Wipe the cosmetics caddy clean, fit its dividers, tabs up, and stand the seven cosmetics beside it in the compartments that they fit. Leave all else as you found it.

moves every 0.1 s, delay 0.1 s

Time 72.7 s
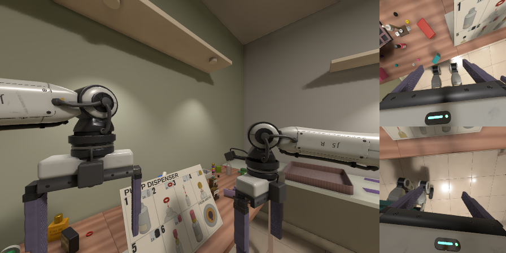C500 R540572321500600500585500552128e608516291 L454556305500600500585500552128e421501239 E469500

hold
R500498500 L500498500
R500494500e500494500 L500494500e500494500
R500488500e500487500 L500488500e500487500
R500482500e500482500 L500482500e500482500
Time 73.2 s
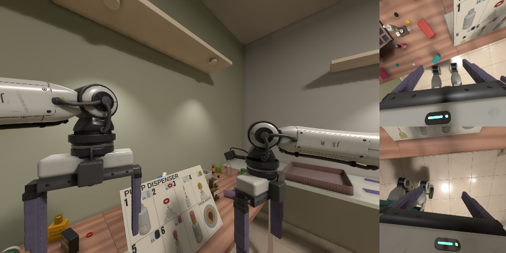C500 R540571321500600500585500552128e608517291 L454556305500600500585500552128e421502239 E469500

R500478500e500479500 L500478500e501480500
R500475500e499478499 L500475500e502479500
R500477500e499479499 L500477500e501480500
R500480500e500480500 L500480500e500481500
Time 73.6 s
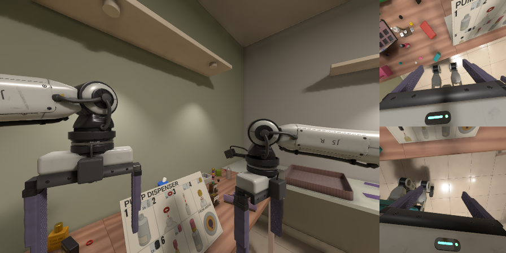C500 R540570321500600500585500552128e608516291 L454554305500600500585500552128e422502239 E469500

R500481500e500480500 L500481500e500480500
R500481500e500481500 L500482500e500480500
R500481500e500481500 L500481500e500481500
R500482500e500481500 L500481500e500481500
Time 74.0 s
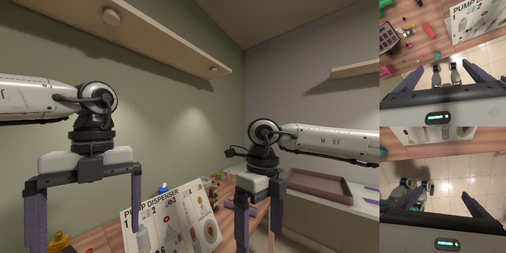C500 R540570321500600500585500552128e608516291 L454554305500600500585500552128e422502239 E469500

R500481500e500481500 L500481500e500481500
R500482500e500481501 L500482500e499481500
R500480500e500480501 L500480500e500480500
R500480500e500480500 L500480500e500480500
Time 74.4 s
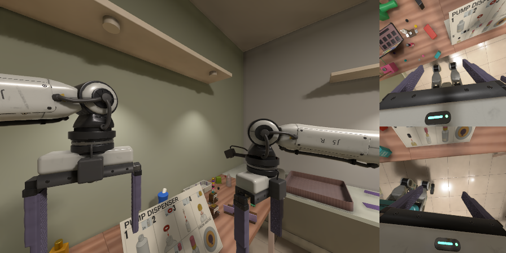C500 R540570321500600500585500552128e608516291 L454554305500600500585500552128e422502239 E469500

R500481500e500480500 L500481500e500480500
R500481500e500480500 L500481500e500480500
R500480500e500480500 L500480500e500480500
R500482500e500481501 L500482500e499481500
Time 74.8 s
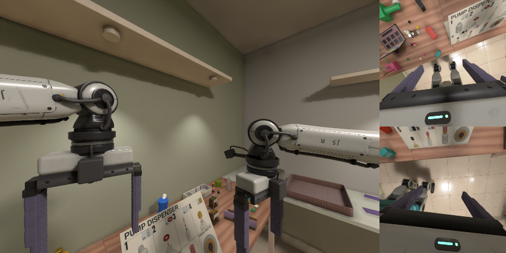C500 R540570321500600500585500552128e608516291 L454554305500600500585500552128e422502239 E469500

R500486500e501483502 L500487500e497482500
R500493500e501490501 L500493500e498489500
hold
hold
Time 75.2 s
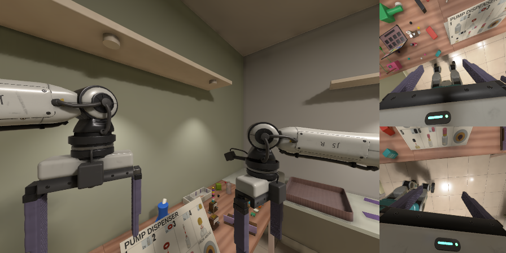C500 R540572321500600500585500552128e608516291 L454556305500600500585500552128e421502239 E469500

hold
hold
hold
E499508
E494532
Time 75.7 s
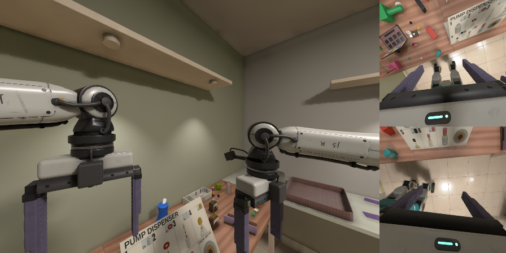C500 R540572321500600500585500552128e608516291 L454556305500600500585500552128e421501239 E469500

E489565
E484594
E482608
E482602
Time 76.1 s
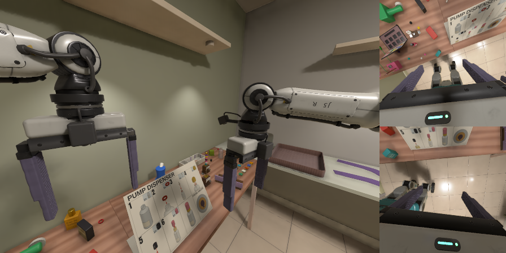C516 R536564323500600500583500556128e605509296 L450548303500600500583500556128e420494235 E466517

E487576
hold
hold
hold
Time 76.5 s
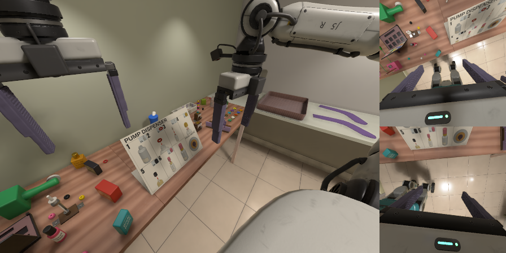C535 R530556327500600500580500560128e601501304 L446540302500600500580500560128e420486233 E463535

hold
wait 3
E504501
E521501
E547500
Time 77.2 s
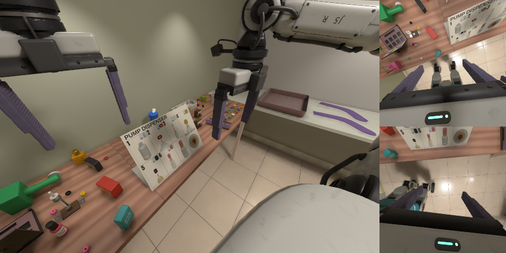C535 R531556327500600500580500560128e601500303 L446540303500600500580500560128e420486234 E463535

E577500
E606500
E630500
E649500
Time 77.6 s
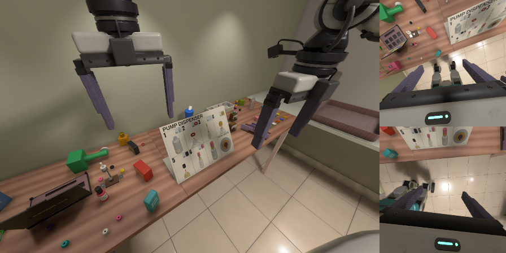C535 R563556310500600500596500529128e621500263 L475540316500600500596500529128e427486260 E483536

E659500
E662500
E656500
E642500
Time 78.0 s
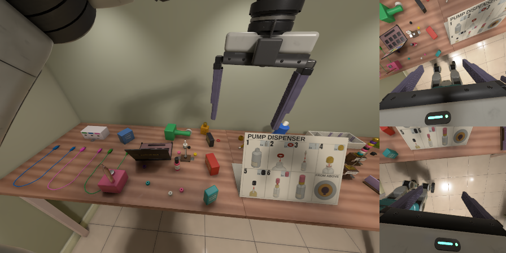C535 R602556249500600500592500461128e617500177 L538540310500600500592500461128e465486298 E523536

E622500
E595500
E564500
hold
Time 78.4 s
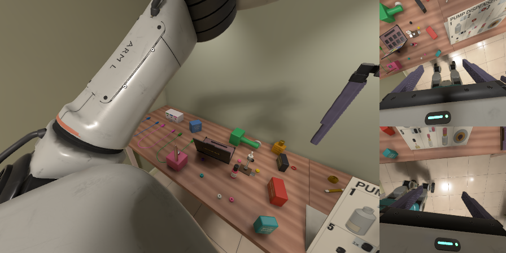C535 R599556195500600500561500421128e576500124 L574540279500600500561500421128e505486305 E553536

hold
hold
hold
hold
hold
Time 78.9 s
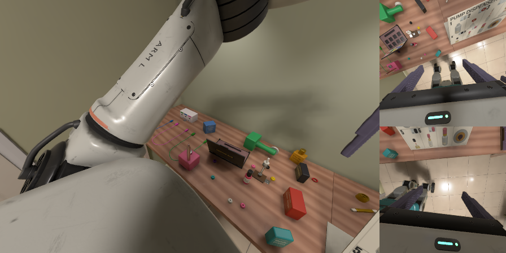C535 R596556187500600500554500416128e568500118 L578540273500600500554500416128e511486304 E557536

hold
L498500506500497500460
L495500512500493500460
L492500520500489500460
L489500526500486500500
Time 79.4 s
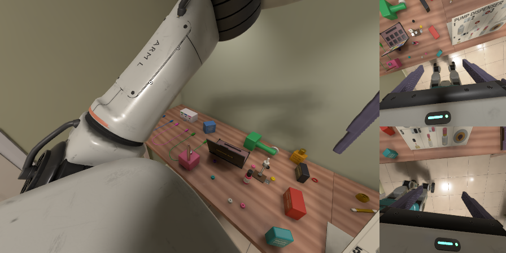C535 R596556187500600500554500416128e568500118 L577540277500600500560500420128e510486306 E557536

L488500530500483500460
L488500531500482500460e482496516
L487500531500483500469e482496514
L487499531500483500500e482498514
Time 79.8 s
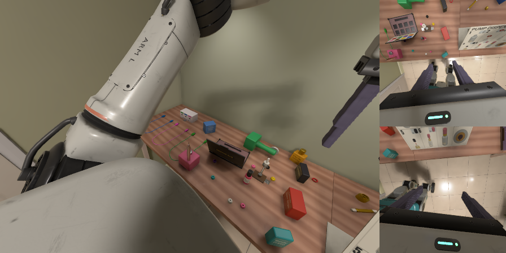C535 R596556187500600500554500416128e568500118 L572540290500600500579500438053e502485314 E557536

L487500531500483501500e483500514
L487500531500483501500e484500513
L488500531500482500500e483500512
L488500531500483500500
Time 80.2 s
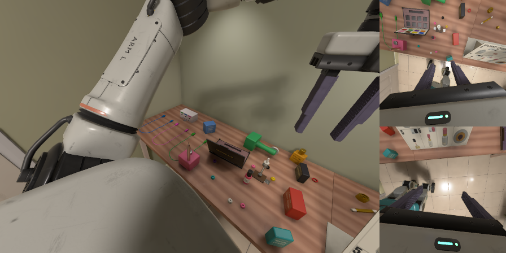C535 R596556187500600500554500416128e568500118 L566540304500600500592500461053e494484320 E557536

L488500529501484500500
L489500526501485500500
L492500520500488500500
L494500514500492501500
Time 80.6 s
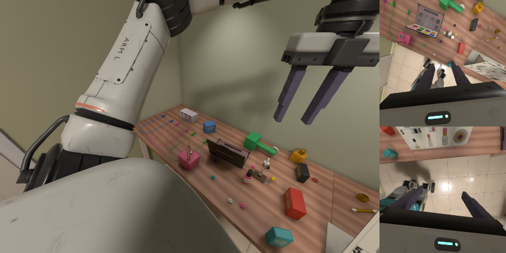C535 R596556187500600500554500416128e568500118 L561540316501600500599499484053e487485325 E557536

L497500507
hold
hold
hold
B500500496
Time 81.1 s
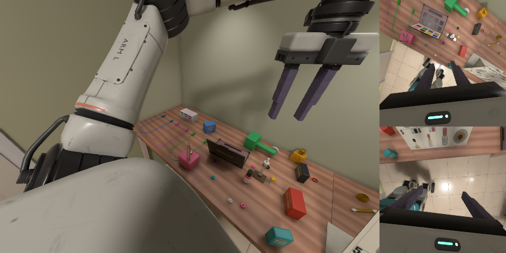C535 R596556187500600500554500416128e568500118 L560540318500600500599500489053e486485326 E557536

B500500490
B500500482
B500500474
L501500499 B500500467
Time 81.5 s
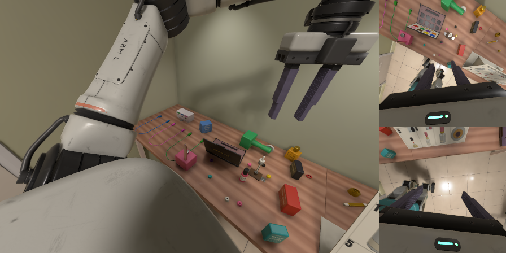C535 R596556187500600500554500416128e569500119 L560540318500600500599500489053e485485326 E557536

R500500499 B500500461
B500500454
B500500448
B500500443
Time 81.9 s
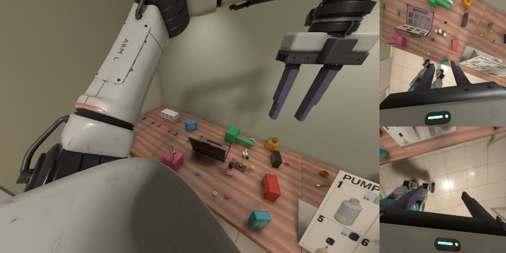C535 R596556187500600500554500416128e570501120 L560540318500600500599500489053e484485326 E557536

B500500438
B500500433
R500500499 B500500428
L501500499 B500500425
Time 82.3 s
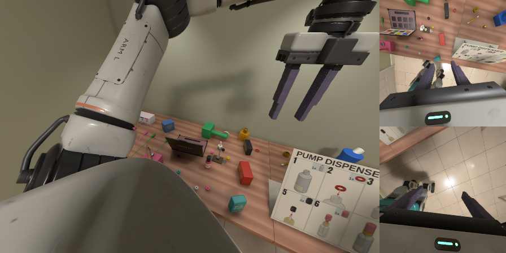C535 R596556187500600500554500416128e571501121 L560540318499600500599501489053e483485326 E557536

B500500423
B500500421
B500500419
B500500418
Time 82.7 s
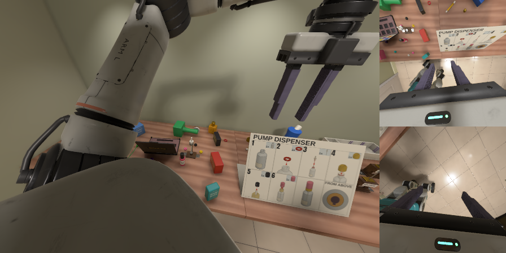C535 R596556186500600500554500416128e571501121 L560540318499600500599501489053e483485326 E557536

B500500417
B500500418
B500500420
B500500422
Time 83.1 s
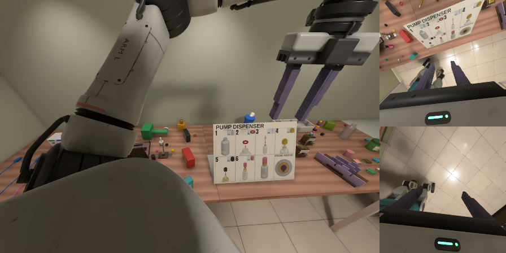C535 R596556186500600500554500416128e571501121 L560540318499600500599501489053e483485326 E557536

B500500424
B500500427
B500500431
B500500436
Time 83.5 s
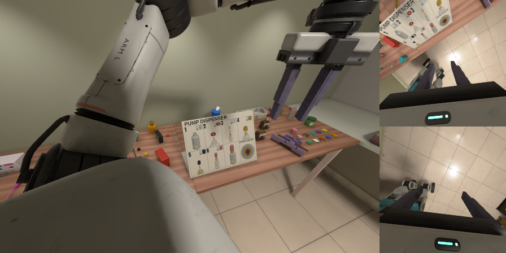C535 R596556186500600500554500416128e570501120 L560540318499600500599501489053e484485326 E557536

B500500441
L499500501 B500500447
B500500452
B500500458
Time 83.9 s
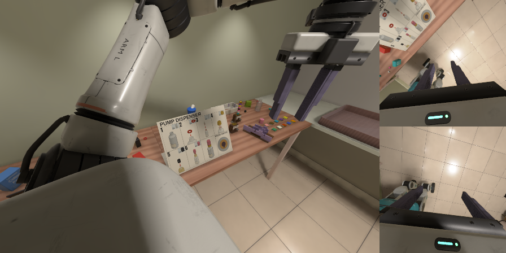C535 R596556186500600500554500416128e570501120 L560540318499600500599501489053e485485326 E557536

R500500501 B500500465
B500500472
B500500480
B500500487
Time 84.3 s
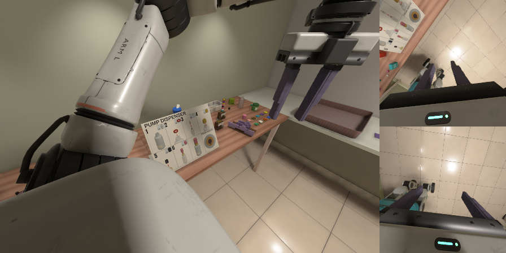C535 R596556187500600500554500416128e569501119 L560540318499600500599501489053e486485326 E557536

R500500501 L499500501 B500500494
B502500499
B507500502
B513500504
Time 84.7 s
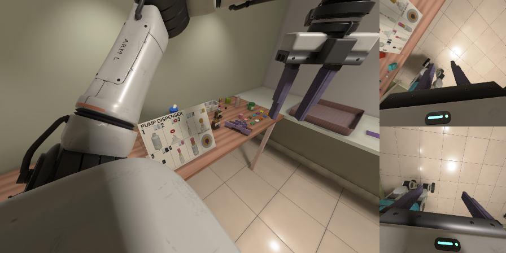C535 R597556187500600500554500416128e568500118 L560540318500600500599500489053e486485326 E557536

B518500506
B524500507
B529500508
B534500510
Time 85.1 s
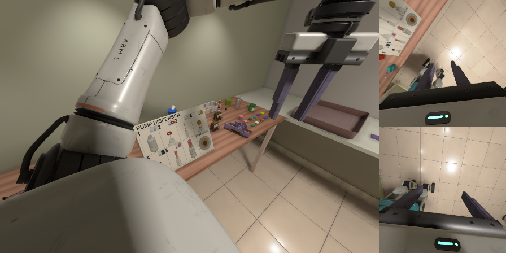C535 R597556187500600500554500416128e567500118 L560540318500600500599500489053e485485325 E557536

B539501512
B544501513
B548501514
B552501516
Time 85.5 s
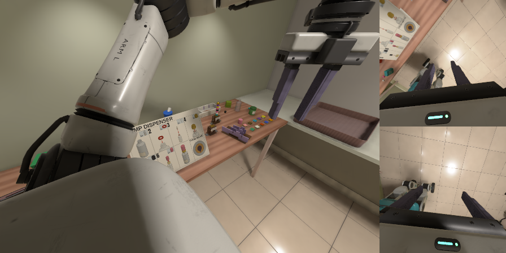C535 R597556187500600500554500416128e565500117 L560540318500600500599500489053e485485325 E557536

B556501517
B560501518
B562501519
B565501519
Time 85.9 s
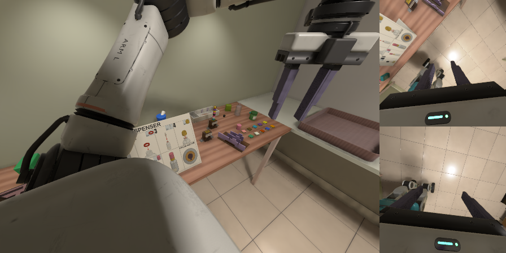C535 R597556187500600500554500416128e564500116 L560540318500600500599500489053e484485324 E557536

B567501520
B570501521
L500500501 B571501521
B572501521
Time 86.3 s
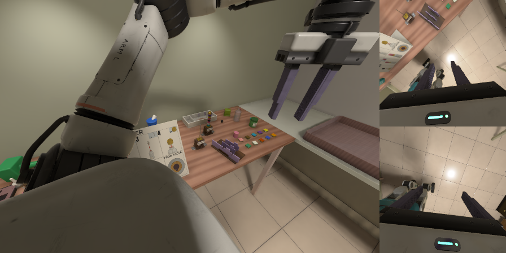C535 R597556187500600500554500416128e564500116 L560540318500600500599500489053e484485324 E557536

B572502522
B573502522
B573501522
B572501521
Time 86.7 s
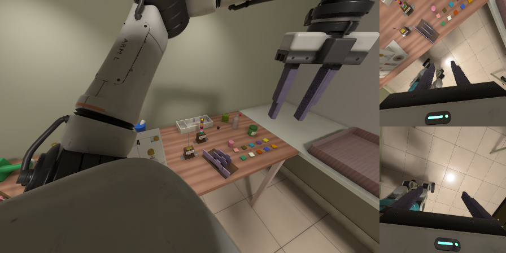C535 R597556187500600500554500416128e564500116 L560540319500600500599500489053e484485324 E557536

B570502521
B568502521
B567501520
B565501519
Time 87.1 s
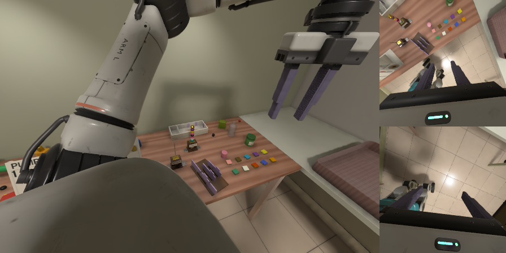C535 R597556187500600500554500416128e564500116 L560540318500600500599500489053e484485324 E557536

L501500499 B562501518
B558501518
B555501517
B551501515
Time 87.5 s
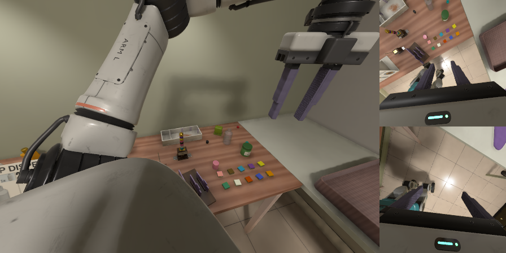C535 R597556187500600500554500416128e565500116 L560540318500600500599500489053e484485324 E557536

B547500514
B542500513
B537500511
B533500509
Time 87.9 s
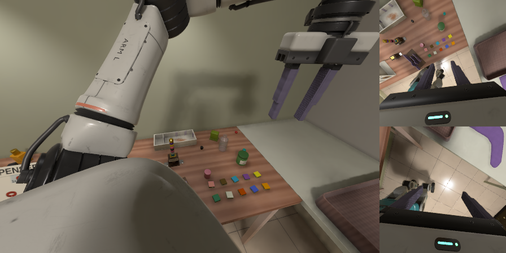C535 R596556187500600500554500416128e566500117 L560540318500600500599500489053e485485325 E557536

B528500508
B522501507
B516501505
B511500503
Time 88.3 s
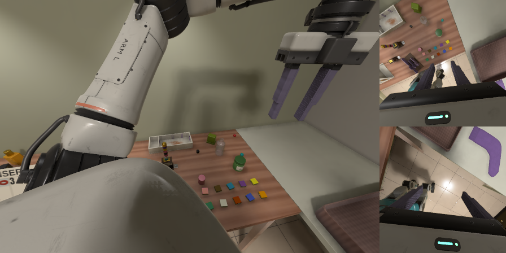C535 R596556187500600500554500416128e567500118 L560540318499600500599501489053e486485325 E557536

B506499502
hold
hold
hold
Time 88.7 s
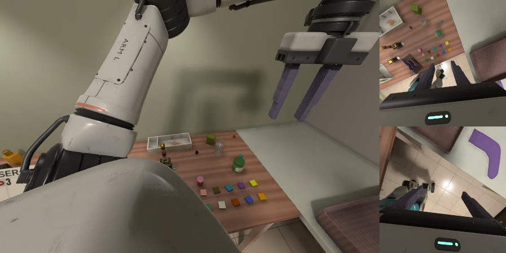C535 R596556187500600500554500416128e568500119 L560540318500600500599500489053e486485326 E557536

hold
hold
L498505506500496500500
L495510514500492500500
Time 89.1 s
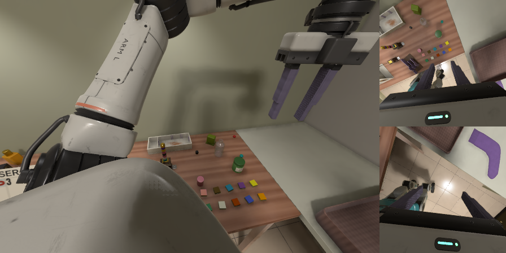C535 R597556187500600500554500416128e568500119 L560540319500600500599500489053e486485326 E557536

L492516522500488500500
L491520528500484500500
L490523531500482500500
L489524532500481500500
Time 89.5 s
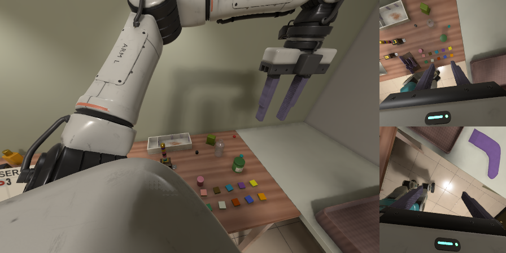C535 R597556187500600500554500416128e568500118 L556548329500600500599500510053e483488330 E557536

L488524532500481500500e487516516
L489523532500481500500e488517516
L489523532500481500500e489519516
L489524532501481500500e490519514
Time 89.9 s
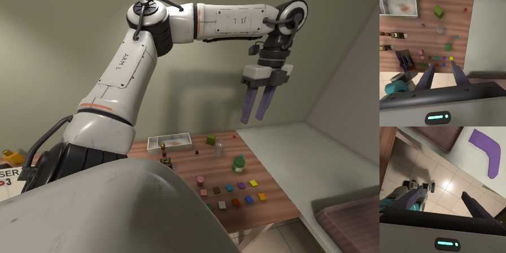C535 R597556187500600500554500416128e568501118 L551559343500600499592501539053e477495337 E557536

L489524533501481500500e490518512
L490523533500482500500e491520512
L490523532500482500500
L489524532501481500500e493518509
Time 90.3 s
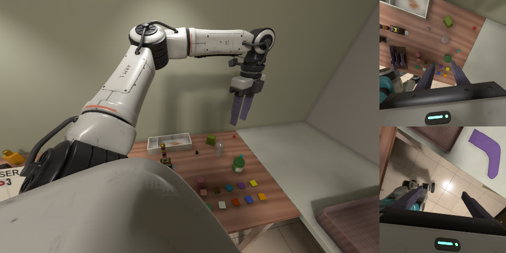C535 R597556187500600500554500416128e568500118 L546569358500600499577501563053e473503343 E557536

L489524532501481500500e493520509
L489524532500481500500
L489523532500481500500
L489524532501481500500
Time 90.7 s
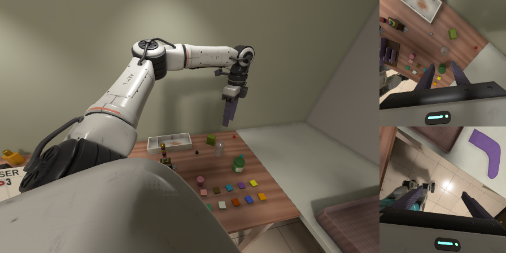C535 R597556187500600500554500416128e568500118 L541580372500600499556501583053e471511347 E557536

L489524532501482500500
L489523533501482500500e500517504
L489523533500481500500
L489525532500481499500
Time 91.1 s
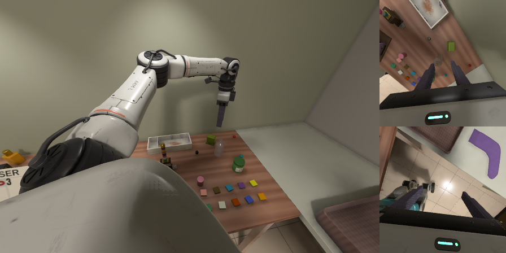C535 R597556187500600500554500416128e568500118 L536590386500600500530501595053e471518349 E557536

L490528532501483500500
L491533530501486500500
L495541519501492500500
L498545508
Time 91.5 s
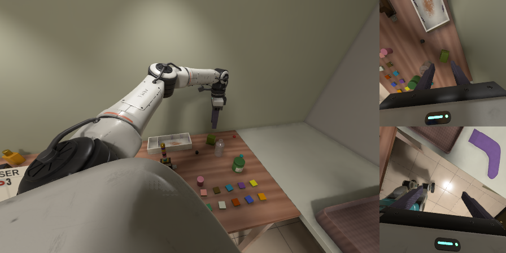C535 R597556187500600500554500416128e568500118 L532604399500600499506501600053e476526350 E557536

L501537502
L501524500
L500512500
hold
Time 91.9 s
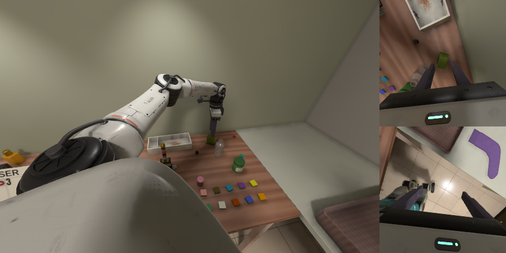C535 R597556187500600500554500416128e568500118 L532618400500600500505500600053e479534350 E557536

hold
hold
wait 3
L500501500500503500500
L500502500500506500500
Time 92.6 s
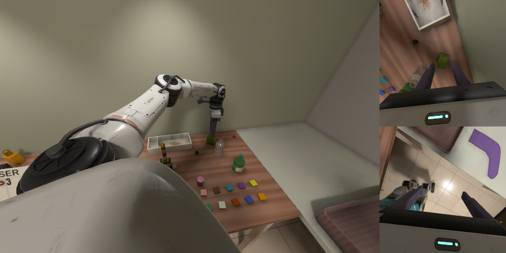C535 R597556187500600500554500416128e568500119 L532619400500600500506500600053e479534350 E557536

L500504500500509500500
L500504500500511500500
L500504500500511500500
L500504500500511500500
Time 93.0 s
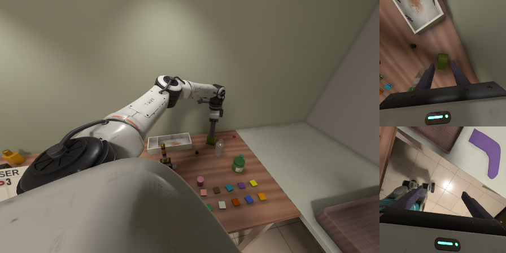C535 R597556187500600500554500416128e568500118 L532620400500600500520500598053e479535350 E557536

L500504500500511500500
L500505500500511500500
L500508500500510500500
L500512500500509500500
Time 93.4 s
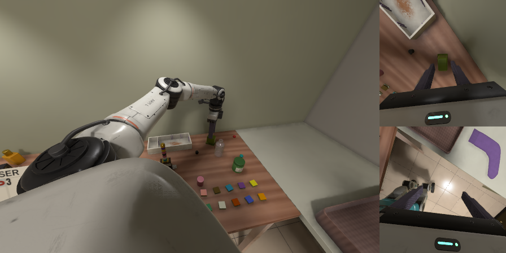C535 R597556187500600500554500416128e568500119 L532622400500600500537500593053e479536350 E557536

L500516500
L500517500
L500510500
L500503500
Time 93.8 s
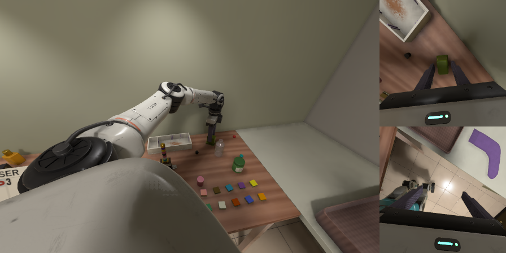C535 R597556187500600500554500416128e568500118 L532629400500600500542500591053e481540349 E557536

hold
L500500500500501500477
hold
hold
hold
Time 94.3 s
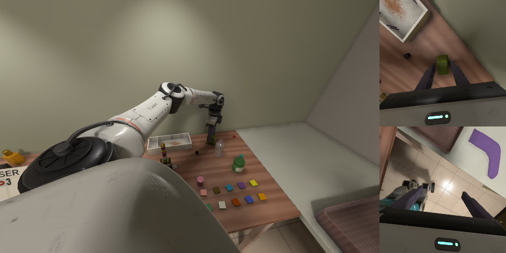C535 R597556187500600500554500416128e568500118 L532629400500600500543500590040e481540349 E557536

hold
hold
L499491500500500500495
L496481499500502500500
L484473497500511500500
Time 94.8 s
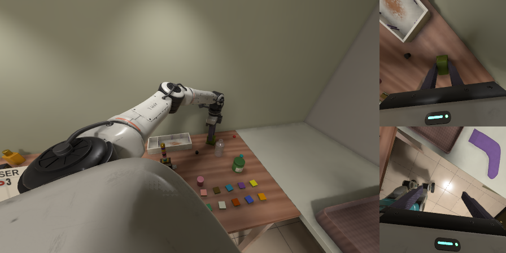C535 R597556187500600500554500416128e568500118 L532628400500600500543500590033e480539349 E557536

L471471494500521500500e460476506
L460474492499527500500e449481503
L454479490499531500500e445489500
L451486490499533500500
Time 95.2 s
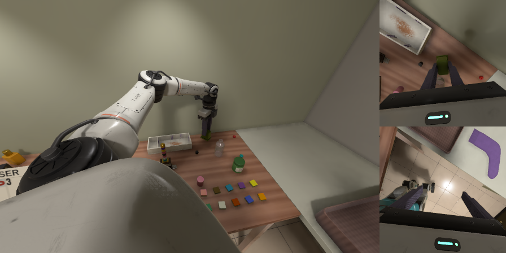C535 R597556187500600500554500416128e568500119 L520616398500600501566499575033e463530352 E557536

L450492489499533501500
L452498492499531501500
L457503496500527501500
L472507504500517501500
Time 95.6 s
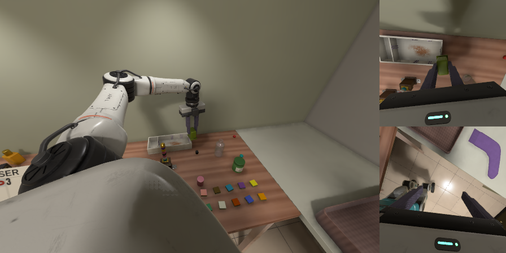C535 R597556187500600500554500416128e568500119 L499612394501600500594499535033e440532349 E557536

L487508510500507500500
L496505508
L499502503
L500500501
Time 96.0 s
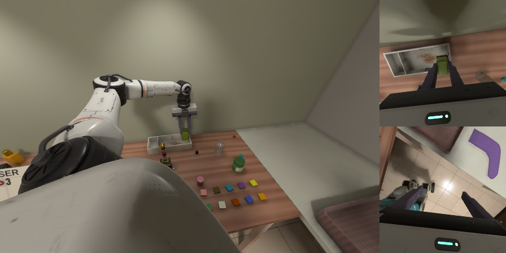C535 R597556187500600500554500416128e568500118 L491614396501600500598499519033e435534347 E557536

hold
hold
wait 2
L499509497
L498519495500500501500
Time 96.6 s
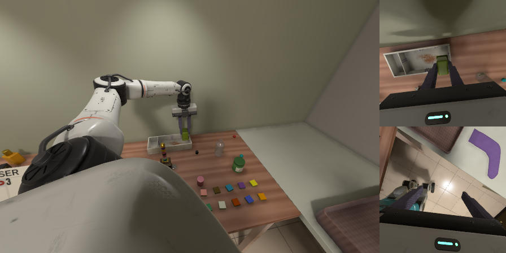C535 R597556187500600500554500416128e568500119 L491614397501600500598499519033e435534347 E557536

L498526496
L499526498
L497520499
L493513499
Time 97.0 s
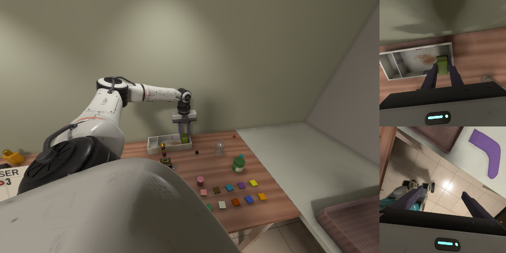C535 R597556187500600500554500416128e568500119 L490625395499600500598501519033e436535348 E557536

L482506497
L472503495
L467503494
L466503493
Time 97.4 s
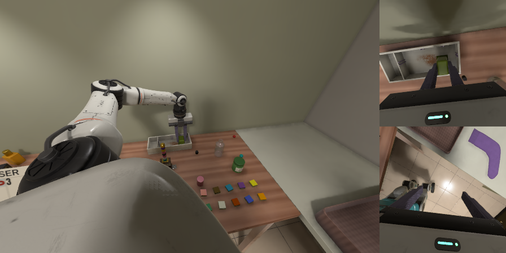C535 R597556187500600500554500416128e568500119 L484627394501600500598499520033e430537346 E557536

L466503493
L466503494
L466503494
L467503495
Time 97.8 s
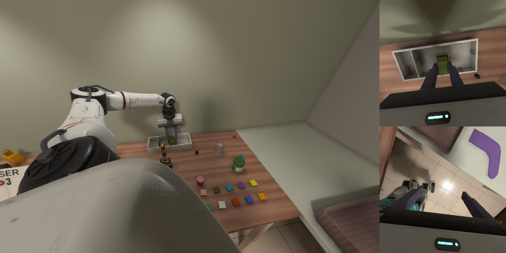C535 R597556187500600500554500416128e568500119 L470627391501600501598499520033e419540339 E557536

L472503504
L480503514
L499503516
L517503514
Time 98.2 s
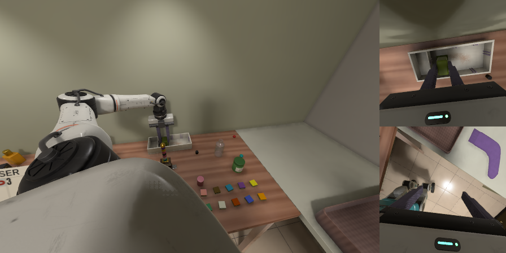C535 R597556187500600500554500416128e568500119 L459627393500600500598500519033e414542336 E557536

L528503511
L531503508
L533503507
L533503507
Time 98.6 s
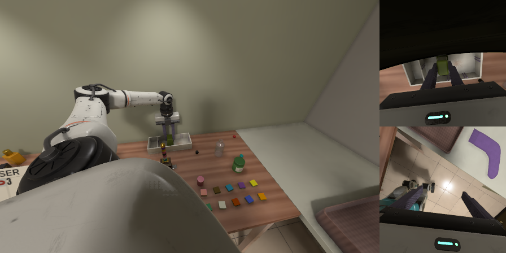C535 R597556187500600500554500416128e568500119 L469627398499600500598501520033e423539342 E557536

L533503506
L533502506
L530498505e525494508
L525491504e521492506
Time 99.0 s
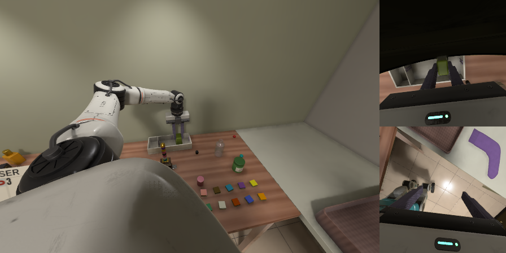C535 R597556187500600500554500416128e568500119 L482627400499600500598500519033e435537347 E557536

L515477503
L505467501
L500469500
L499477500
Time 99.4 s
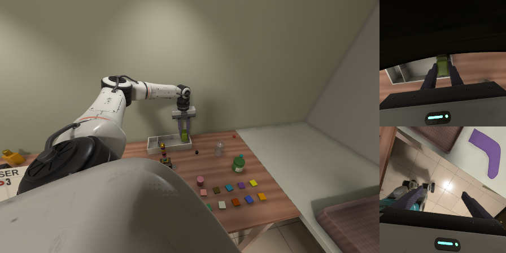C535 R597556187500600500554500416128e568500119 L489619401500600501598500519033e438534348 E557536

L500488500
L500496500
hold
L500500500
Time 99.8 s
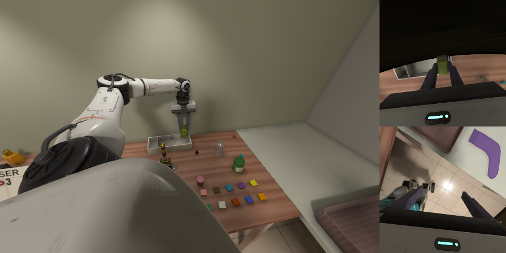C535 R597556187500600500554500416128e568500119 L489613401500600500598500519033e437533348 E557536

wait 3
L502498490
L507496482500498500500
L522496484500488500500
L538498490499478500500
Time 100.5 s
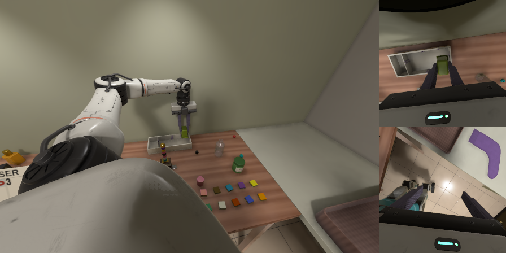C535 R597556187500600500554500416128e568500118 L490612397500600501598500521033e435534347 E557536

L548502499499472500500
L551506506500468499500
L551510509501467499500e554496506
L549514509501467500500
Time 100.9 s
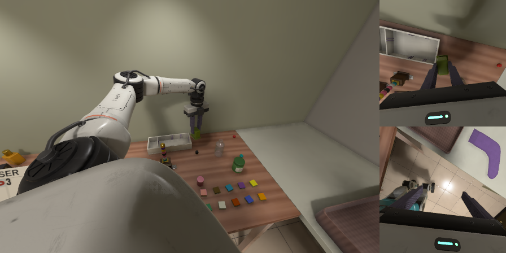C535 R597556187500600500554500416128e568500118 L510612396500600499582501558033e452531351 E557536

L546517508501469500500
L540522507501474499500
L524525505501484499500
L507526502
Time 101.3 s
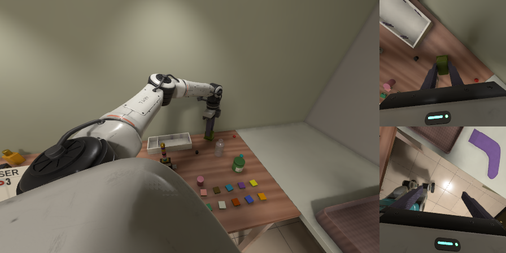C535 R597556187500600500554500416128e568500119 L530620400499600499548501588033e476535350 E557536

L500520501
L499512501500500500500
L500505500
hold
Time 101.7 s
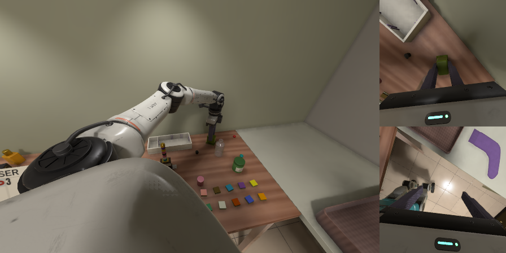C535 R597555187500600500554500416128e568500118 L532629400500600500543500590033e481540349 E557536

hold
L499501501
hold
hold
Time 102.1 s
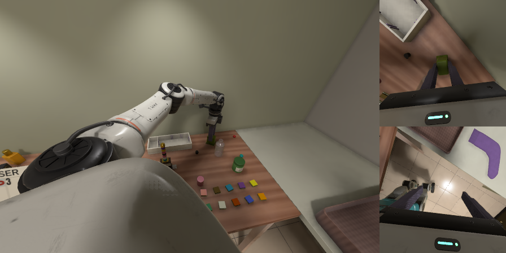C535 R597556187500600500554500416128e568500119 L532629400500600500543500590033e481540349 E557536

L500501500500500500515
L500500500
hold
hold
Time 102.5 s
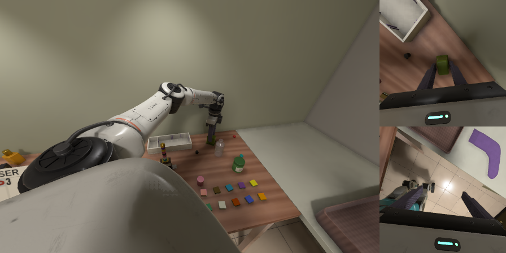C535 R597556187500600500554500416128e568500119 L532629400500600500543500590048e481540349 E557536

hold
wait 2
L500490500
L498480500500501500512
L489474498500504500500
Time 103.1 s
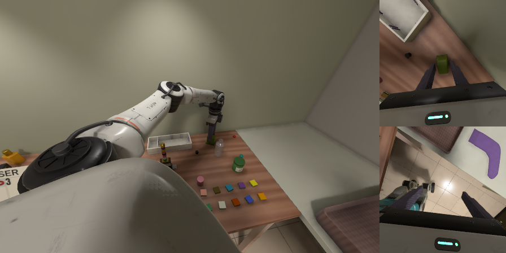C535 R597556187500600500554500416128e568500118 L532626400500600500543500590048e480539349 E557536

L478474495500509500500
L468484493500514500500
L461496492499517500500
L459502491499517500500
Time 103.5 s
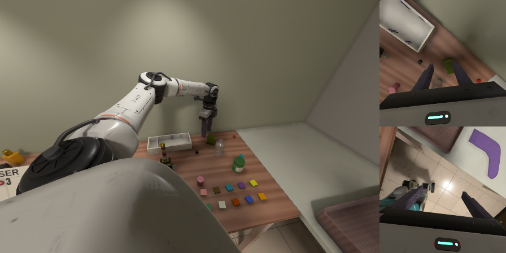C535 R597556187500600500554500416128e568500119 L521617398500600501557500582060e467532352 E557536

L459503490500517500500e456497497
L459503490500518500500e457499494
L459502491499518500500e459505492
L458503492499517501500
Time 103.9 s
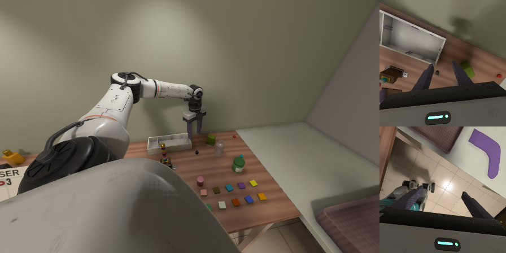C535 R597556187500600500554500416128e568500119 L503619394501600501577499564060e446532350 E557536

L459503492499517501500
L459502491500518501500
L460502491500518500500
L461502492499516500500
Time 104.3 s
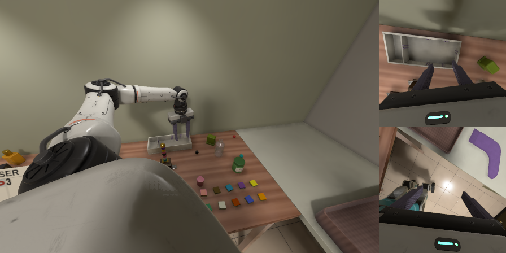C535 R597556187500600500554500416128e568500118 L484620390500600501592500540060e429537345 E557536

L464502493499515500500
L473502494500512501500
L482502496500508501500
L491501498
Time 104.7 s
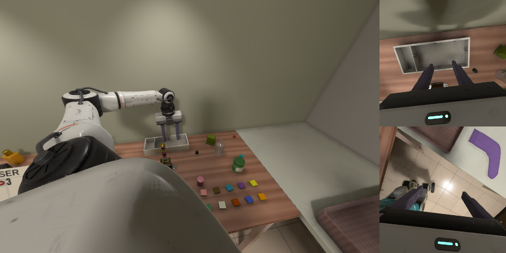C535 R597556187500600500554500416128e568500119 L471621387500600500598500521060e416541337 E557536

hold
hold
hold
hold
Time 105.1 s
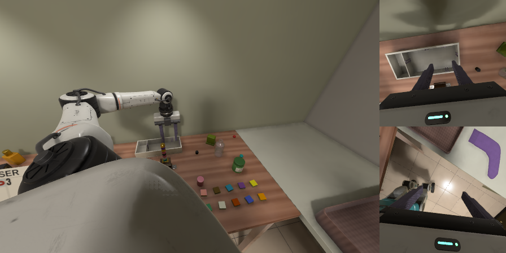C535 R597556187500600500554500416128e568500119 L469621387500600500598500519060e415542336 E557536

hold
hold
L506496492500500500464
L513492484500499500500
L521488474500497500500
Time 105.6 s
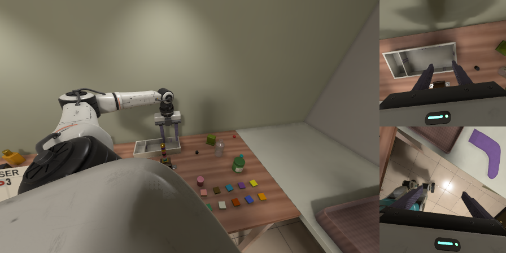C535 R597556187500600500554500416128e568500118 L471620384500600500598500519060e415542336 E557536

L528487465500497500500e501502500
L532490460500497500500e504501503
L534493459499497500500
L534498458499497500500
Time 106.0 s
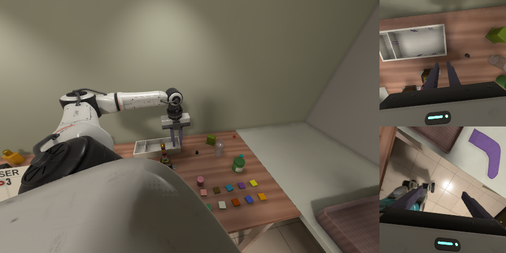C535 R597556187500600500554500416128e568500119 L483615369500600501597500524024e415542336 E557536

L534501458499496499500
L535502458499496499500
L534503458499497499500
L533504459499497499500
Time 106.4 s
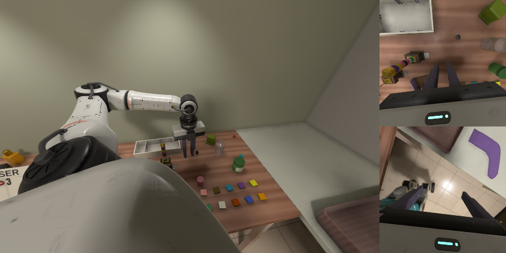C535 R597556187500600500554500416128e568500119 L499615350500600500596500529024e423538342 E557536

L530504463499497500500e534488514
L523503472500497500500e529489511
L516502481e520492506
L508501490
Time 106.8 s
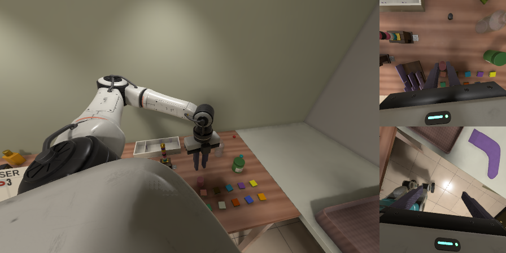C535 R597556187500600500554500416128e568500118 L510617336499600501594500533024e437534348 E557536

L503499497499500499500
hold
hold
B499500500
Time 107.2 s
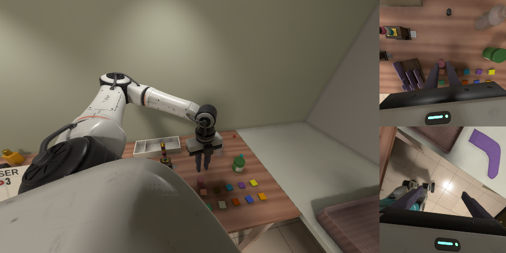C535 R597555187500600500554500416128e568500119 L512616334500600500594500534024e440532349 E557536

B492500500
B480500500
B467500500
L498499499 B455500499
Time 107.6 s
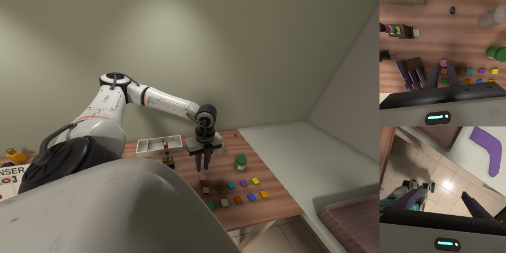C535 R596555187500600500554500416128e569500119 L511616334500600500594500534024e440532349 E557536

B447500499
B442500499
B440500500
B441500500
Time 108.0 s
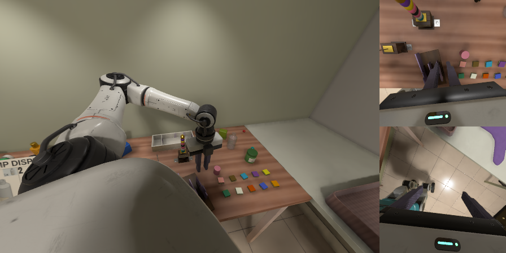C535 R597555187500600500554500416128e571500120 L511616335500600500594500533024e442532350 E557536

B447500500
B456500499
B467500499
L501501501 B480500500
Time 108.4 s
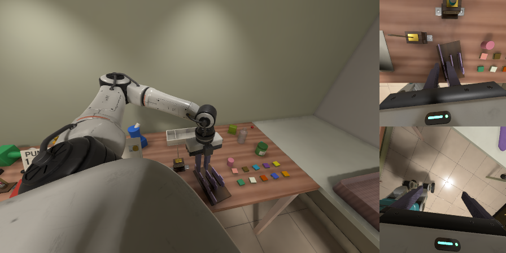C535 R597555187500600500554500416128e570500120 L512616335500600500594500533024e441532350 E557535

B493500500
hold
hold
hold
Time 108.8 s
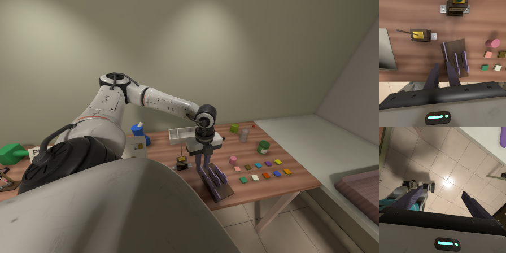C535 R596555187500600500554500416128e568500118 L511616335500600500594500533024e439532348 E557536

hold
hold
hold
L505500495500499500500
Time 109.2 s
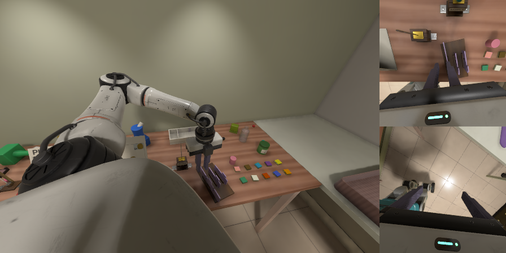C535 R597555187500600500554500416128e568500119 L511616335500600500594500533024e439532348 E557536

L510500490500498500500
L515501485500497500500
L518501483500496500500
L516501486500496500500
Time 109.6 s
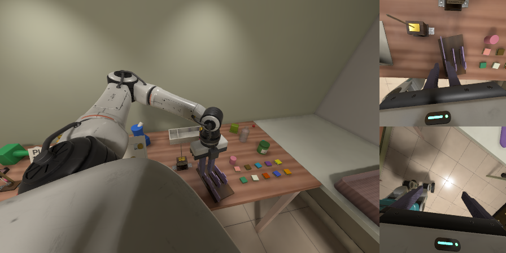C535 R597555187500600500554500416128e568500119 L516617330500600500593500537024e445531350 E557536

L511501490500497500500
L506500494
hold
L500500500
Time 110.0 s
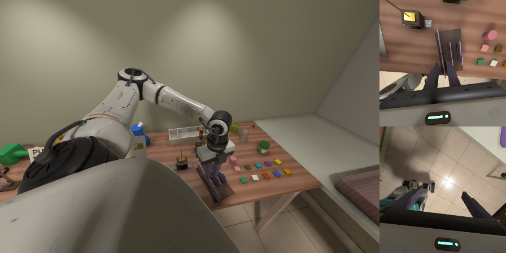C535 R597555187500600500554500416128e568500119 L521617326500600500592500540024e453529351 E557536

hold
hold
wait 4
L500500501
hold
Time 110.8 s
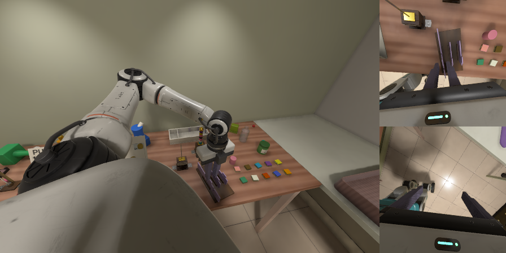C535 R597555187500600500554500416128e568500119 L520617326500600500592500540024e452529351 E557536

hold
hold
L501507500
L500514500
L500519500
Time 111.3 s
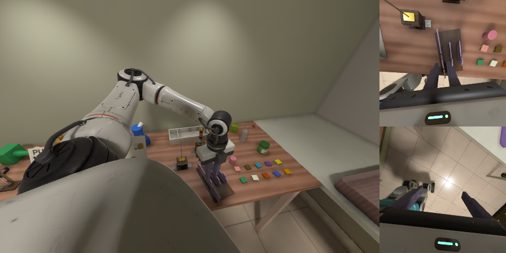C535 R597555187500600500554500416128e568500119 L521618326500600500592500540024e453530351 E557536

L500520500500499500500
L499518500e504502501
L500514500
L500508500
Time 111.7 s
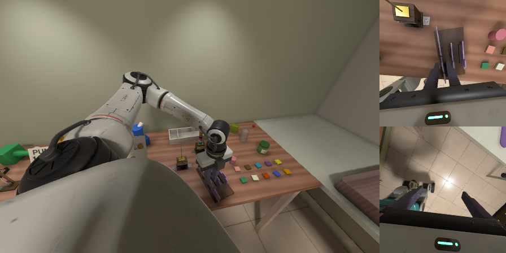C535 R597555187500600500554500416128e568500119 L520626326500600500591500541024e455532351 E557536

hold
hold
L500499500500500500476
L500500500
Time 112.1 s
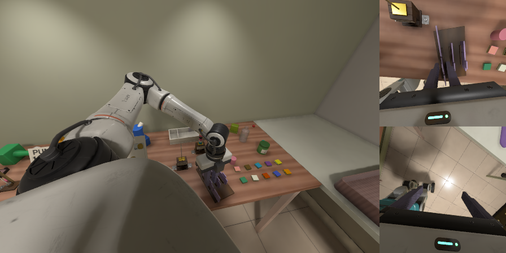C535 R597555187500600500554500416128e568500119 L520629326500600500591500541024e456532351 E557536

hold
hold
hold
hold
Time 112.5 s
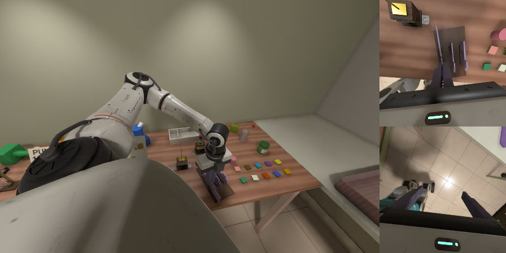C535 R597555187500600500554500416128e568500119 L520629326500600500591500541003e456532351 E557536

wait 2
L500492500
L500482500
L501471500
L500463501500499500500
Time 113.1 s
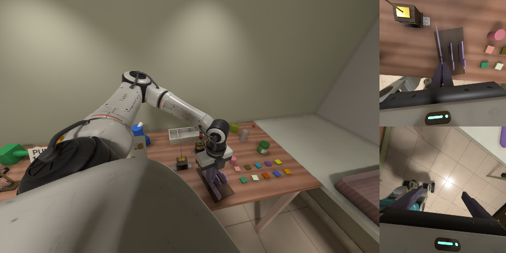C535 R597555187500600500554500416128e568500119 L520623326500600500591500541003e454531351 E557536

L502456506500495500500
L504453511500491500500e493485497
L505455516500487501500
L507458520500484501500
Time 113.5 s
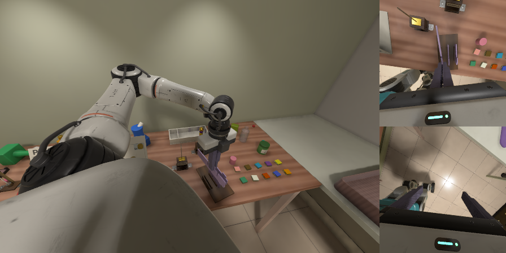C535 R597555187500600500554500416128e568500119 L522604330501600500587499550003e450527350 E557536

L508460521500482500500
L508461522500482500500
L508464523501483500500
L508467525501483500500
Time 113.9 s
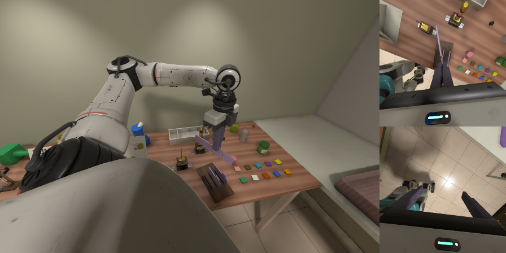C535 R597555187500600500554500416128e568500119 L525586339500600499571500571003e450522349 E557536

L510475529500482500500e509488498
L511484533500482500500
L513493538501483500500
L514499541501483500500
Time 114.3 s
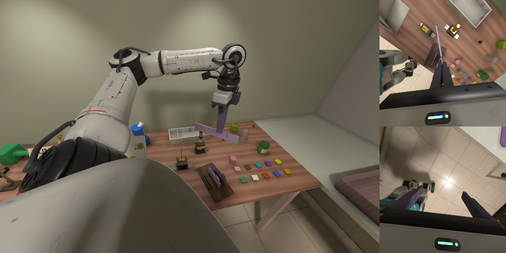C535 R597555187500600500554500416128e568500119 L529576353500600499549501587003e454517349 E557536

L515502542501482500500
L515503543501482500500
L514503541501484500500
L513503537501485500500
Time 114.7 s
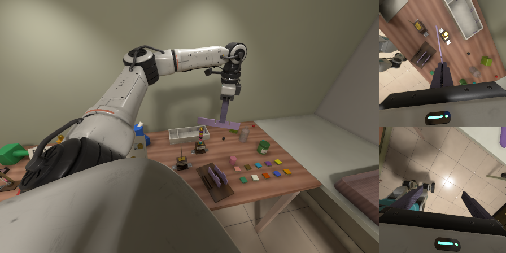C535 R597555187500600500554500416128e568500119 L536577371500600499524501597003e463516349 E557536

L510502529502489500500
L507501520502493500500
L503501510501496500500
hold
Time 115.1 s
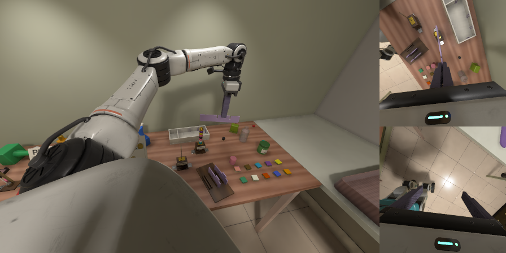C535 R597555187500600500554500416128e568500119 L540577382500600500509500600003e473517348 E557536

hold
hold
B502500501
B509500510
B523501526
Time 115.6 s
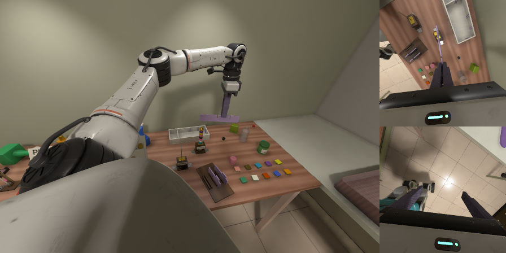C535 R597555187500600500554500416128e568500119 L540577382500600500508500600003e473517348 E557536

B538501544
R503501504 L501503503 B549502556
L500502502 B553503561
B551503559
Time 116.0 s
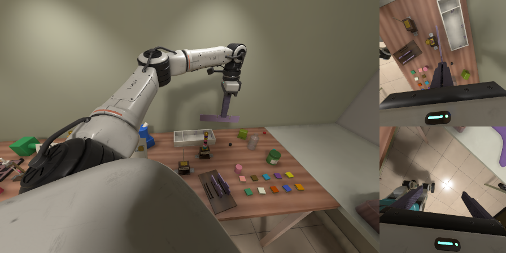C535 R597555187500600500554500416128e568500119 L539577382500600500508500600003e473517348 E557536

B544502550
B531501536
B515501518
R497499497 L499497498
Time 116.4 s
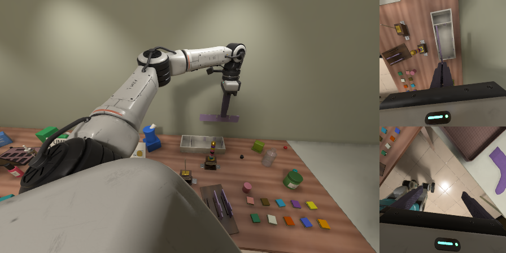C535 R597555187499600499554500416128e567499118 L539578382500600500508500600003e472517348 E557536

L500497498
L501499499
L501501500
hold
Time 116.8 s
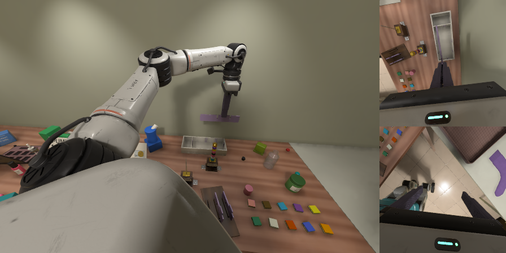C535 R597555187500600500554500416128e568500119 L540577382500600500508500600003e474517348 E557536

hold
hold
hold
hold
L499509502
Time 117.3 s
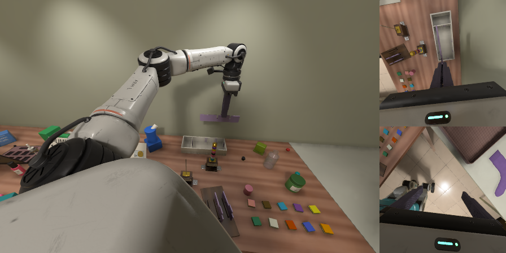C535 R596555187500600500554500416128e568500119 L540577382500600500508500600003e473517348 E557536

L497519504
L495531508
L494540510
L493546511
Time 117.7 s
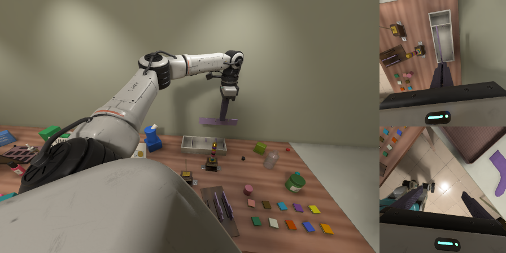C535 R597555187500600500554500416128e568500119 L539585384500600500508500600003e472520349 E557536

L493548511
L493546511
L494541510
L495531508
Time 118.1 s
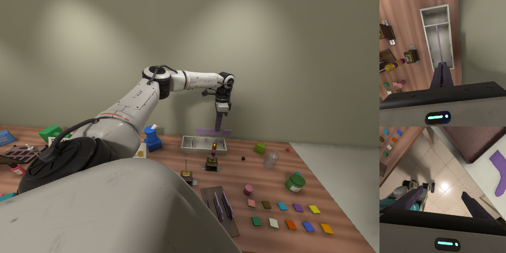C535 R597555187500600500554500416128e568500119 L535606389499600500508500600003e472529351 E557536

L497520504
L499509502
hold
L500500500
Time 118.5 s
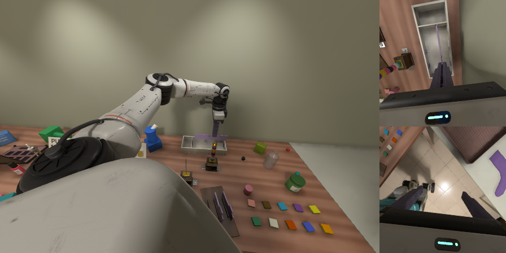C535 R597555187500600500554500416128e568500119 L534616391500600500508500600003e473533351 E557536

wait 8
L500499499
hold
hold
hold
L493500498
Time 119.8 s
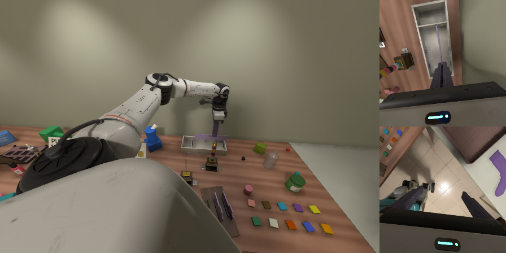C535 R597555187500600500554500416128e568500119 L534616391500600500508500600003e472533351 E557536

L488501496
L491500498
L497500499
hold
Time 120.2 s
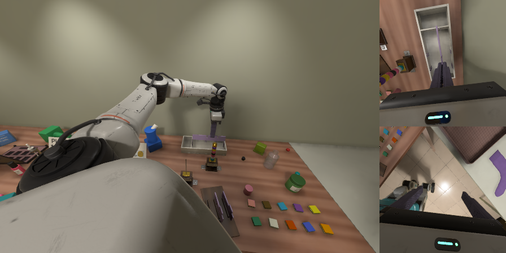C535 R597555187500600500554500416128e568500119 L531616390500600500508500600003e468533351 E557536

hold
hold
hold
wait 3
L500504501
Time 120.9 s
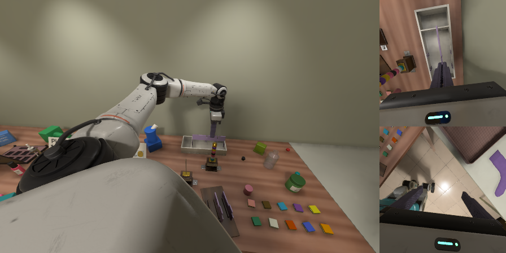C535 R597555187500600500554500416128e568500119 L531616390500600500508500600003e468533351 E557536

L500509501
L500510501e504501500
L500509501
L501511500
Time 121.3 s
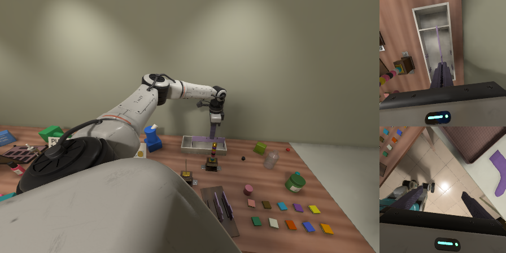C535 R596555187500600500554500416128e568500119 L531619390499600500508500600003e469534351 E557536

L500515499500501500500
L500516500
L500515500
L500511500
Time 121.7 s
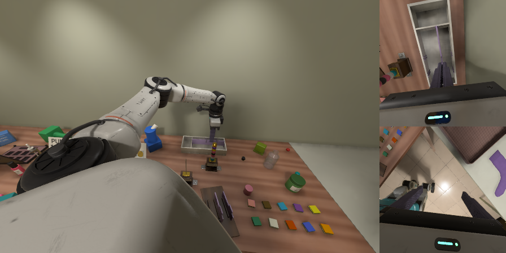C535 R597555187500600500554500416128e568500119 L531626390499600500509500600003e470536351 E557536

L500508500
L500504500
hold
hold
L500502500500500500513
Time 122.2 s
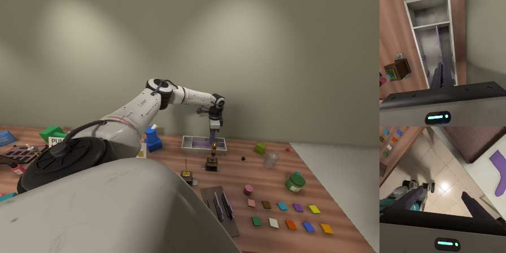C535 R597555187500600500554500416128e568500119 L531628391500600500509500600003e471537351 E557536

hold
hold
hold
hold
hold
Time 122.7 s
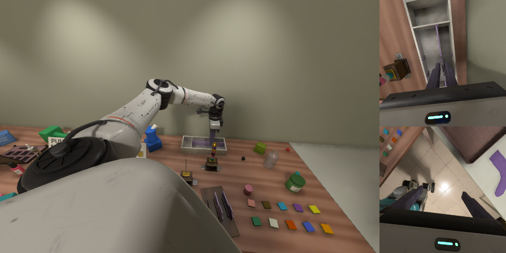C535 R596555187500600500554500416128e568500119 L531629390500600500509500600016e471538351 E557536

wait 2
L500489500
L500478499500500500508
L501468494
L502464487500502500500
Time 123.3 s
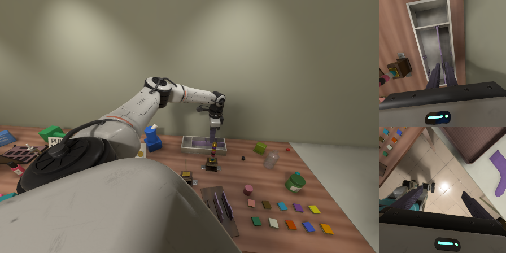C535 R597555187500600500554500416128e568500119 L531624390500600500509500600016e470536351 E557536

L509475474500509500500
L516491462499516501500e501491499
L519499457499518501500e506494499
L520500457500518500500e508495499
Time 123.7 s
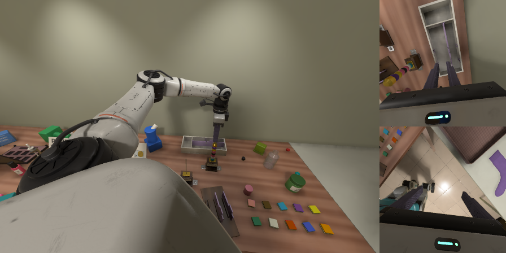C535 R597555187500600500554500416128e568500119 L535614379500600500522500598024e467530351 E557536

L520501458500518500500
L520500458499518500500
L519501458499518500500
L517501458499518500500
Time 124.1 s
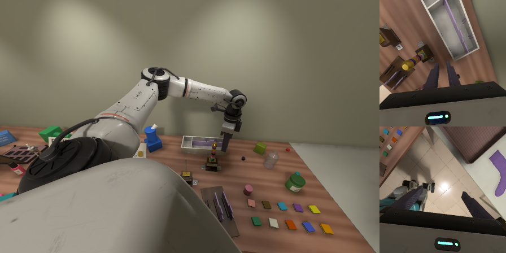C535 R597555187500600500554500416128e568500119 L543614361500600501548500588024e471529351 E557536

L512500458499518500500
L505500457499519500500
L496501457500518500500e502495499
L489501457500518500500e497494500
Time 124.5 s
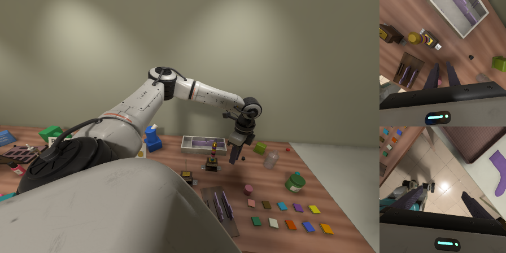C535 R596555187500600500554500416128e568500119 L548614342499600500571500571024e476528350 E557536

L486502456499518500500e498497500
L485503456499518500500e500499500
L486503457499518500500e504499499
L486503456499518500500
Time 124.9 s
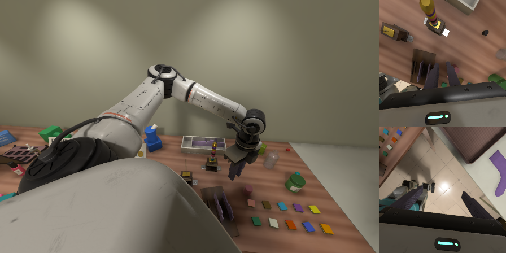C535 R596555187500600500554500416128e568500119 L543615323500600501587500548024e476527350 E557536

L486503458499517500500
L487502462499516500500
L491502471500512501500
L494502480500508501500
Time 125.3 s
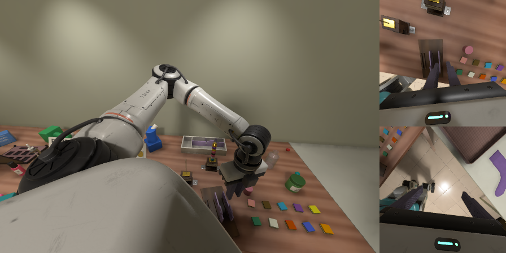C535 R596555187500600500554500416128e568500119 L537616304500600500597500524024e481526349 E557536

L497501490499504500500
hold
hold
hold
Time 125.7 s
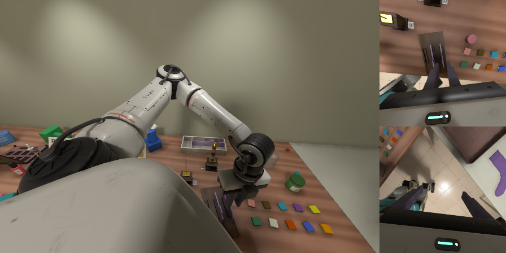C535 R597555187500600500554500416128e568500119 L535617299500600500599500516024e483526348 E557536

hold
hold
hold
L500507500
L500515500
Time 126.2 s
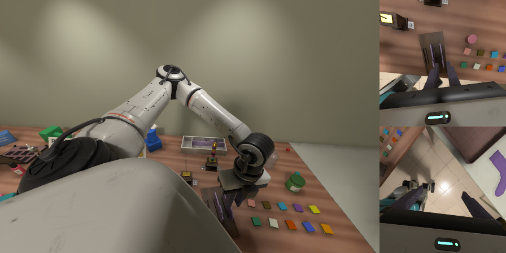C535 R597555187500600500554500416128e568500119 L536617299500600500599500517024e483526348 E557536

L500519499
L500520499e506506499
L500518500
L501514500
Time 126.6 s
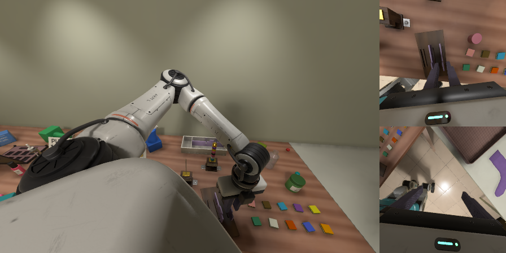C535 R596555187500600500554500416128e568500119 L535625299500600500599500517024e485530348 E557536

L500508500
hold
L500500500
L500500500500500500476
hold
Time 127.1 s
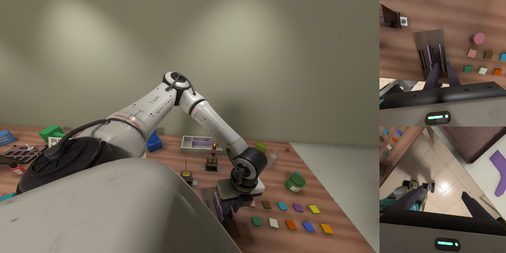C535 R597555187500600500554500416128e568500119 L535628299500600500599500517024e486532348 E557536

L500501500
hold
hold
hold
hold
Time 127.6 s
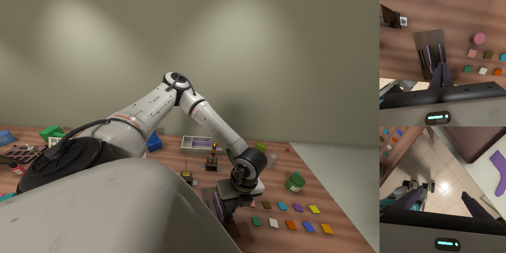C535 R597555187500600500554500416128e568500119 L535629299500600500599500517003e486532348 E557536

hold
L500491500
L500481500
L501471501
L502465505
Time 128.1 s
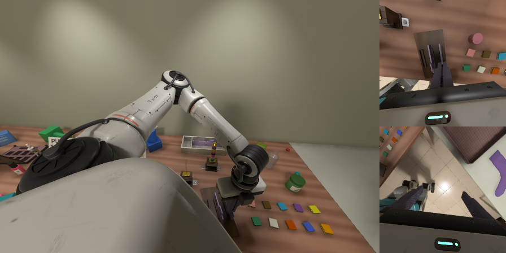C535 R596555187500600500554500416128e568500119 L535624299500600500599500517003e485530348 E557536

L506466519500502500500
L511473534500503500500
L515482544500503501500
L516490548501504500500e490496501
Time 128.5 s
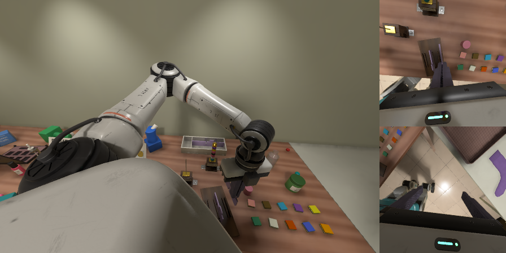C535 R597555187500600500554500416128e568500119 L538610307500600499599500514003e478524349 E557536

L516494549501504500500
L517496549501504500500
L517498549501504500500
L516500550501504499500
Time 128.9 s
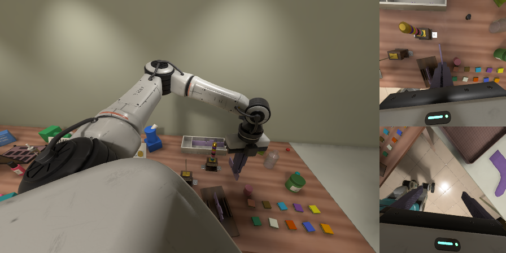C535 R596555187500600500554500416128e568500119 L545607328499600499600501509003e475524350 E557536

L515500550501504499500
L512501550501505500500
L503501550501505500500
L493500550501504500500
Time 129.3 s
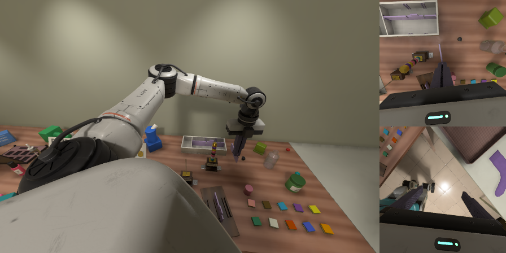C535 R597555187500600500554500416128e568500119 L552607350500600499600500502003e478527349 E557536

L482500547501504499500e488501503
L475501544501504500500
L474504540501504500500
L476510534500504500500
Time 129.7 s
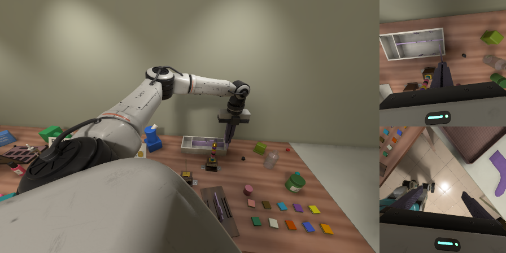C535 R597555187500600500554500416128e568500119 L545607371500600500600500496003e474528350 E557536

L485514522
L494516510501501500500
L499510502
hold
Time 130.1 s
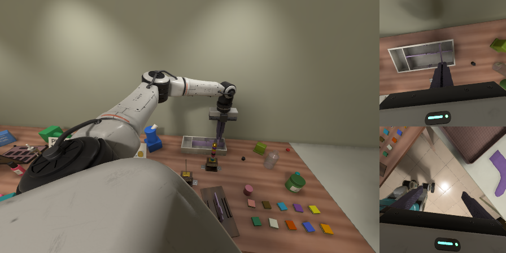C535 R597555187500600500554500416128e568500119 L538613381500600500600500492003e470532351 E557536

L500500500500500500500
hold
hold
hold
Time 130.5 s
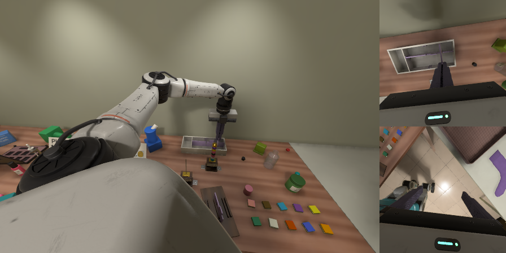C535 R597555187500600500554500416128e568500119 L538614381500600500600500491003e470532351 E557536

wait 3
L500506500
L501512500
L500513501
L500511500
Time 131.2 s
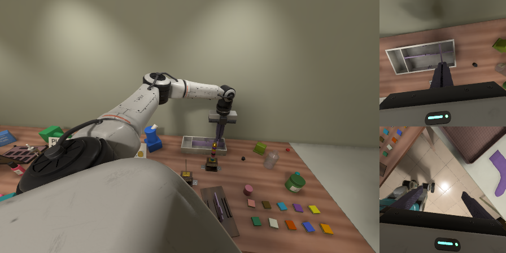C535 R597555187500600500554500416128e568500119 L538616381500600500600500491003e471533351 E557536

L500510500
L500510500
L500510500
L501509500
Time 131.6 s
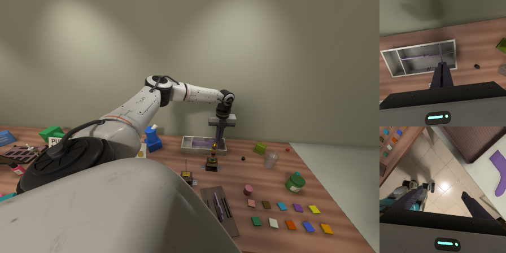C535 R597555187500600500554500416128e568500119 L538621382500600500600500492003e472535351 E557536

L501508500
L501507500
hold
hold
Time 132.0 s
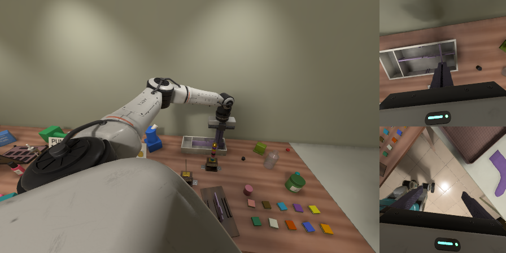C535 R597555187500600500554500416128e568500119 L538625382500600500600500492003e473537351 E557536

hold
hold
L500504500
L500509500
L500511500
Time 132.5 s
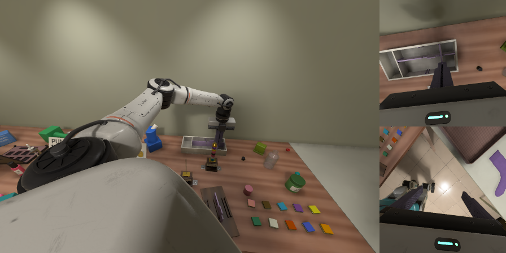C535 R597555187500600500554500416128e568500119 L538626382500600500600500492003e473537351 E557536

L500509500
L500505499
hold
hold
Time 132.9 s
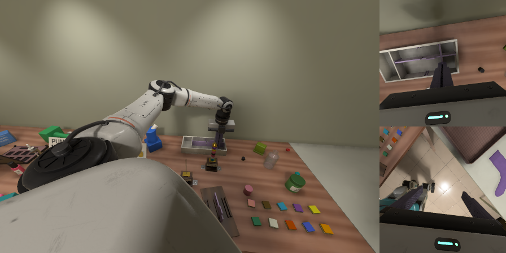C535 R597555187500600500554500416128e568500119 L538629382500600500600500492003e474538351 E557536

L500502500499500500513
hold
hold
hold
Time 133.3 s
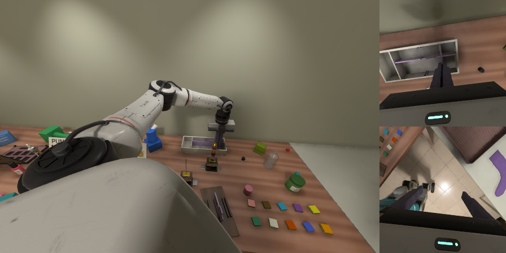C535 R597555187500600500554500416128e568500119 L538629382500600500600500492003e474539351 E557536

hold
hold
L500499500
L500493500
L500485500500500500508
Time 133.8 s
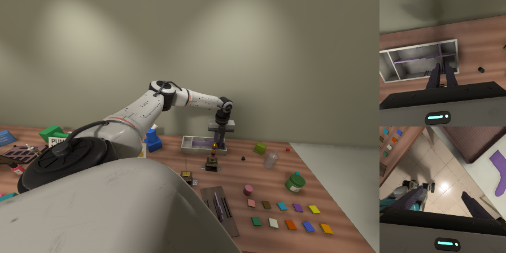C535 R597555187500600500554500416128e568500119 L538629382500600499600500491016e474539351 E557536

L501476498
L504471494e498485500
L509477486
L513488479
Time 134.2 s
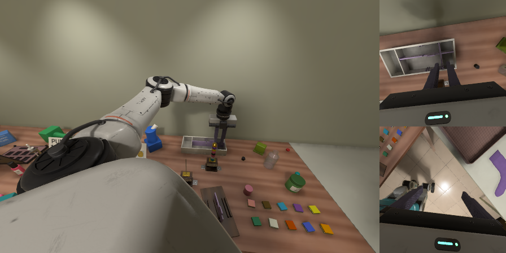C535 R597555187500600500554500416128e568500119 L539620380500600500600500492024e472534351 E557536

L513496480
L509499486
L504500493
hold
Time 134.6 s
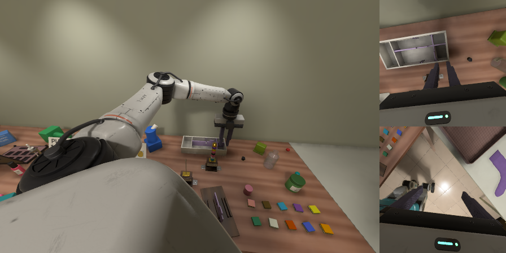C535 R596555187500600500554500416128e568500119 L544616373500600500600500492024e474532351 E557536

hold
B499500499
B490500490
L500500500 B475501475
L500498498 B462501462
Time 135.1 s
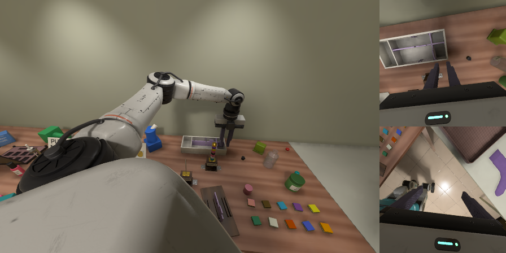C535 R596555187500600500554500416128e567500118 L544617372500600499600500492024e474532350 E557536

R497499497 B458501457
R499500498 B463501462
B477501477
R501500503
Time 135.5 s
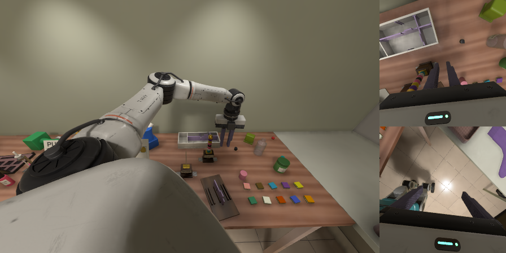C535 R597555187500600500554500416128e568501119 L545616372500600500600500491024e475532351 E557535

L500502502
hold
hold
hold
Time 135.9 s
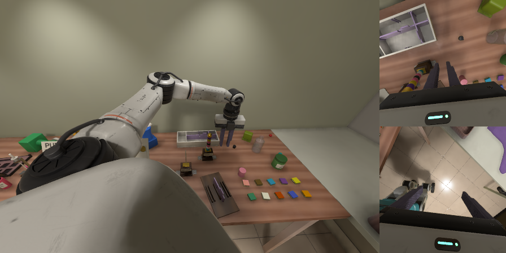C535 R596555187500600500554500416128e568500118 L544616372500600499600500491024e474532350 E557536

hold
hold
L498499492500498500500
L495498482500496500500
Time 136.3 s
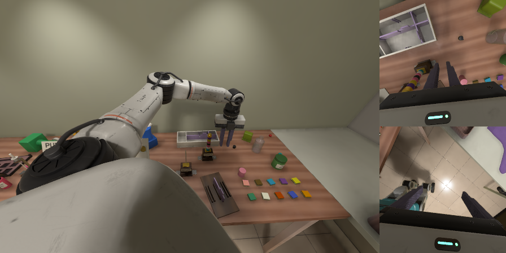C535 R596555187500600500554500416128e568500118 L544616372500600499600500491024e474532351 E557536

L493498471500495500500
L491497462500493500500
L489497457500491500500
L489498454500491500500
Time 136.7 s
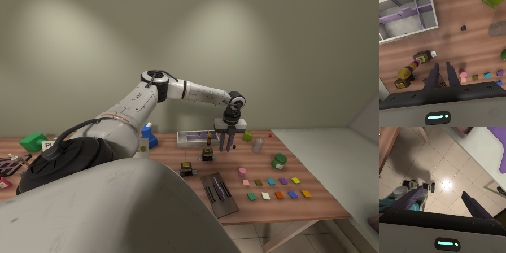C535 R596555187500600500554500416128e568500119 L541615360500600500600500500024e468531351 E557536

L489501453499491501500
L489502453499491501500
L489503453499491500500e498497500
L489503454500491500500e501496500
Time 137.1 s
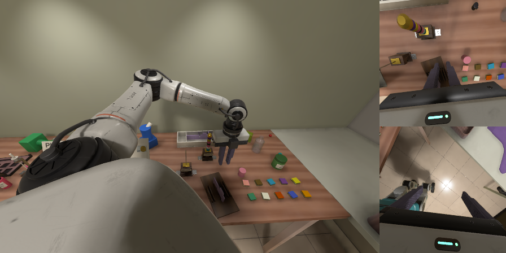C535 R596555187500600500554500416128e568500119 L536615339500600500599500513024e464530351 E557536

L489503456500491500500e506497499
L491503460499492500500
L493502470499494501500
L495501481499496501500
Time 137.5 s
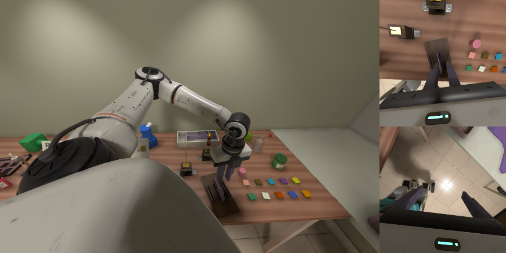C535 R596555187500600500554500416128e568500119 L532616320500600501597499526024e466528351 E557536

L498501491499498500500
L499501497
hold
hold
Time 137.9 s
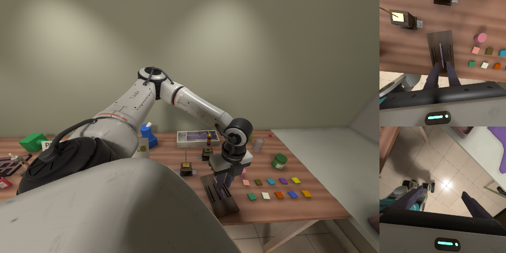C535 R596555187500600500554500416128e568500119 L531617315500600500595500530024e468529351 E557536

hold
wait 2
L500507500
L500514500
L500519500500501500500
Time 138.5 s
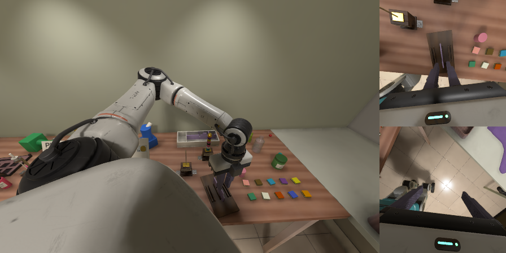C535 R596555187500600500554500416128e568500119 L531618315500600500595500530024e468529351 E557536

L501520499
L500518499500501500500
L500514500
L500508500
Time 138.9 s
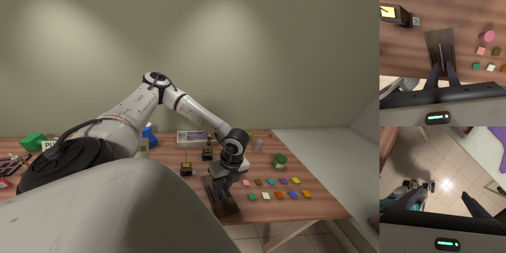C535 R596555187500600500554500416128e568500119 L531626315500600500596500529024e470533351 E557536

hold
hold
L501500500500500500476
hold
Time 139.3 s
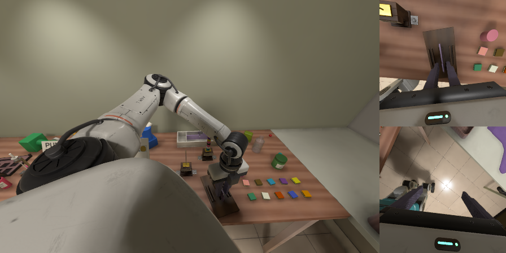C535 R596555187500600500554500416128e568500119 L531628315500600500596500528024e471534351 E557536

hold
hold
hold
hold
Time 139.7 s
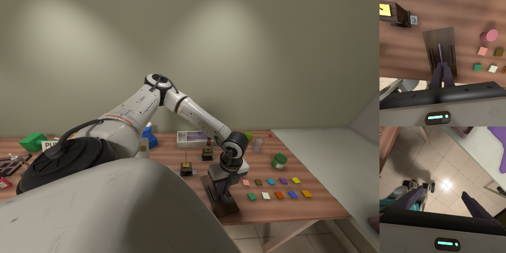C535 R596555187500600500554500416128e568500119 L531628315500600500596500528003e471534351 E557536

hold
hold
L500492500
L499482501
L499472504500501500500
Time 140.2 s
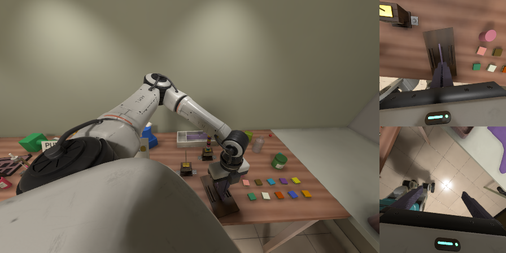C535 R596555187500600500554500416128e568500119 L531626315500600500596500528003e471533351 E557536

L499464508e487484500
L496460517500501500500e481483499
L495458525500502500500
L494458528500502501500
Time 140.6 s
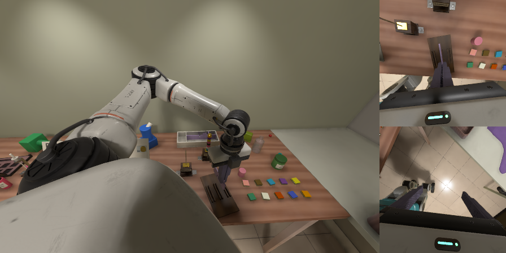C535 R596555187500600500554500416128e568500119 L530610320501600500596499527003e464527351 E557536

L495458529501503501500
L495459530501503501500
L494459530500502500500
L494461532500502500500
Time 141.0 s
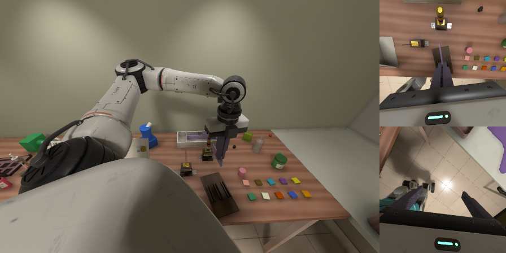C535 R596555187500600500554500416128e568500119 L527591333500600500597500523003e455524350 E557536

L493465536501503501500
L492475541501503501500e493495498
L492486546501502500500e493496498
L491494550501502500500
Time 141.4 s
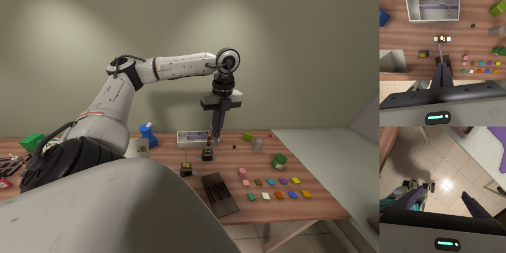C535 R596555187500600500554500416128e568500119 L524578350500600499598500519003e450522350 E557536

L490498551501503500500
L490501551501503500500
L490502551501502500500
L491504550501502500500
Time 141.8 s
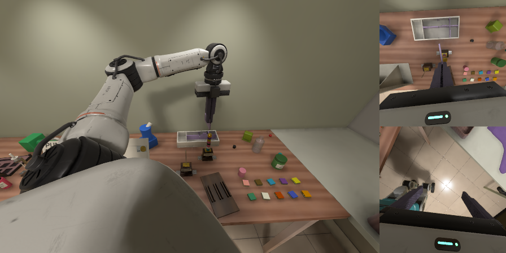C535 R596555187500600500554500416128e568500119 L519577372500600499599500515003e449523349 E557536

L492509549501503500500
L494523540501503500500
L495538529502503500500
L497547519502503500500e504512503
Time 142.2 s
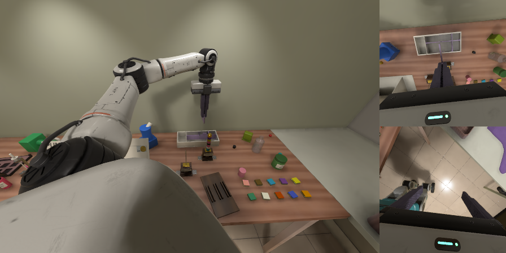C535 R596555187500600500554500416128e568500119 L516584391500600499599500511003e453524350 E557536

L498550512501503500500e503511502
L499548509
L499544508500502500500
L499533507500502500500
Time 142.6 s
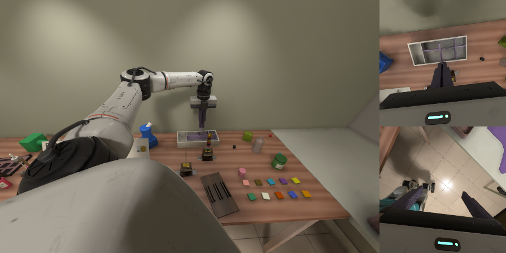C535 R596555187500600500554500416128e568500119 L515606397500600500600500507003e455530351 E557536

L500522505
L500510502
hold
hold
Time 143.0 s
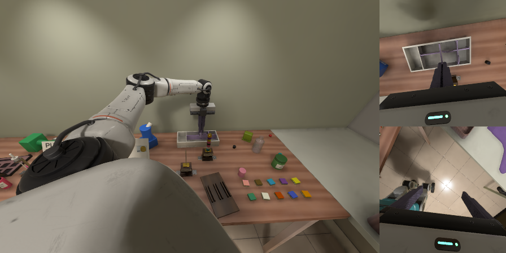C535 R596555187500600500554500416128e568500119 L515614398500600500600500506003e457533352 E557536

hold
L500500500
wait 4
L500506500
L500512500
L500513500
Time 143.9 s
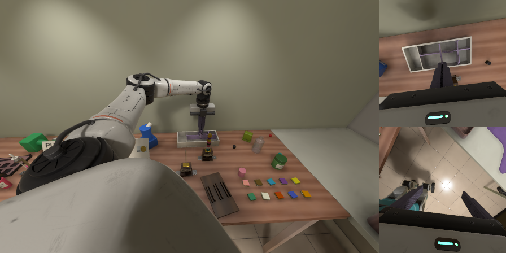C535 R596555187500600500554500416128e568500119 L515615398500600500600500506003e458534352 E557536

L500512500
L501510500
L501509500
L501509500
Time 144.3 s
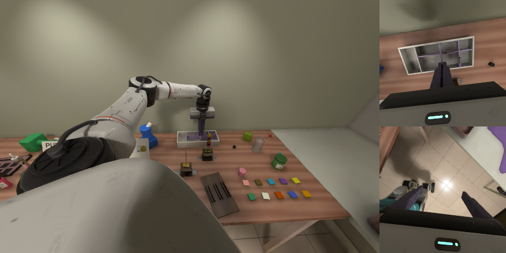C535 R596555187500600500554500416128e568500119 L515620398500600500600500506003e459536352 E557536

L501509500
L501509500
L500507500
L500504500
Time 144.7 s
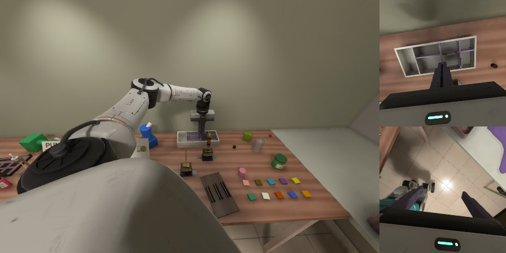C535 R596555187500600500554500416128e568500119 L515624398500600500600500506003e460537352 E557536

hold
hold
hold
L500504500
L500508500
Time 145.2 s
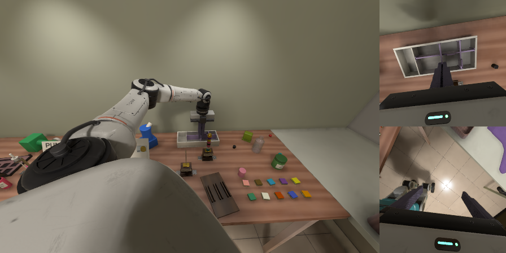C535 R596555187500600500554500416128e568500119 L515625398500600500600500506003e460538352 E557536

L500510500
L501509500
hold
L500502500
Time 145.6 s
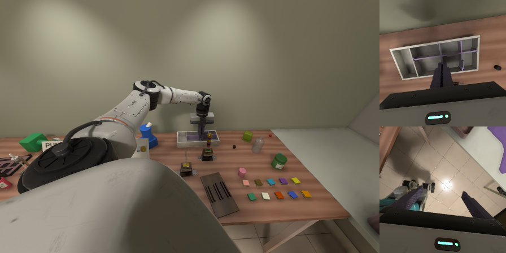C535 R596555187500600500554500416128e568500119 L515629398500600500600500506003e461539352 E557536

hold
hold
L500502500501500500513
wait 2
L500502500
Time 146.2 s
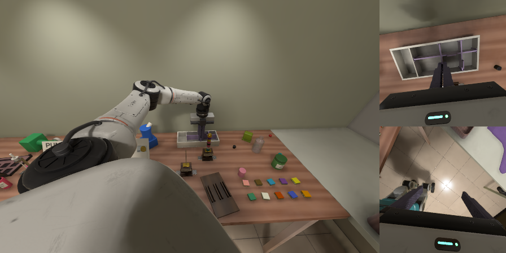C535 R596555187500600500554500416128e568500119 L515629399500600500600500506014e460539352 E557536

L500495500
L500485500
L496473499500498500532
L489463498500493500500
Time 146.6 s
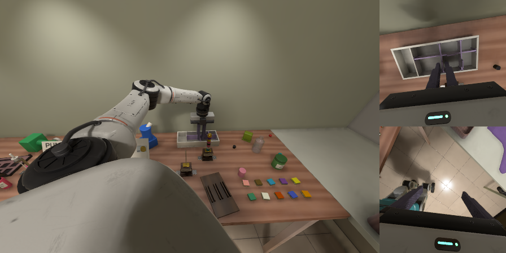C535 R596555187500600500554500416128e568500119 L515626398500600500600500506016e460538352 E557536

L477461497499487500500
L466465495499480499500
L458470493500475500500
L456472492500474500500
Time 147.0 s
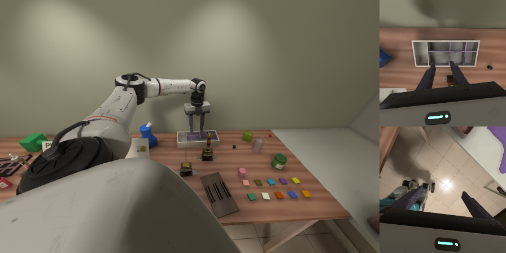C535 R596555187500600500554500416128e568500119 L505610397501600500597499525048e447534350 E557536

L456472492499473500500
L456472492499473501500
L456473492499473501500
L455473492499473500500
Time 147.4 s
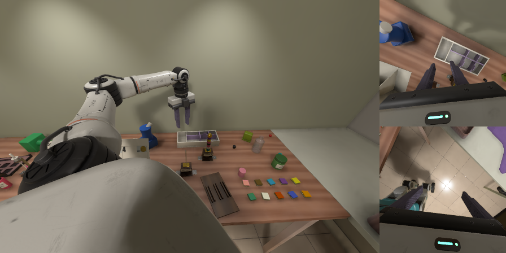C535 R596555187500600500554500416128e568500119 L486598393501600501579499562048e428535344 E557536

L455474492499474500500
L454475492499474501500e479514485
L453480492500473501500e481518485
L451487492500472501500e479516482
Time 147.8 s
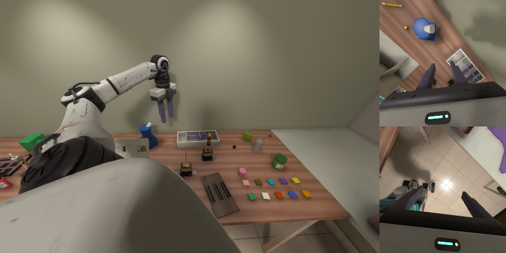C535 R596555187500600500554500416128e568500119 L466586390501600500548499588048e416540337 E557536

L449494491499473501500e478509480
L448498491499473500500e475503476
L448499491499473500500e475495475
L448500491499474501500e476492473
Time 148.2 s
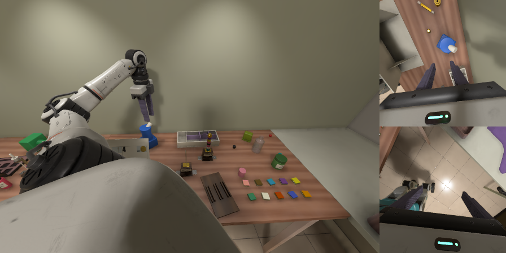C535 R596555187500600500554500416128e568500119 L444582386501600500507499600048e406546328 E557536

L448503491500474501500e477488472
L449507492500473500500e478484470
L451513492500473500500e480480470
Re499499500 L454521492500473501500e484478471
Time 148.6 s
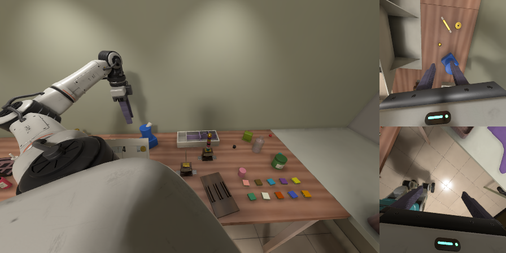C535 R596555187500600500554500416128e568500119 L421584382501600500467500594048e396541315 E557536

L457526493500473501500e488485475
L460528494500475500500e492496482
L468525495500480500500
L477518496500485500500
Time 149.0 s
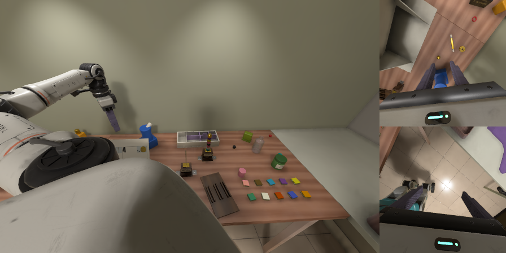C535 R596556187500600500554500416128e568500119 L402595379501600500432500573048e390535305 E557536

L487510498501491500500
hold
L500500500500500501500
hold
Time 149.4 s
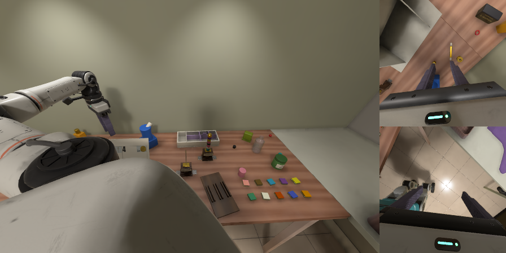C535 R596555187500600500554500416128e568500119 L395599377501600501422500562048e389535302 E557536

L500500500
B499500499
B493500495
B485500489
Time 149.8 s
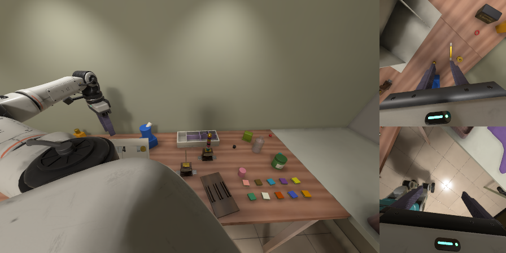C535 R596555187500600500554500416128e568500119 L395599377500600500422500562048e389535302 E557536

B476500484
B468501478
L500500500 B461501473
B455501469
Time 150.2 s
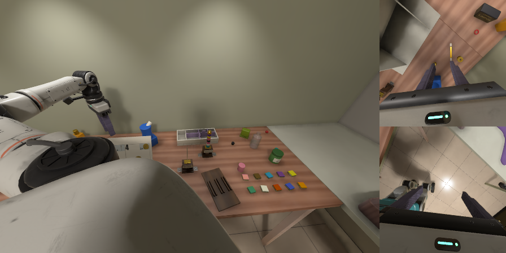C535 R596555187500600500554500416128e567500119 L395599377500600500422500562048e389535302 E557536

R499500499 L500500500 B449502465
B444502461
L500500500 B439502458
B436503455
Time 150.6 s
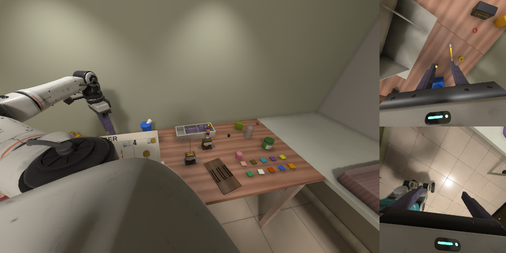C535 R596555187500600500554500416128e567500118 L395599378500600500422500562048e389535303 E557536

B433503453
R499499500 B431503452
B431503452
B431503452
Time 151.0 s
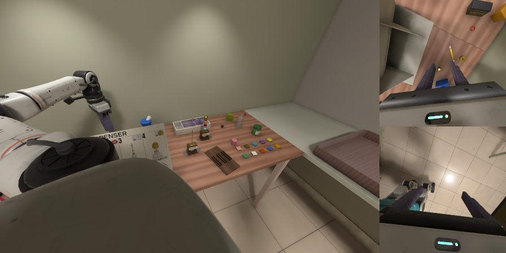C535 R596555187500600500554500416128e567500118 L395599378500600500422500562048e389535303 E557536

B432503452
B434503454
B437503456
B441503459
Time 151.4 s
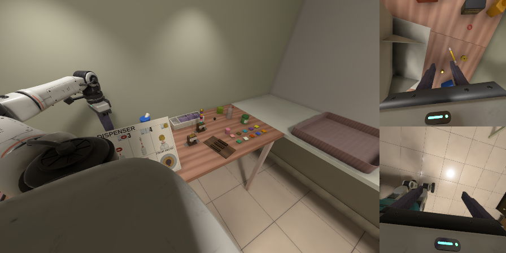C535 R596555187500600500554500416128e568500118 L395599378500600500422500562048e389535303 E557536

B445502462
B451501465
B457501469
B464501475
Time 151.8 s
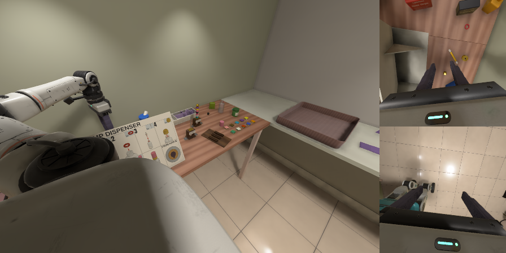C535 R596555187500600500554500416128e568500118 L395599378500600500422500562048e390535303 E557536

L500501501 B471501480
R501500501 B478500485
L500500500 B486500490
R501501501
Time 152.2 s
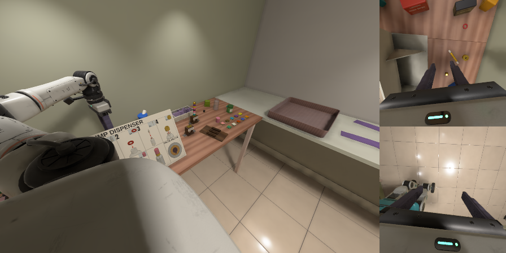C535 R596555187500600500554500416128e568500118 L395600378500600500422500562048e390535303 E557536

L500500500
hold
hold
hold
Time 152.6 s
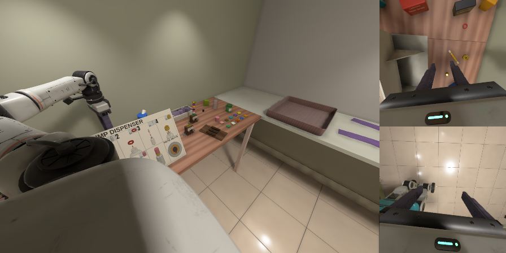C535 R596555187500600500554500416128e567500118 L395599377500600500422500562048e389535302 E557536

hold
hold
L492499497500493500500
L482498493500485500500
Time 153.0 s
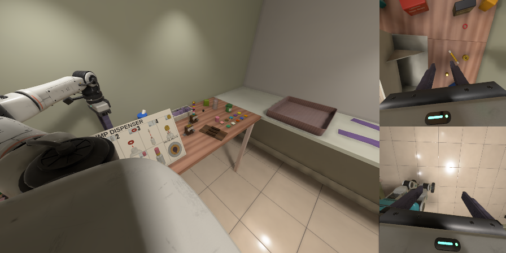C535 R596555187500600500554500416128e568500119 L395599377500600500422500562048e389535302 E557536

L471497488500476500500
L464498485500468500500
L460503484500464500500e496502486
Re500500500 L459509484500463500500e496507488
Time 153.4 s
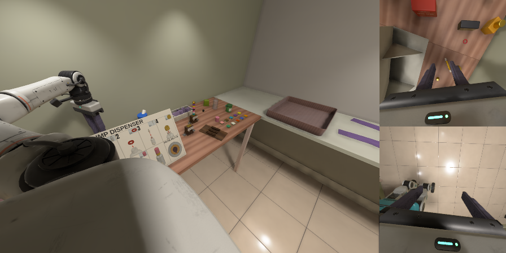C535 R596555187500600500554500416128e568500119 L383598373500600500405500532048e388534298 E557536

L459515484500463500500e497507489
L460520484500463500500e497508492
L460521484500463501500
L461521485500463501500
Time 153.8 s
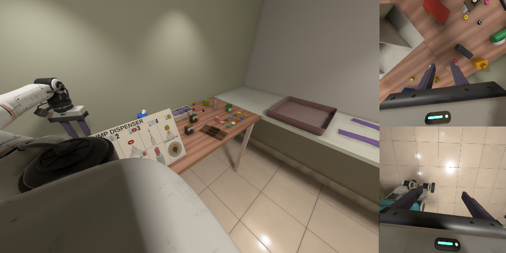C535 R596555187500600500554500416128e568500119 L365604365501600500403501475048e386537293 E557536

L463520486500465500500
L466518487500468500500
L474514490500475501500
L483509493500483501500
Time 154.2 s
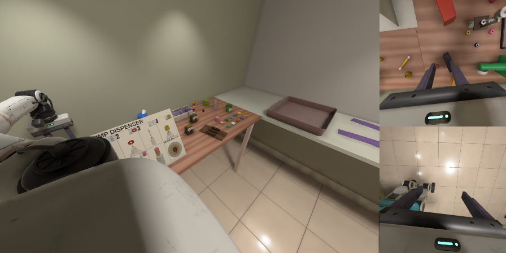C535 R596555187500600500554500416128e568500119 L349613359501600500430501429048e387541294 E557536

L491504497500492501500
L497501499
hold
hold
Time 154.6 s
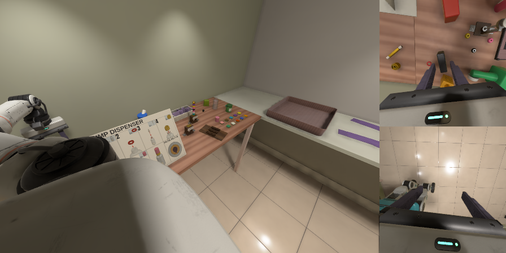C535 R596555187500600500554500416128e568500119 L344616357500600500442500419048e387542296 E557536

hold
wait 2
L499505501500498500500
L499511503500496500500
L499516503500496500500
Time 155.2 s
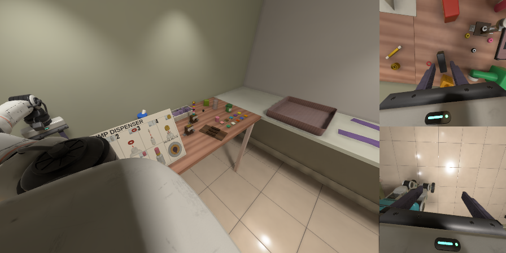C535 R596555187500600500554500416128e568500119 L344617357500600500443500418048e387542296 E557536

L499518503500497500500
L500516501
L500512501
L500506500
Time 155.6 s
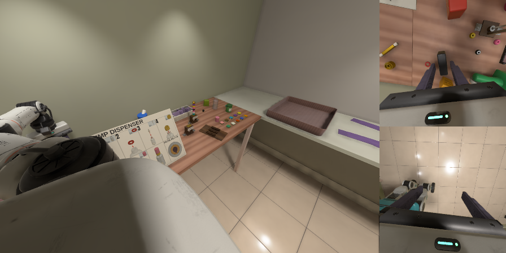C535 R596555187500600500554500416128e568500118 L344624358500600500446500416048e388546299 E557536

L500502500
hold
L500500500500500500479
L500500500
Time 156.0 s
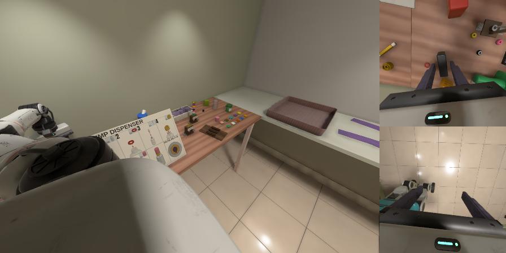C535 R596555187500600500554500416128e568500119 L344626358500600500446500416048e388547299 E557536

hold
hold
hold
L500500500500500500497
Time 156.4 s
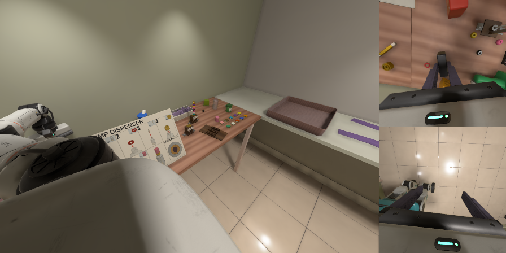C535 R596555187500600500554500416128e568500119 L344626358500600500446500416027e388547299 E557536

hold
hold
L500500500500500500496
L500500500500500500508
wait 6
L500491500e499499499
L502481501500502500500
L512473505500509500500
L524468510500518500500
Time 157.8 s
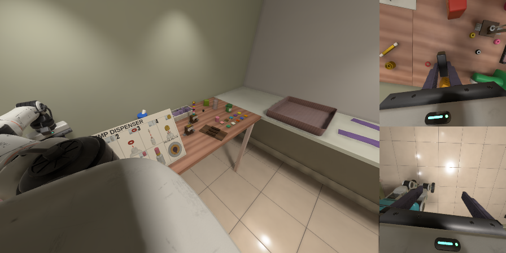C535 R596555187500600500554500416128e568500118 L344622358500600500445500416027e388546298 E557536

L532468514500525500500
L536470516500528500500
L538470517500530499500e500488504
L538470518500530499500e502489505
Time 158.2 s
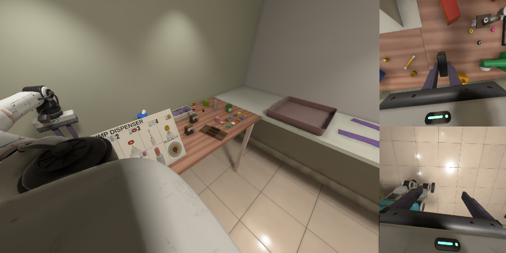C535 R596555187500600500554500416128e568500119 L357608364499600500420499440027e387538295 E557536

L538471518500530499500e503488508
L538471517499530500500e504489512
L537471517499530500500
L537471517500530499500
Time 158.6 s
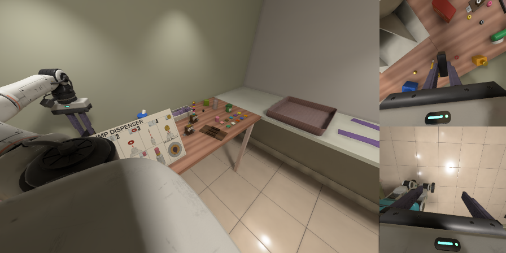C535 R596556187500600500554500416128e568500119 L373595372499600500402499482027e388533298 E557536

L537471516500529499500
L537471516500529500500
L536473516500528500500e511483519
L533475515500525499500e512480517
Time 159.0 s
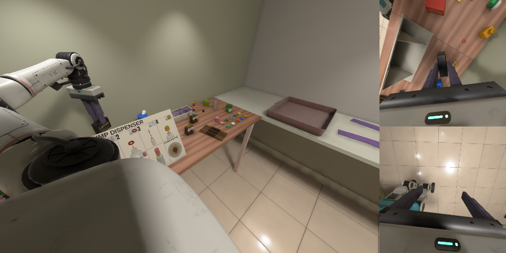C535 R596556187500600500554500416128e568500118 L390582379499600500404499528027e391528305 E557536

L524481511500519499500e510483513
L516488507500513500500e507489509
L508494504500507500500
hold
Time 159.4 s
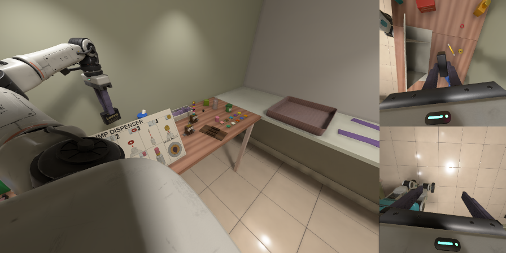C535 R596555187500600500554500416128e568500119 L401573384500600500417500555027e395520311 E557536

hold
hold
hold
hold
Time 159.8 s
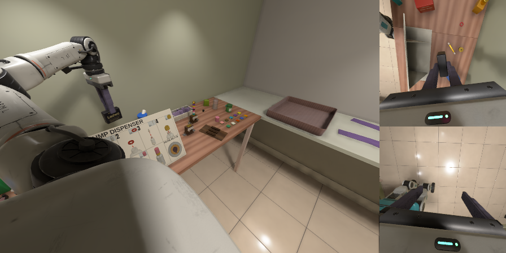C535 R596555187500600500554500416128e568500119 L402572384500600500418500557027e396520311 E557536

B504500501
B510500503
B516500506
B523500508
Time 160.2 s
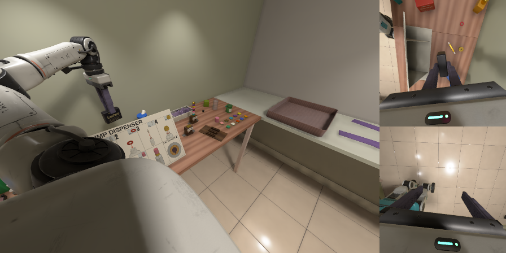C535 R596555187500600500554500416128e567500118 L402572385500600500418500557027e395520311 E557536

B530500510
B536501512
B541501515
B546501516
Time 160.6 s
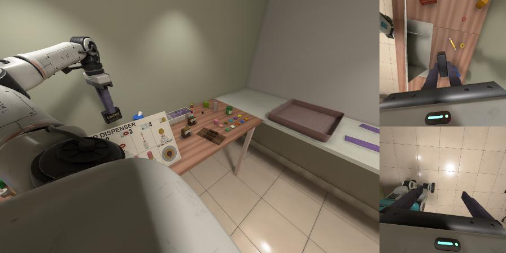C535 R596555187500600500554500416128e565500117 L402572385500600500418500557027e394520311 E557536

B551500518
B555501519
L500500500 B559501521
R500500501 B563501522
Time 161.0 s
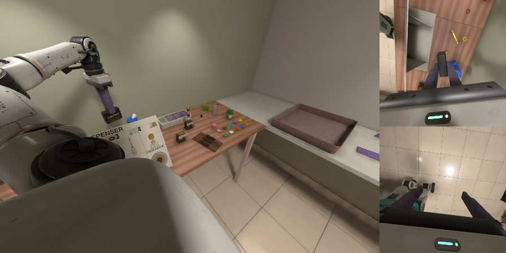C535 R596555187500600500554500416128e564500116 L402572385500600500418500557027e393520310 E557536

B566501523
B568502524
B570502524
B571502525
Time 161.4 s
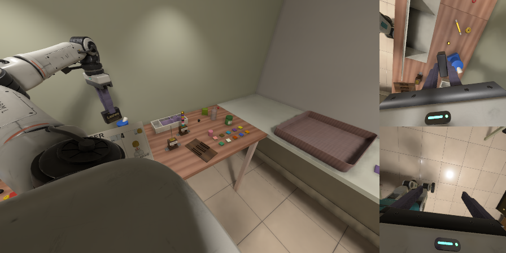C535 R596555187500600500554500416128e563500116 L401572384500600500418500557027e393520310 E557536

B571502525
B571501525
B570501524
B569502524
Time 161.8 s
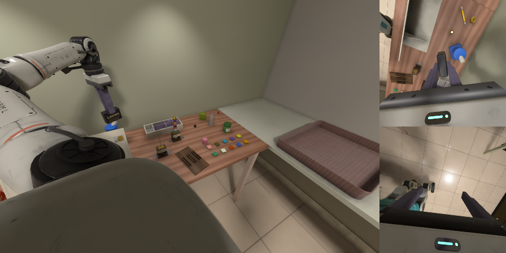C535 R596555187500600500554500416128e563500116 L401572384500600500418500557027e393520310 E557536

B567502523
B564501522
B561501521
B557501520
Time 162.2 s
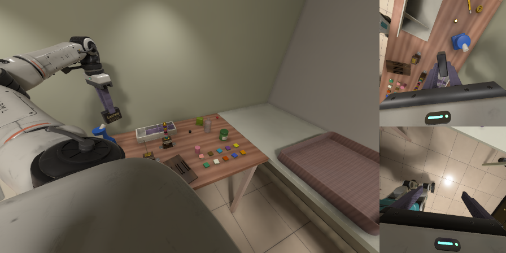C535 R596555187500600500554500416128e564500116 L401572384500600500418500557027e393520310 E557536

B552501519
L500500500 B547501517
B543501515
L500500500 B537500513
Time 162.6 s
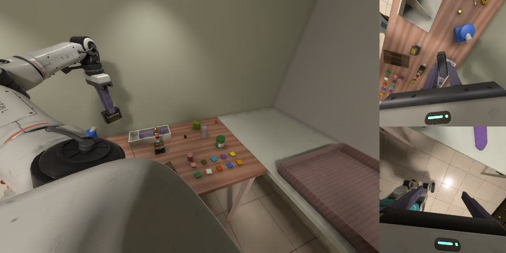C535 R596555187500600500554500416128e565500117 L402572384500600500418500557027e394520310 E557536

B531500511
B525500508
B519500506
B512500504
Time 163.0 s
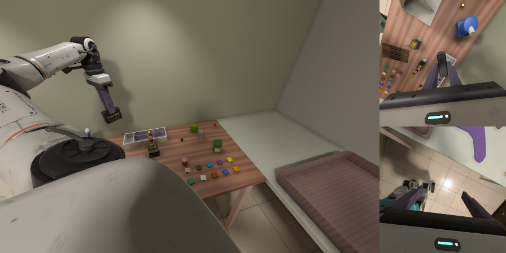C535 R596555187500600500554500416128e566500118 L402573384500600500418500557027e395520311 E557536

hold
hold
hold
hold
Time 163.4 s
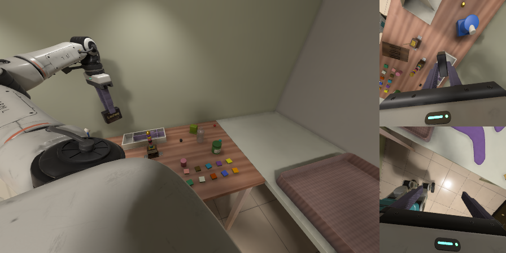C535 R596555187500600500554500416128e568500119 L402572385500600500418500557027e396520311 E557536

hold
L503505503500503500500
L506510507500507500500
L511516512500512500500
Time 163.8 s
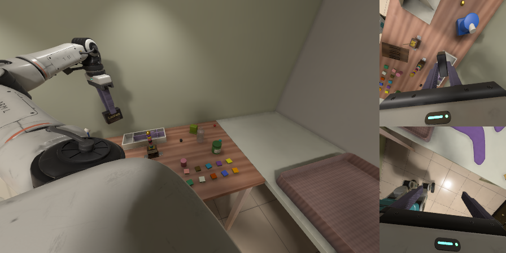C535 R596555187500600500554500416128e568500119 L402574385500600500420500560027e396520312 E557536

L514521516500516500500
L516523517500517500500
L516524518501518500500
L516525518501518500500
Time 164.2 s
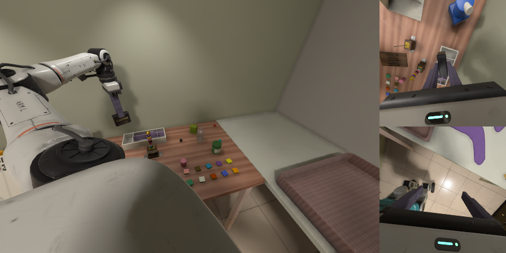C535 R596555187500600500554500416128e568500119 L409583392500600499436500577027e399523318 E557536

L516524518500518500500
L516524518500518500500
L515527519501517500500
L511531522501514500500
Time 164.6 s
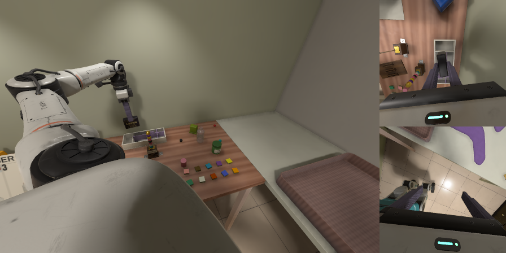C535 R596555187500600500554500416128e568500119 L416594400500600499460500592027e404527325 E557536

L505533523500510500500
L501527519500505500500
L498518513
L497508507
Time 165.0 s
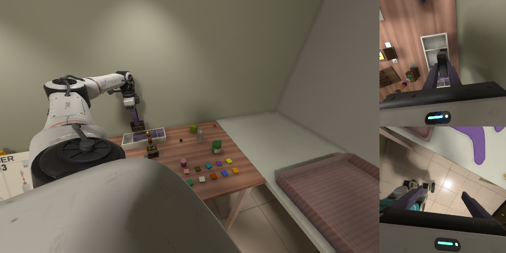C535 R596555187500600500554500416128e568500118 L418607409500600499472501596027e412532334 E557536

L499502502
hold
hold
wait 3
L500508500
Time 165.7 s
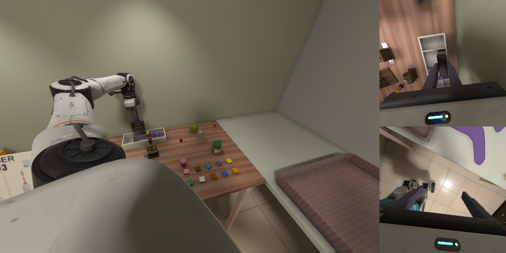C535 R596555187500600500554500416128e568500119 L417608410500600500471500596027e414533335 E557536

L501516499
L501519499
L500519500
L500521500
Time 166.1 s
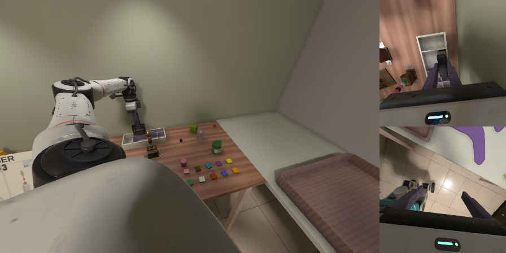C535 R596555187500600500554500416128e568500119 L417614410500600500471500596027e415534336 E557536

L499522500
L499518500
L500512500
hold
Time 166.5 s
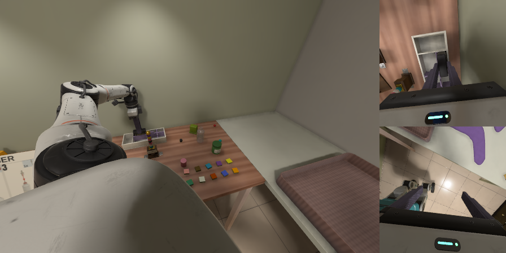C535 R596555187500600500554500416128e568500119 L417623410500600500471500596027e417536338 E557536

L500501500
hold
hold
L500501500500500500511
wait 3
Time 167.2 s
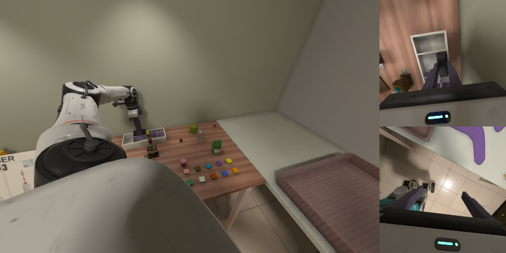C535 R596555187500600500554500416128e568500119 L417624410500600500471500596027e417536338 E557536

hold
hold
L500495500
L500485500
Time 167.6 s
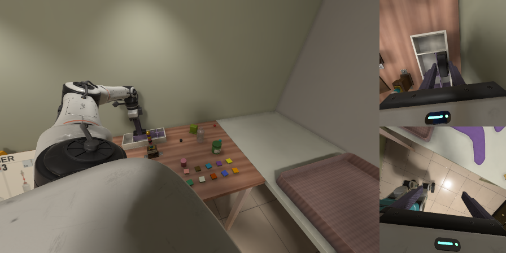C535 R596555187500600500554500416128e568500119 L417624410500600500471500596038e417536338 E557536

L496474498500500500540
L489464492500501500540e483493487
L481460487500501500540
L473463482500501500540
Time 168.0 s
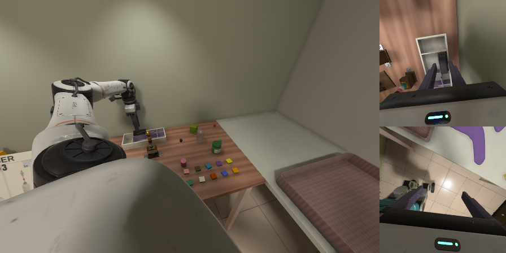C535 R596555187500600500554500416128e567500119 L415614408500600500472500596049e412533334 E557536

L468465479500501500522
L466466478
L466467477499501500500
L467467477
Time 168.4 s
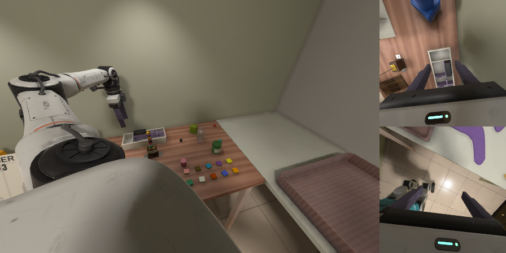C535 R596555187500600500554500416128e568500119 L402597400500600501473499596089e403527324 E557536

L467470478500501500500
L466476478500501500500
L470486480e491496485
L478497485e493501489
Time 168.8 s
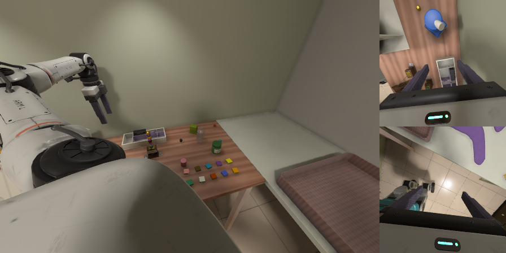C535 R596555187500600500554500416128e568500119 L387584390500600501475499597093e397522315 E557536

L486503491e495504494
Le498502498
hold
hold
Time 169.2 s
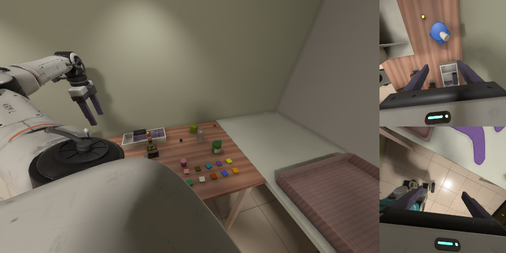C535 R596555187500600500554500416128e568500119 L380584385500600500475500597093e395523312 E557536

L500500500500501500500
hold
L500500500
B499500500
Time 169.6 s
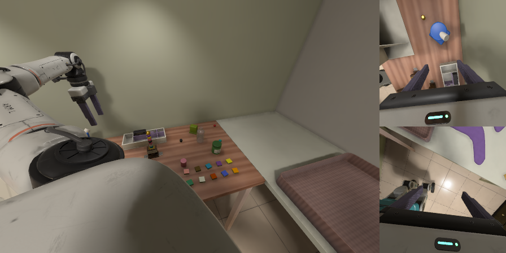C535 R596555187500600500554500416128e568500119 L380584385500600500476500597093e395523312 E557536

B496500499
B493500499
B490500498
B486500497
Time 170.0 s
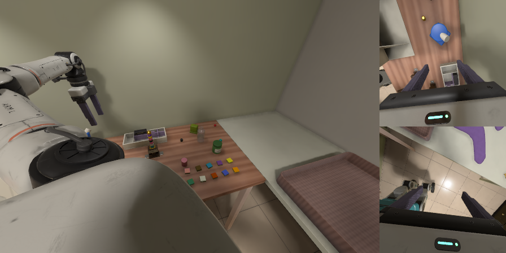C535 R596555187500600500554500416128e568500119 L380584385500600500475500597093e395523312 E557536

B482500496
B479500496
B476500496
B472500495
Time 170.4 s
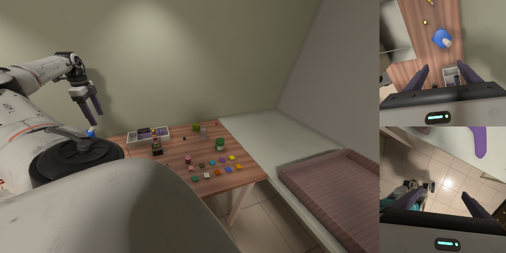C535 R596555187500600500554500416128e569500119 L380584385500600500475500597093e396523312 E557536

B469500494
B466500493
B463501493
B460501492
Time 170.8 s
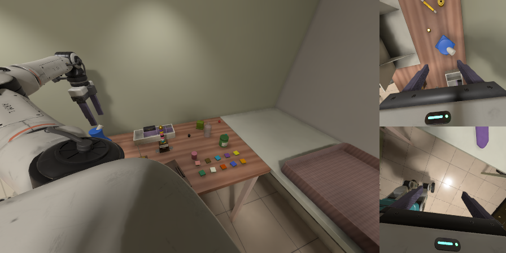C535 R596555187500600500554500416128e570500120 L380584385500600500475500597093e396523312 E557536

B457500492
B454500491
B451500490
B448501490
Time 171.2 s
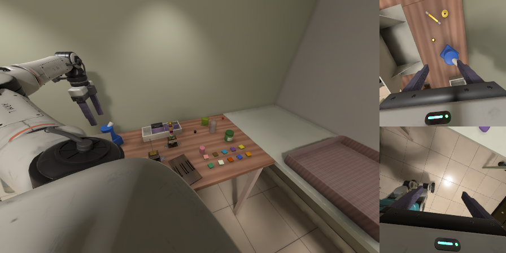C535 R596555187500600500554500416128e570500121 L380584385500600500475500597093e397523313 E557536

B446501490
B444501489
B441500488
B439500488
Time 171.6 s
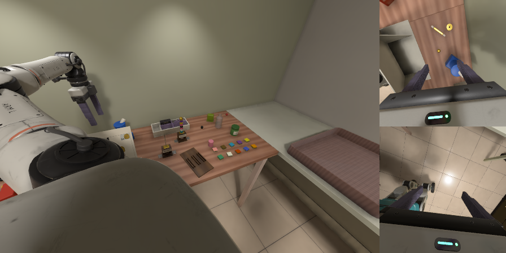C535 R596555187500600500554500416128e571500121 L380584385500600500476500597093e397522313 E557536

B437501488
B436501488
B434501487
B432501487
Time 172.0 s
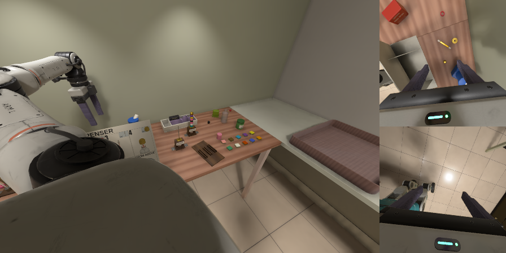C535 R596555187500600500554500416128e571500121 L380584385500600500475500597093e398522313 E557536

B430501486
B429501486
B428501486
B427501486
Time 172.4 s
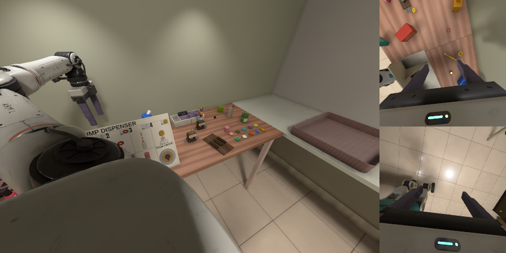C535 R596555187500600500554500416128e572500121 L380584385500600500475500597093e398523313 E557536

B427501486
B426501486
B425501486
B425501485
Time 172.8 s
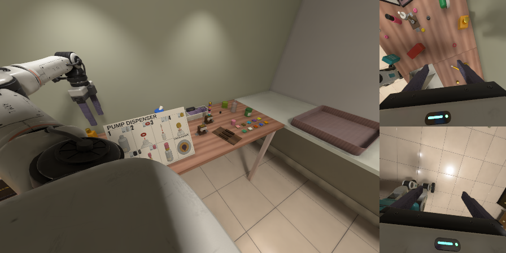C535 R596555187500600500554500416128e572500121 L380584385500600500475500597093e398522313 E557536

B425501485
B425501485
B425501486
B426501486
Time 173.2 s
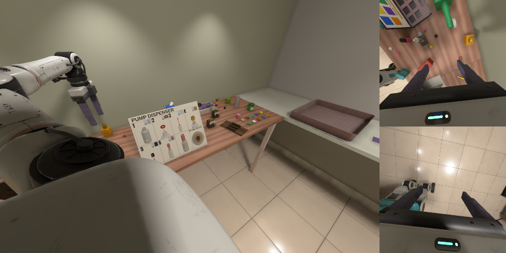C535 R596555187500600500554500416128e572500121 L380584385500600500475500597093e398523313 E557536

B427501486
B427501485
B428501486
B429500486
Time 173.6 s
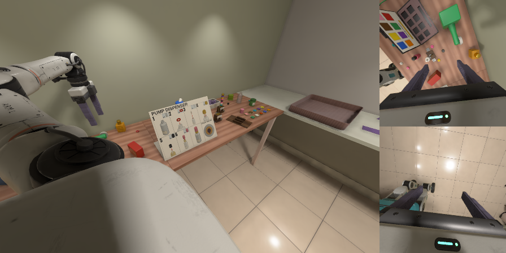C535 R596555187500600500554500416128e572500121 L380584385500600500476500597093e398523313 E557536

B430500487
B431501487
B433501487
B435501487
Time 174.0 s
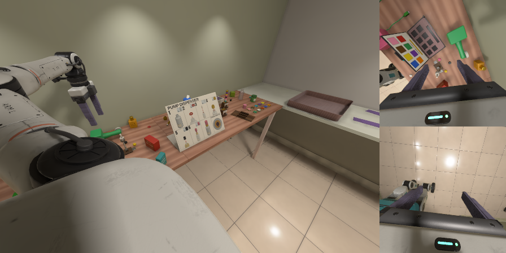C535 R596555187500600500554500416128e571500121 L380584385500600500475500597093e398523313 E557536

B437501487
B438501488
B440500489
B443500489
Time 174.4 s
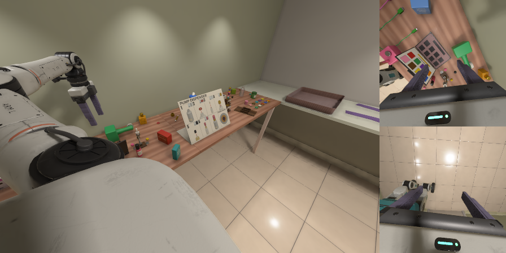C535 R596555187500600500554500416128e571500121 L380584385500600500475500597093e398523313 E557536

B445501489
B448501490
B450500490
B453500491
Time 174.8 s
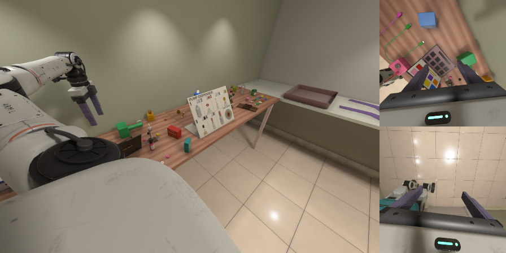C535 R596555187500600500554500416128e570500120 L380584385500600500476500597093e397523313 E557536

B456501492
B459501492
B462500492
B465500493
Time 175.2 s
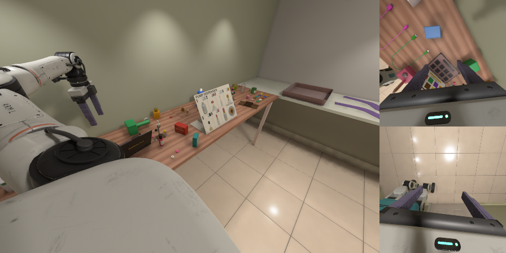C535 R596555187500600500554500416128e570500120 L380584385500600500475500597093e397523312 E557536

B468500494
B471500495
B475500495
B478500495
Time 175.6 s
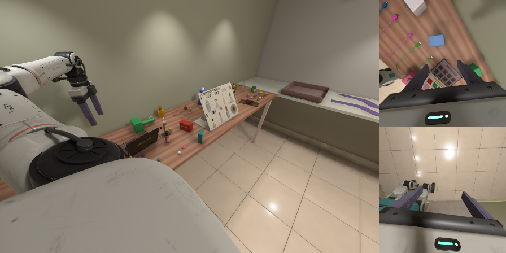C535 R596555187500600500554500416128e569500119 L380584385500600500475500597093e396523312 E557536

B481500496
B485500497
B489500498
B492500499
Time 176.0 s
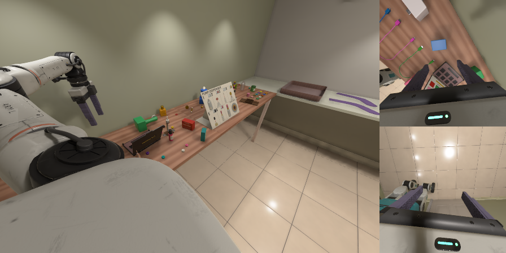C535 R596555187500600500554500416128e568500119 L380584385500600500476500597093e396523312 E557536

B495500499
hold
hold
hold
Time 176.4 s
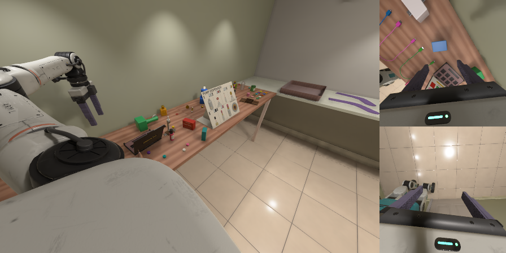C535 R596555187500600500554500416128e568500119 L380584385500600500476500597093e395523312 E557536

hold
hold
L495509498
L490521496
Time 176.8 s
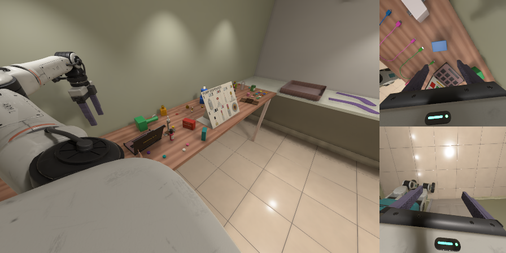C535 R596555187500600500554500416128e568500119 L380585385500600500476500597093e395523312 E557536

L484533493500501500500
L480541491
L478544491500501500500
L479542492500501500500
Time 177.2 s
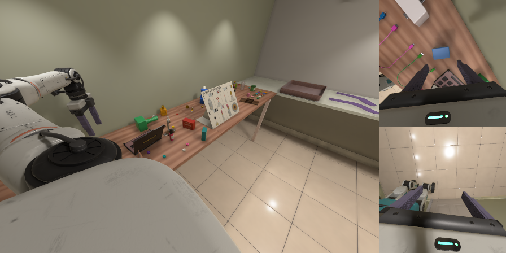C535 R596555187500600500554500416128e568500119 L373600382500600500476500597093e393527310 E557536

L484532493500501500500
L489521495
L494510498
hold
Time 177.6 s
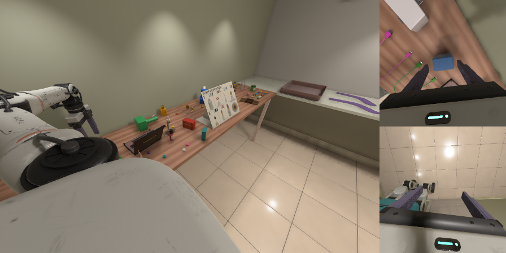C535 R596555187500600500554500416128e568500119 L366613379500600500478500597093e393534310 E557536

L500500500
hold
hold
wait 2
L503506501500501500497
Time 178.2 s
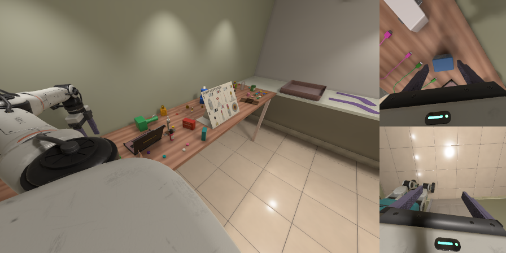C535 R596555187500600500554500416128e568500119 L366613379500600500478500597093e393534310 E557536

L505512501500501500496e499509500
L505516502
L503518501
L502517500
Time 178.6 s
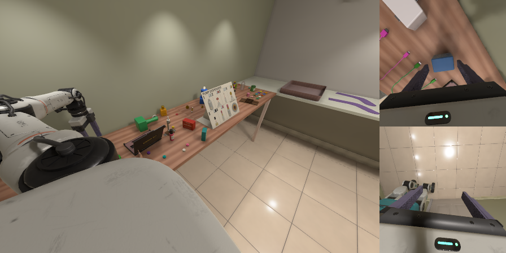C535 R596556187500600500554500416128e568500119 L368618380500600500478500598093e393537310 E557536

L501513500500500500497
L500507500
L500502501500500500497
hold
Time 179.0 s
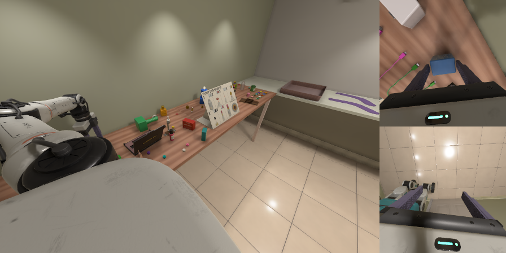C535 R596556187500600500554500416128e568500118 L368624380500600500478500598086e393540311 E557536

L500500500500500500497
hold
L500500500500500500497
L500500500
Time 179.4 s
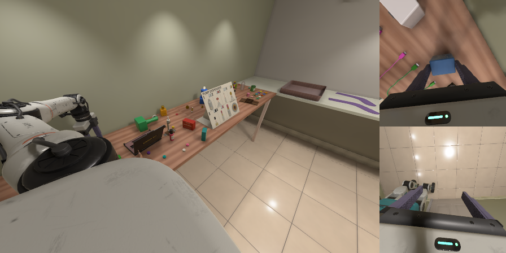C535 R596556187500600500554500416128e568500118 L368624380500600500478500598080e393540311 E557536

L500500500500500500497
hold
hold
L500491500
L501480500500502500500
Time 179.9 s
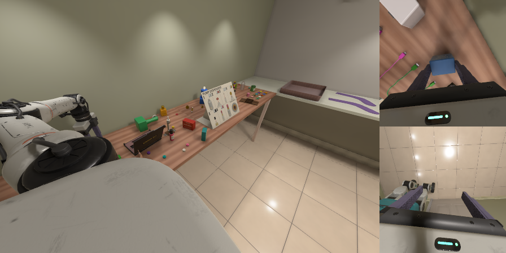C535 R596556187500600500554500416128e568500118 L368624380500600500478500598076e393540311 E557536

L507469500500509500500
L514462502500518500500
L519458502500525500500
L523457503500529500500e499484494
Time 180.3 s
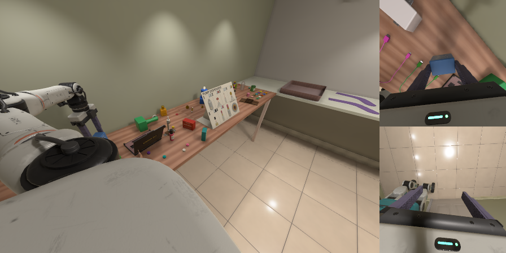C535 R596556187500600500554500416128e568500119 L372609380500600500497500600076e392533309 E557536

L524456503500531500500e500488497
L524456503500532500500e502486501
L524457504500532500500e503486503
L524458503499531499500
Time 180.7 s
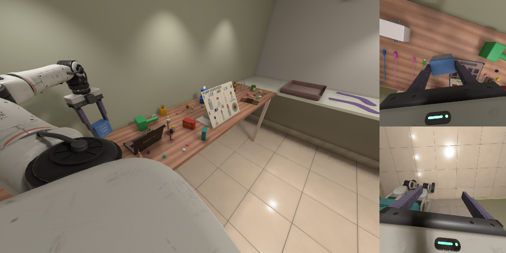C535 R596555187500600500554500416128e568500119 L383589382499600501544500590076e392525307 E557536

L523460503499529499500
L521464503500527500500
L516472502500520500500
L510482501500513500500
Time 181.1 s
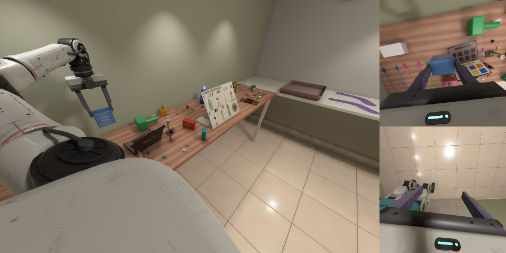C535 R596556187500600500554500416128e568500119 L392572383500600500577500563076e394520309 E557536

L505491501500507499500e503493502
hold
hold
hold
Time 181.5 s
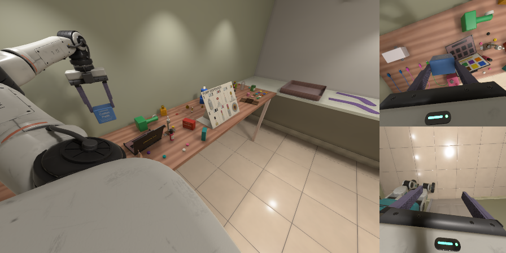C535 R596555187500600500554500416128e568500119 L394568383500600500583500556076e396517310 E557536

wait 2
B502500500
B505500501
B509500502
B512500503
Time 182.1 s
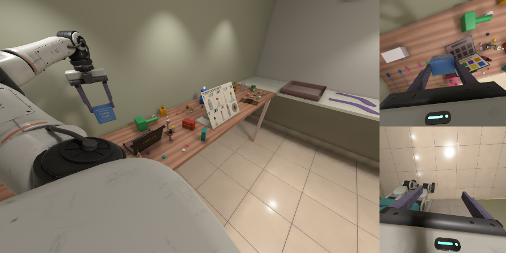C535 R596555187500600500554500416128e567500118 L394569383500600500583499556076e395517310 E557536

B516500504
B520500504
B523500505
B526500506
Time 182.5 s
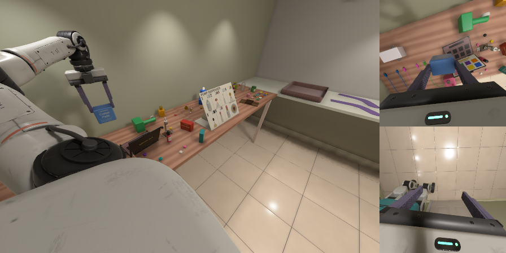C535 R596555187500600500554500416128e567500118 L394569383501600500582499557076e395517309 E557536

B529500507
B532500507
B536501508
B539501508
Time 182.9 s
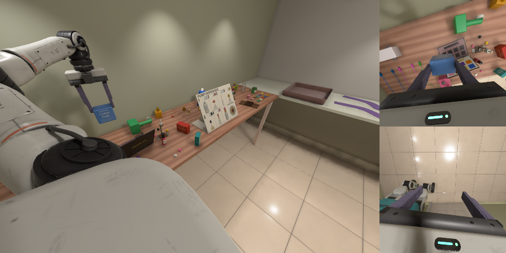C535 R596555187500600500554500416128e566500117 L394568383501600500583499557076e394517309 E557536

B542500509
B545500510
B548500511
B550501511
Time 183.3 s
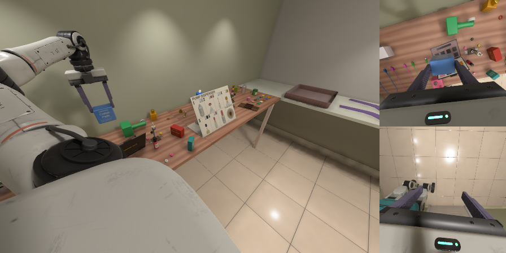C535 R596556187500600500554500416128e565500117 L394568383501600500583499557076e394517309 E557536

B553501512
B555501512
B557500513
B560500513
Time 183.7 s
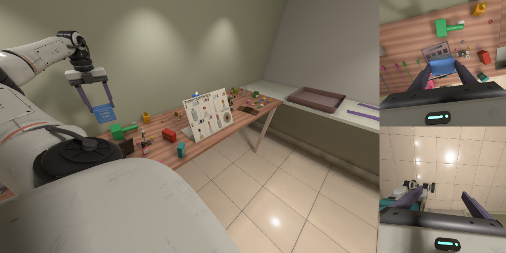C535 R596555187500600500554500416128e565500116 L394569383500600500583499556076e393517309 E557536

B562501514
B564501514
B566501514
B568501515
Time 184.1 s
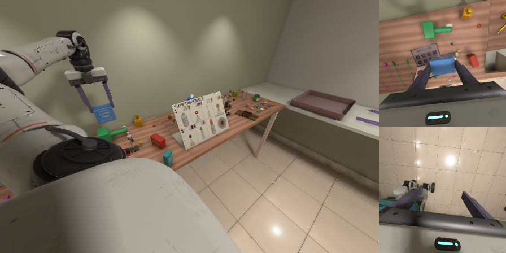C535 R596555187500600500554500416128e564500116 L394569383501600500583499557076e393517308 E557536

B569501516
B570501516
B571501515
B572501516
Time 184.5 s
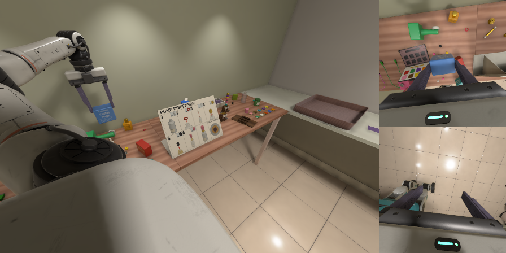C535 R596555187500600500554500416128e564500116 L394568383501600500583499557076e393517308 E557536

B573501516
B574501516
B575501516
B575501517
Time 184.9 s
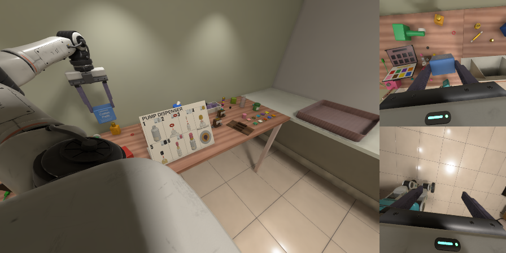C535 R596555187500600500554500416128e564500116 L394568383501600500583499557076e393517308 E557536

B575501517
B575501517
B575502517
B574502516
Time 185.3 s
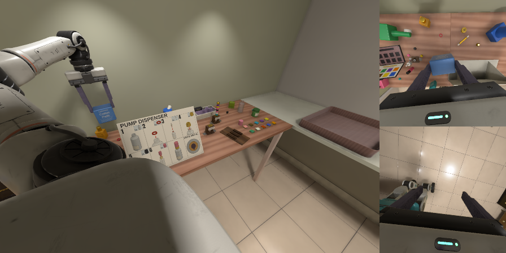C535 R596555187500600500554500416128e564500116 L394568383500600500583499557076e393517308 E557536

B574501516
B573501516
B573501516
B572501516
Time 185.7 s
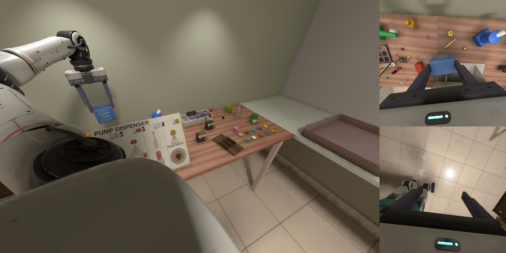C535 R596556187500600500554500416128e564500116 L394568383500600500583499557076e393517308 E557536

B570501516
B569501516
B568501515
B566501514
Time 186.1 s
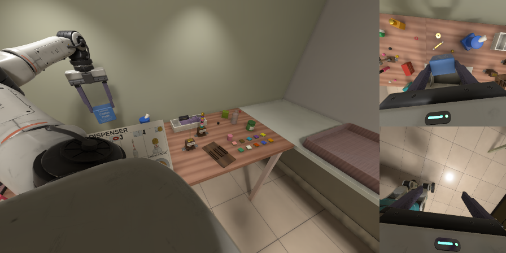C535 R596555187500600500554500416128e564500116 L394568383500600500582499557076e393517308 E557536

B564501514
B562501514
B560500514
B558500513
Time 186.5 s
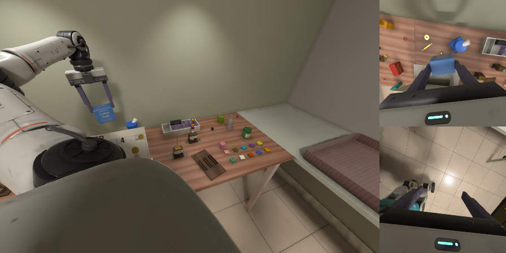C535 R596555187500600500554500416128e564500116 L394569383500600500583499557076e393517309 E557536

B556501512
B553501511
B551501511
B548500511
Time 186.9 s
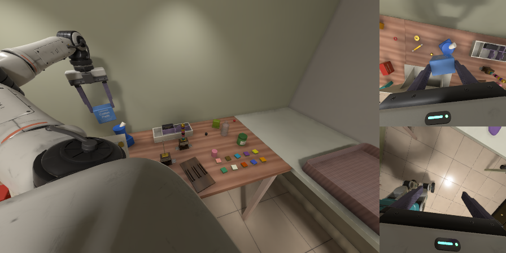C535 R596555187500600500554500416128e565500117 L394569383500600500583500557076e393517309 E557536

B545500510
B542500509
B539501509
B536501508
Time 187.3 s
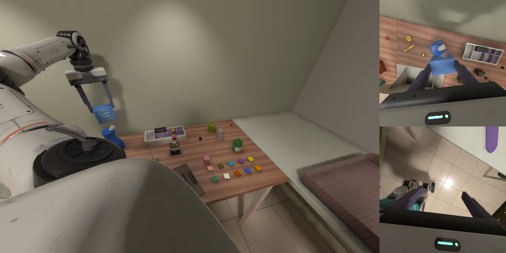C535 R596556187500600500554500416128e565500117 L394568383500600500582500557076e394517309 E557536

B533500507
B530500507
B527500506
B523500505
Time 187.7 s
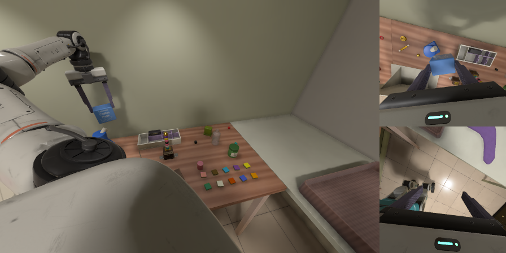C535 R596556187500600500554500416128e566500118 L394568383500600500582500557076e394517309 E557536

B519500504
B516500504
B513500503
B509500502
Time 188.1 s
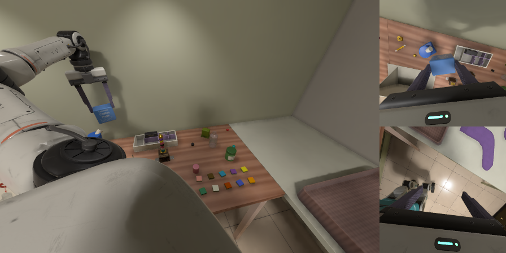C535 R596555187500600500554500416128e567500118 L394568383500600500582500557076e395517310 E557536

B506500501
hold
hold
hold
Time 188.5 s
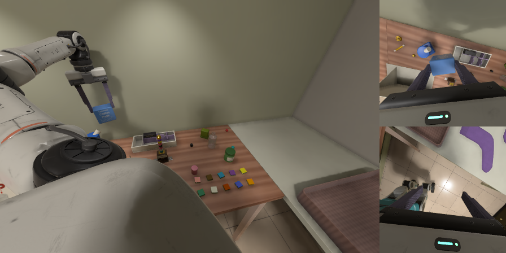C535 R596555187500600500554500416128e568500119 L394568383500600500582500557076e395517310 E557536

hold
hold
L508501502500502500500
L517503503500504500500
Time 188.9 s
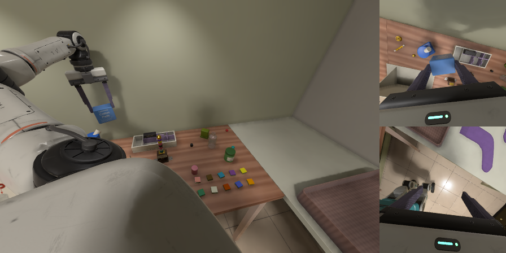C535 R596555187500600500554500416128e568500119 L394569383500600500583500556076e396517310 E557536

L526511505500505500500
L531521506500507500500
L533528507500509500500
L534531507500509500500
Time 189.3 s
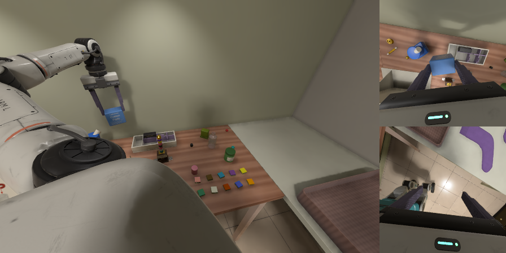C535 R596555187500600500554500416128e568500119 L406575386500600500588500548076e396519312 E557536

L535531506500509500500
L535531506500509500500
L534531507500509500500
L534531507500508499500
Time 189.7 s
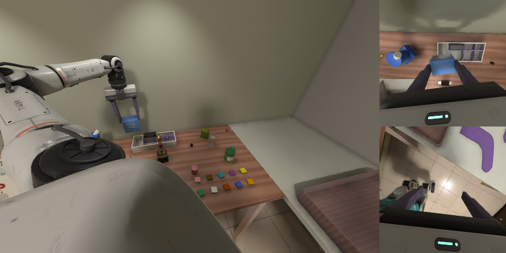C535 R596555187500600500554500416128e568500119 L422589389500600500594500535076e398522316 E557536

L532530506500508499500
L528526505500507500500
L522519504500505500500
L515513503500504500500e505507507
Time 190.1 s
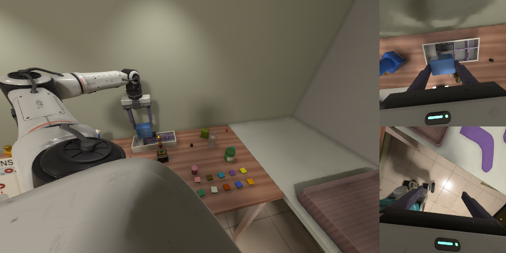C535 R596555187500600500554500416128e568500119 L435602391500600500597500525076e403525323 E557536

L506506502
hold
L500500500
hold
hold
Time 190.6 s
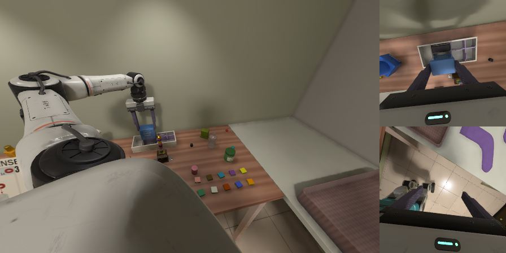C535 R596556187500600500554500416128e568500119 L438604392500600500598500522076e404527326 E557536

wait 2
L499507500
L499514500
L501517500
L502516500
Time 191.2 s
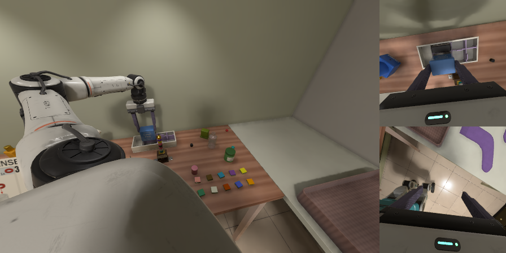C535 R596556187500600500554500416128e568500119 L437607392500600500597500522076e404528326 E557536

L502516500
L501517500
L500520500
L499521500
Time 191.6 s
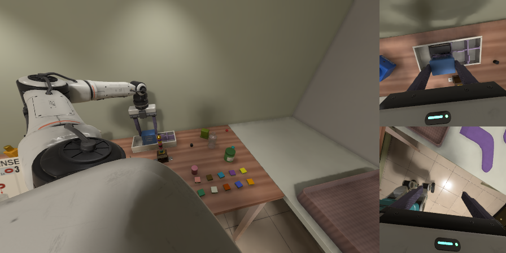C535 R596556187500600500554500416128e568500119 L438615392500600500597500522076e406528327 E557536

L500516500
L500510500
hold
hold
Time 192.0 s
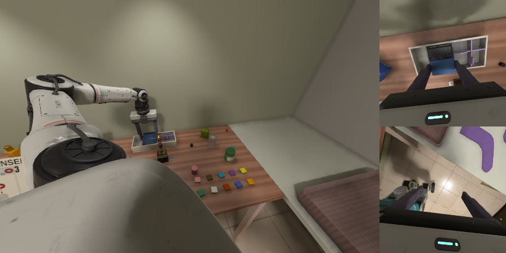C535 R596556187500600500554500416128e568500119 L438622392500600500598500522076e407529329 E557536

hold
L500500500500500500511
hold
hold
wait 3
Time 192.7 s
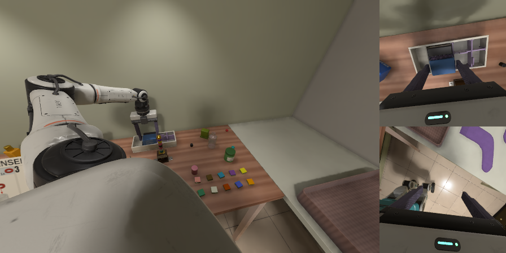C535 R596556187500600500554500416128e568500119 L438622392500600500598500522087e407529329 E557536

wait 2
L500489500
L501477500500499500485
L506465498500496500500e495499495
L513457497500493500500
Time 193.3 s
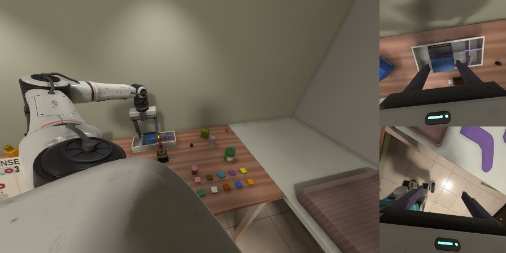C535 R596556187500600500554500416128e568500119 L438615392500600500597500524087e406528328 E557536

L520454496500489500500
L526455493499485500500
L532457492499483500500
L536462492500482500500
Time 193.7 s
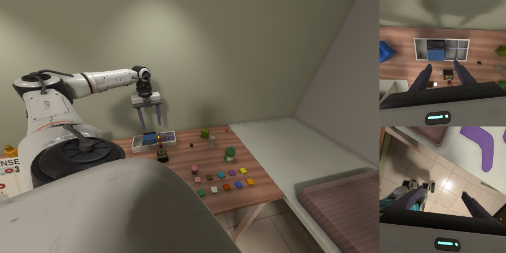C535 R596556187500600500554500416128e568500119 L448595390500600500591500542072e405528327 E557536

L543473490500482500500
L549485489499482500500
L553496488499482499500
L553503488500483499500
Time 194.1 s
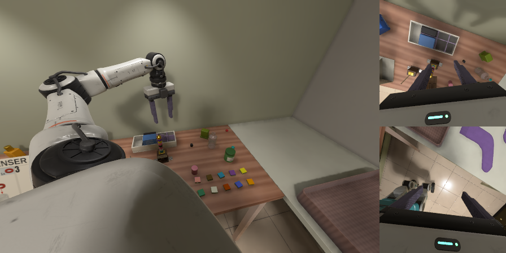C535 R596556187500600500554500416128e568500119 L467585385500600500576500565072e412530334 E557536

L553507487500483500500
L553509487500483500500
L553510488500483500500
L553510488500483499500
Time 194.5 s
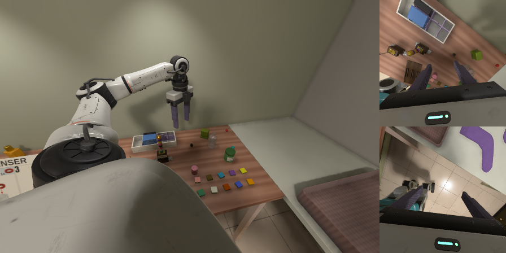C535 R596556187500600500554500416128e568500119 L491588380500600500557500582072e425537343 E557536

L552510488500483499500e539513514
L552510488500483499500e542510512
L552510488500483499500
L552511488500483500500
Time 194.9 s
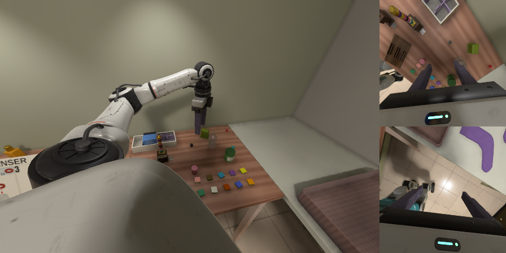C535 R596556187500600500554500416128e568500119 L514592375500600500534500594072e443544350 E557536

L552511488500483500500
L552510488500483499500
L550513488501482499500
L546519489501482500500
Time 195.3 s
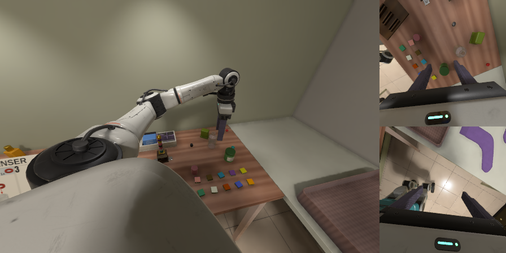C535 R596556187500600500554500416128e568500119 L537597369500600499508501600072e464548351 E557536

L534529492500483499500
L521537495500484499500
L511533498501488499500
L505523499501493499500
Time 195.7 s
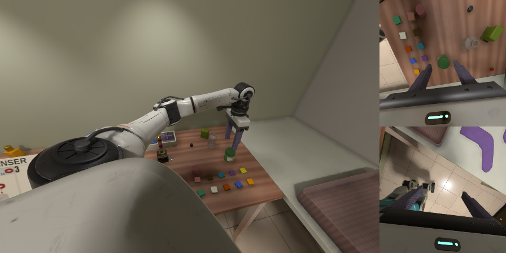C535 R596556187500600500554500416128e568500119 L550610366500600499482500598072e478553348 E557536

L501512500500496500500
hold
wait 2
L500500500
hold
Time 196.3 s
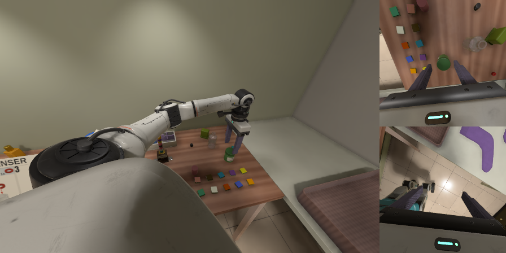C535 R596556187500600500554500416128e568500119 L551615366500600500477500597072e479556348 E557536

hold
L503509502
L505518504
L504522503
L502519501
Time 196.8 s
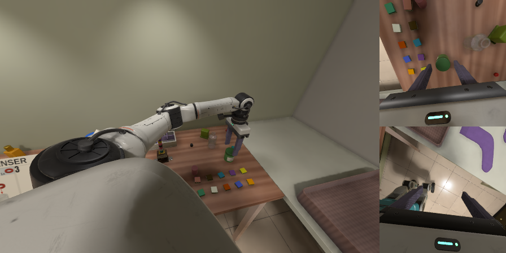C535 R596556187500600500554500416128e568500119 L552620367500600500478500597072e480557347 E557536

L500511500
hold
hold
L500499500500500499477
L500500500
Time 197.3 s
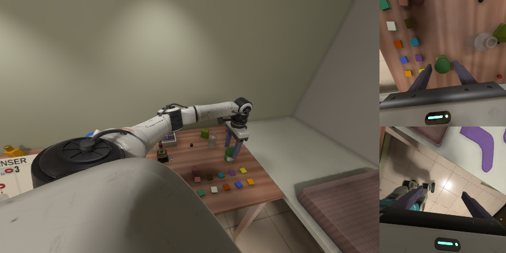C535 R596556187500600500554500416128e568500119 L552624367500600500477500597072e481559346 E557536

hold
hold
hold
hold
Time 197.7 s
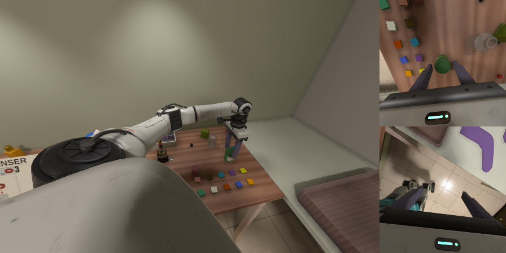C535 R596556187500600500554500416128e568500119 L552624367500600500477500597057e480559346 E557536

L500500500500500500497
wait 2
L500489500500500500496
L499477500500501500508
L495463502500503500500
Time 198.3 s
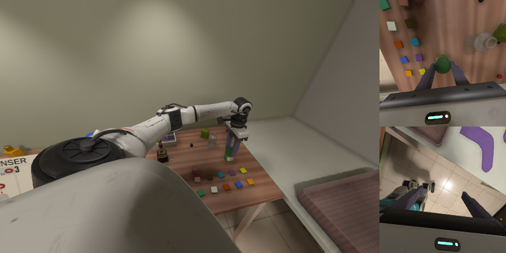C535 R596556187500600500554500416128e568500118 L552622367500600500478500597050e480559347 E557536

L489453503500504501500
L486448504500505500500
L484448505500506500500
L477452507500507500500e484473507
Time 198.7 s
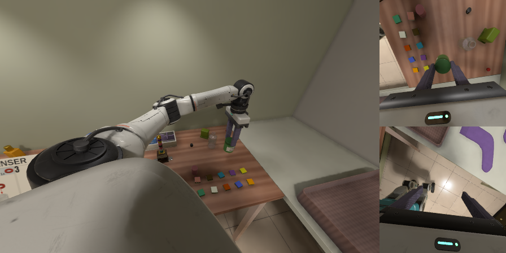C535 R596556187500600500554500416128e568500119 L548603368501600500483500599050e477551349 E557536

L469459509500508501500e475469507
L459474512500507500500
L451489515500507500500
L447498516499507500500
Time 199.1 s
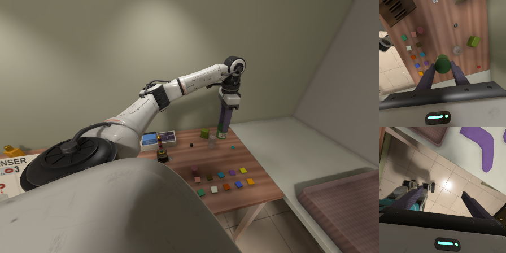C535 R596556187500600500554500416128e568500119 L535586372501600501494499600050e466541352 E557536

L447500516499506501500
L448502516500506501500
L448505515500507500500
L448509516500507500500
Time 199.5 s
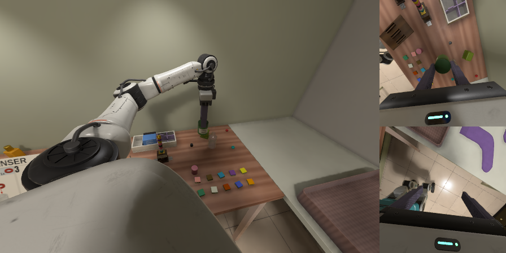C535 R596555187500600500554500416128e568500119 L512586379500600500505500600050e446540350 E557536

L449513516500506501500
L449515515500506501500
L449515515500506500500
L450514515500507500500
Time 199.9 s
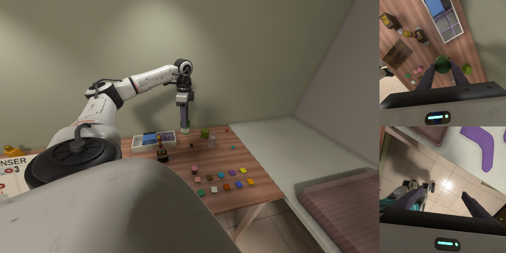C535 R596555187500600500554500416128e568500118 L489591386500600500515500599050e428538344 E557536

L450514515500507501500
L451515515500506501500
L455514514500505500500
L465510510500504500500
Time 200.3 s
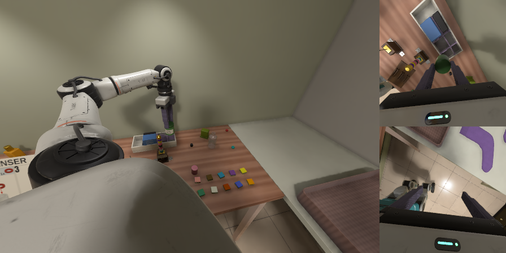C535 R596555187500600500554500416128e568500119 L467598393500600500525500597050e416534337 E557536

L477506507501503500500
L489503504501502501500
hold
hold
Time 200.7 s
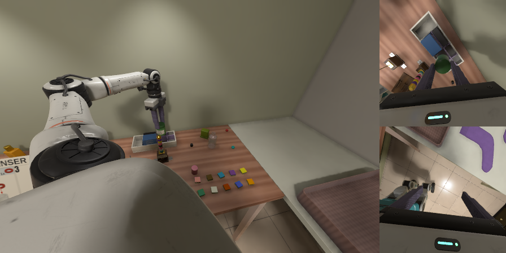C535 R596555187500600500554500416128e568500119 L456601396501600500529500596050e413532334 E557536

hold
hold
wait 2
L500508499
L500517499
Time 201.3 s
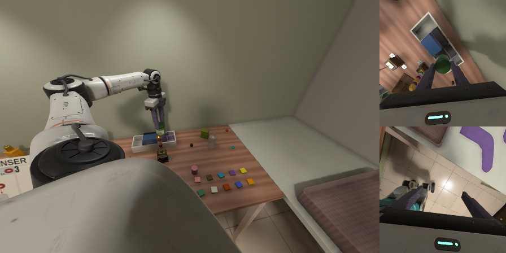C535 R596555187500600500554500416128e568500119 L456601396500600500529500596050e413532334 E557536

L499522499
L500522500
L500521500500500499500
L500520500
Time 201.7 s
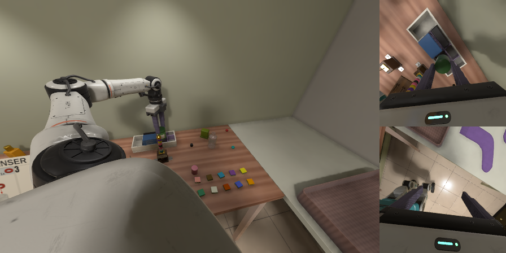C535 R596555187500600500554500416128e568500119 L456610396500600500529500596050e413532335 E557536

L500520500500500500500
L500521500
L500516500
L500510500
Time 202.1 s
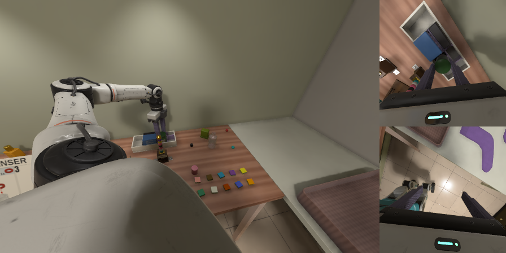C535 R596555187500600500554500416128e568500119 L456620396500600500529500596050e415533336 E557536

hold
L500501500
hold
hold
L500501500500500500511
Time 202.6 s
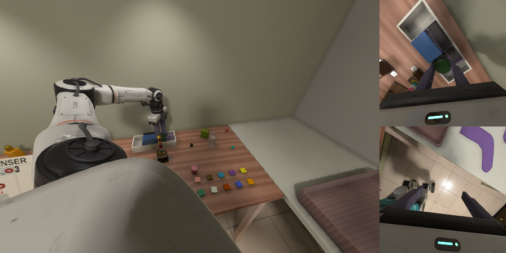C535 R596556187500600500554500416128e568500119 L456622396500600500529500596050e415533336 E557536

hold
hold
hold
L500495500
L500485500
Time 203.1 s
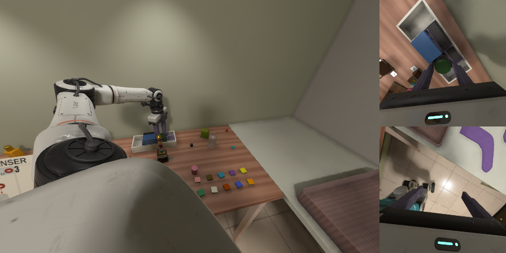C535 R596555187500600500554500416128e568500119 L456623396500600500529500596061e415534336 E557536

L496475498500495500540
L488466495500486500540e486494488
L479465491500476500522e481493483
L472469487500468500500
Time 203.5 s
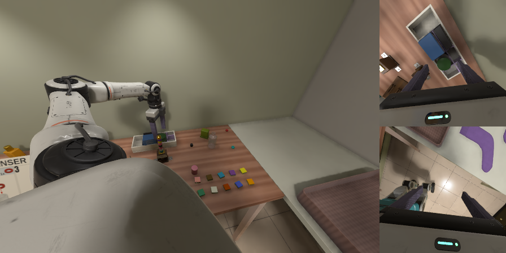C535 R596555187500600500554500416128e568500119 L453612395500600500520500598101e412531333 E557536

L468474486499465500500
L467475486499464500500
L468475485500464500500
L468475485500464500500
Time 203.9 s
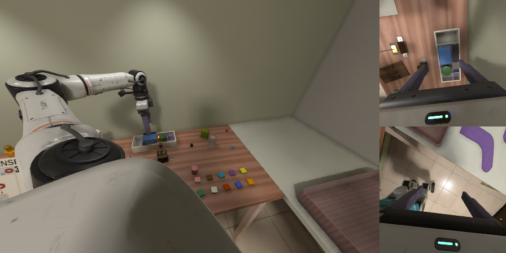C535 R596556187500600500554500416128e568500119 L440600389500600500469500595105e403526324 E557536

L468476485499463500500e486491477
L468476486499463500500e488492478
L468476486500464500500e489491478
L467475486500464500500
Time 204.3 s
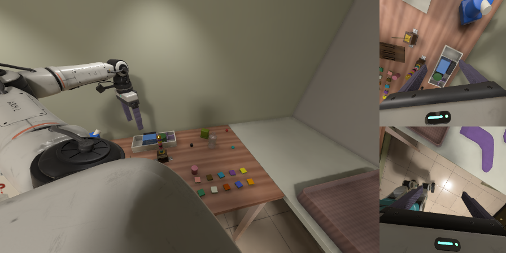C535 R596555187500600500554500416128e568500119 L426589382501600500423500564105e396521313 E557536

L468475485499464500500
L468475485499464500500
L469476486499465500500
L470477487500466501500e497490484
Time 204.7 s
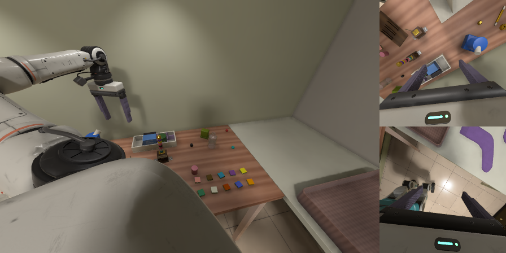C535 R596556187500600500554500416128e568500119 L411578376501600500401501513105e393516303 E557536

L475481489500472501500
L482487492500480500500
L490493496499488500500
L496497498
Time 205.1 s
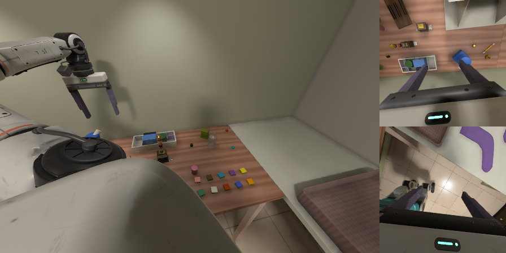C535 R596556187500600500554500416128e568500119 L400569371500600500404501471105e392512297 E557536

hold
hold
B499500501
B493500505
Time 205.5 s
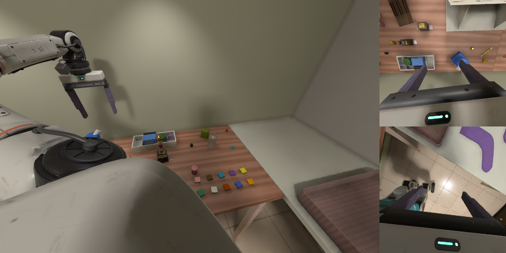C535 R596556187500600500554500416128e568500119 L399569370500600500406500467105e392512297 E557536

B481500512
B468499520
B456499528
B448499535
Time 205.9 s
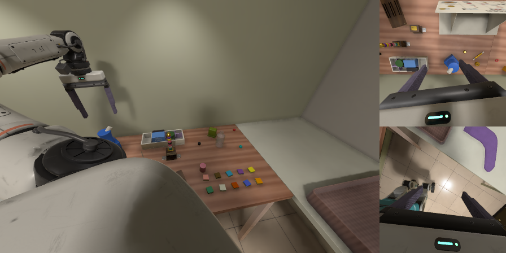C535 R596556187500600500554500416128e568500119 L399569370500600499406500467105e395511299 E557536

L498500499 B442498539
R500500501 B439497540
R500500500 B438498540
B442498538
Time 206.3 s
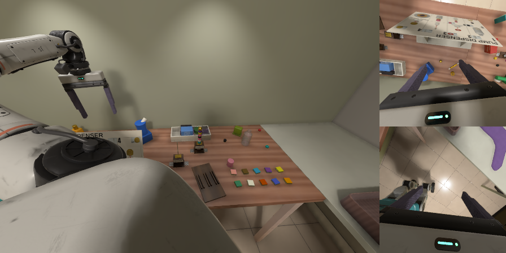C535 R596556187500600500554500416128e569500119 L399569370500600500406500467105e396512300 E557536

B448498534
L502500501 B457499529
B468499522
B481499513
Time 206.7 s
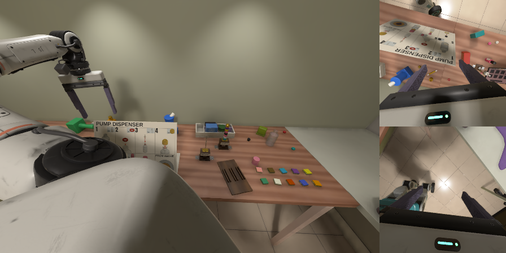C535 R596555187500600500554500416128e569500119 L399569370501600500406501467105e394512299 E557536

R502501500 L503500502 B493500505
R502501500
hold
hold
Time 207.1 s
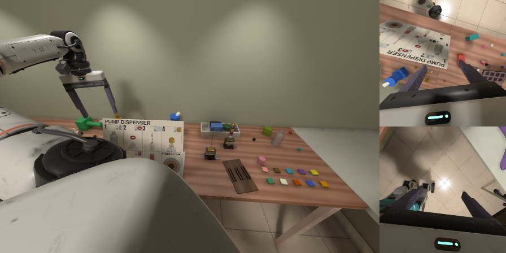C535 R596556187500600500554500416128e567500118 L400569371500600500406500467105e391512297 E557536

hold
hold
hold
L491499502500495500500
L480498504500488500500
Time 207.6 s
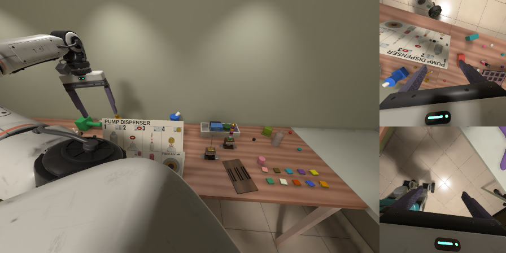C535 R596556187500600500554500416128e568500119 L400569371500600500406500467105e392512297 E557536

L468498507500481500500
L458498510500476500500
L453500511500471501500
L454506511500468501500
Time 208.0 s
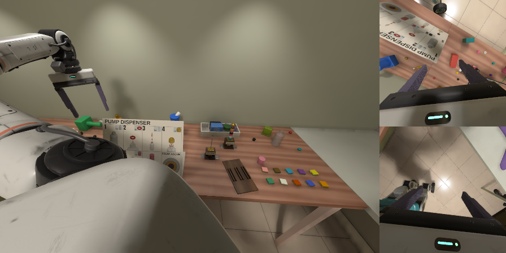C535 R596556187500600500554500416128e568500119 L386568374501600499418500443105e393511300 E557536

L463521509500467501500
L475536506501467501500
L485546504501468501500e494520502
L491550502500469501500e495520501
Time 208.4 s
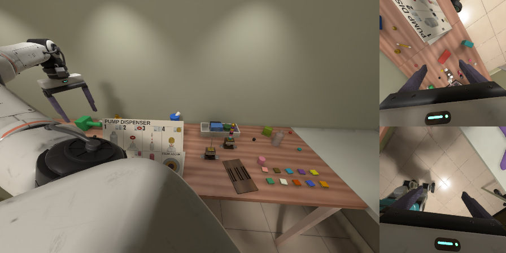C535 R596556187500600500554500416128e568500118 L370576377501600500455500411105e395515307 E557536

L494551502500471501500e496520502
L495550502500471501500e497521502
L495547501500473501500
L496543501500477501500
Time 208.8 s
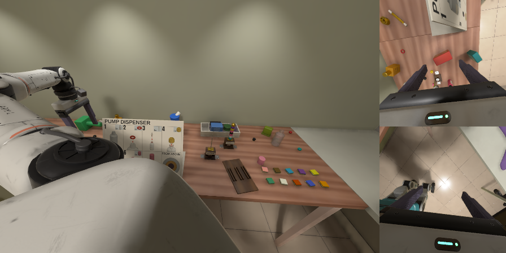C535 R596555187500600500554500416128e568500119 L367599378500600500500500400105e393524308 E557536

L497533501500486500500
L499522501500494500500
L500511500
hold
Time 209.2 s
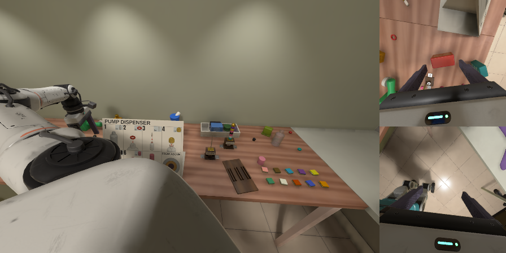C535 R596555187500600500554500416128e568500119 L366614378500600500523500403105e393531310 E557536

hold
hold
hold
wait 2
L499506500501500500497
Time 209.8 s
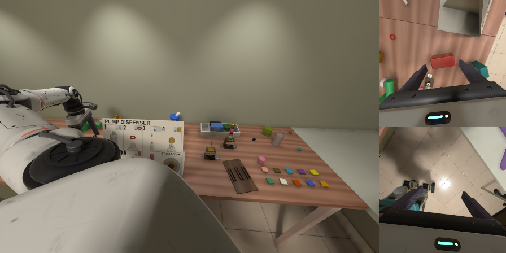C535 R596555187500600500554500416128e568500119 L366615378500600500523500403105e393531310 E557536

L499513500501499500496
L500517499
L500518499500500500497
L500517500
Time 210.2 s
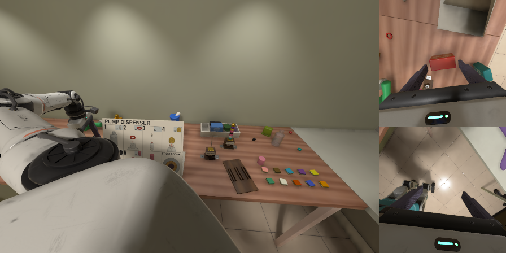C535 R596555187500600500554500416128e568500119 L366621378500600500524500403098e393533310 E557536

L500513500500500500497
L500508500
L499503500500499500497
L500500500
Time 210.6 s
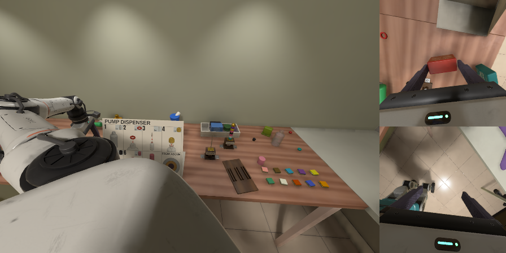C535 R596555187500600500554500416128e568500119 L366626378500600500524500403092e393536312 E557536

L500500499500500500497
hold
L500500500500500500497
hold
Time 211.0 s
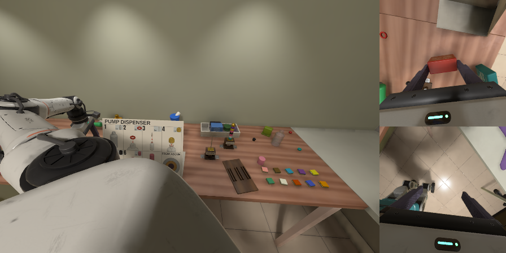C535 R596555187500600500554500416128e568500119 L365626378500600500524500403088e393536311 E557536

hold
hold
hold
L501500501
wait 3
L500489500
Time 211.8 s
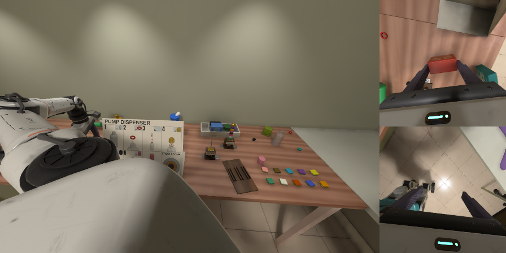C535 R596555187500600500554500416128e568500119 L366625378500600500524500403088e393536312 E557536

L500477500
L499464499e498483495
L500453500e498482492
L500447500
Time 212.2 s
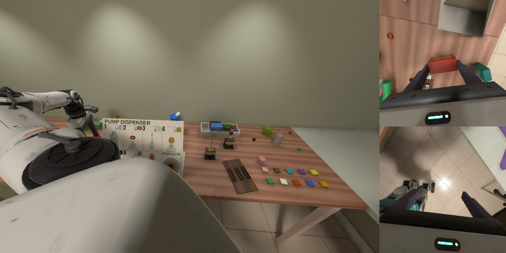C535 R596555187500600500554500416128e568500119 L366616378500600500524500403088e393531310 E557536

L500446499
L500445499
L501445500
L501445500499500500500
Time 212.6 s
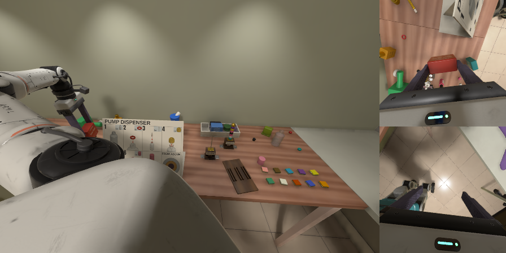C535 R596556187500600500554500416128e568500119 L366592378500600501524501403088e394521308 E557536

L500446500
L500448500
L500452500
L500463500
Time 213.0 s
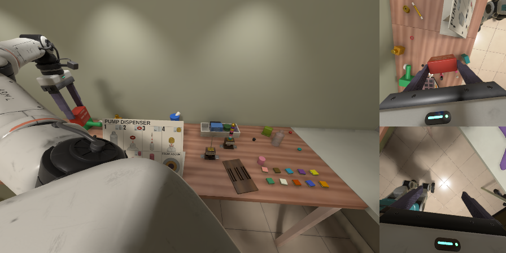C535 R596556187500600500554500416128e568500119 L366568378500600500524500403088e398511311 E557536

L500476500
L500488500
hold
hold
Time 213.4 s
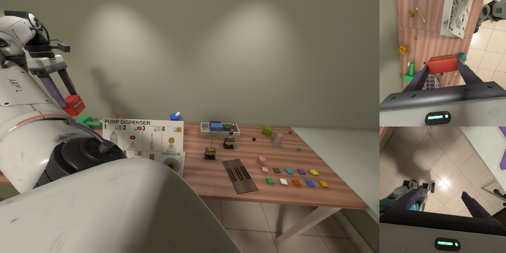C535 R596556187500600500554500416128e568500119 L366556378500600500524500403088e403507315 E557536

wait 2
B501500499
B508500491
B520500477
L503500502 B533499461
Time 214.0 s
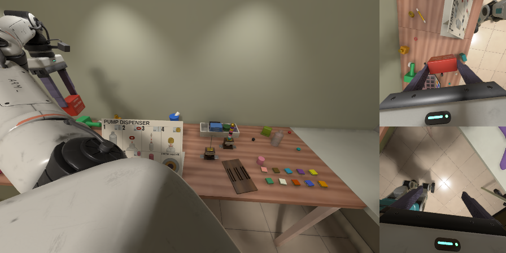C535 R596555187500600500554500416128e568500119 L366557378500600500524500403088e404507316 E557536

R503501501 B544498448
R502501499 L503499502 B552497439
L502499500 B556496434
B557496432
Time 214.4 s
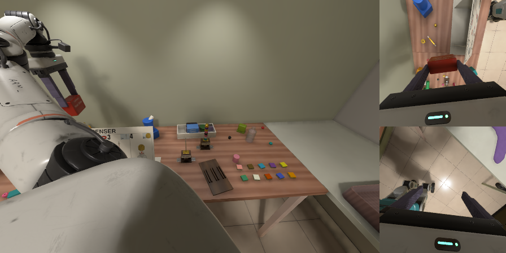C535 R596555187500600500554500416128e568500118 L366557378500600500524500403088e404507316 E557536

B554497436
B547498444
B537498455
B525499469
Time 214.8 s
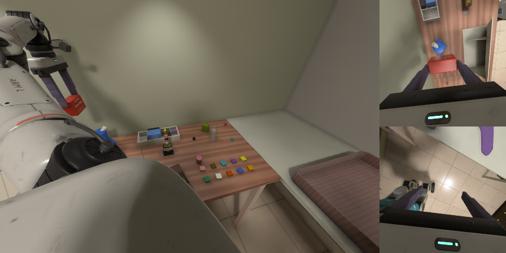C535 R596556187500600500554500416128e567500118 L366557378500600499524499403088e403507315 E557536

R498499499 L497499498 B512500485
R498499501 L496500498
hold
hold
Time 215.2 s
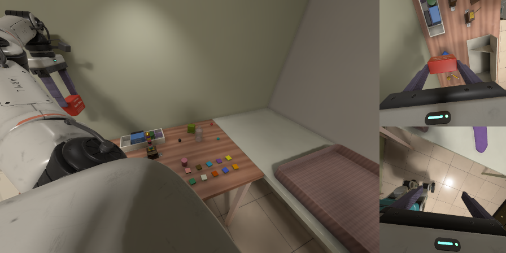C535 R596556187500600500554500416128e567500118 L366556378499600499524500403088e403507316 E557536

hold
hold
hold
L507505503
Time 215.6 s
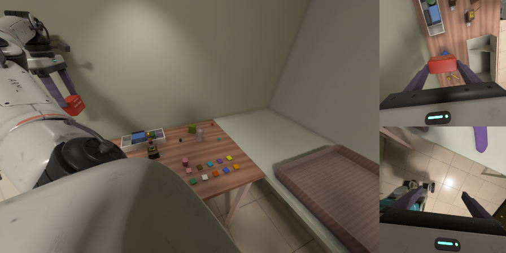C535 R596556187500600500554500416128e568500119 L366556378500600500524500403088e403507315 E557536

L515511506500499500500
L524518510500498500500
L530524512500498500500
L534530513500498500500
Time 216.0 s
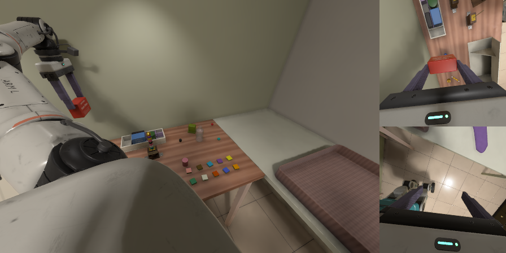C535 R596555187500600500554500416128e568500119 L372561381500600500526500403088e401507313 E557536

L534533514501497499500
L530537513501497499500
L527540511500498500500
L525541510500498500500
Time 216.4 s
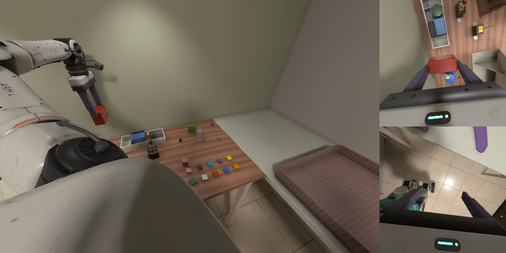C535 R596555187500600500554500416128e568500119 L386576387500600500530500405088e400510312 E557536

L524541510500497500500
L522540509e501516510
L520536508500498499500
L515527506
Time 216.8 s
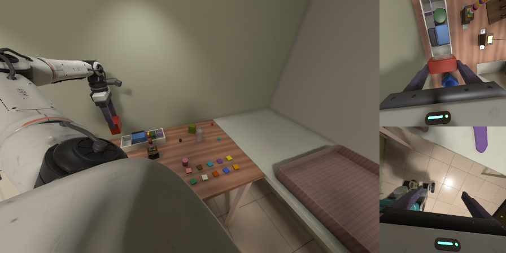C535 R596556187500600500554500416128e568500119 L397594391500600500533500406088e400515317 E557536

L510518504501499500500
L505508502
hold
hold
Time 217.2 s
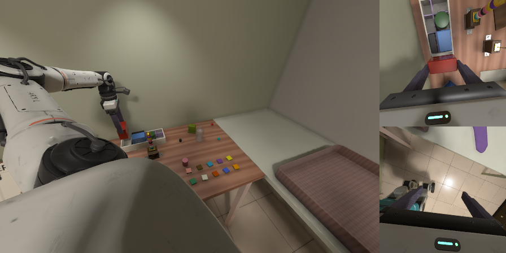C535 R596556187500600500554500416128e568500119 L402603393500600500535500406088e401518319 E557536

hold
hold
hold
L500500500
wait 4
L499500499
hold
hold
hold
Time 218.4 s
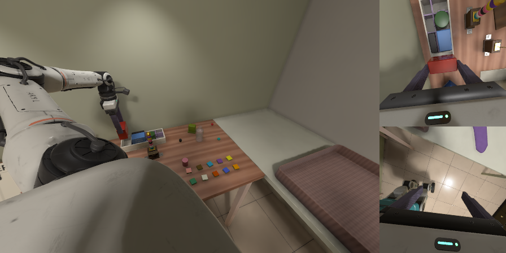C535 R596556187500600500554500416128e568500119 L401603393500600501535500406088e401518319 E557536

L498508499
L496517498
L497522498
L499523499
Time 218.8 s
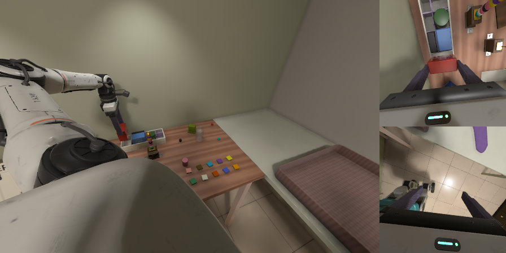C535 R596556187500600500554500416128e568500119 L401607392500600500534500406088e401519319 E557536

L500522500
L500520500
L500521500
L500521500
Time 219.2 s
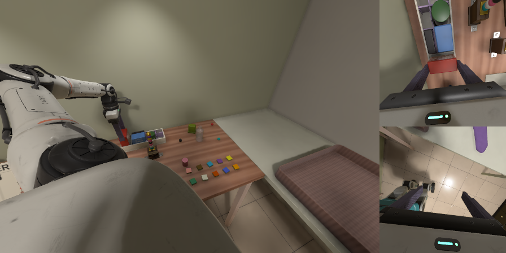C535 R596556187500600500554500416128e568500119 L400617392500600500535500406088e402522321 E557536

L500517500
L499510500
L500505500
L500501500
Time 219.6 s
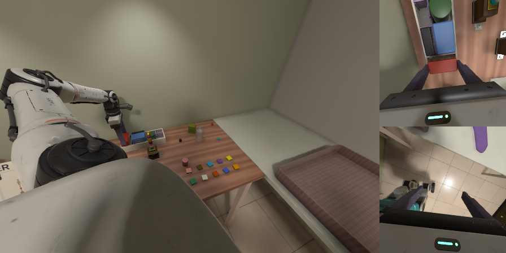C535 R596555187500600500554500416128e568500119 L400624392500600501535500406088e403524324 E557536

hold
hold
L500501500500500500511
hold
hold
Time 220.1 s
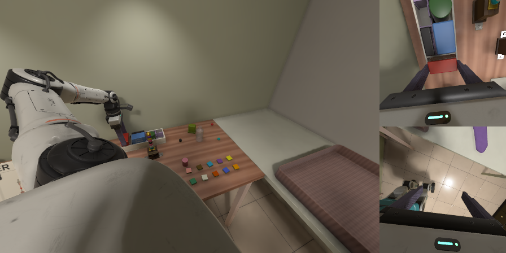C535 R596556187500600500554500416128e568500119 L400624392500600500535500406088e403525324 E557536

hold
L500495500
L500487500e496498495
L499477499500501500472
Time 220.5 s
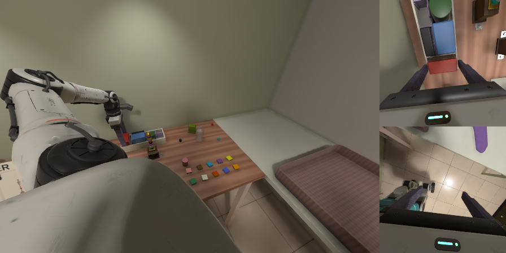C535 R596555187500600500554500416128e568500119 L400624392500600500535500406099e403524324 E557536

L499466498500503500500
L497459495500506500500
L495456492499510500500
L493455490499513500500e493487483
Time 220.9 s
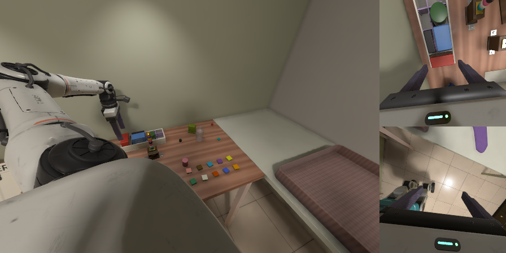C535 R596556187500600500554500416128e568500119 L400610391500600501530501405099e400520319 E557536

L493455488500515500500
L492455488500516500500
L492455488499516500500
L493457489499515499500
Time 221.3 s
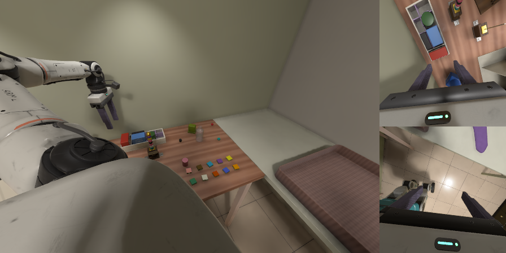C535 R596556187500600500554500416128e568500119 L396590386500600501508501400071e398513311 E557536

L493460489500514500500
L494467491500511500500
L496477494499508500500e500497496
L498487497499505500500
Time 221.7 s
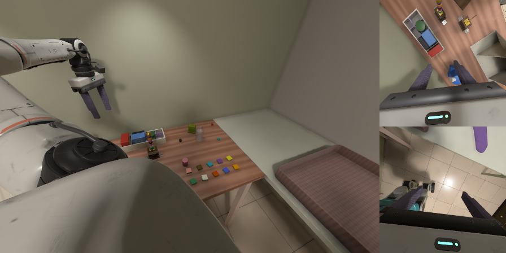C535 R596556187500600500554500416128e568500119 L393572381500600500487500401071e398507306 E557536

hold
hold
hold
hold
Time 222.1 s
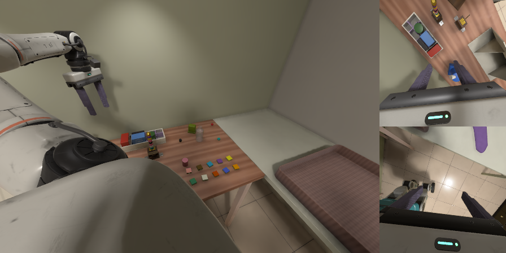C535 R596556187500600500554500416128e568500119 L393569380500600500483500402071e397507306 E557536

B500500501
B500500506
B500500516
B501500528
R500500501 L499500499 B502500539
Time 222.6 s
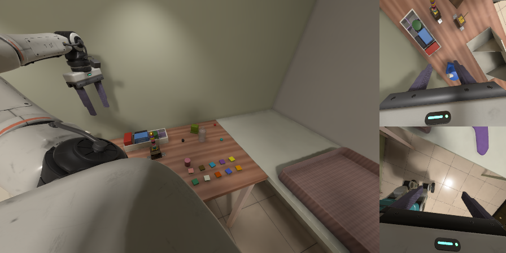C535 R596556187500600500554500416128e567500118 L393569380500600500483499401071e398507307 E557536

L499500499 B502500548
L499500500 B503500556
L499500500 B503500564
R500500501 L499500500 B503500570
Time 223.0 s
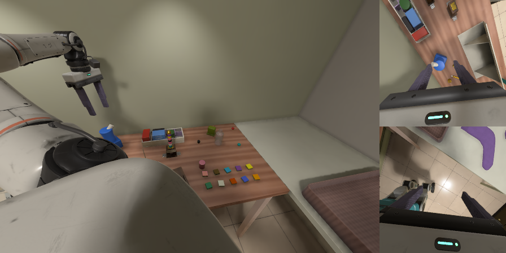C535 R596556187500600500554500416128e565500117 L392569380500600500483500401071e400507308 E557536

B503500574
B504500576
B504501577
B503501575
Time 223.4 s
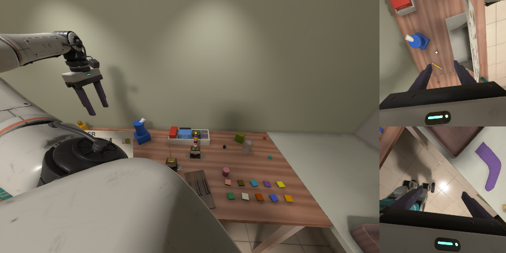C535 R596556188500600500554500416128e565499117 L392569380500600500483500401071e400507308 E557536

B503500572
B503500568
B503500562
B502500554
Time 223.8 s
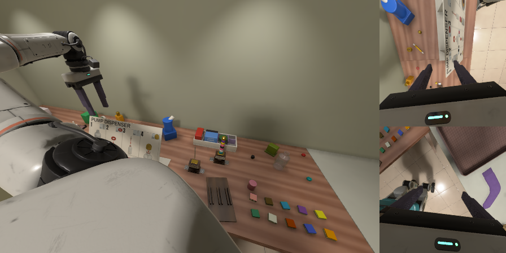C535 R596556188500600500554500416128e565499117 L392569380500600500483500401071e399507308 E557536

B502500545
R500500499 L501500500 B502500535
B501500524
L501500500500500500500 B500500512
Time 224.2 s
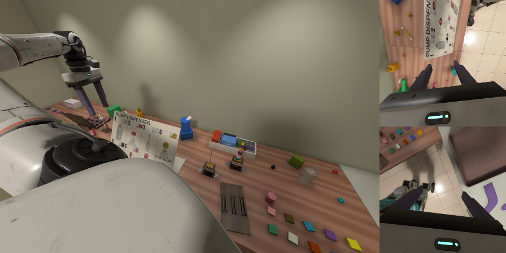C535 R596556187500600500554500416128e567499118 L393569380500600500483500401071e398507306 E557536

R499500499 L501500501
hold
hold
hold
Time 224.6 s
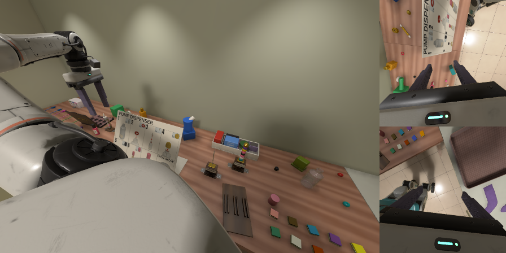C535 R596556187500600500554500416128e568500119 L393569381500600500483500401071e397507306 E557536

hold
L493499499500504500500
L485499497500508500500
L475498495500512500500
L468497494500515500500
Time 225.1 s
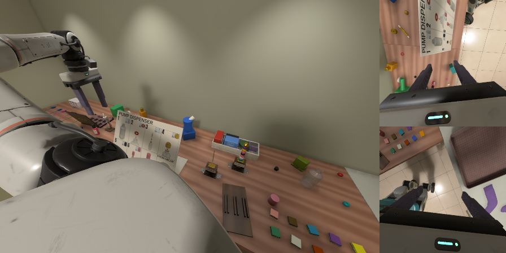C535 R596556187500600500554500416128e568500119 L390568380500600500477500403071e397508306 E557536

L465497494500517500500
L464499494500518500500
L467503494500519500500
L471510495500519501500
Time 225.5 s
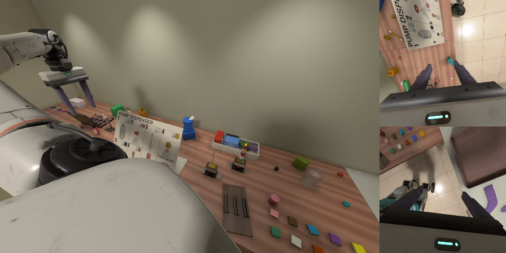C535 R596556187500600500554500416128e568500119 L375567377501600500454500411071e396510306 E557536

L479520496500519501500
L486528497500519501500
L490533499501519501500
L491536499500518500500
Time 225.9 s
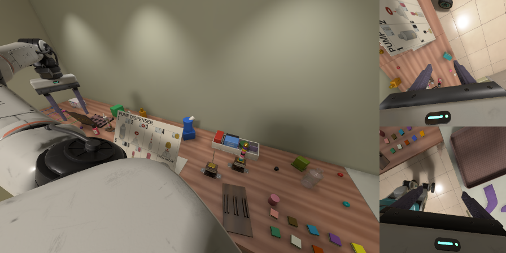C535 R596556187500600500554500416128e568500119 L365576375500600500430500429071e395515307 E557536

L492537499500518500500
L492537499500519500500
L492536498500519501500e495521499
L492536499500518501500
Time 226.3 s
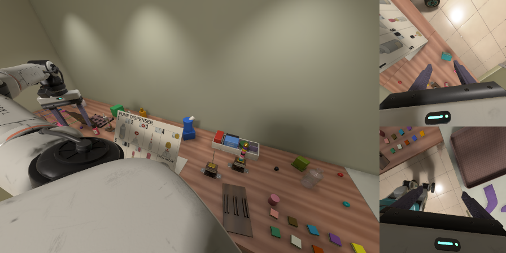C535 R596556187500600500554500416128e568500119 L361592375501600500413500451071e392523307 E557536

L493535499501517500500
L493532499500516500500
L494524499500513500500
L496516500500509500500
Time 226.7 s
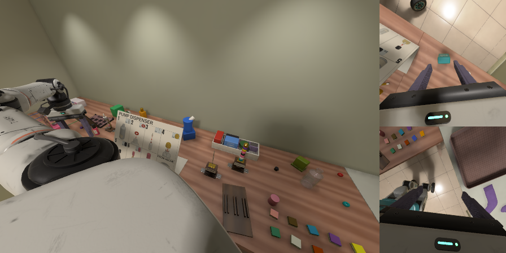C535 R596556187500600500554500416128e568500119 L358608374500600500403500476071e392532308 E557536

L498508499
hold
hold
hold
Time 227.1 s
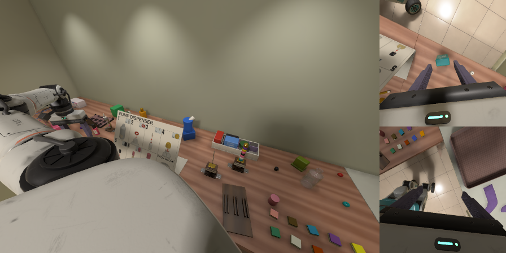C535 R596556187500600500554500416128e568500119 L357612374500600500401500484071e392535308 E557536

hold
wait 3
L500506500
L500512499
L500516499
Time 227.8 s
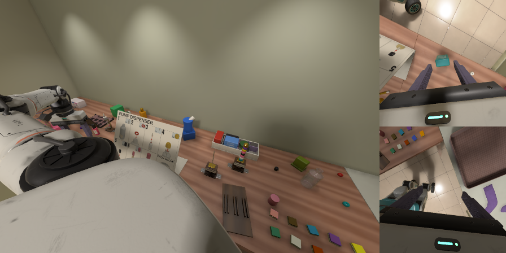C535 R596556187500600500554500416128e568500119 L357614374500600500401500484071e392535309 E557536

L500517499
L500515500
L501511500
L500506500
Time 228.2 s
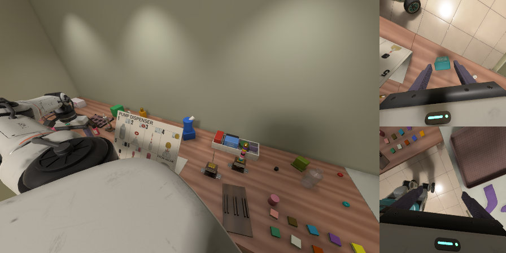C535 R596556187500600500554500416128e568500119 L357621373500600500401500484071e392538309 E557536

L500502500
hold
L500500500500499501478
hold
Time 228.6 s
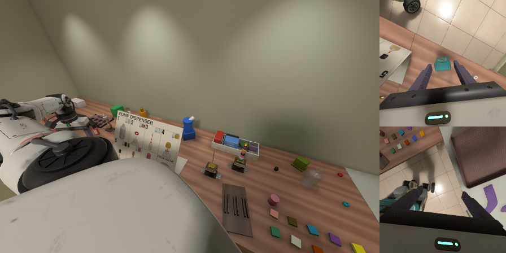C535 R596556187500600500554500416128e568500119 L357622374500600500401500484071e392539309 E557536

L500501500500500500500
hold
L500500500
hold
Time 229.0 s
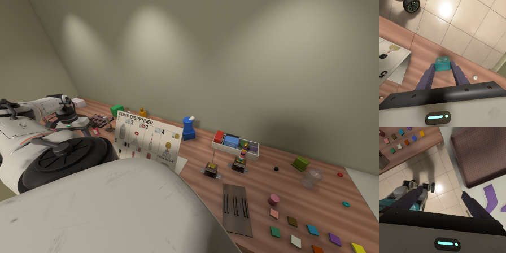C535 R596556187500600500554500416128e568500119 L357622374500600500401500483051e392539309 E557536

hold
hold
L500491500
L501480500500501500500
L503468499500506500500
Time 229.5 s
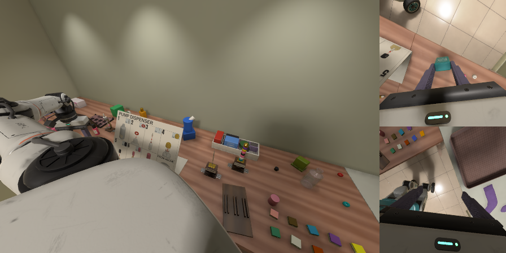C535 R596556187500600500554500416128e568500119 L357619373500600500401500484051e392538309 E557536

L506458499500512500500e497480490
L510453498500520500500e497479487
L513452498500527500500e498478489
L515452498500530499500e500478490
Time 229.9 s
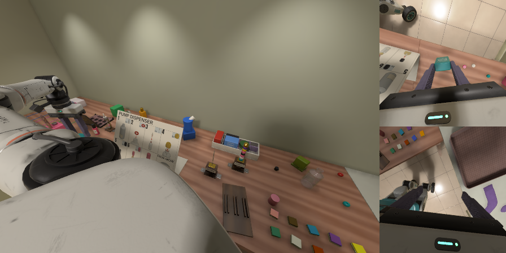C535 R596556187500600500554500416128e568500119 L360600373499600500400499507051e391529305 E557536

L516453498500531499500e501479493
L516453498500531500500e502480495
L516452498499531500500e504482498
L516452498499531499500
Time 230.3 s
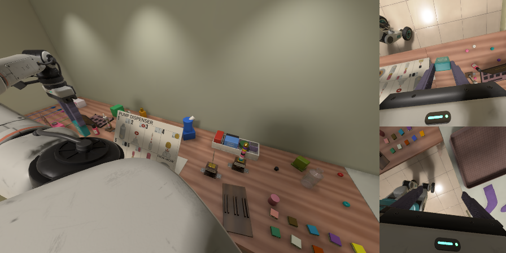C535 R596556187500600500554500416128e568500119 L367579372499600501414499552051e391520301 E557536

L516453498500532499500
L518455498500532500500
L522458497500533500500
L532470496499534500500
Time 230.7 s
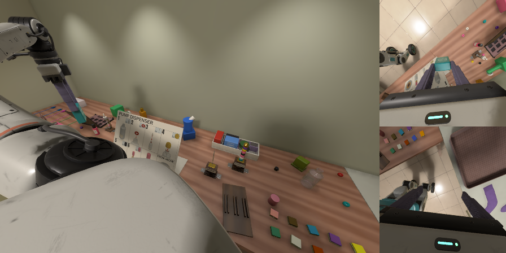C535 R596556187500600500554500416128e568500119 L375558371499600500449499586051e393511301 E557536

L540484495499534500500
L543495495500532499500
L542501495500527499500
L533503496500520499500
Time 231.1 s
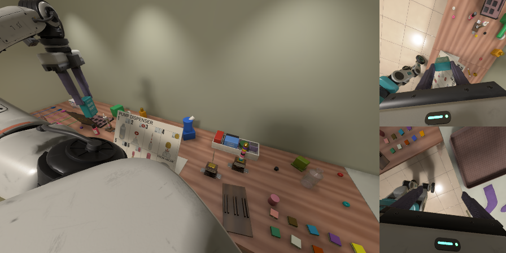C535 R596556187500600500554500416128e568500119 L392552369499600501497499600051e394508298 E557536

L522503498500513499500
L511502499500507499500
hold
hold
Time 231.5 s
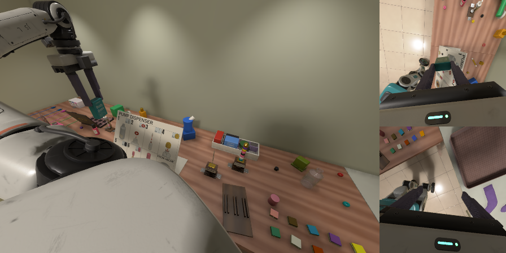C535 R596556187500600500554500416128e568500119 L401553368499600501515499599050e393509297 E557536

L500500500
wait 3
L501500501
hold
hold
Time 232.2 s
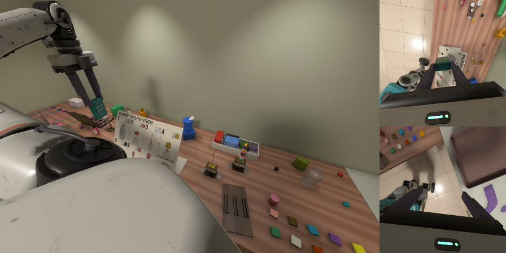C535 R596556187500600500554500416128e568500119 L401553368500600501514499599050e393509297 E557536

hold
hold
B500500495
B500500487
B501500478
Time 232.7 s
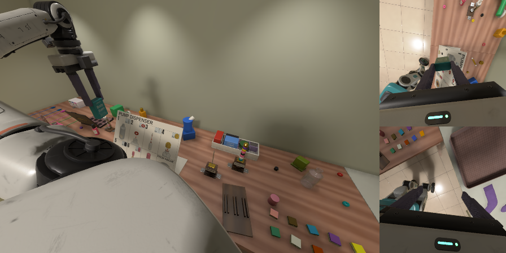C535 R596556187500600500554500416128e568500119 L401553368500600501514499599050e393509297 E557536

R500500499 B501500469
B501500460
L501500500 B502500452
B502500445
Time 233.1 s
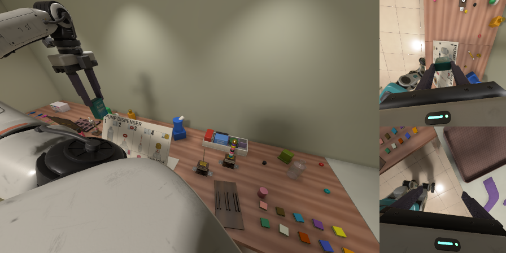C535 R596556187500600500554500416128e568500118 L401553368500600501514499599050e393509297 E557536

L501500501 B502500439
R500500499 B502500434
L500499500 B502500429
L501499500 B502500425
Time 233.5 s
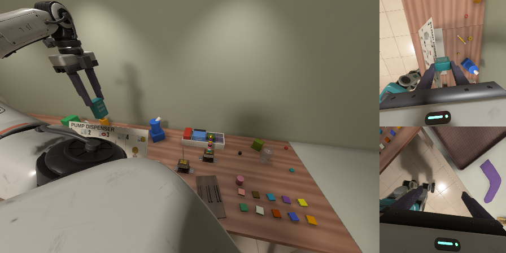C535 R596556187500600500554500416128e568500118 L401553369500600501514499599050e393509297 E557536

B503500422
B503499421
B503499420
B502500421
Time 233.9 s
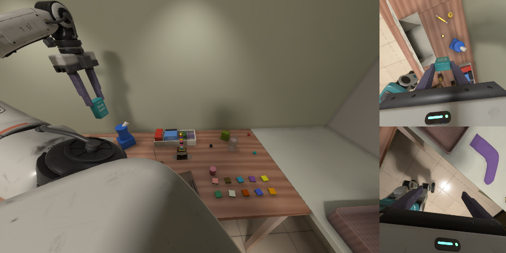C535 R596556187500600500554500416128e568500118 L401553369500600500514500599050e393509297 E557536

B502500422
R499500500 B502500425
B502500428
B502500433
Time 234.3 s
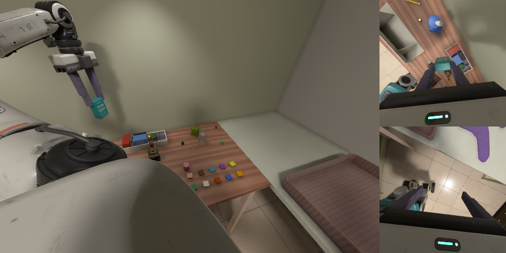C535 R596556187500600500554500416128e568500118 L401553369500600500514500599050e393509298 E557536

B502500439
B502500446
L499500500 B502500453
R500500501 B502500460
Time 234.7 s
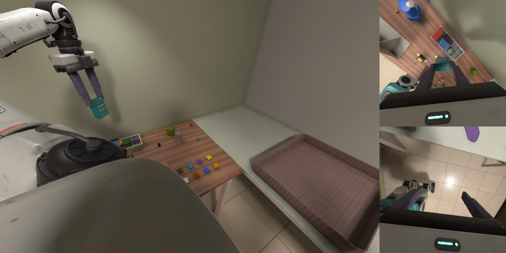C535 R596556187500600500554500416128e568501118 L401553369500600500514500599050e393509298 E557536

B501500468
B500500477
L499500499 B500500486
R500500500 L498500499
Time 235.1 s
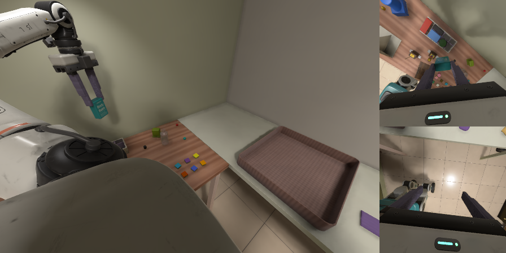C535 R596556187500600500554500416128e568500118 L401553369500600500514500599050e393509297 E557536

R501500501
hold
hold
hold
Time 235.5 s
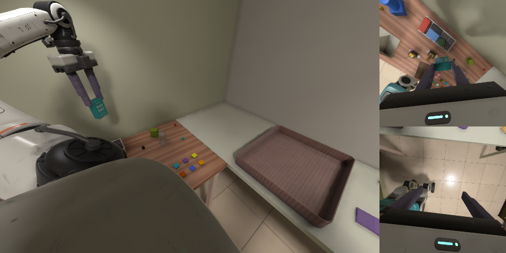C535 R596556187500600500554500416128e568500119 L401553369500600501514499599050e393509297 E557536

L497505501500503500500
L493511503500508500500
L489517504500512500500
L486522505500515500500
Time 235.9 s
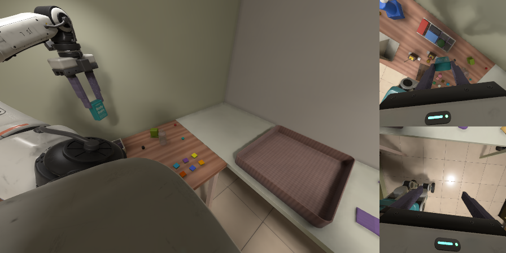C535 R596556187500600500554500416128e568500119 L399556369500600501522499597050e393510297 E557536

L484525506500517500500
L484526506500518501500
L484526506500518501500
L483526506500518500500
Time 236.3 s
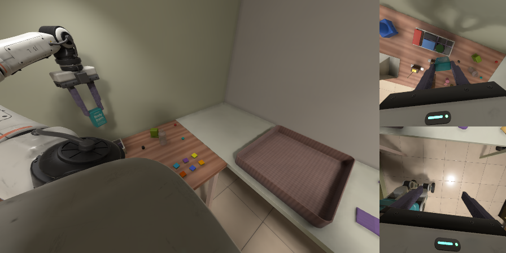C535 R596556187500600500554500416128e568500119 L392567372500600500547500588050e391516298 E557536

L483526506500518500500
L483526507500518501500
L483528507500518501500
L483532509500517500500
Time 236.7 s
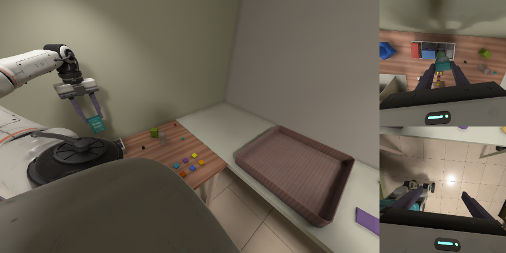C535 R596556187500600500554500416128e568500119 L384579375500600500569500572050e390521300 E557536

L484537512500513500500
L486539514500507501500e503520513
L490531511e503516511
L493520508
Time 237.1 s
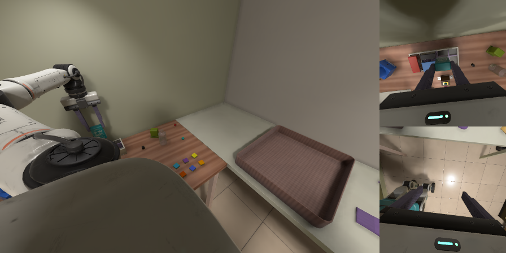C535 R596556187500600500554500416128e568500119 L378596380500600500580500560050e391528305 E557536

L496509503501500500500
hold
L500500500
hold
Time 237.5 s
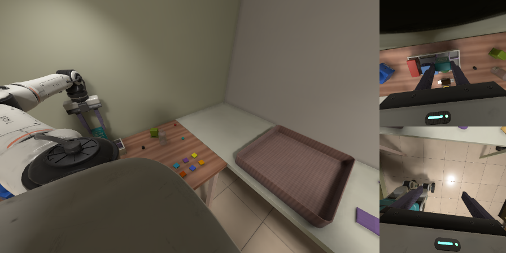C535 R596556187500600500554500416128e568500119 L376599381500600501580500560050e392530307 E557536

hold
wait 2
L500509501
L500519502
L501521501
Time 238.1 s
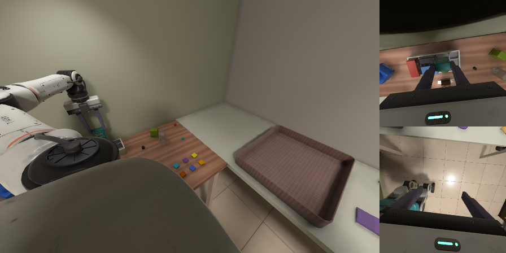C535 R596556187500600500554500416128e568500119 L376601381500600500580500560050e392531308 E557536

L501520499
L501518499
L501518499
L500521500
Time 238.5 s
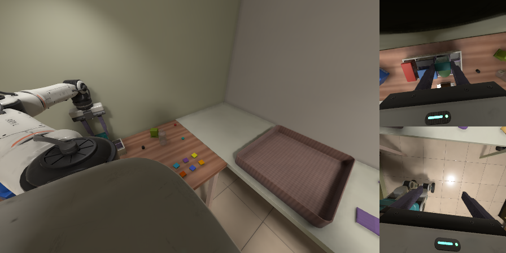C535 R596556187500600500554500416128e568500119 L377610381500600500580500560050e392534308 E557536

L499523500
L500518500
L500511500
L500505500
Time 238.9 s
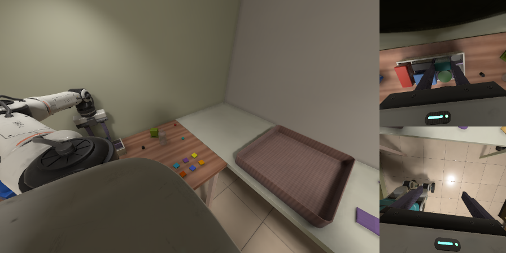C535 R596556187500600500554500416128e568500119 L377619381500600500580500560050e392537309 E557536

L500502500
hold
hold
L500500500500500500511
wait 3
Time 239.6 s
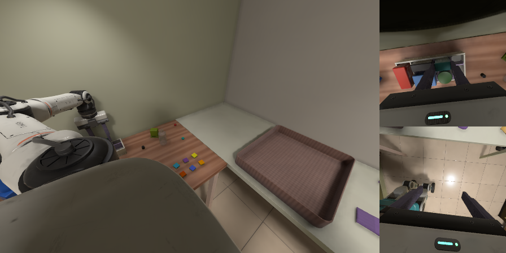C535 R596556187500600500554500416128e568500119 L377620381500600500580500560050e392537309 E557536

hold
hold
L500495500
L500486500e498499498
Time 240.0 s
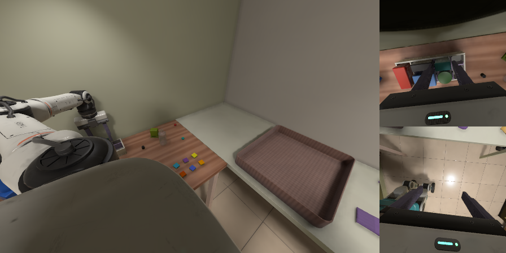C535 R596556187500600500554500416128e568500119 L377620381500600501580500560061e392537309 E557536

L503475500500500500483
L509464499
L515458497
L523456496
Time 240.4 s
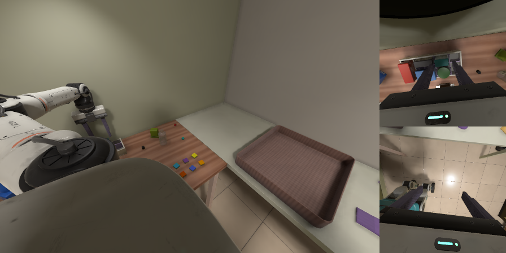C535 R596556187500600500554500416128e568500119 L378610381500600501580500560061e391534307 E557536

L527458496499500500500e499486494
L527462497
L523469498
L516477497
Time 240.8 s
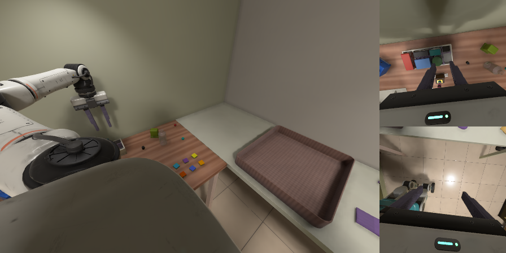C535 R596556187500600500554500416128e568500119 L389592380499600501580500560044e391527304 E557536

L510487498
L504495500
hold
hold
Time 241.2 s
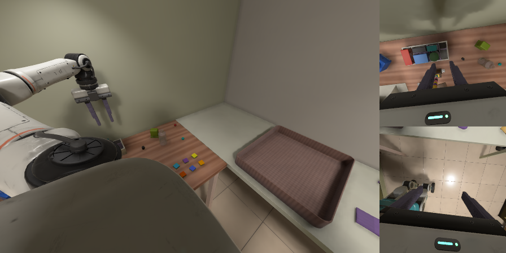C535 R596556187500600500554500416128e568500119 L394585379499600500580500560044e391525304 E557536

hold
B499500500
B495500500
B490500501
B484500501
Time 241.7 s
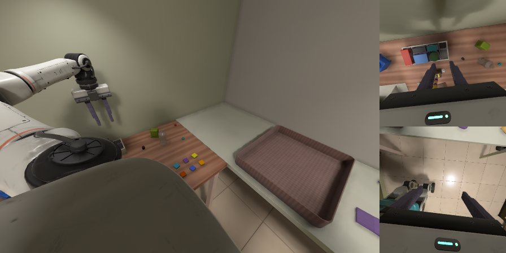C535 R596556187500600500554500416128e568500118 L394585379500600500580500560044e391525304 E557536

B479500501
B473500501
B468500501
B464500502
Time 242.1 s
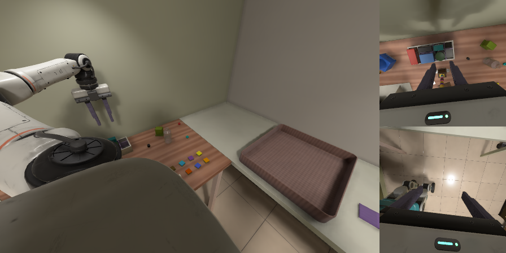C535 R596556187500600500554500416128e568500118 L394585379499600500580500560044e391525304 E557536

B460500502
B455500502
B451500502
B447500502
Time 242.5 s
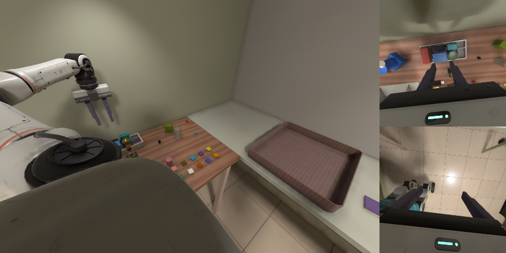C535 R596556187500600500554500416128e568500118 L394585379499600500580500560044e391525304 E557536

B443500502
B440500503
B437500503
B435499503
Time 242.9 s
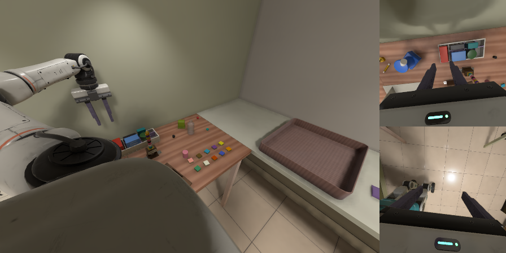C535 R596556187500600500554500416128e568500119 L394585379500600500580500560044e391525304 E557536

B433499503
B431500503
B429500503
B428500503
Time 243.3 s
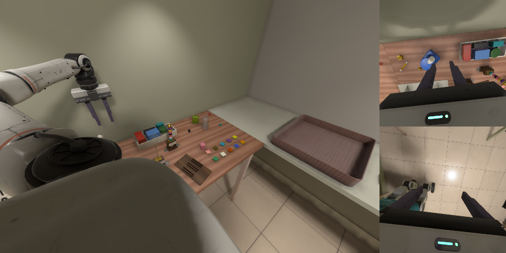C535 R596556187500600500554500416128e568500119 L394585379500600500580500560044e391525305 E557536

B427500503
B427500503
B427500504
B427500504
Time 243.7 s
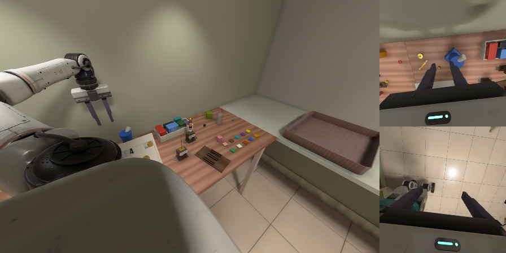C535 R596556187500600500554500416128e568500119 L394585379500600500580500560044e391525305 E557536

B428499503
B430499503
B432500503
B434500503
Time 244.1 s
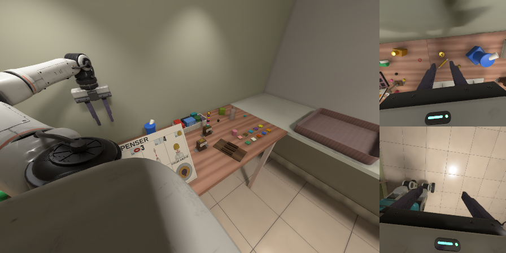C535 R596556187500600500554500416128e568500119 L394585379500600500580500560044e391525305 E557536

B436500503
B439500503
B442500502
B445500502
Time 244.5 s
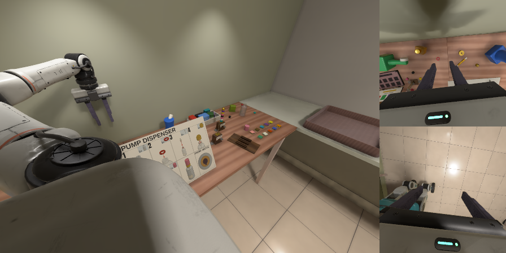C535 R596556187500600500554500416128e568500119 L394585379500600500580500560044e391525305 E557536

B449500502
B453500502
B458500502
B462500502
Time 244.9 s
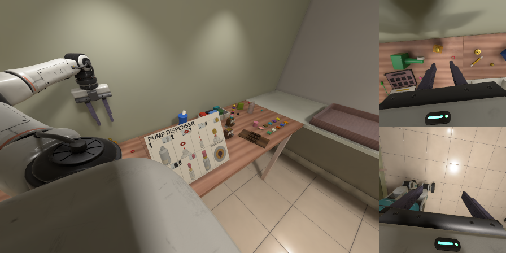C535 R596556187500600500554500416128e568500119 L394585379500600500580500560044e391525305 E557536

B467500502
B472500501
B477500501
B482500501
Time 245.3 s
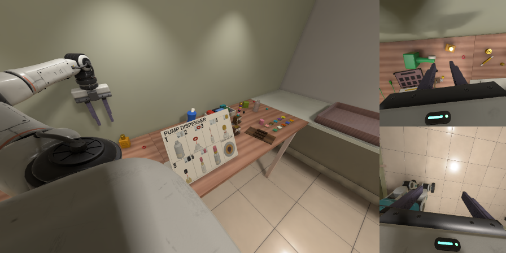C535 R596556187500600500554500416128e568500119 L394585379500600500580500560044e391525305 E557536

B487500500
B492500500
hold
hold
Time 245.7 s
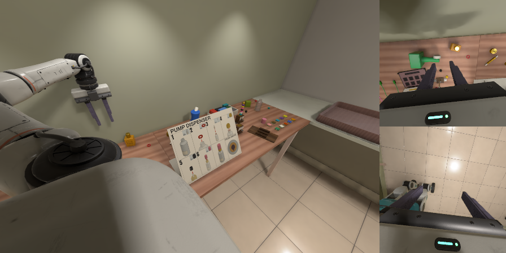C535 R596556187500600500554500416128e568500119 L394585379500600500580500560044e391525305 E557536

hold
hold
hold
L503506504501503501500
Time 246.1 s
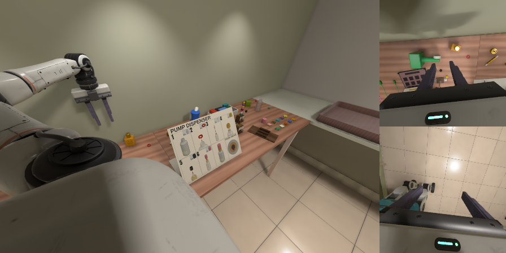C535 R596556187500600500554500416128e568500119 L394585379500600500580500560044e391525304 E557536

L506512508503506501500
L509519513505509502500
L511525517506512503500
L513529519506514503500
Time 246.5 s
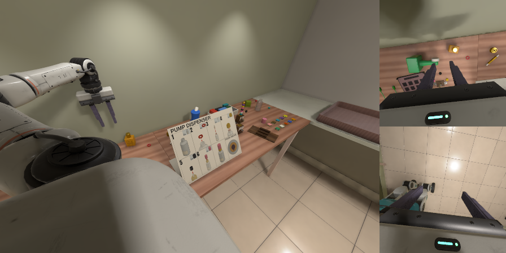C535 R596556187500600500554500416128e568500119 L396590382498600504585500553044e391526305 E557536

L514530520507515503500
L513528519507514503500
L513525517506512502500e501512504
L510519513505509502500
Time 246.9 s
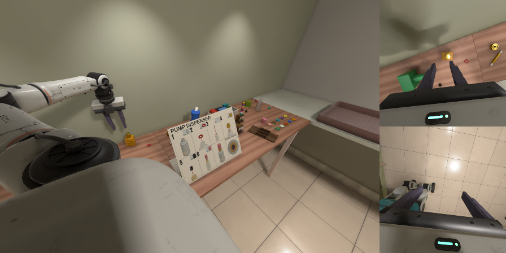C535 R596556187500600500554500416128e568500119 L402603391495599515594500534044e392530307 E557536

L506513509503506501500
L503506504502503500500
L501501501501501500500
hold
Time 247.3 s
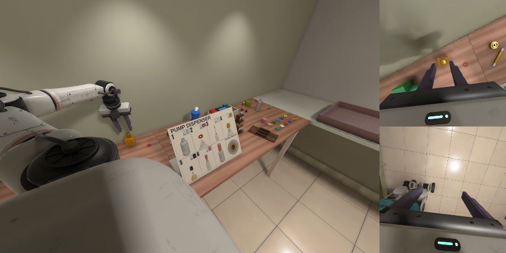C535 R596556187500600500554500416128e568500119 L405609395495598520597500524044e392533309 E557536

hold
hold
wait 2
L499506502
L498512504
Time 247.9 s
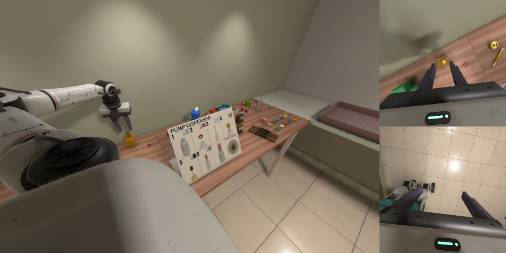C535 R596556187500600500554500416128e568500119 L405609395495598520597500524044e392533309 E557536

L499517505
L499519503
L499516501
L500512500
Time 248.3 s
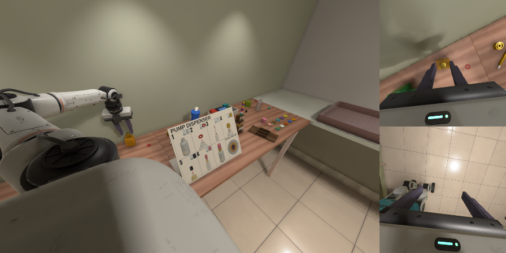C535 R596556187500600500554500416128e568500119 L404616397495598520597500524044e393534311 E557536

L500507500
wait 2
L500499500500500500477
L500500500
hold
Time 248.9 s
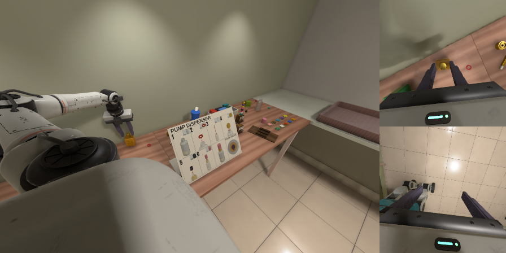C535 R596556187500600500554500416128e568500119 L404619397495598520597500524044e394534312 E557536

hold
hold
hold
L500500500500500500497
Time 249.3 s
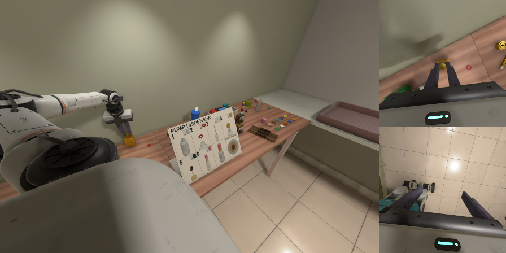C535 R596556187500600500554500416128e568500119 L404619397495598520597500524023e394534312 E557536

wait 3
L500490500
L501479498e497498494
L507469491500499500500e495494490
L515463486500496500500e495490489
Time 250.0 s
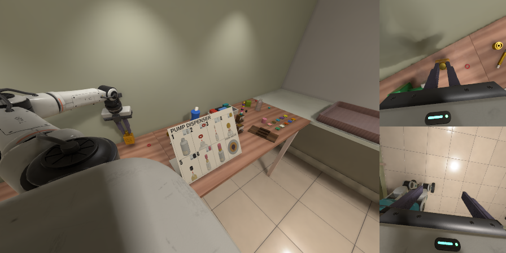C535 R596556187500600500554500416128e568500119 L405613396495598520597500524023e393534311 E557536

L524462487500486500500e499488496
L533464493500476500500e506490510
L538466498499470500500e512493521
L539467500499467499500e516496527
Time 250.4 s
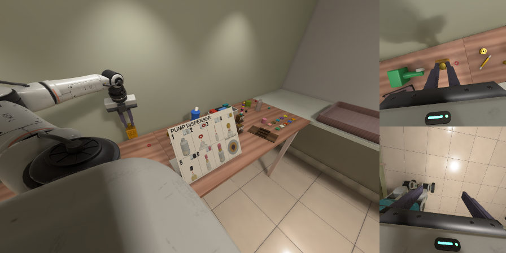C535 R596556187500600500554500416128e568500119 L417596392490598519588500548023e393529309 E557536

L539467500500466500500e520500531
L540467500500466500500
L540468500500466500500
L538469501500468500500e530500532
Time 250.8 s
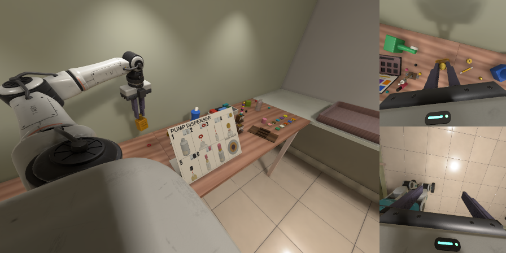C535 R596556187500600500554500416128e568500119 L434581392482598511553500585023e401529323 E557536

L528478500500477500500e523498522
L517487499500486500500e515499513
L511490500501489500500e511501509
L511491501500490499500e511499508
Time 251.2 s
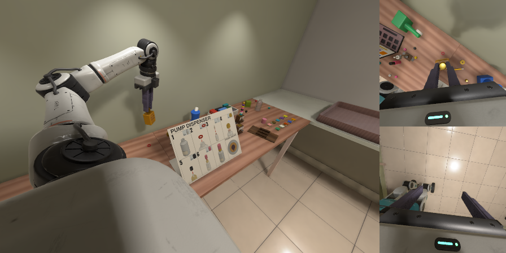C535 R596557187500600500554500416128e568500119 L445573392479598505524500597023e412529333 E557536

L511491500500491499500e510494507
L512491500500491500500e510491506
L512489500500490500500e511485505
L513490500500490500500e511484504
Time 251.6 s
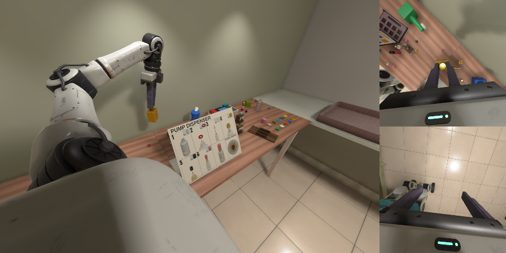C535 R596556187500600500554500416128e568500119 L450569392479598501509500600023e417527337 E557536

L511492500501492500500e509489504
hold
L501499500
hold
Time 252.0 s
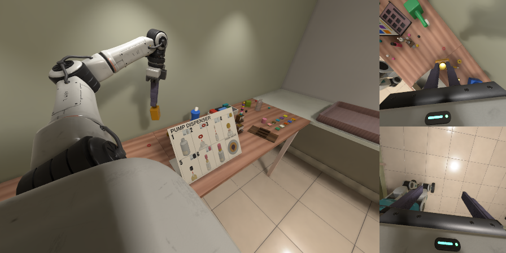C535 R596556187500600500554500416128e568500119 L454566392479598500499500600023e420522338 E557536

hold
B502500500
B506500500
B512500501
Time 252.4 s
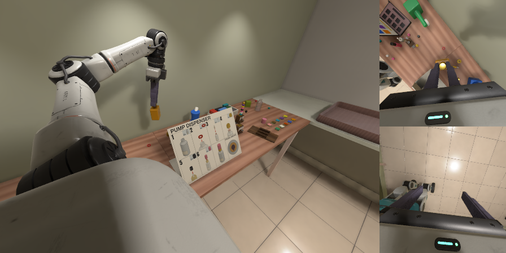C535 R596556187500600500554500416128e568500119 L454566392479598500500500600023e420522338 E557536

B519500502
B526500502
B532500502
B538500502
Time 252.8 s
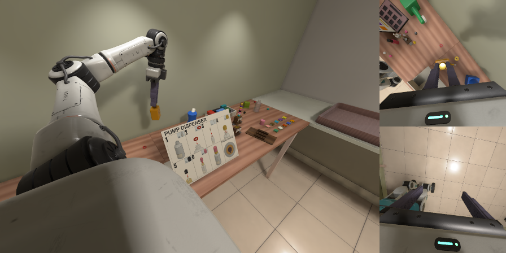C535 R596556187500600500554500416128e566500118 L454566392479598500500500600023e419522337 E557536

B544500503
B548500503
B553500503
B557500504
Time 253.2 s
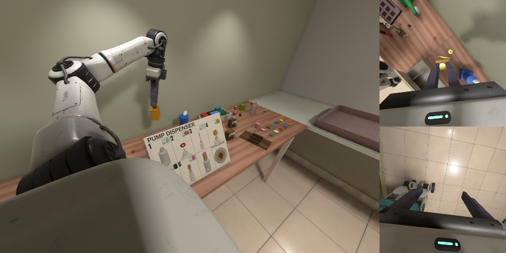C535 R596556187500600500554500416128e565500117 L454566392479598500500500600023e417522336 E557536

B561501504
B564501504
B566500505
B568500505
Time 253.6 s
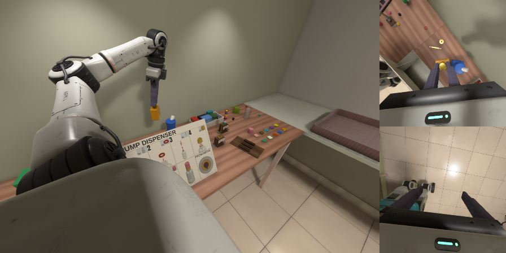C535 R596556187500600500554500416128e565500116 L454566392479598500500500600023e417522336 E557536

B570500505
B572500505
B572500505
B571501504
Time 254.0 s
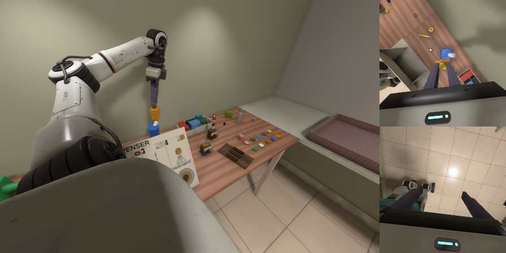C535 R596556187500600500554500416128e564500116 L454566392479598500500500600023e417522336 E557536

B570501504
B569500505
B566500505
B563500504
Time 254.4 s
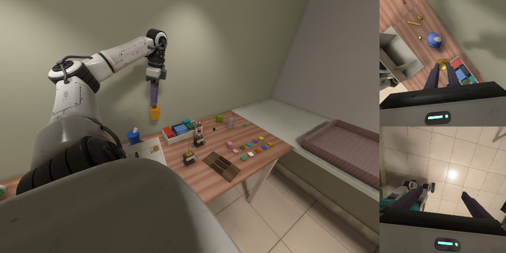C535 R596556187500600500554500416128e564500116 L454566392479598500500500600023e417522336 E557536

B560500504
B557500504
B553500503
B548500503
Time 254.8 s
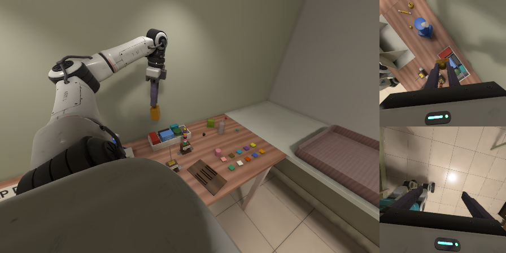C535 R596556187500600500554500416128e565500117 L454566392479598500500500600023e417522336 E557536

B542500503
B537501503
B531501502
B525500501
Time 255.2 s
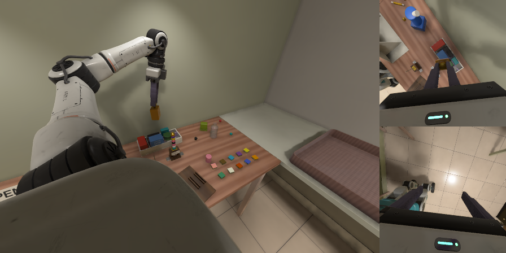C535 R596556187500600500554500416128e566500118 L454566392479598500500500600023e418522337 E557536

B519499501
B513500501
hold
hold
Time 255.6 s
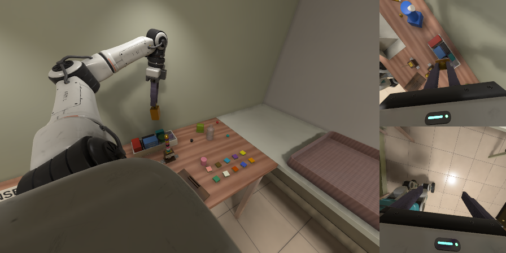C535 R596556187500600500554500416128e567500118 L453566392479598500500500600023e419522338 E557536

hold
hold
hold
hold
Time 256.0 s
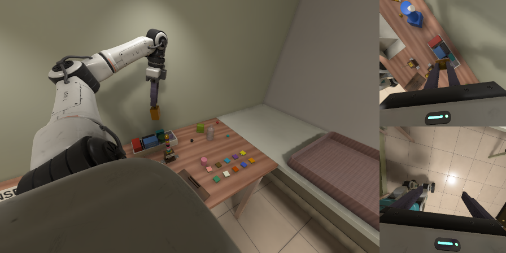C535 R596556187500600500554500416128e568500119 L454566392479598500500500600023e420522338 E557536

hold
L502505501500497500500e502497501
L506511504500494500500e504491500
L509518507500490500500e508486501
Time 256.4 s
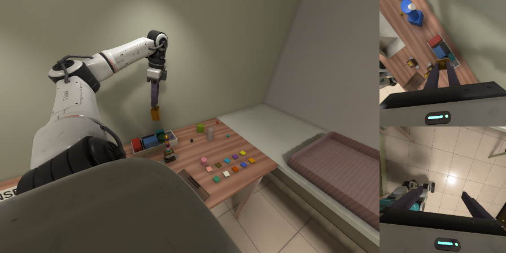C535 R596556187500600500554500416128e568500119 L454568392479598499497500600023e420522338 E557536

L511523508500487500500e513484503
L513527509500485500500e517486505
L515528510500484500500
L516529510501484500500
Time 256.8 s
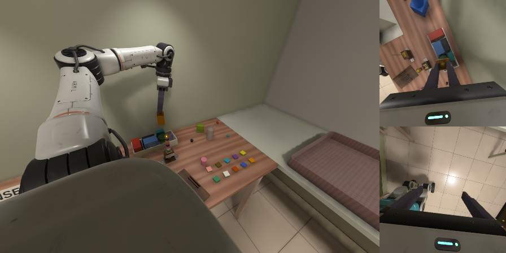C535 R596556187500600500554500416128e568500119 L459578396479598495476500597023e426515340 E557536

L515529510501484499500
L514527509500485499500
L512524509500486500500
L509519507501490500500
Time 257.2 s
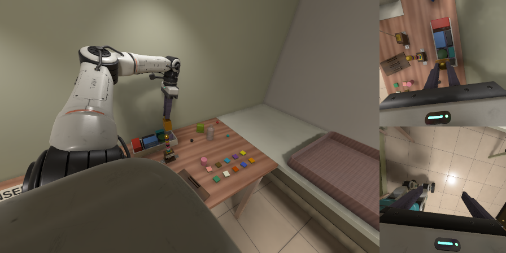C535 R596556187500600500554500416128e568500119 L466590400481598490454500589023e436515344 E557536

L506512504501494500500
L503506502500497499500
hold
hold
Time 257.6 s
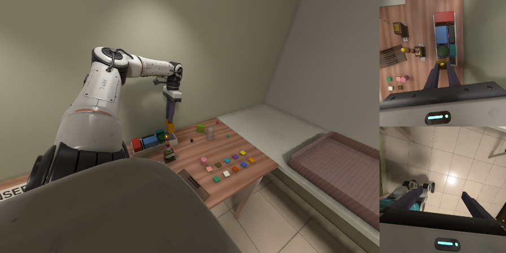C535 R596556187500600500554500416128e568500119 L468595401483598488446500584023e442516346 E557536

L500499500501500500500
hold
hold
hold
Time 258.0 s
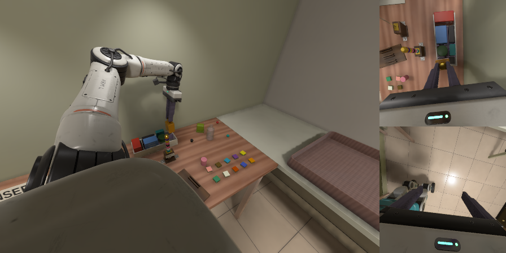C535 R596556187500600500554500416128e568500119 L468595401483598489446500584023e441516346 E557536

hold
hold
L499500499
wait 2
L500499500
hold
L500501500
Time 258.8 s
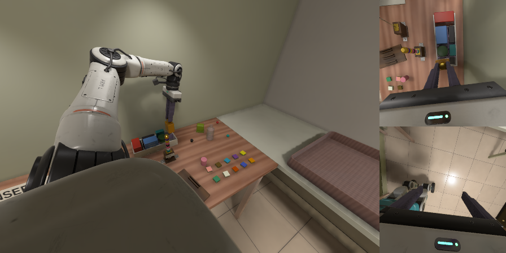C535 R596556187500600500554500416128e568500119 L468595401483598489446500584023e440516346 E557536

L500508500500502500500
L500515500499505500500
L500520501499506500500
L500521501500505500500
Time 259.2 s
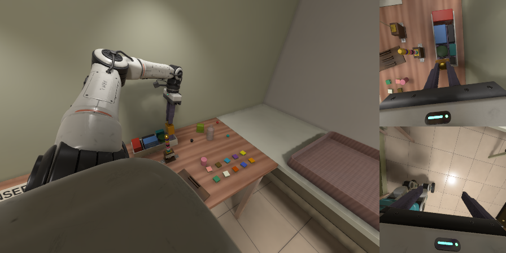C535 R596556187500600500554500416128e568500119 L468599401482598489450500587023e441517346 E557536

L499519499
L499516499
L499516500
L499517500
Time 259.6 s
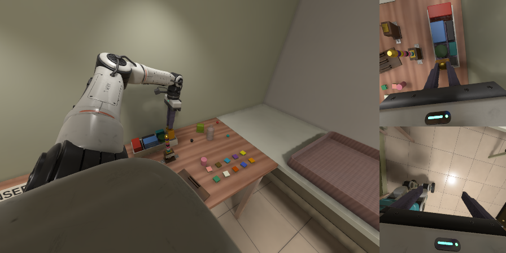C535 R596556187500600500554500416128e568500119 L468608401482598490453500588023e442519347 E557536

L500519500
L500519500
L500515500
L500509500
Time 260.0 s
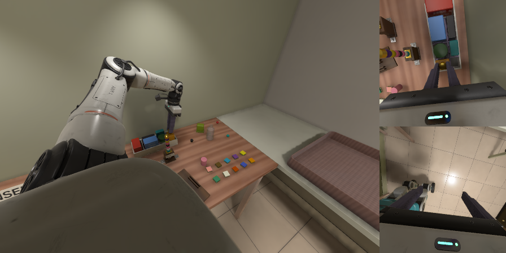C535 R596556187500600500554500416128e568500119 L468616401482598490453500588023e444522348 E557536

L500504500
hold
hold
L500501500500500500511
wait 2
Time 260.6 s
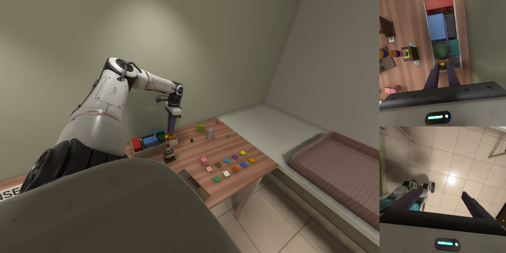C535 R596556187500600500554500416128e568500119 L468617401481598490453500588023e444522349 E557536

hold
hold
hold
L500498500
L500489500
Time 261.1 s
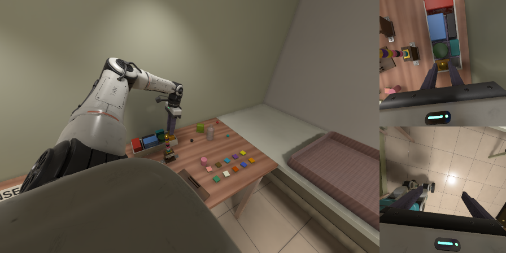C535 R596556187500600500554500416128e568500119 L468618401482598490453500588034e444522348 E557536

L499480500500501500506
L493472497500504499500e476500493
L487468493500507498500
L486473492500507498500
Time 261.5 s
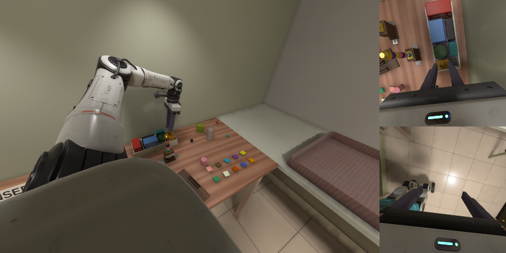C535 R596556187500600500554500416128e568500119 L466610401482598491456500590034e439521347 E557536

L489484493500506499500
L490492494500505500500
L490494495500504500500e484516494
L493494495500504499500e488510495
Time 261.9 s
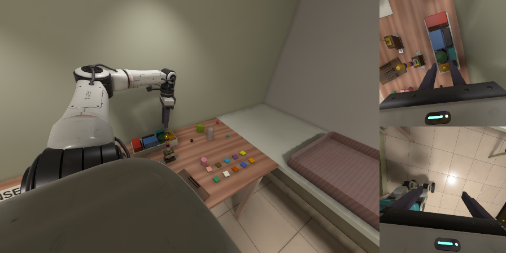C535 R596556187500600500554500416128e568500119 L461602398484598493464501593040e427527343 E557536

L494493495500505499500e490502495
L492493495500505499500e490492493
L491494495500504499500
L486490492500507499500
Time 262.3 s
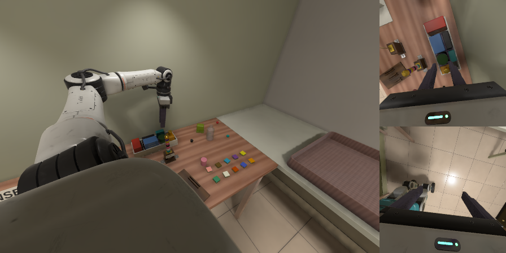C535 R596556187500600500554500416128e568500119 L458599396485599495471501596040e422528340 E557536

L477482487501513497500
L470476483501516495500
L469475481500516495500
L474480484500514496500
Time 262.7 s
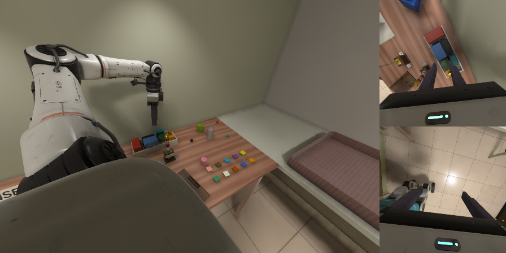C535 R596556187500600500554500416128e568500119 L449591391489599499488500599040e415511330 E557536

L481487489500510497500
L488492493500506499500
L495496497
hold
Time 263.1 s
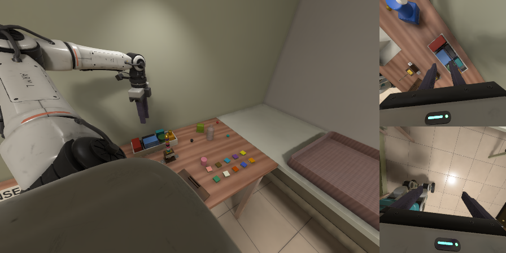C535 R596556187500600500554500416128e568500119 L440585385494600501504499600040e408505320 E557536

L500501500499500500500
hold
L500500500
B498500502
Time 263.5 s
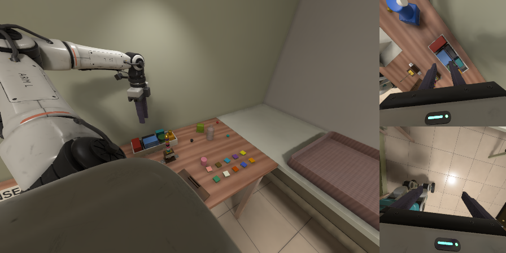C535 R596556187500600500554500416128e568500119 L440585385494600500505500600040e408505320 E557536

B492500510
B482500521
L497500499 B472499533
R498499500 B463498543
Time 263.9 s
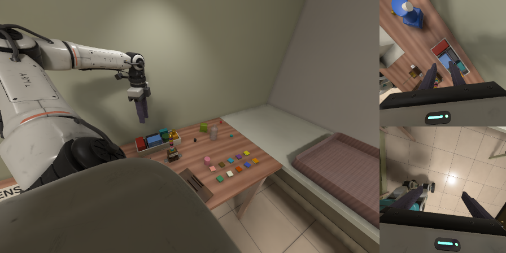C535 R596556187500600500554500416128e567500118 L440585385493600500505500600040e407505320 E557536

B456498553
L499499500 B449498561
B444497567
R499499500 L498500499 B440496572
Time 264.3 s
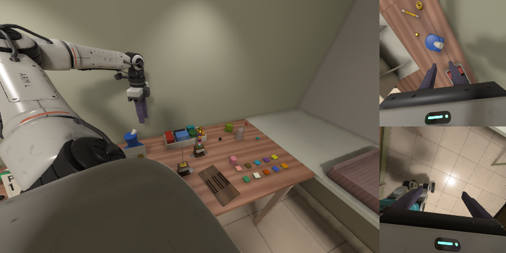C535 R596556187500600500554500416128e568499119 L439585385493600500505500600040e408505320 E557536

B437495575
B436495576
B437496575
B440496573
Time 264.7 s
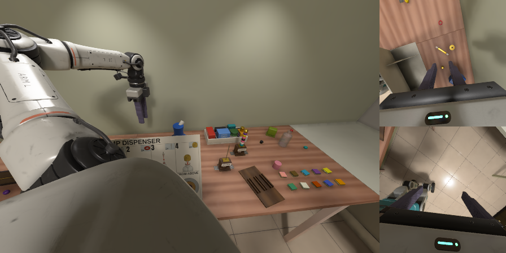C535 R596556188500600500554500416128e568499119 L439585385494600500505500600040e408505320 E557536

B443496568
B448497562
L501499500 B455497555
R501501500 B462498546
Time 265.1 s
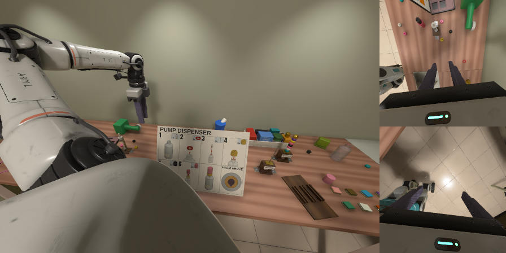C535 R596556188500600500554500416128e568499119 L439585385494600500505500600040e408505320 E557536

L502500500 B470499535
L502500500 B480500524
R501500500 L502500501 B490500513
R501501500 L503500501
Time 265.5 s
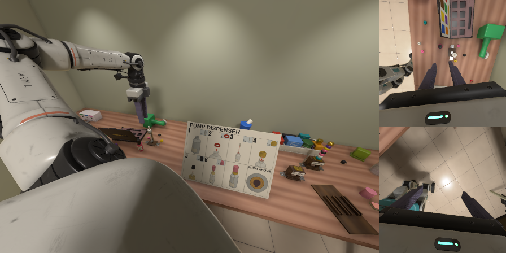C535 R597556188500600500554500416128e568500119 L439585385494600500505500600040e408505320 E557536

R501501500
hold
hold
hold
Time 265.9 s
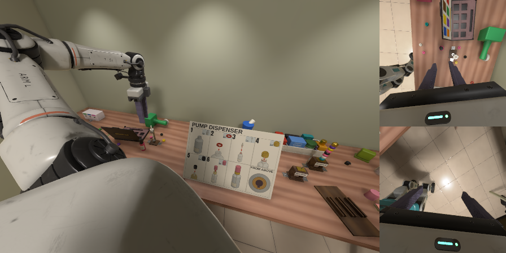C535 R596556187500600500554500416128e568500119 L440584385494600500505500600040e408505320 E557536

hold
hold
hold
L498499499
L494499498500501500500e494504496
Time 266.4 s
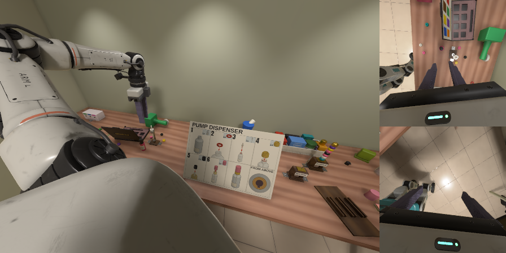C535 R596556187500600500554500416128e568500119 L440585385493600500505500600040e408505320 E557536

L490498497500503499500e490508493
L488499496500504499500e488510491
L486499494501504499500e486512490
L484501492500505499500e484515488
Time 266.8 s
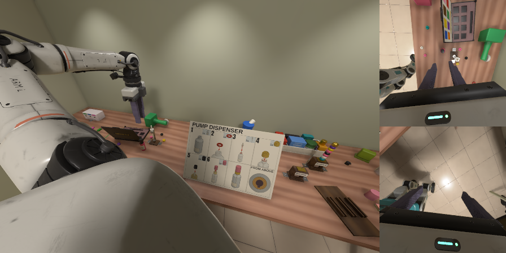C535 R596556187500600500554500416128e568500119 L435584383495600501509500600040e404507317 E557536

L484503492500505499500e485519490
L486505491499505499500e486521490
L488506491499505499500e487522491
L491507492499506498500e489521492
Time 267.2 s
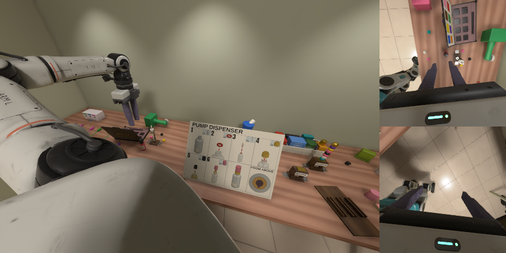C535 R596556187500600500554500416128e568500119 L428585379497600501517500599040e398515312 E557536

L493508493499505498500e491520493
L495507494499504499500e493518494
L497506495500503499500e495512495
L498504497500502500500e497508497
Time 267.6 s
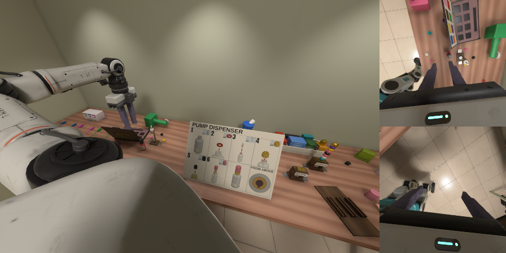C535 R596556187500600500554500416128e568500119 L426589376500600500524500597040e393524309 E557536

L499501499500501500500
L500500500
L500500500
hold
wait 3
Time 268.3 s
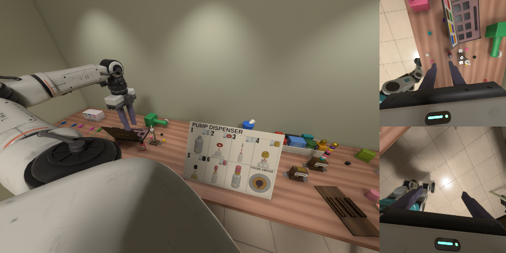C535 R596556187500600500554500416128e568500119 L425589376500600500525500597040e393526308 E557536

L501500501
hold
hold
L500502500
L500508500
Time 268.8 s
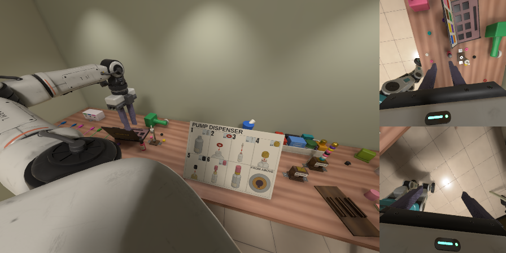C535 R596556187500600500554500416128e568500119 L426589376500600500525500597040e393526309 E557536

L500516500
L500525502
L501531504
L502531507
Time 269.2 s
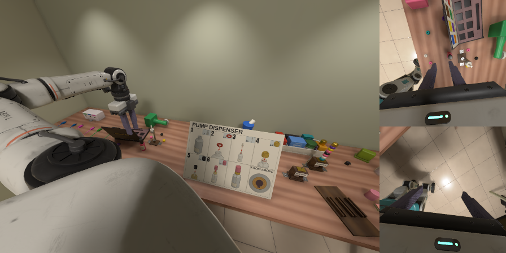C535 R596556187500600500554500416128e568500119 L426598377500600500525500597040e393527309 E557536

L502527509e505507511
L501522509e504508509
L501516507
L500508503500500500500
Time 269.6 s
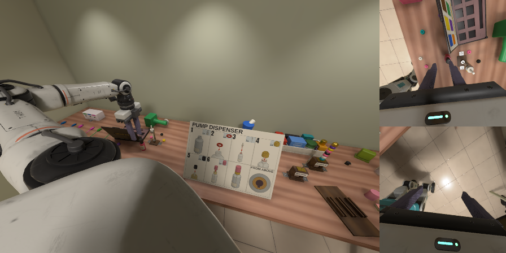C535 R596556187500600500554500416128e568500119 L426609380500600500525500597040e395529313 E557536

L500502501
hold
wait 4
L501506502
L503512505
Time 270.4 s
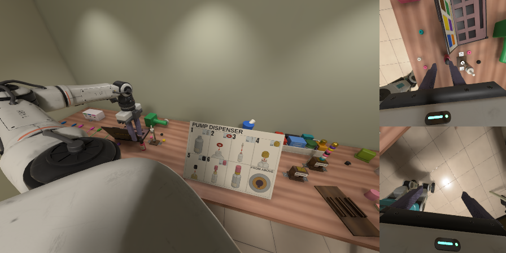C535 R596556187500600500554500416128e568500119 L426610381500600500525500597040e395530314 E557536

L503517507
L502518508
L501516507
L501512505
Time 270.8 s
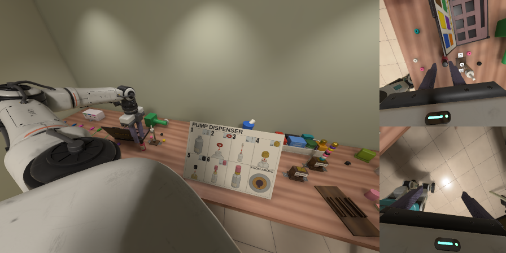C535 R596556187500600500554500416128e568500119 L427617384500600500525500597040e397531318 E557536

L501507503
hold
hold
L500499500500500500478
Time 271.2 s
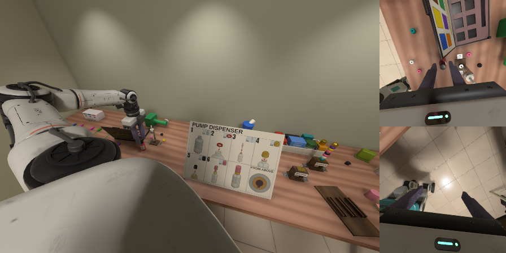C535 R596556187500600500554500416128e568500119 L428621385500600500525500597040e399532319 E557536

L500500500
hold
hold
hold
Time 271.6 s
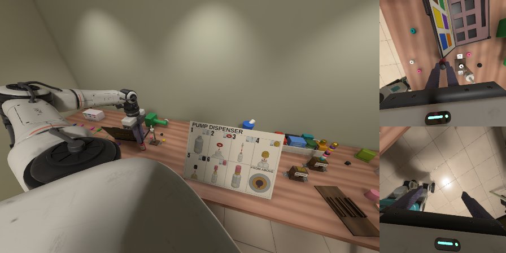C535 R596556187500600500554500416128e568500119 L428621385500600500525500597019e399532319 E557536

hold
L500492497
L499483493
L498472489e490496484
L497464486e489497482
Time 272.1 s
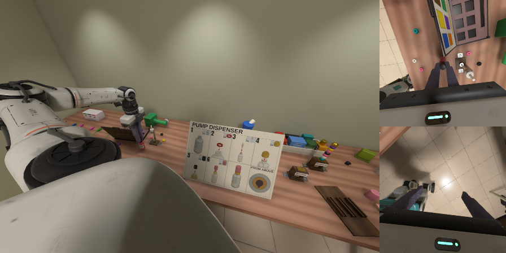C535 R596556187500600500554500416128e568500119 L427615383500600500525500597019e397530318 E557536

L497461484
L498463485
L498472488
L499481493
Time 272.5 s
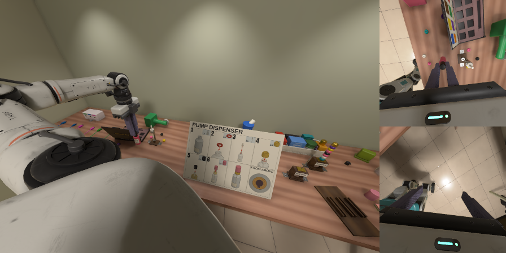C535 R596556187500600500554500416128e568500119 L426599377500600500525500597019e393528310 E557536

L500491497
hold
hold
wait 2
L501491500500501500500
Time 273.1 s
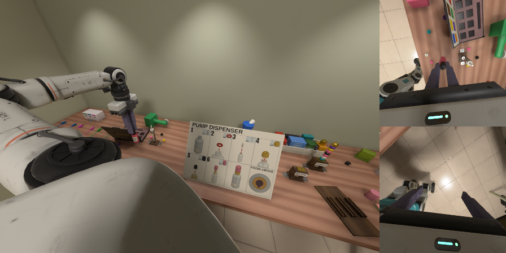C535 R596556187500600500554500416128e568500119 L426596375500600500525500597019e393527308 E557536

L503481501500502500500
L512475506500507500500
L522473512500513500500e510503519
L528474515500516500500
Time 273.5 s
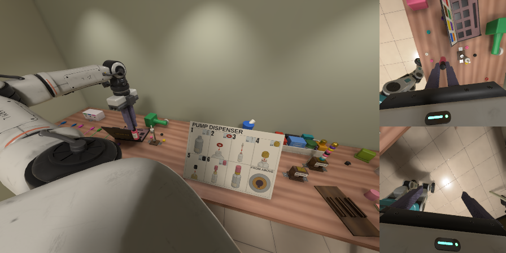C535 R596556187500600500554500416128e568500119 L429589376500600500530500595019e394526310 E557536

L530475515500517500500
L530476515500517500500e519496525
L529477515500517500500e520492523
L527478514500517500500e520493521
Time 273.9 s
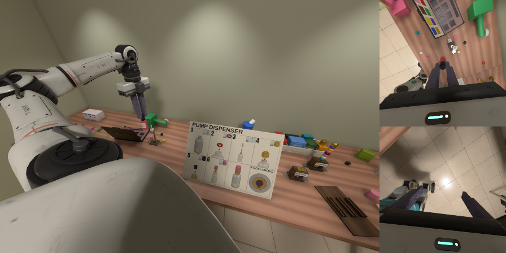C535 R596556187500600500554500416128e568500119 L441577383500600500553500585019e401526322 E557536

L525479513501515500500e520495520
L519484510500511500500e516496514
L513490506500507500500e511497509
L507495503
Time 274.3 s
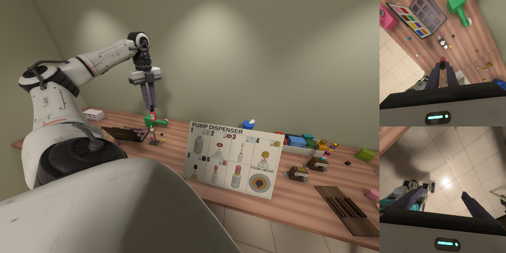C535 R596556187500600500554500416128e568500119 L452568388500600500571501571019e410523330 E557536

L502498501501501499500
hold
L499500500500500500500
hold
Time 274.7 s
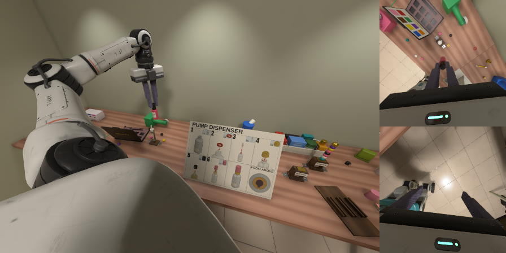C535 R596556187500600500554500416128e568500119 L454567389501600500573500568019e411523331 E557536

hold
B501500499
B506500494
B514500484
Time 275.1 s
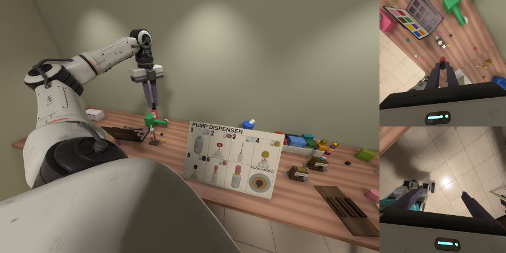C535 R596556187500600500554500416128e568500119 L453567389500600500573500569019e411523332 E557536

B524499472
R502501500 L503500501 B534499461
B543498451
L502500501 B551498443
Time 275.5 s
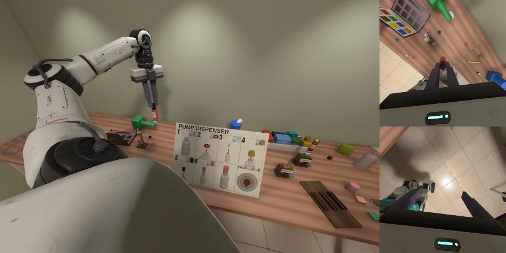C535 R596556187500600500554500416128e568500119 L454567389501600500573500568019e412523332 E557536

L502500500 B557497436
L502500500 B561496430
R500501499 L502500500 B564495426
B566495424
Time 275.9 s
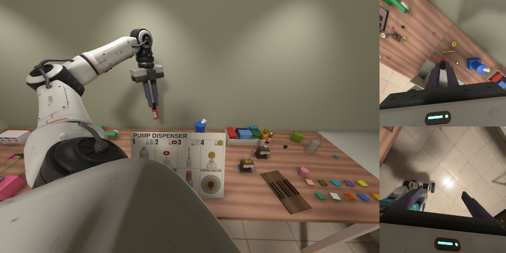C535 R596556187500600500554500416128e568500118 L454567389500600500573500569019e412524332 E557536

B566495423
B565495425
R500500499 B562496429
B558497434
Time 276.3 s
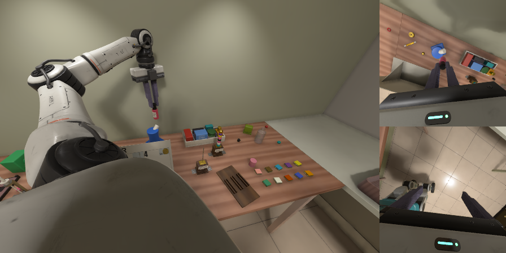C535 R596556187500600500554500416128e568500118 L454567389500600500573500569019e412524332 E557536

B552497440
B545497448
L499499499 B536498458
L498499499 B527499468
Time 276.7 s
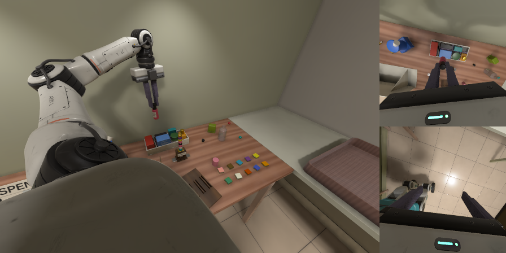C535 R596556187500600500554500416128e567500118 L454567389500600500573500569019e412524332 E557536

R499499500 L497500499 B518500479
B508500491
R499499501 L498499499
hold
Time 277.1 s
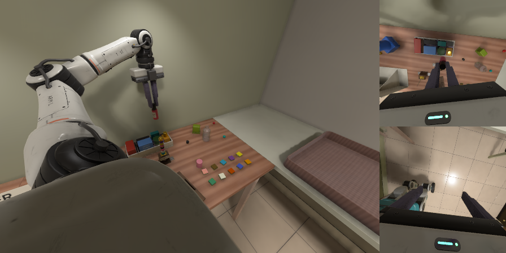C535 R596556187500600500554500416128e567500118 L454567389500600500573500569019e411523332 E557536

hold
hold
hold
hold
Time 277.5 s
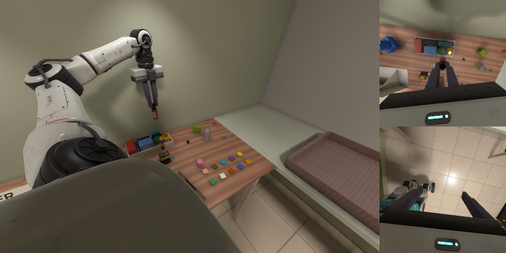C535 R596556187500600500554500416128e568500119 L454567389500600500573500569019e411523332 E557536

L501506504500502500500e502497501
L503513510500504500500e504498503
L504520517500507500500e509504509
L506526522500509500500
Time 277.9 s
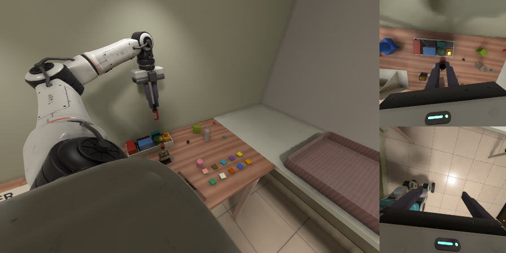C535 R596556187500600500554500416128e568500119 L454570391500600500575500566019e412523332 E557536

L507531525501510500500
L507533526501511500500
L504531524501509500500
L502528520501507500500
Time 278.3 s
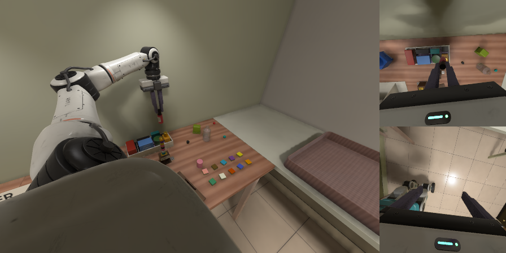C535 R596556187500600500554500416128e568500119 L457583401500600500584500554019e418530338 E557536

L499522514
L498515508
L498507503
hold
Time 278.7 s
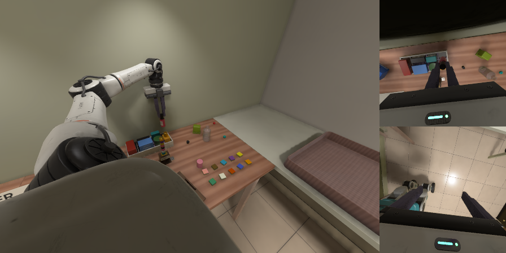C535 R596556187500600500554500416128e568500119 L457593408500600500587499549019e423535341 E557536

L500499500
hold
hold
hold
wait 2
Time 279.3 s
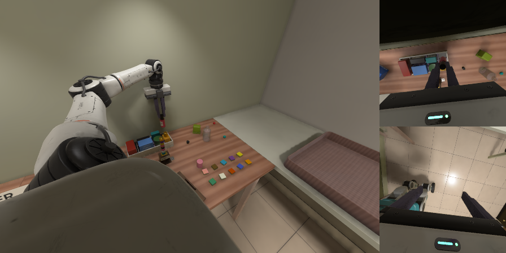C535 R596556187500600500554500416128e568500119 L457594408500600501587499549019e422535341 E557536

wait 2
L499499499
hold
L500500500
hold
L500502500
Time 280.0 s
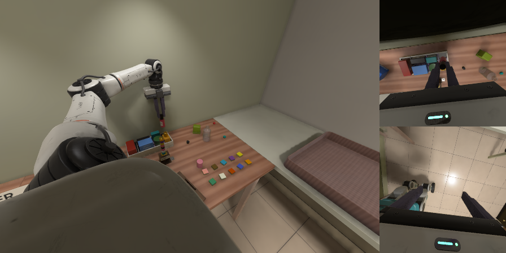C535 R596556187500600500554500416128e568500119 L456593408500600501587499549019e422535341 E557536

L499508500499500501500
L499516500
L500523500
L499525499
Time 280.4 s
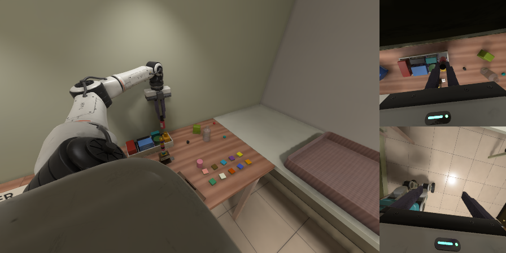C535 R596556187500600500554500416128e568500119 L456597408500600500587501549019e423536341 E557536

L500524499
L500521500
L500520501
L500520501
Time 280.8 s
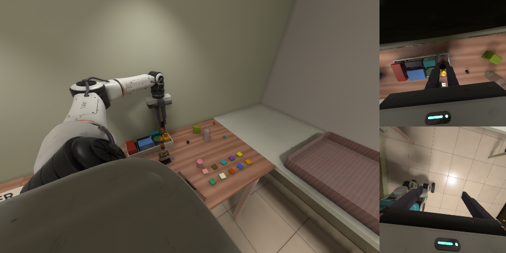C535 R596556187500600500554500416128e568500119 L456608408499600500587501549019e422536341 E557536

L500520500
L500520500
L500515500
L500510500
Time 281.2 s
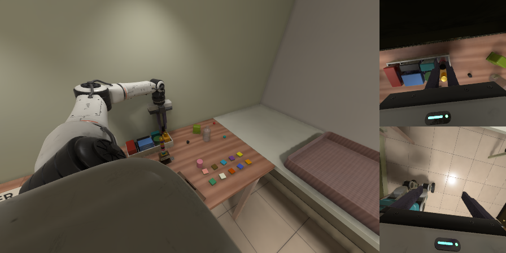C535 R596556187500600500554500416128e568500119 L456617408499600500587501549019e423538342 E557536

hold
L500501500
hold
hold
L500500500500500500511
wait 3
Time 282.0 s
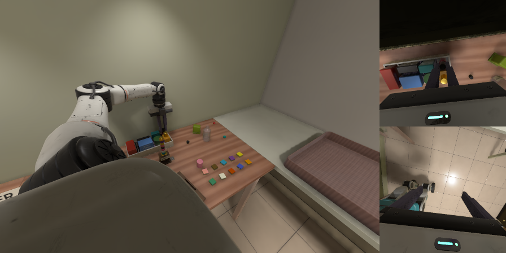C535 R596556187500600500554500416128e568500119 L456619408499600500587501549019e423538342 E557536

hold
hold
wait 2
L500492500
L500483500
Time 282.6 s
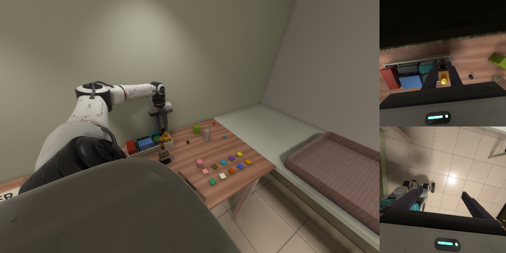C535 R596556187500600500554500416128e568500119 L456619408499600500587501549030e423538342 E557536

L500473500
L500466500
L500463500
L500466500
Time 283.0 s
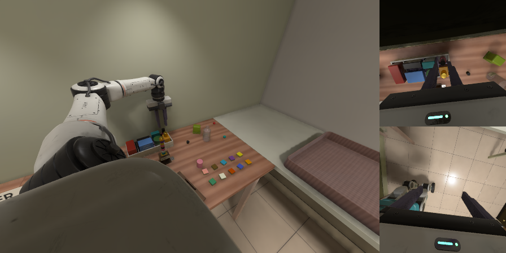C535 R596556187500600500554500416128e568500119 L456608408499600500587500549030e422536341 E557536

L500474500
L500483500
L500492500
L500498500
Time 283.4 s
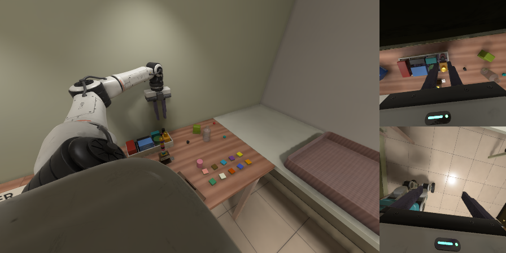C535 R596556187500600500554500416128e568500119 L456596408500600500587500549030e422535341 E557536

hold
hold
hold
hold
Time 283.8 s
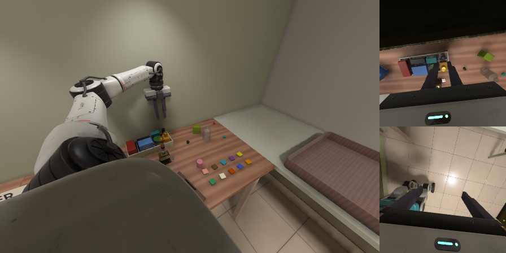C535 R596556187500600500554500416128e568500119 L456596408499600500587501549030e423535341 E557536

hold
hold
hold
hold
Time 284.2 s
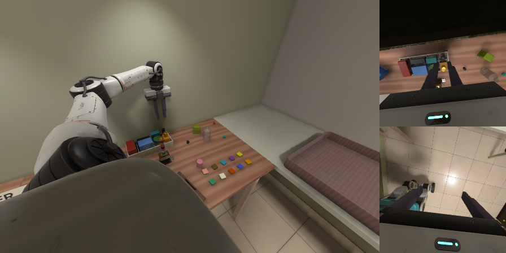C535 R596556187500600500554500416128e568500119 L456596408499600500587501549030e423536341 E557536

done
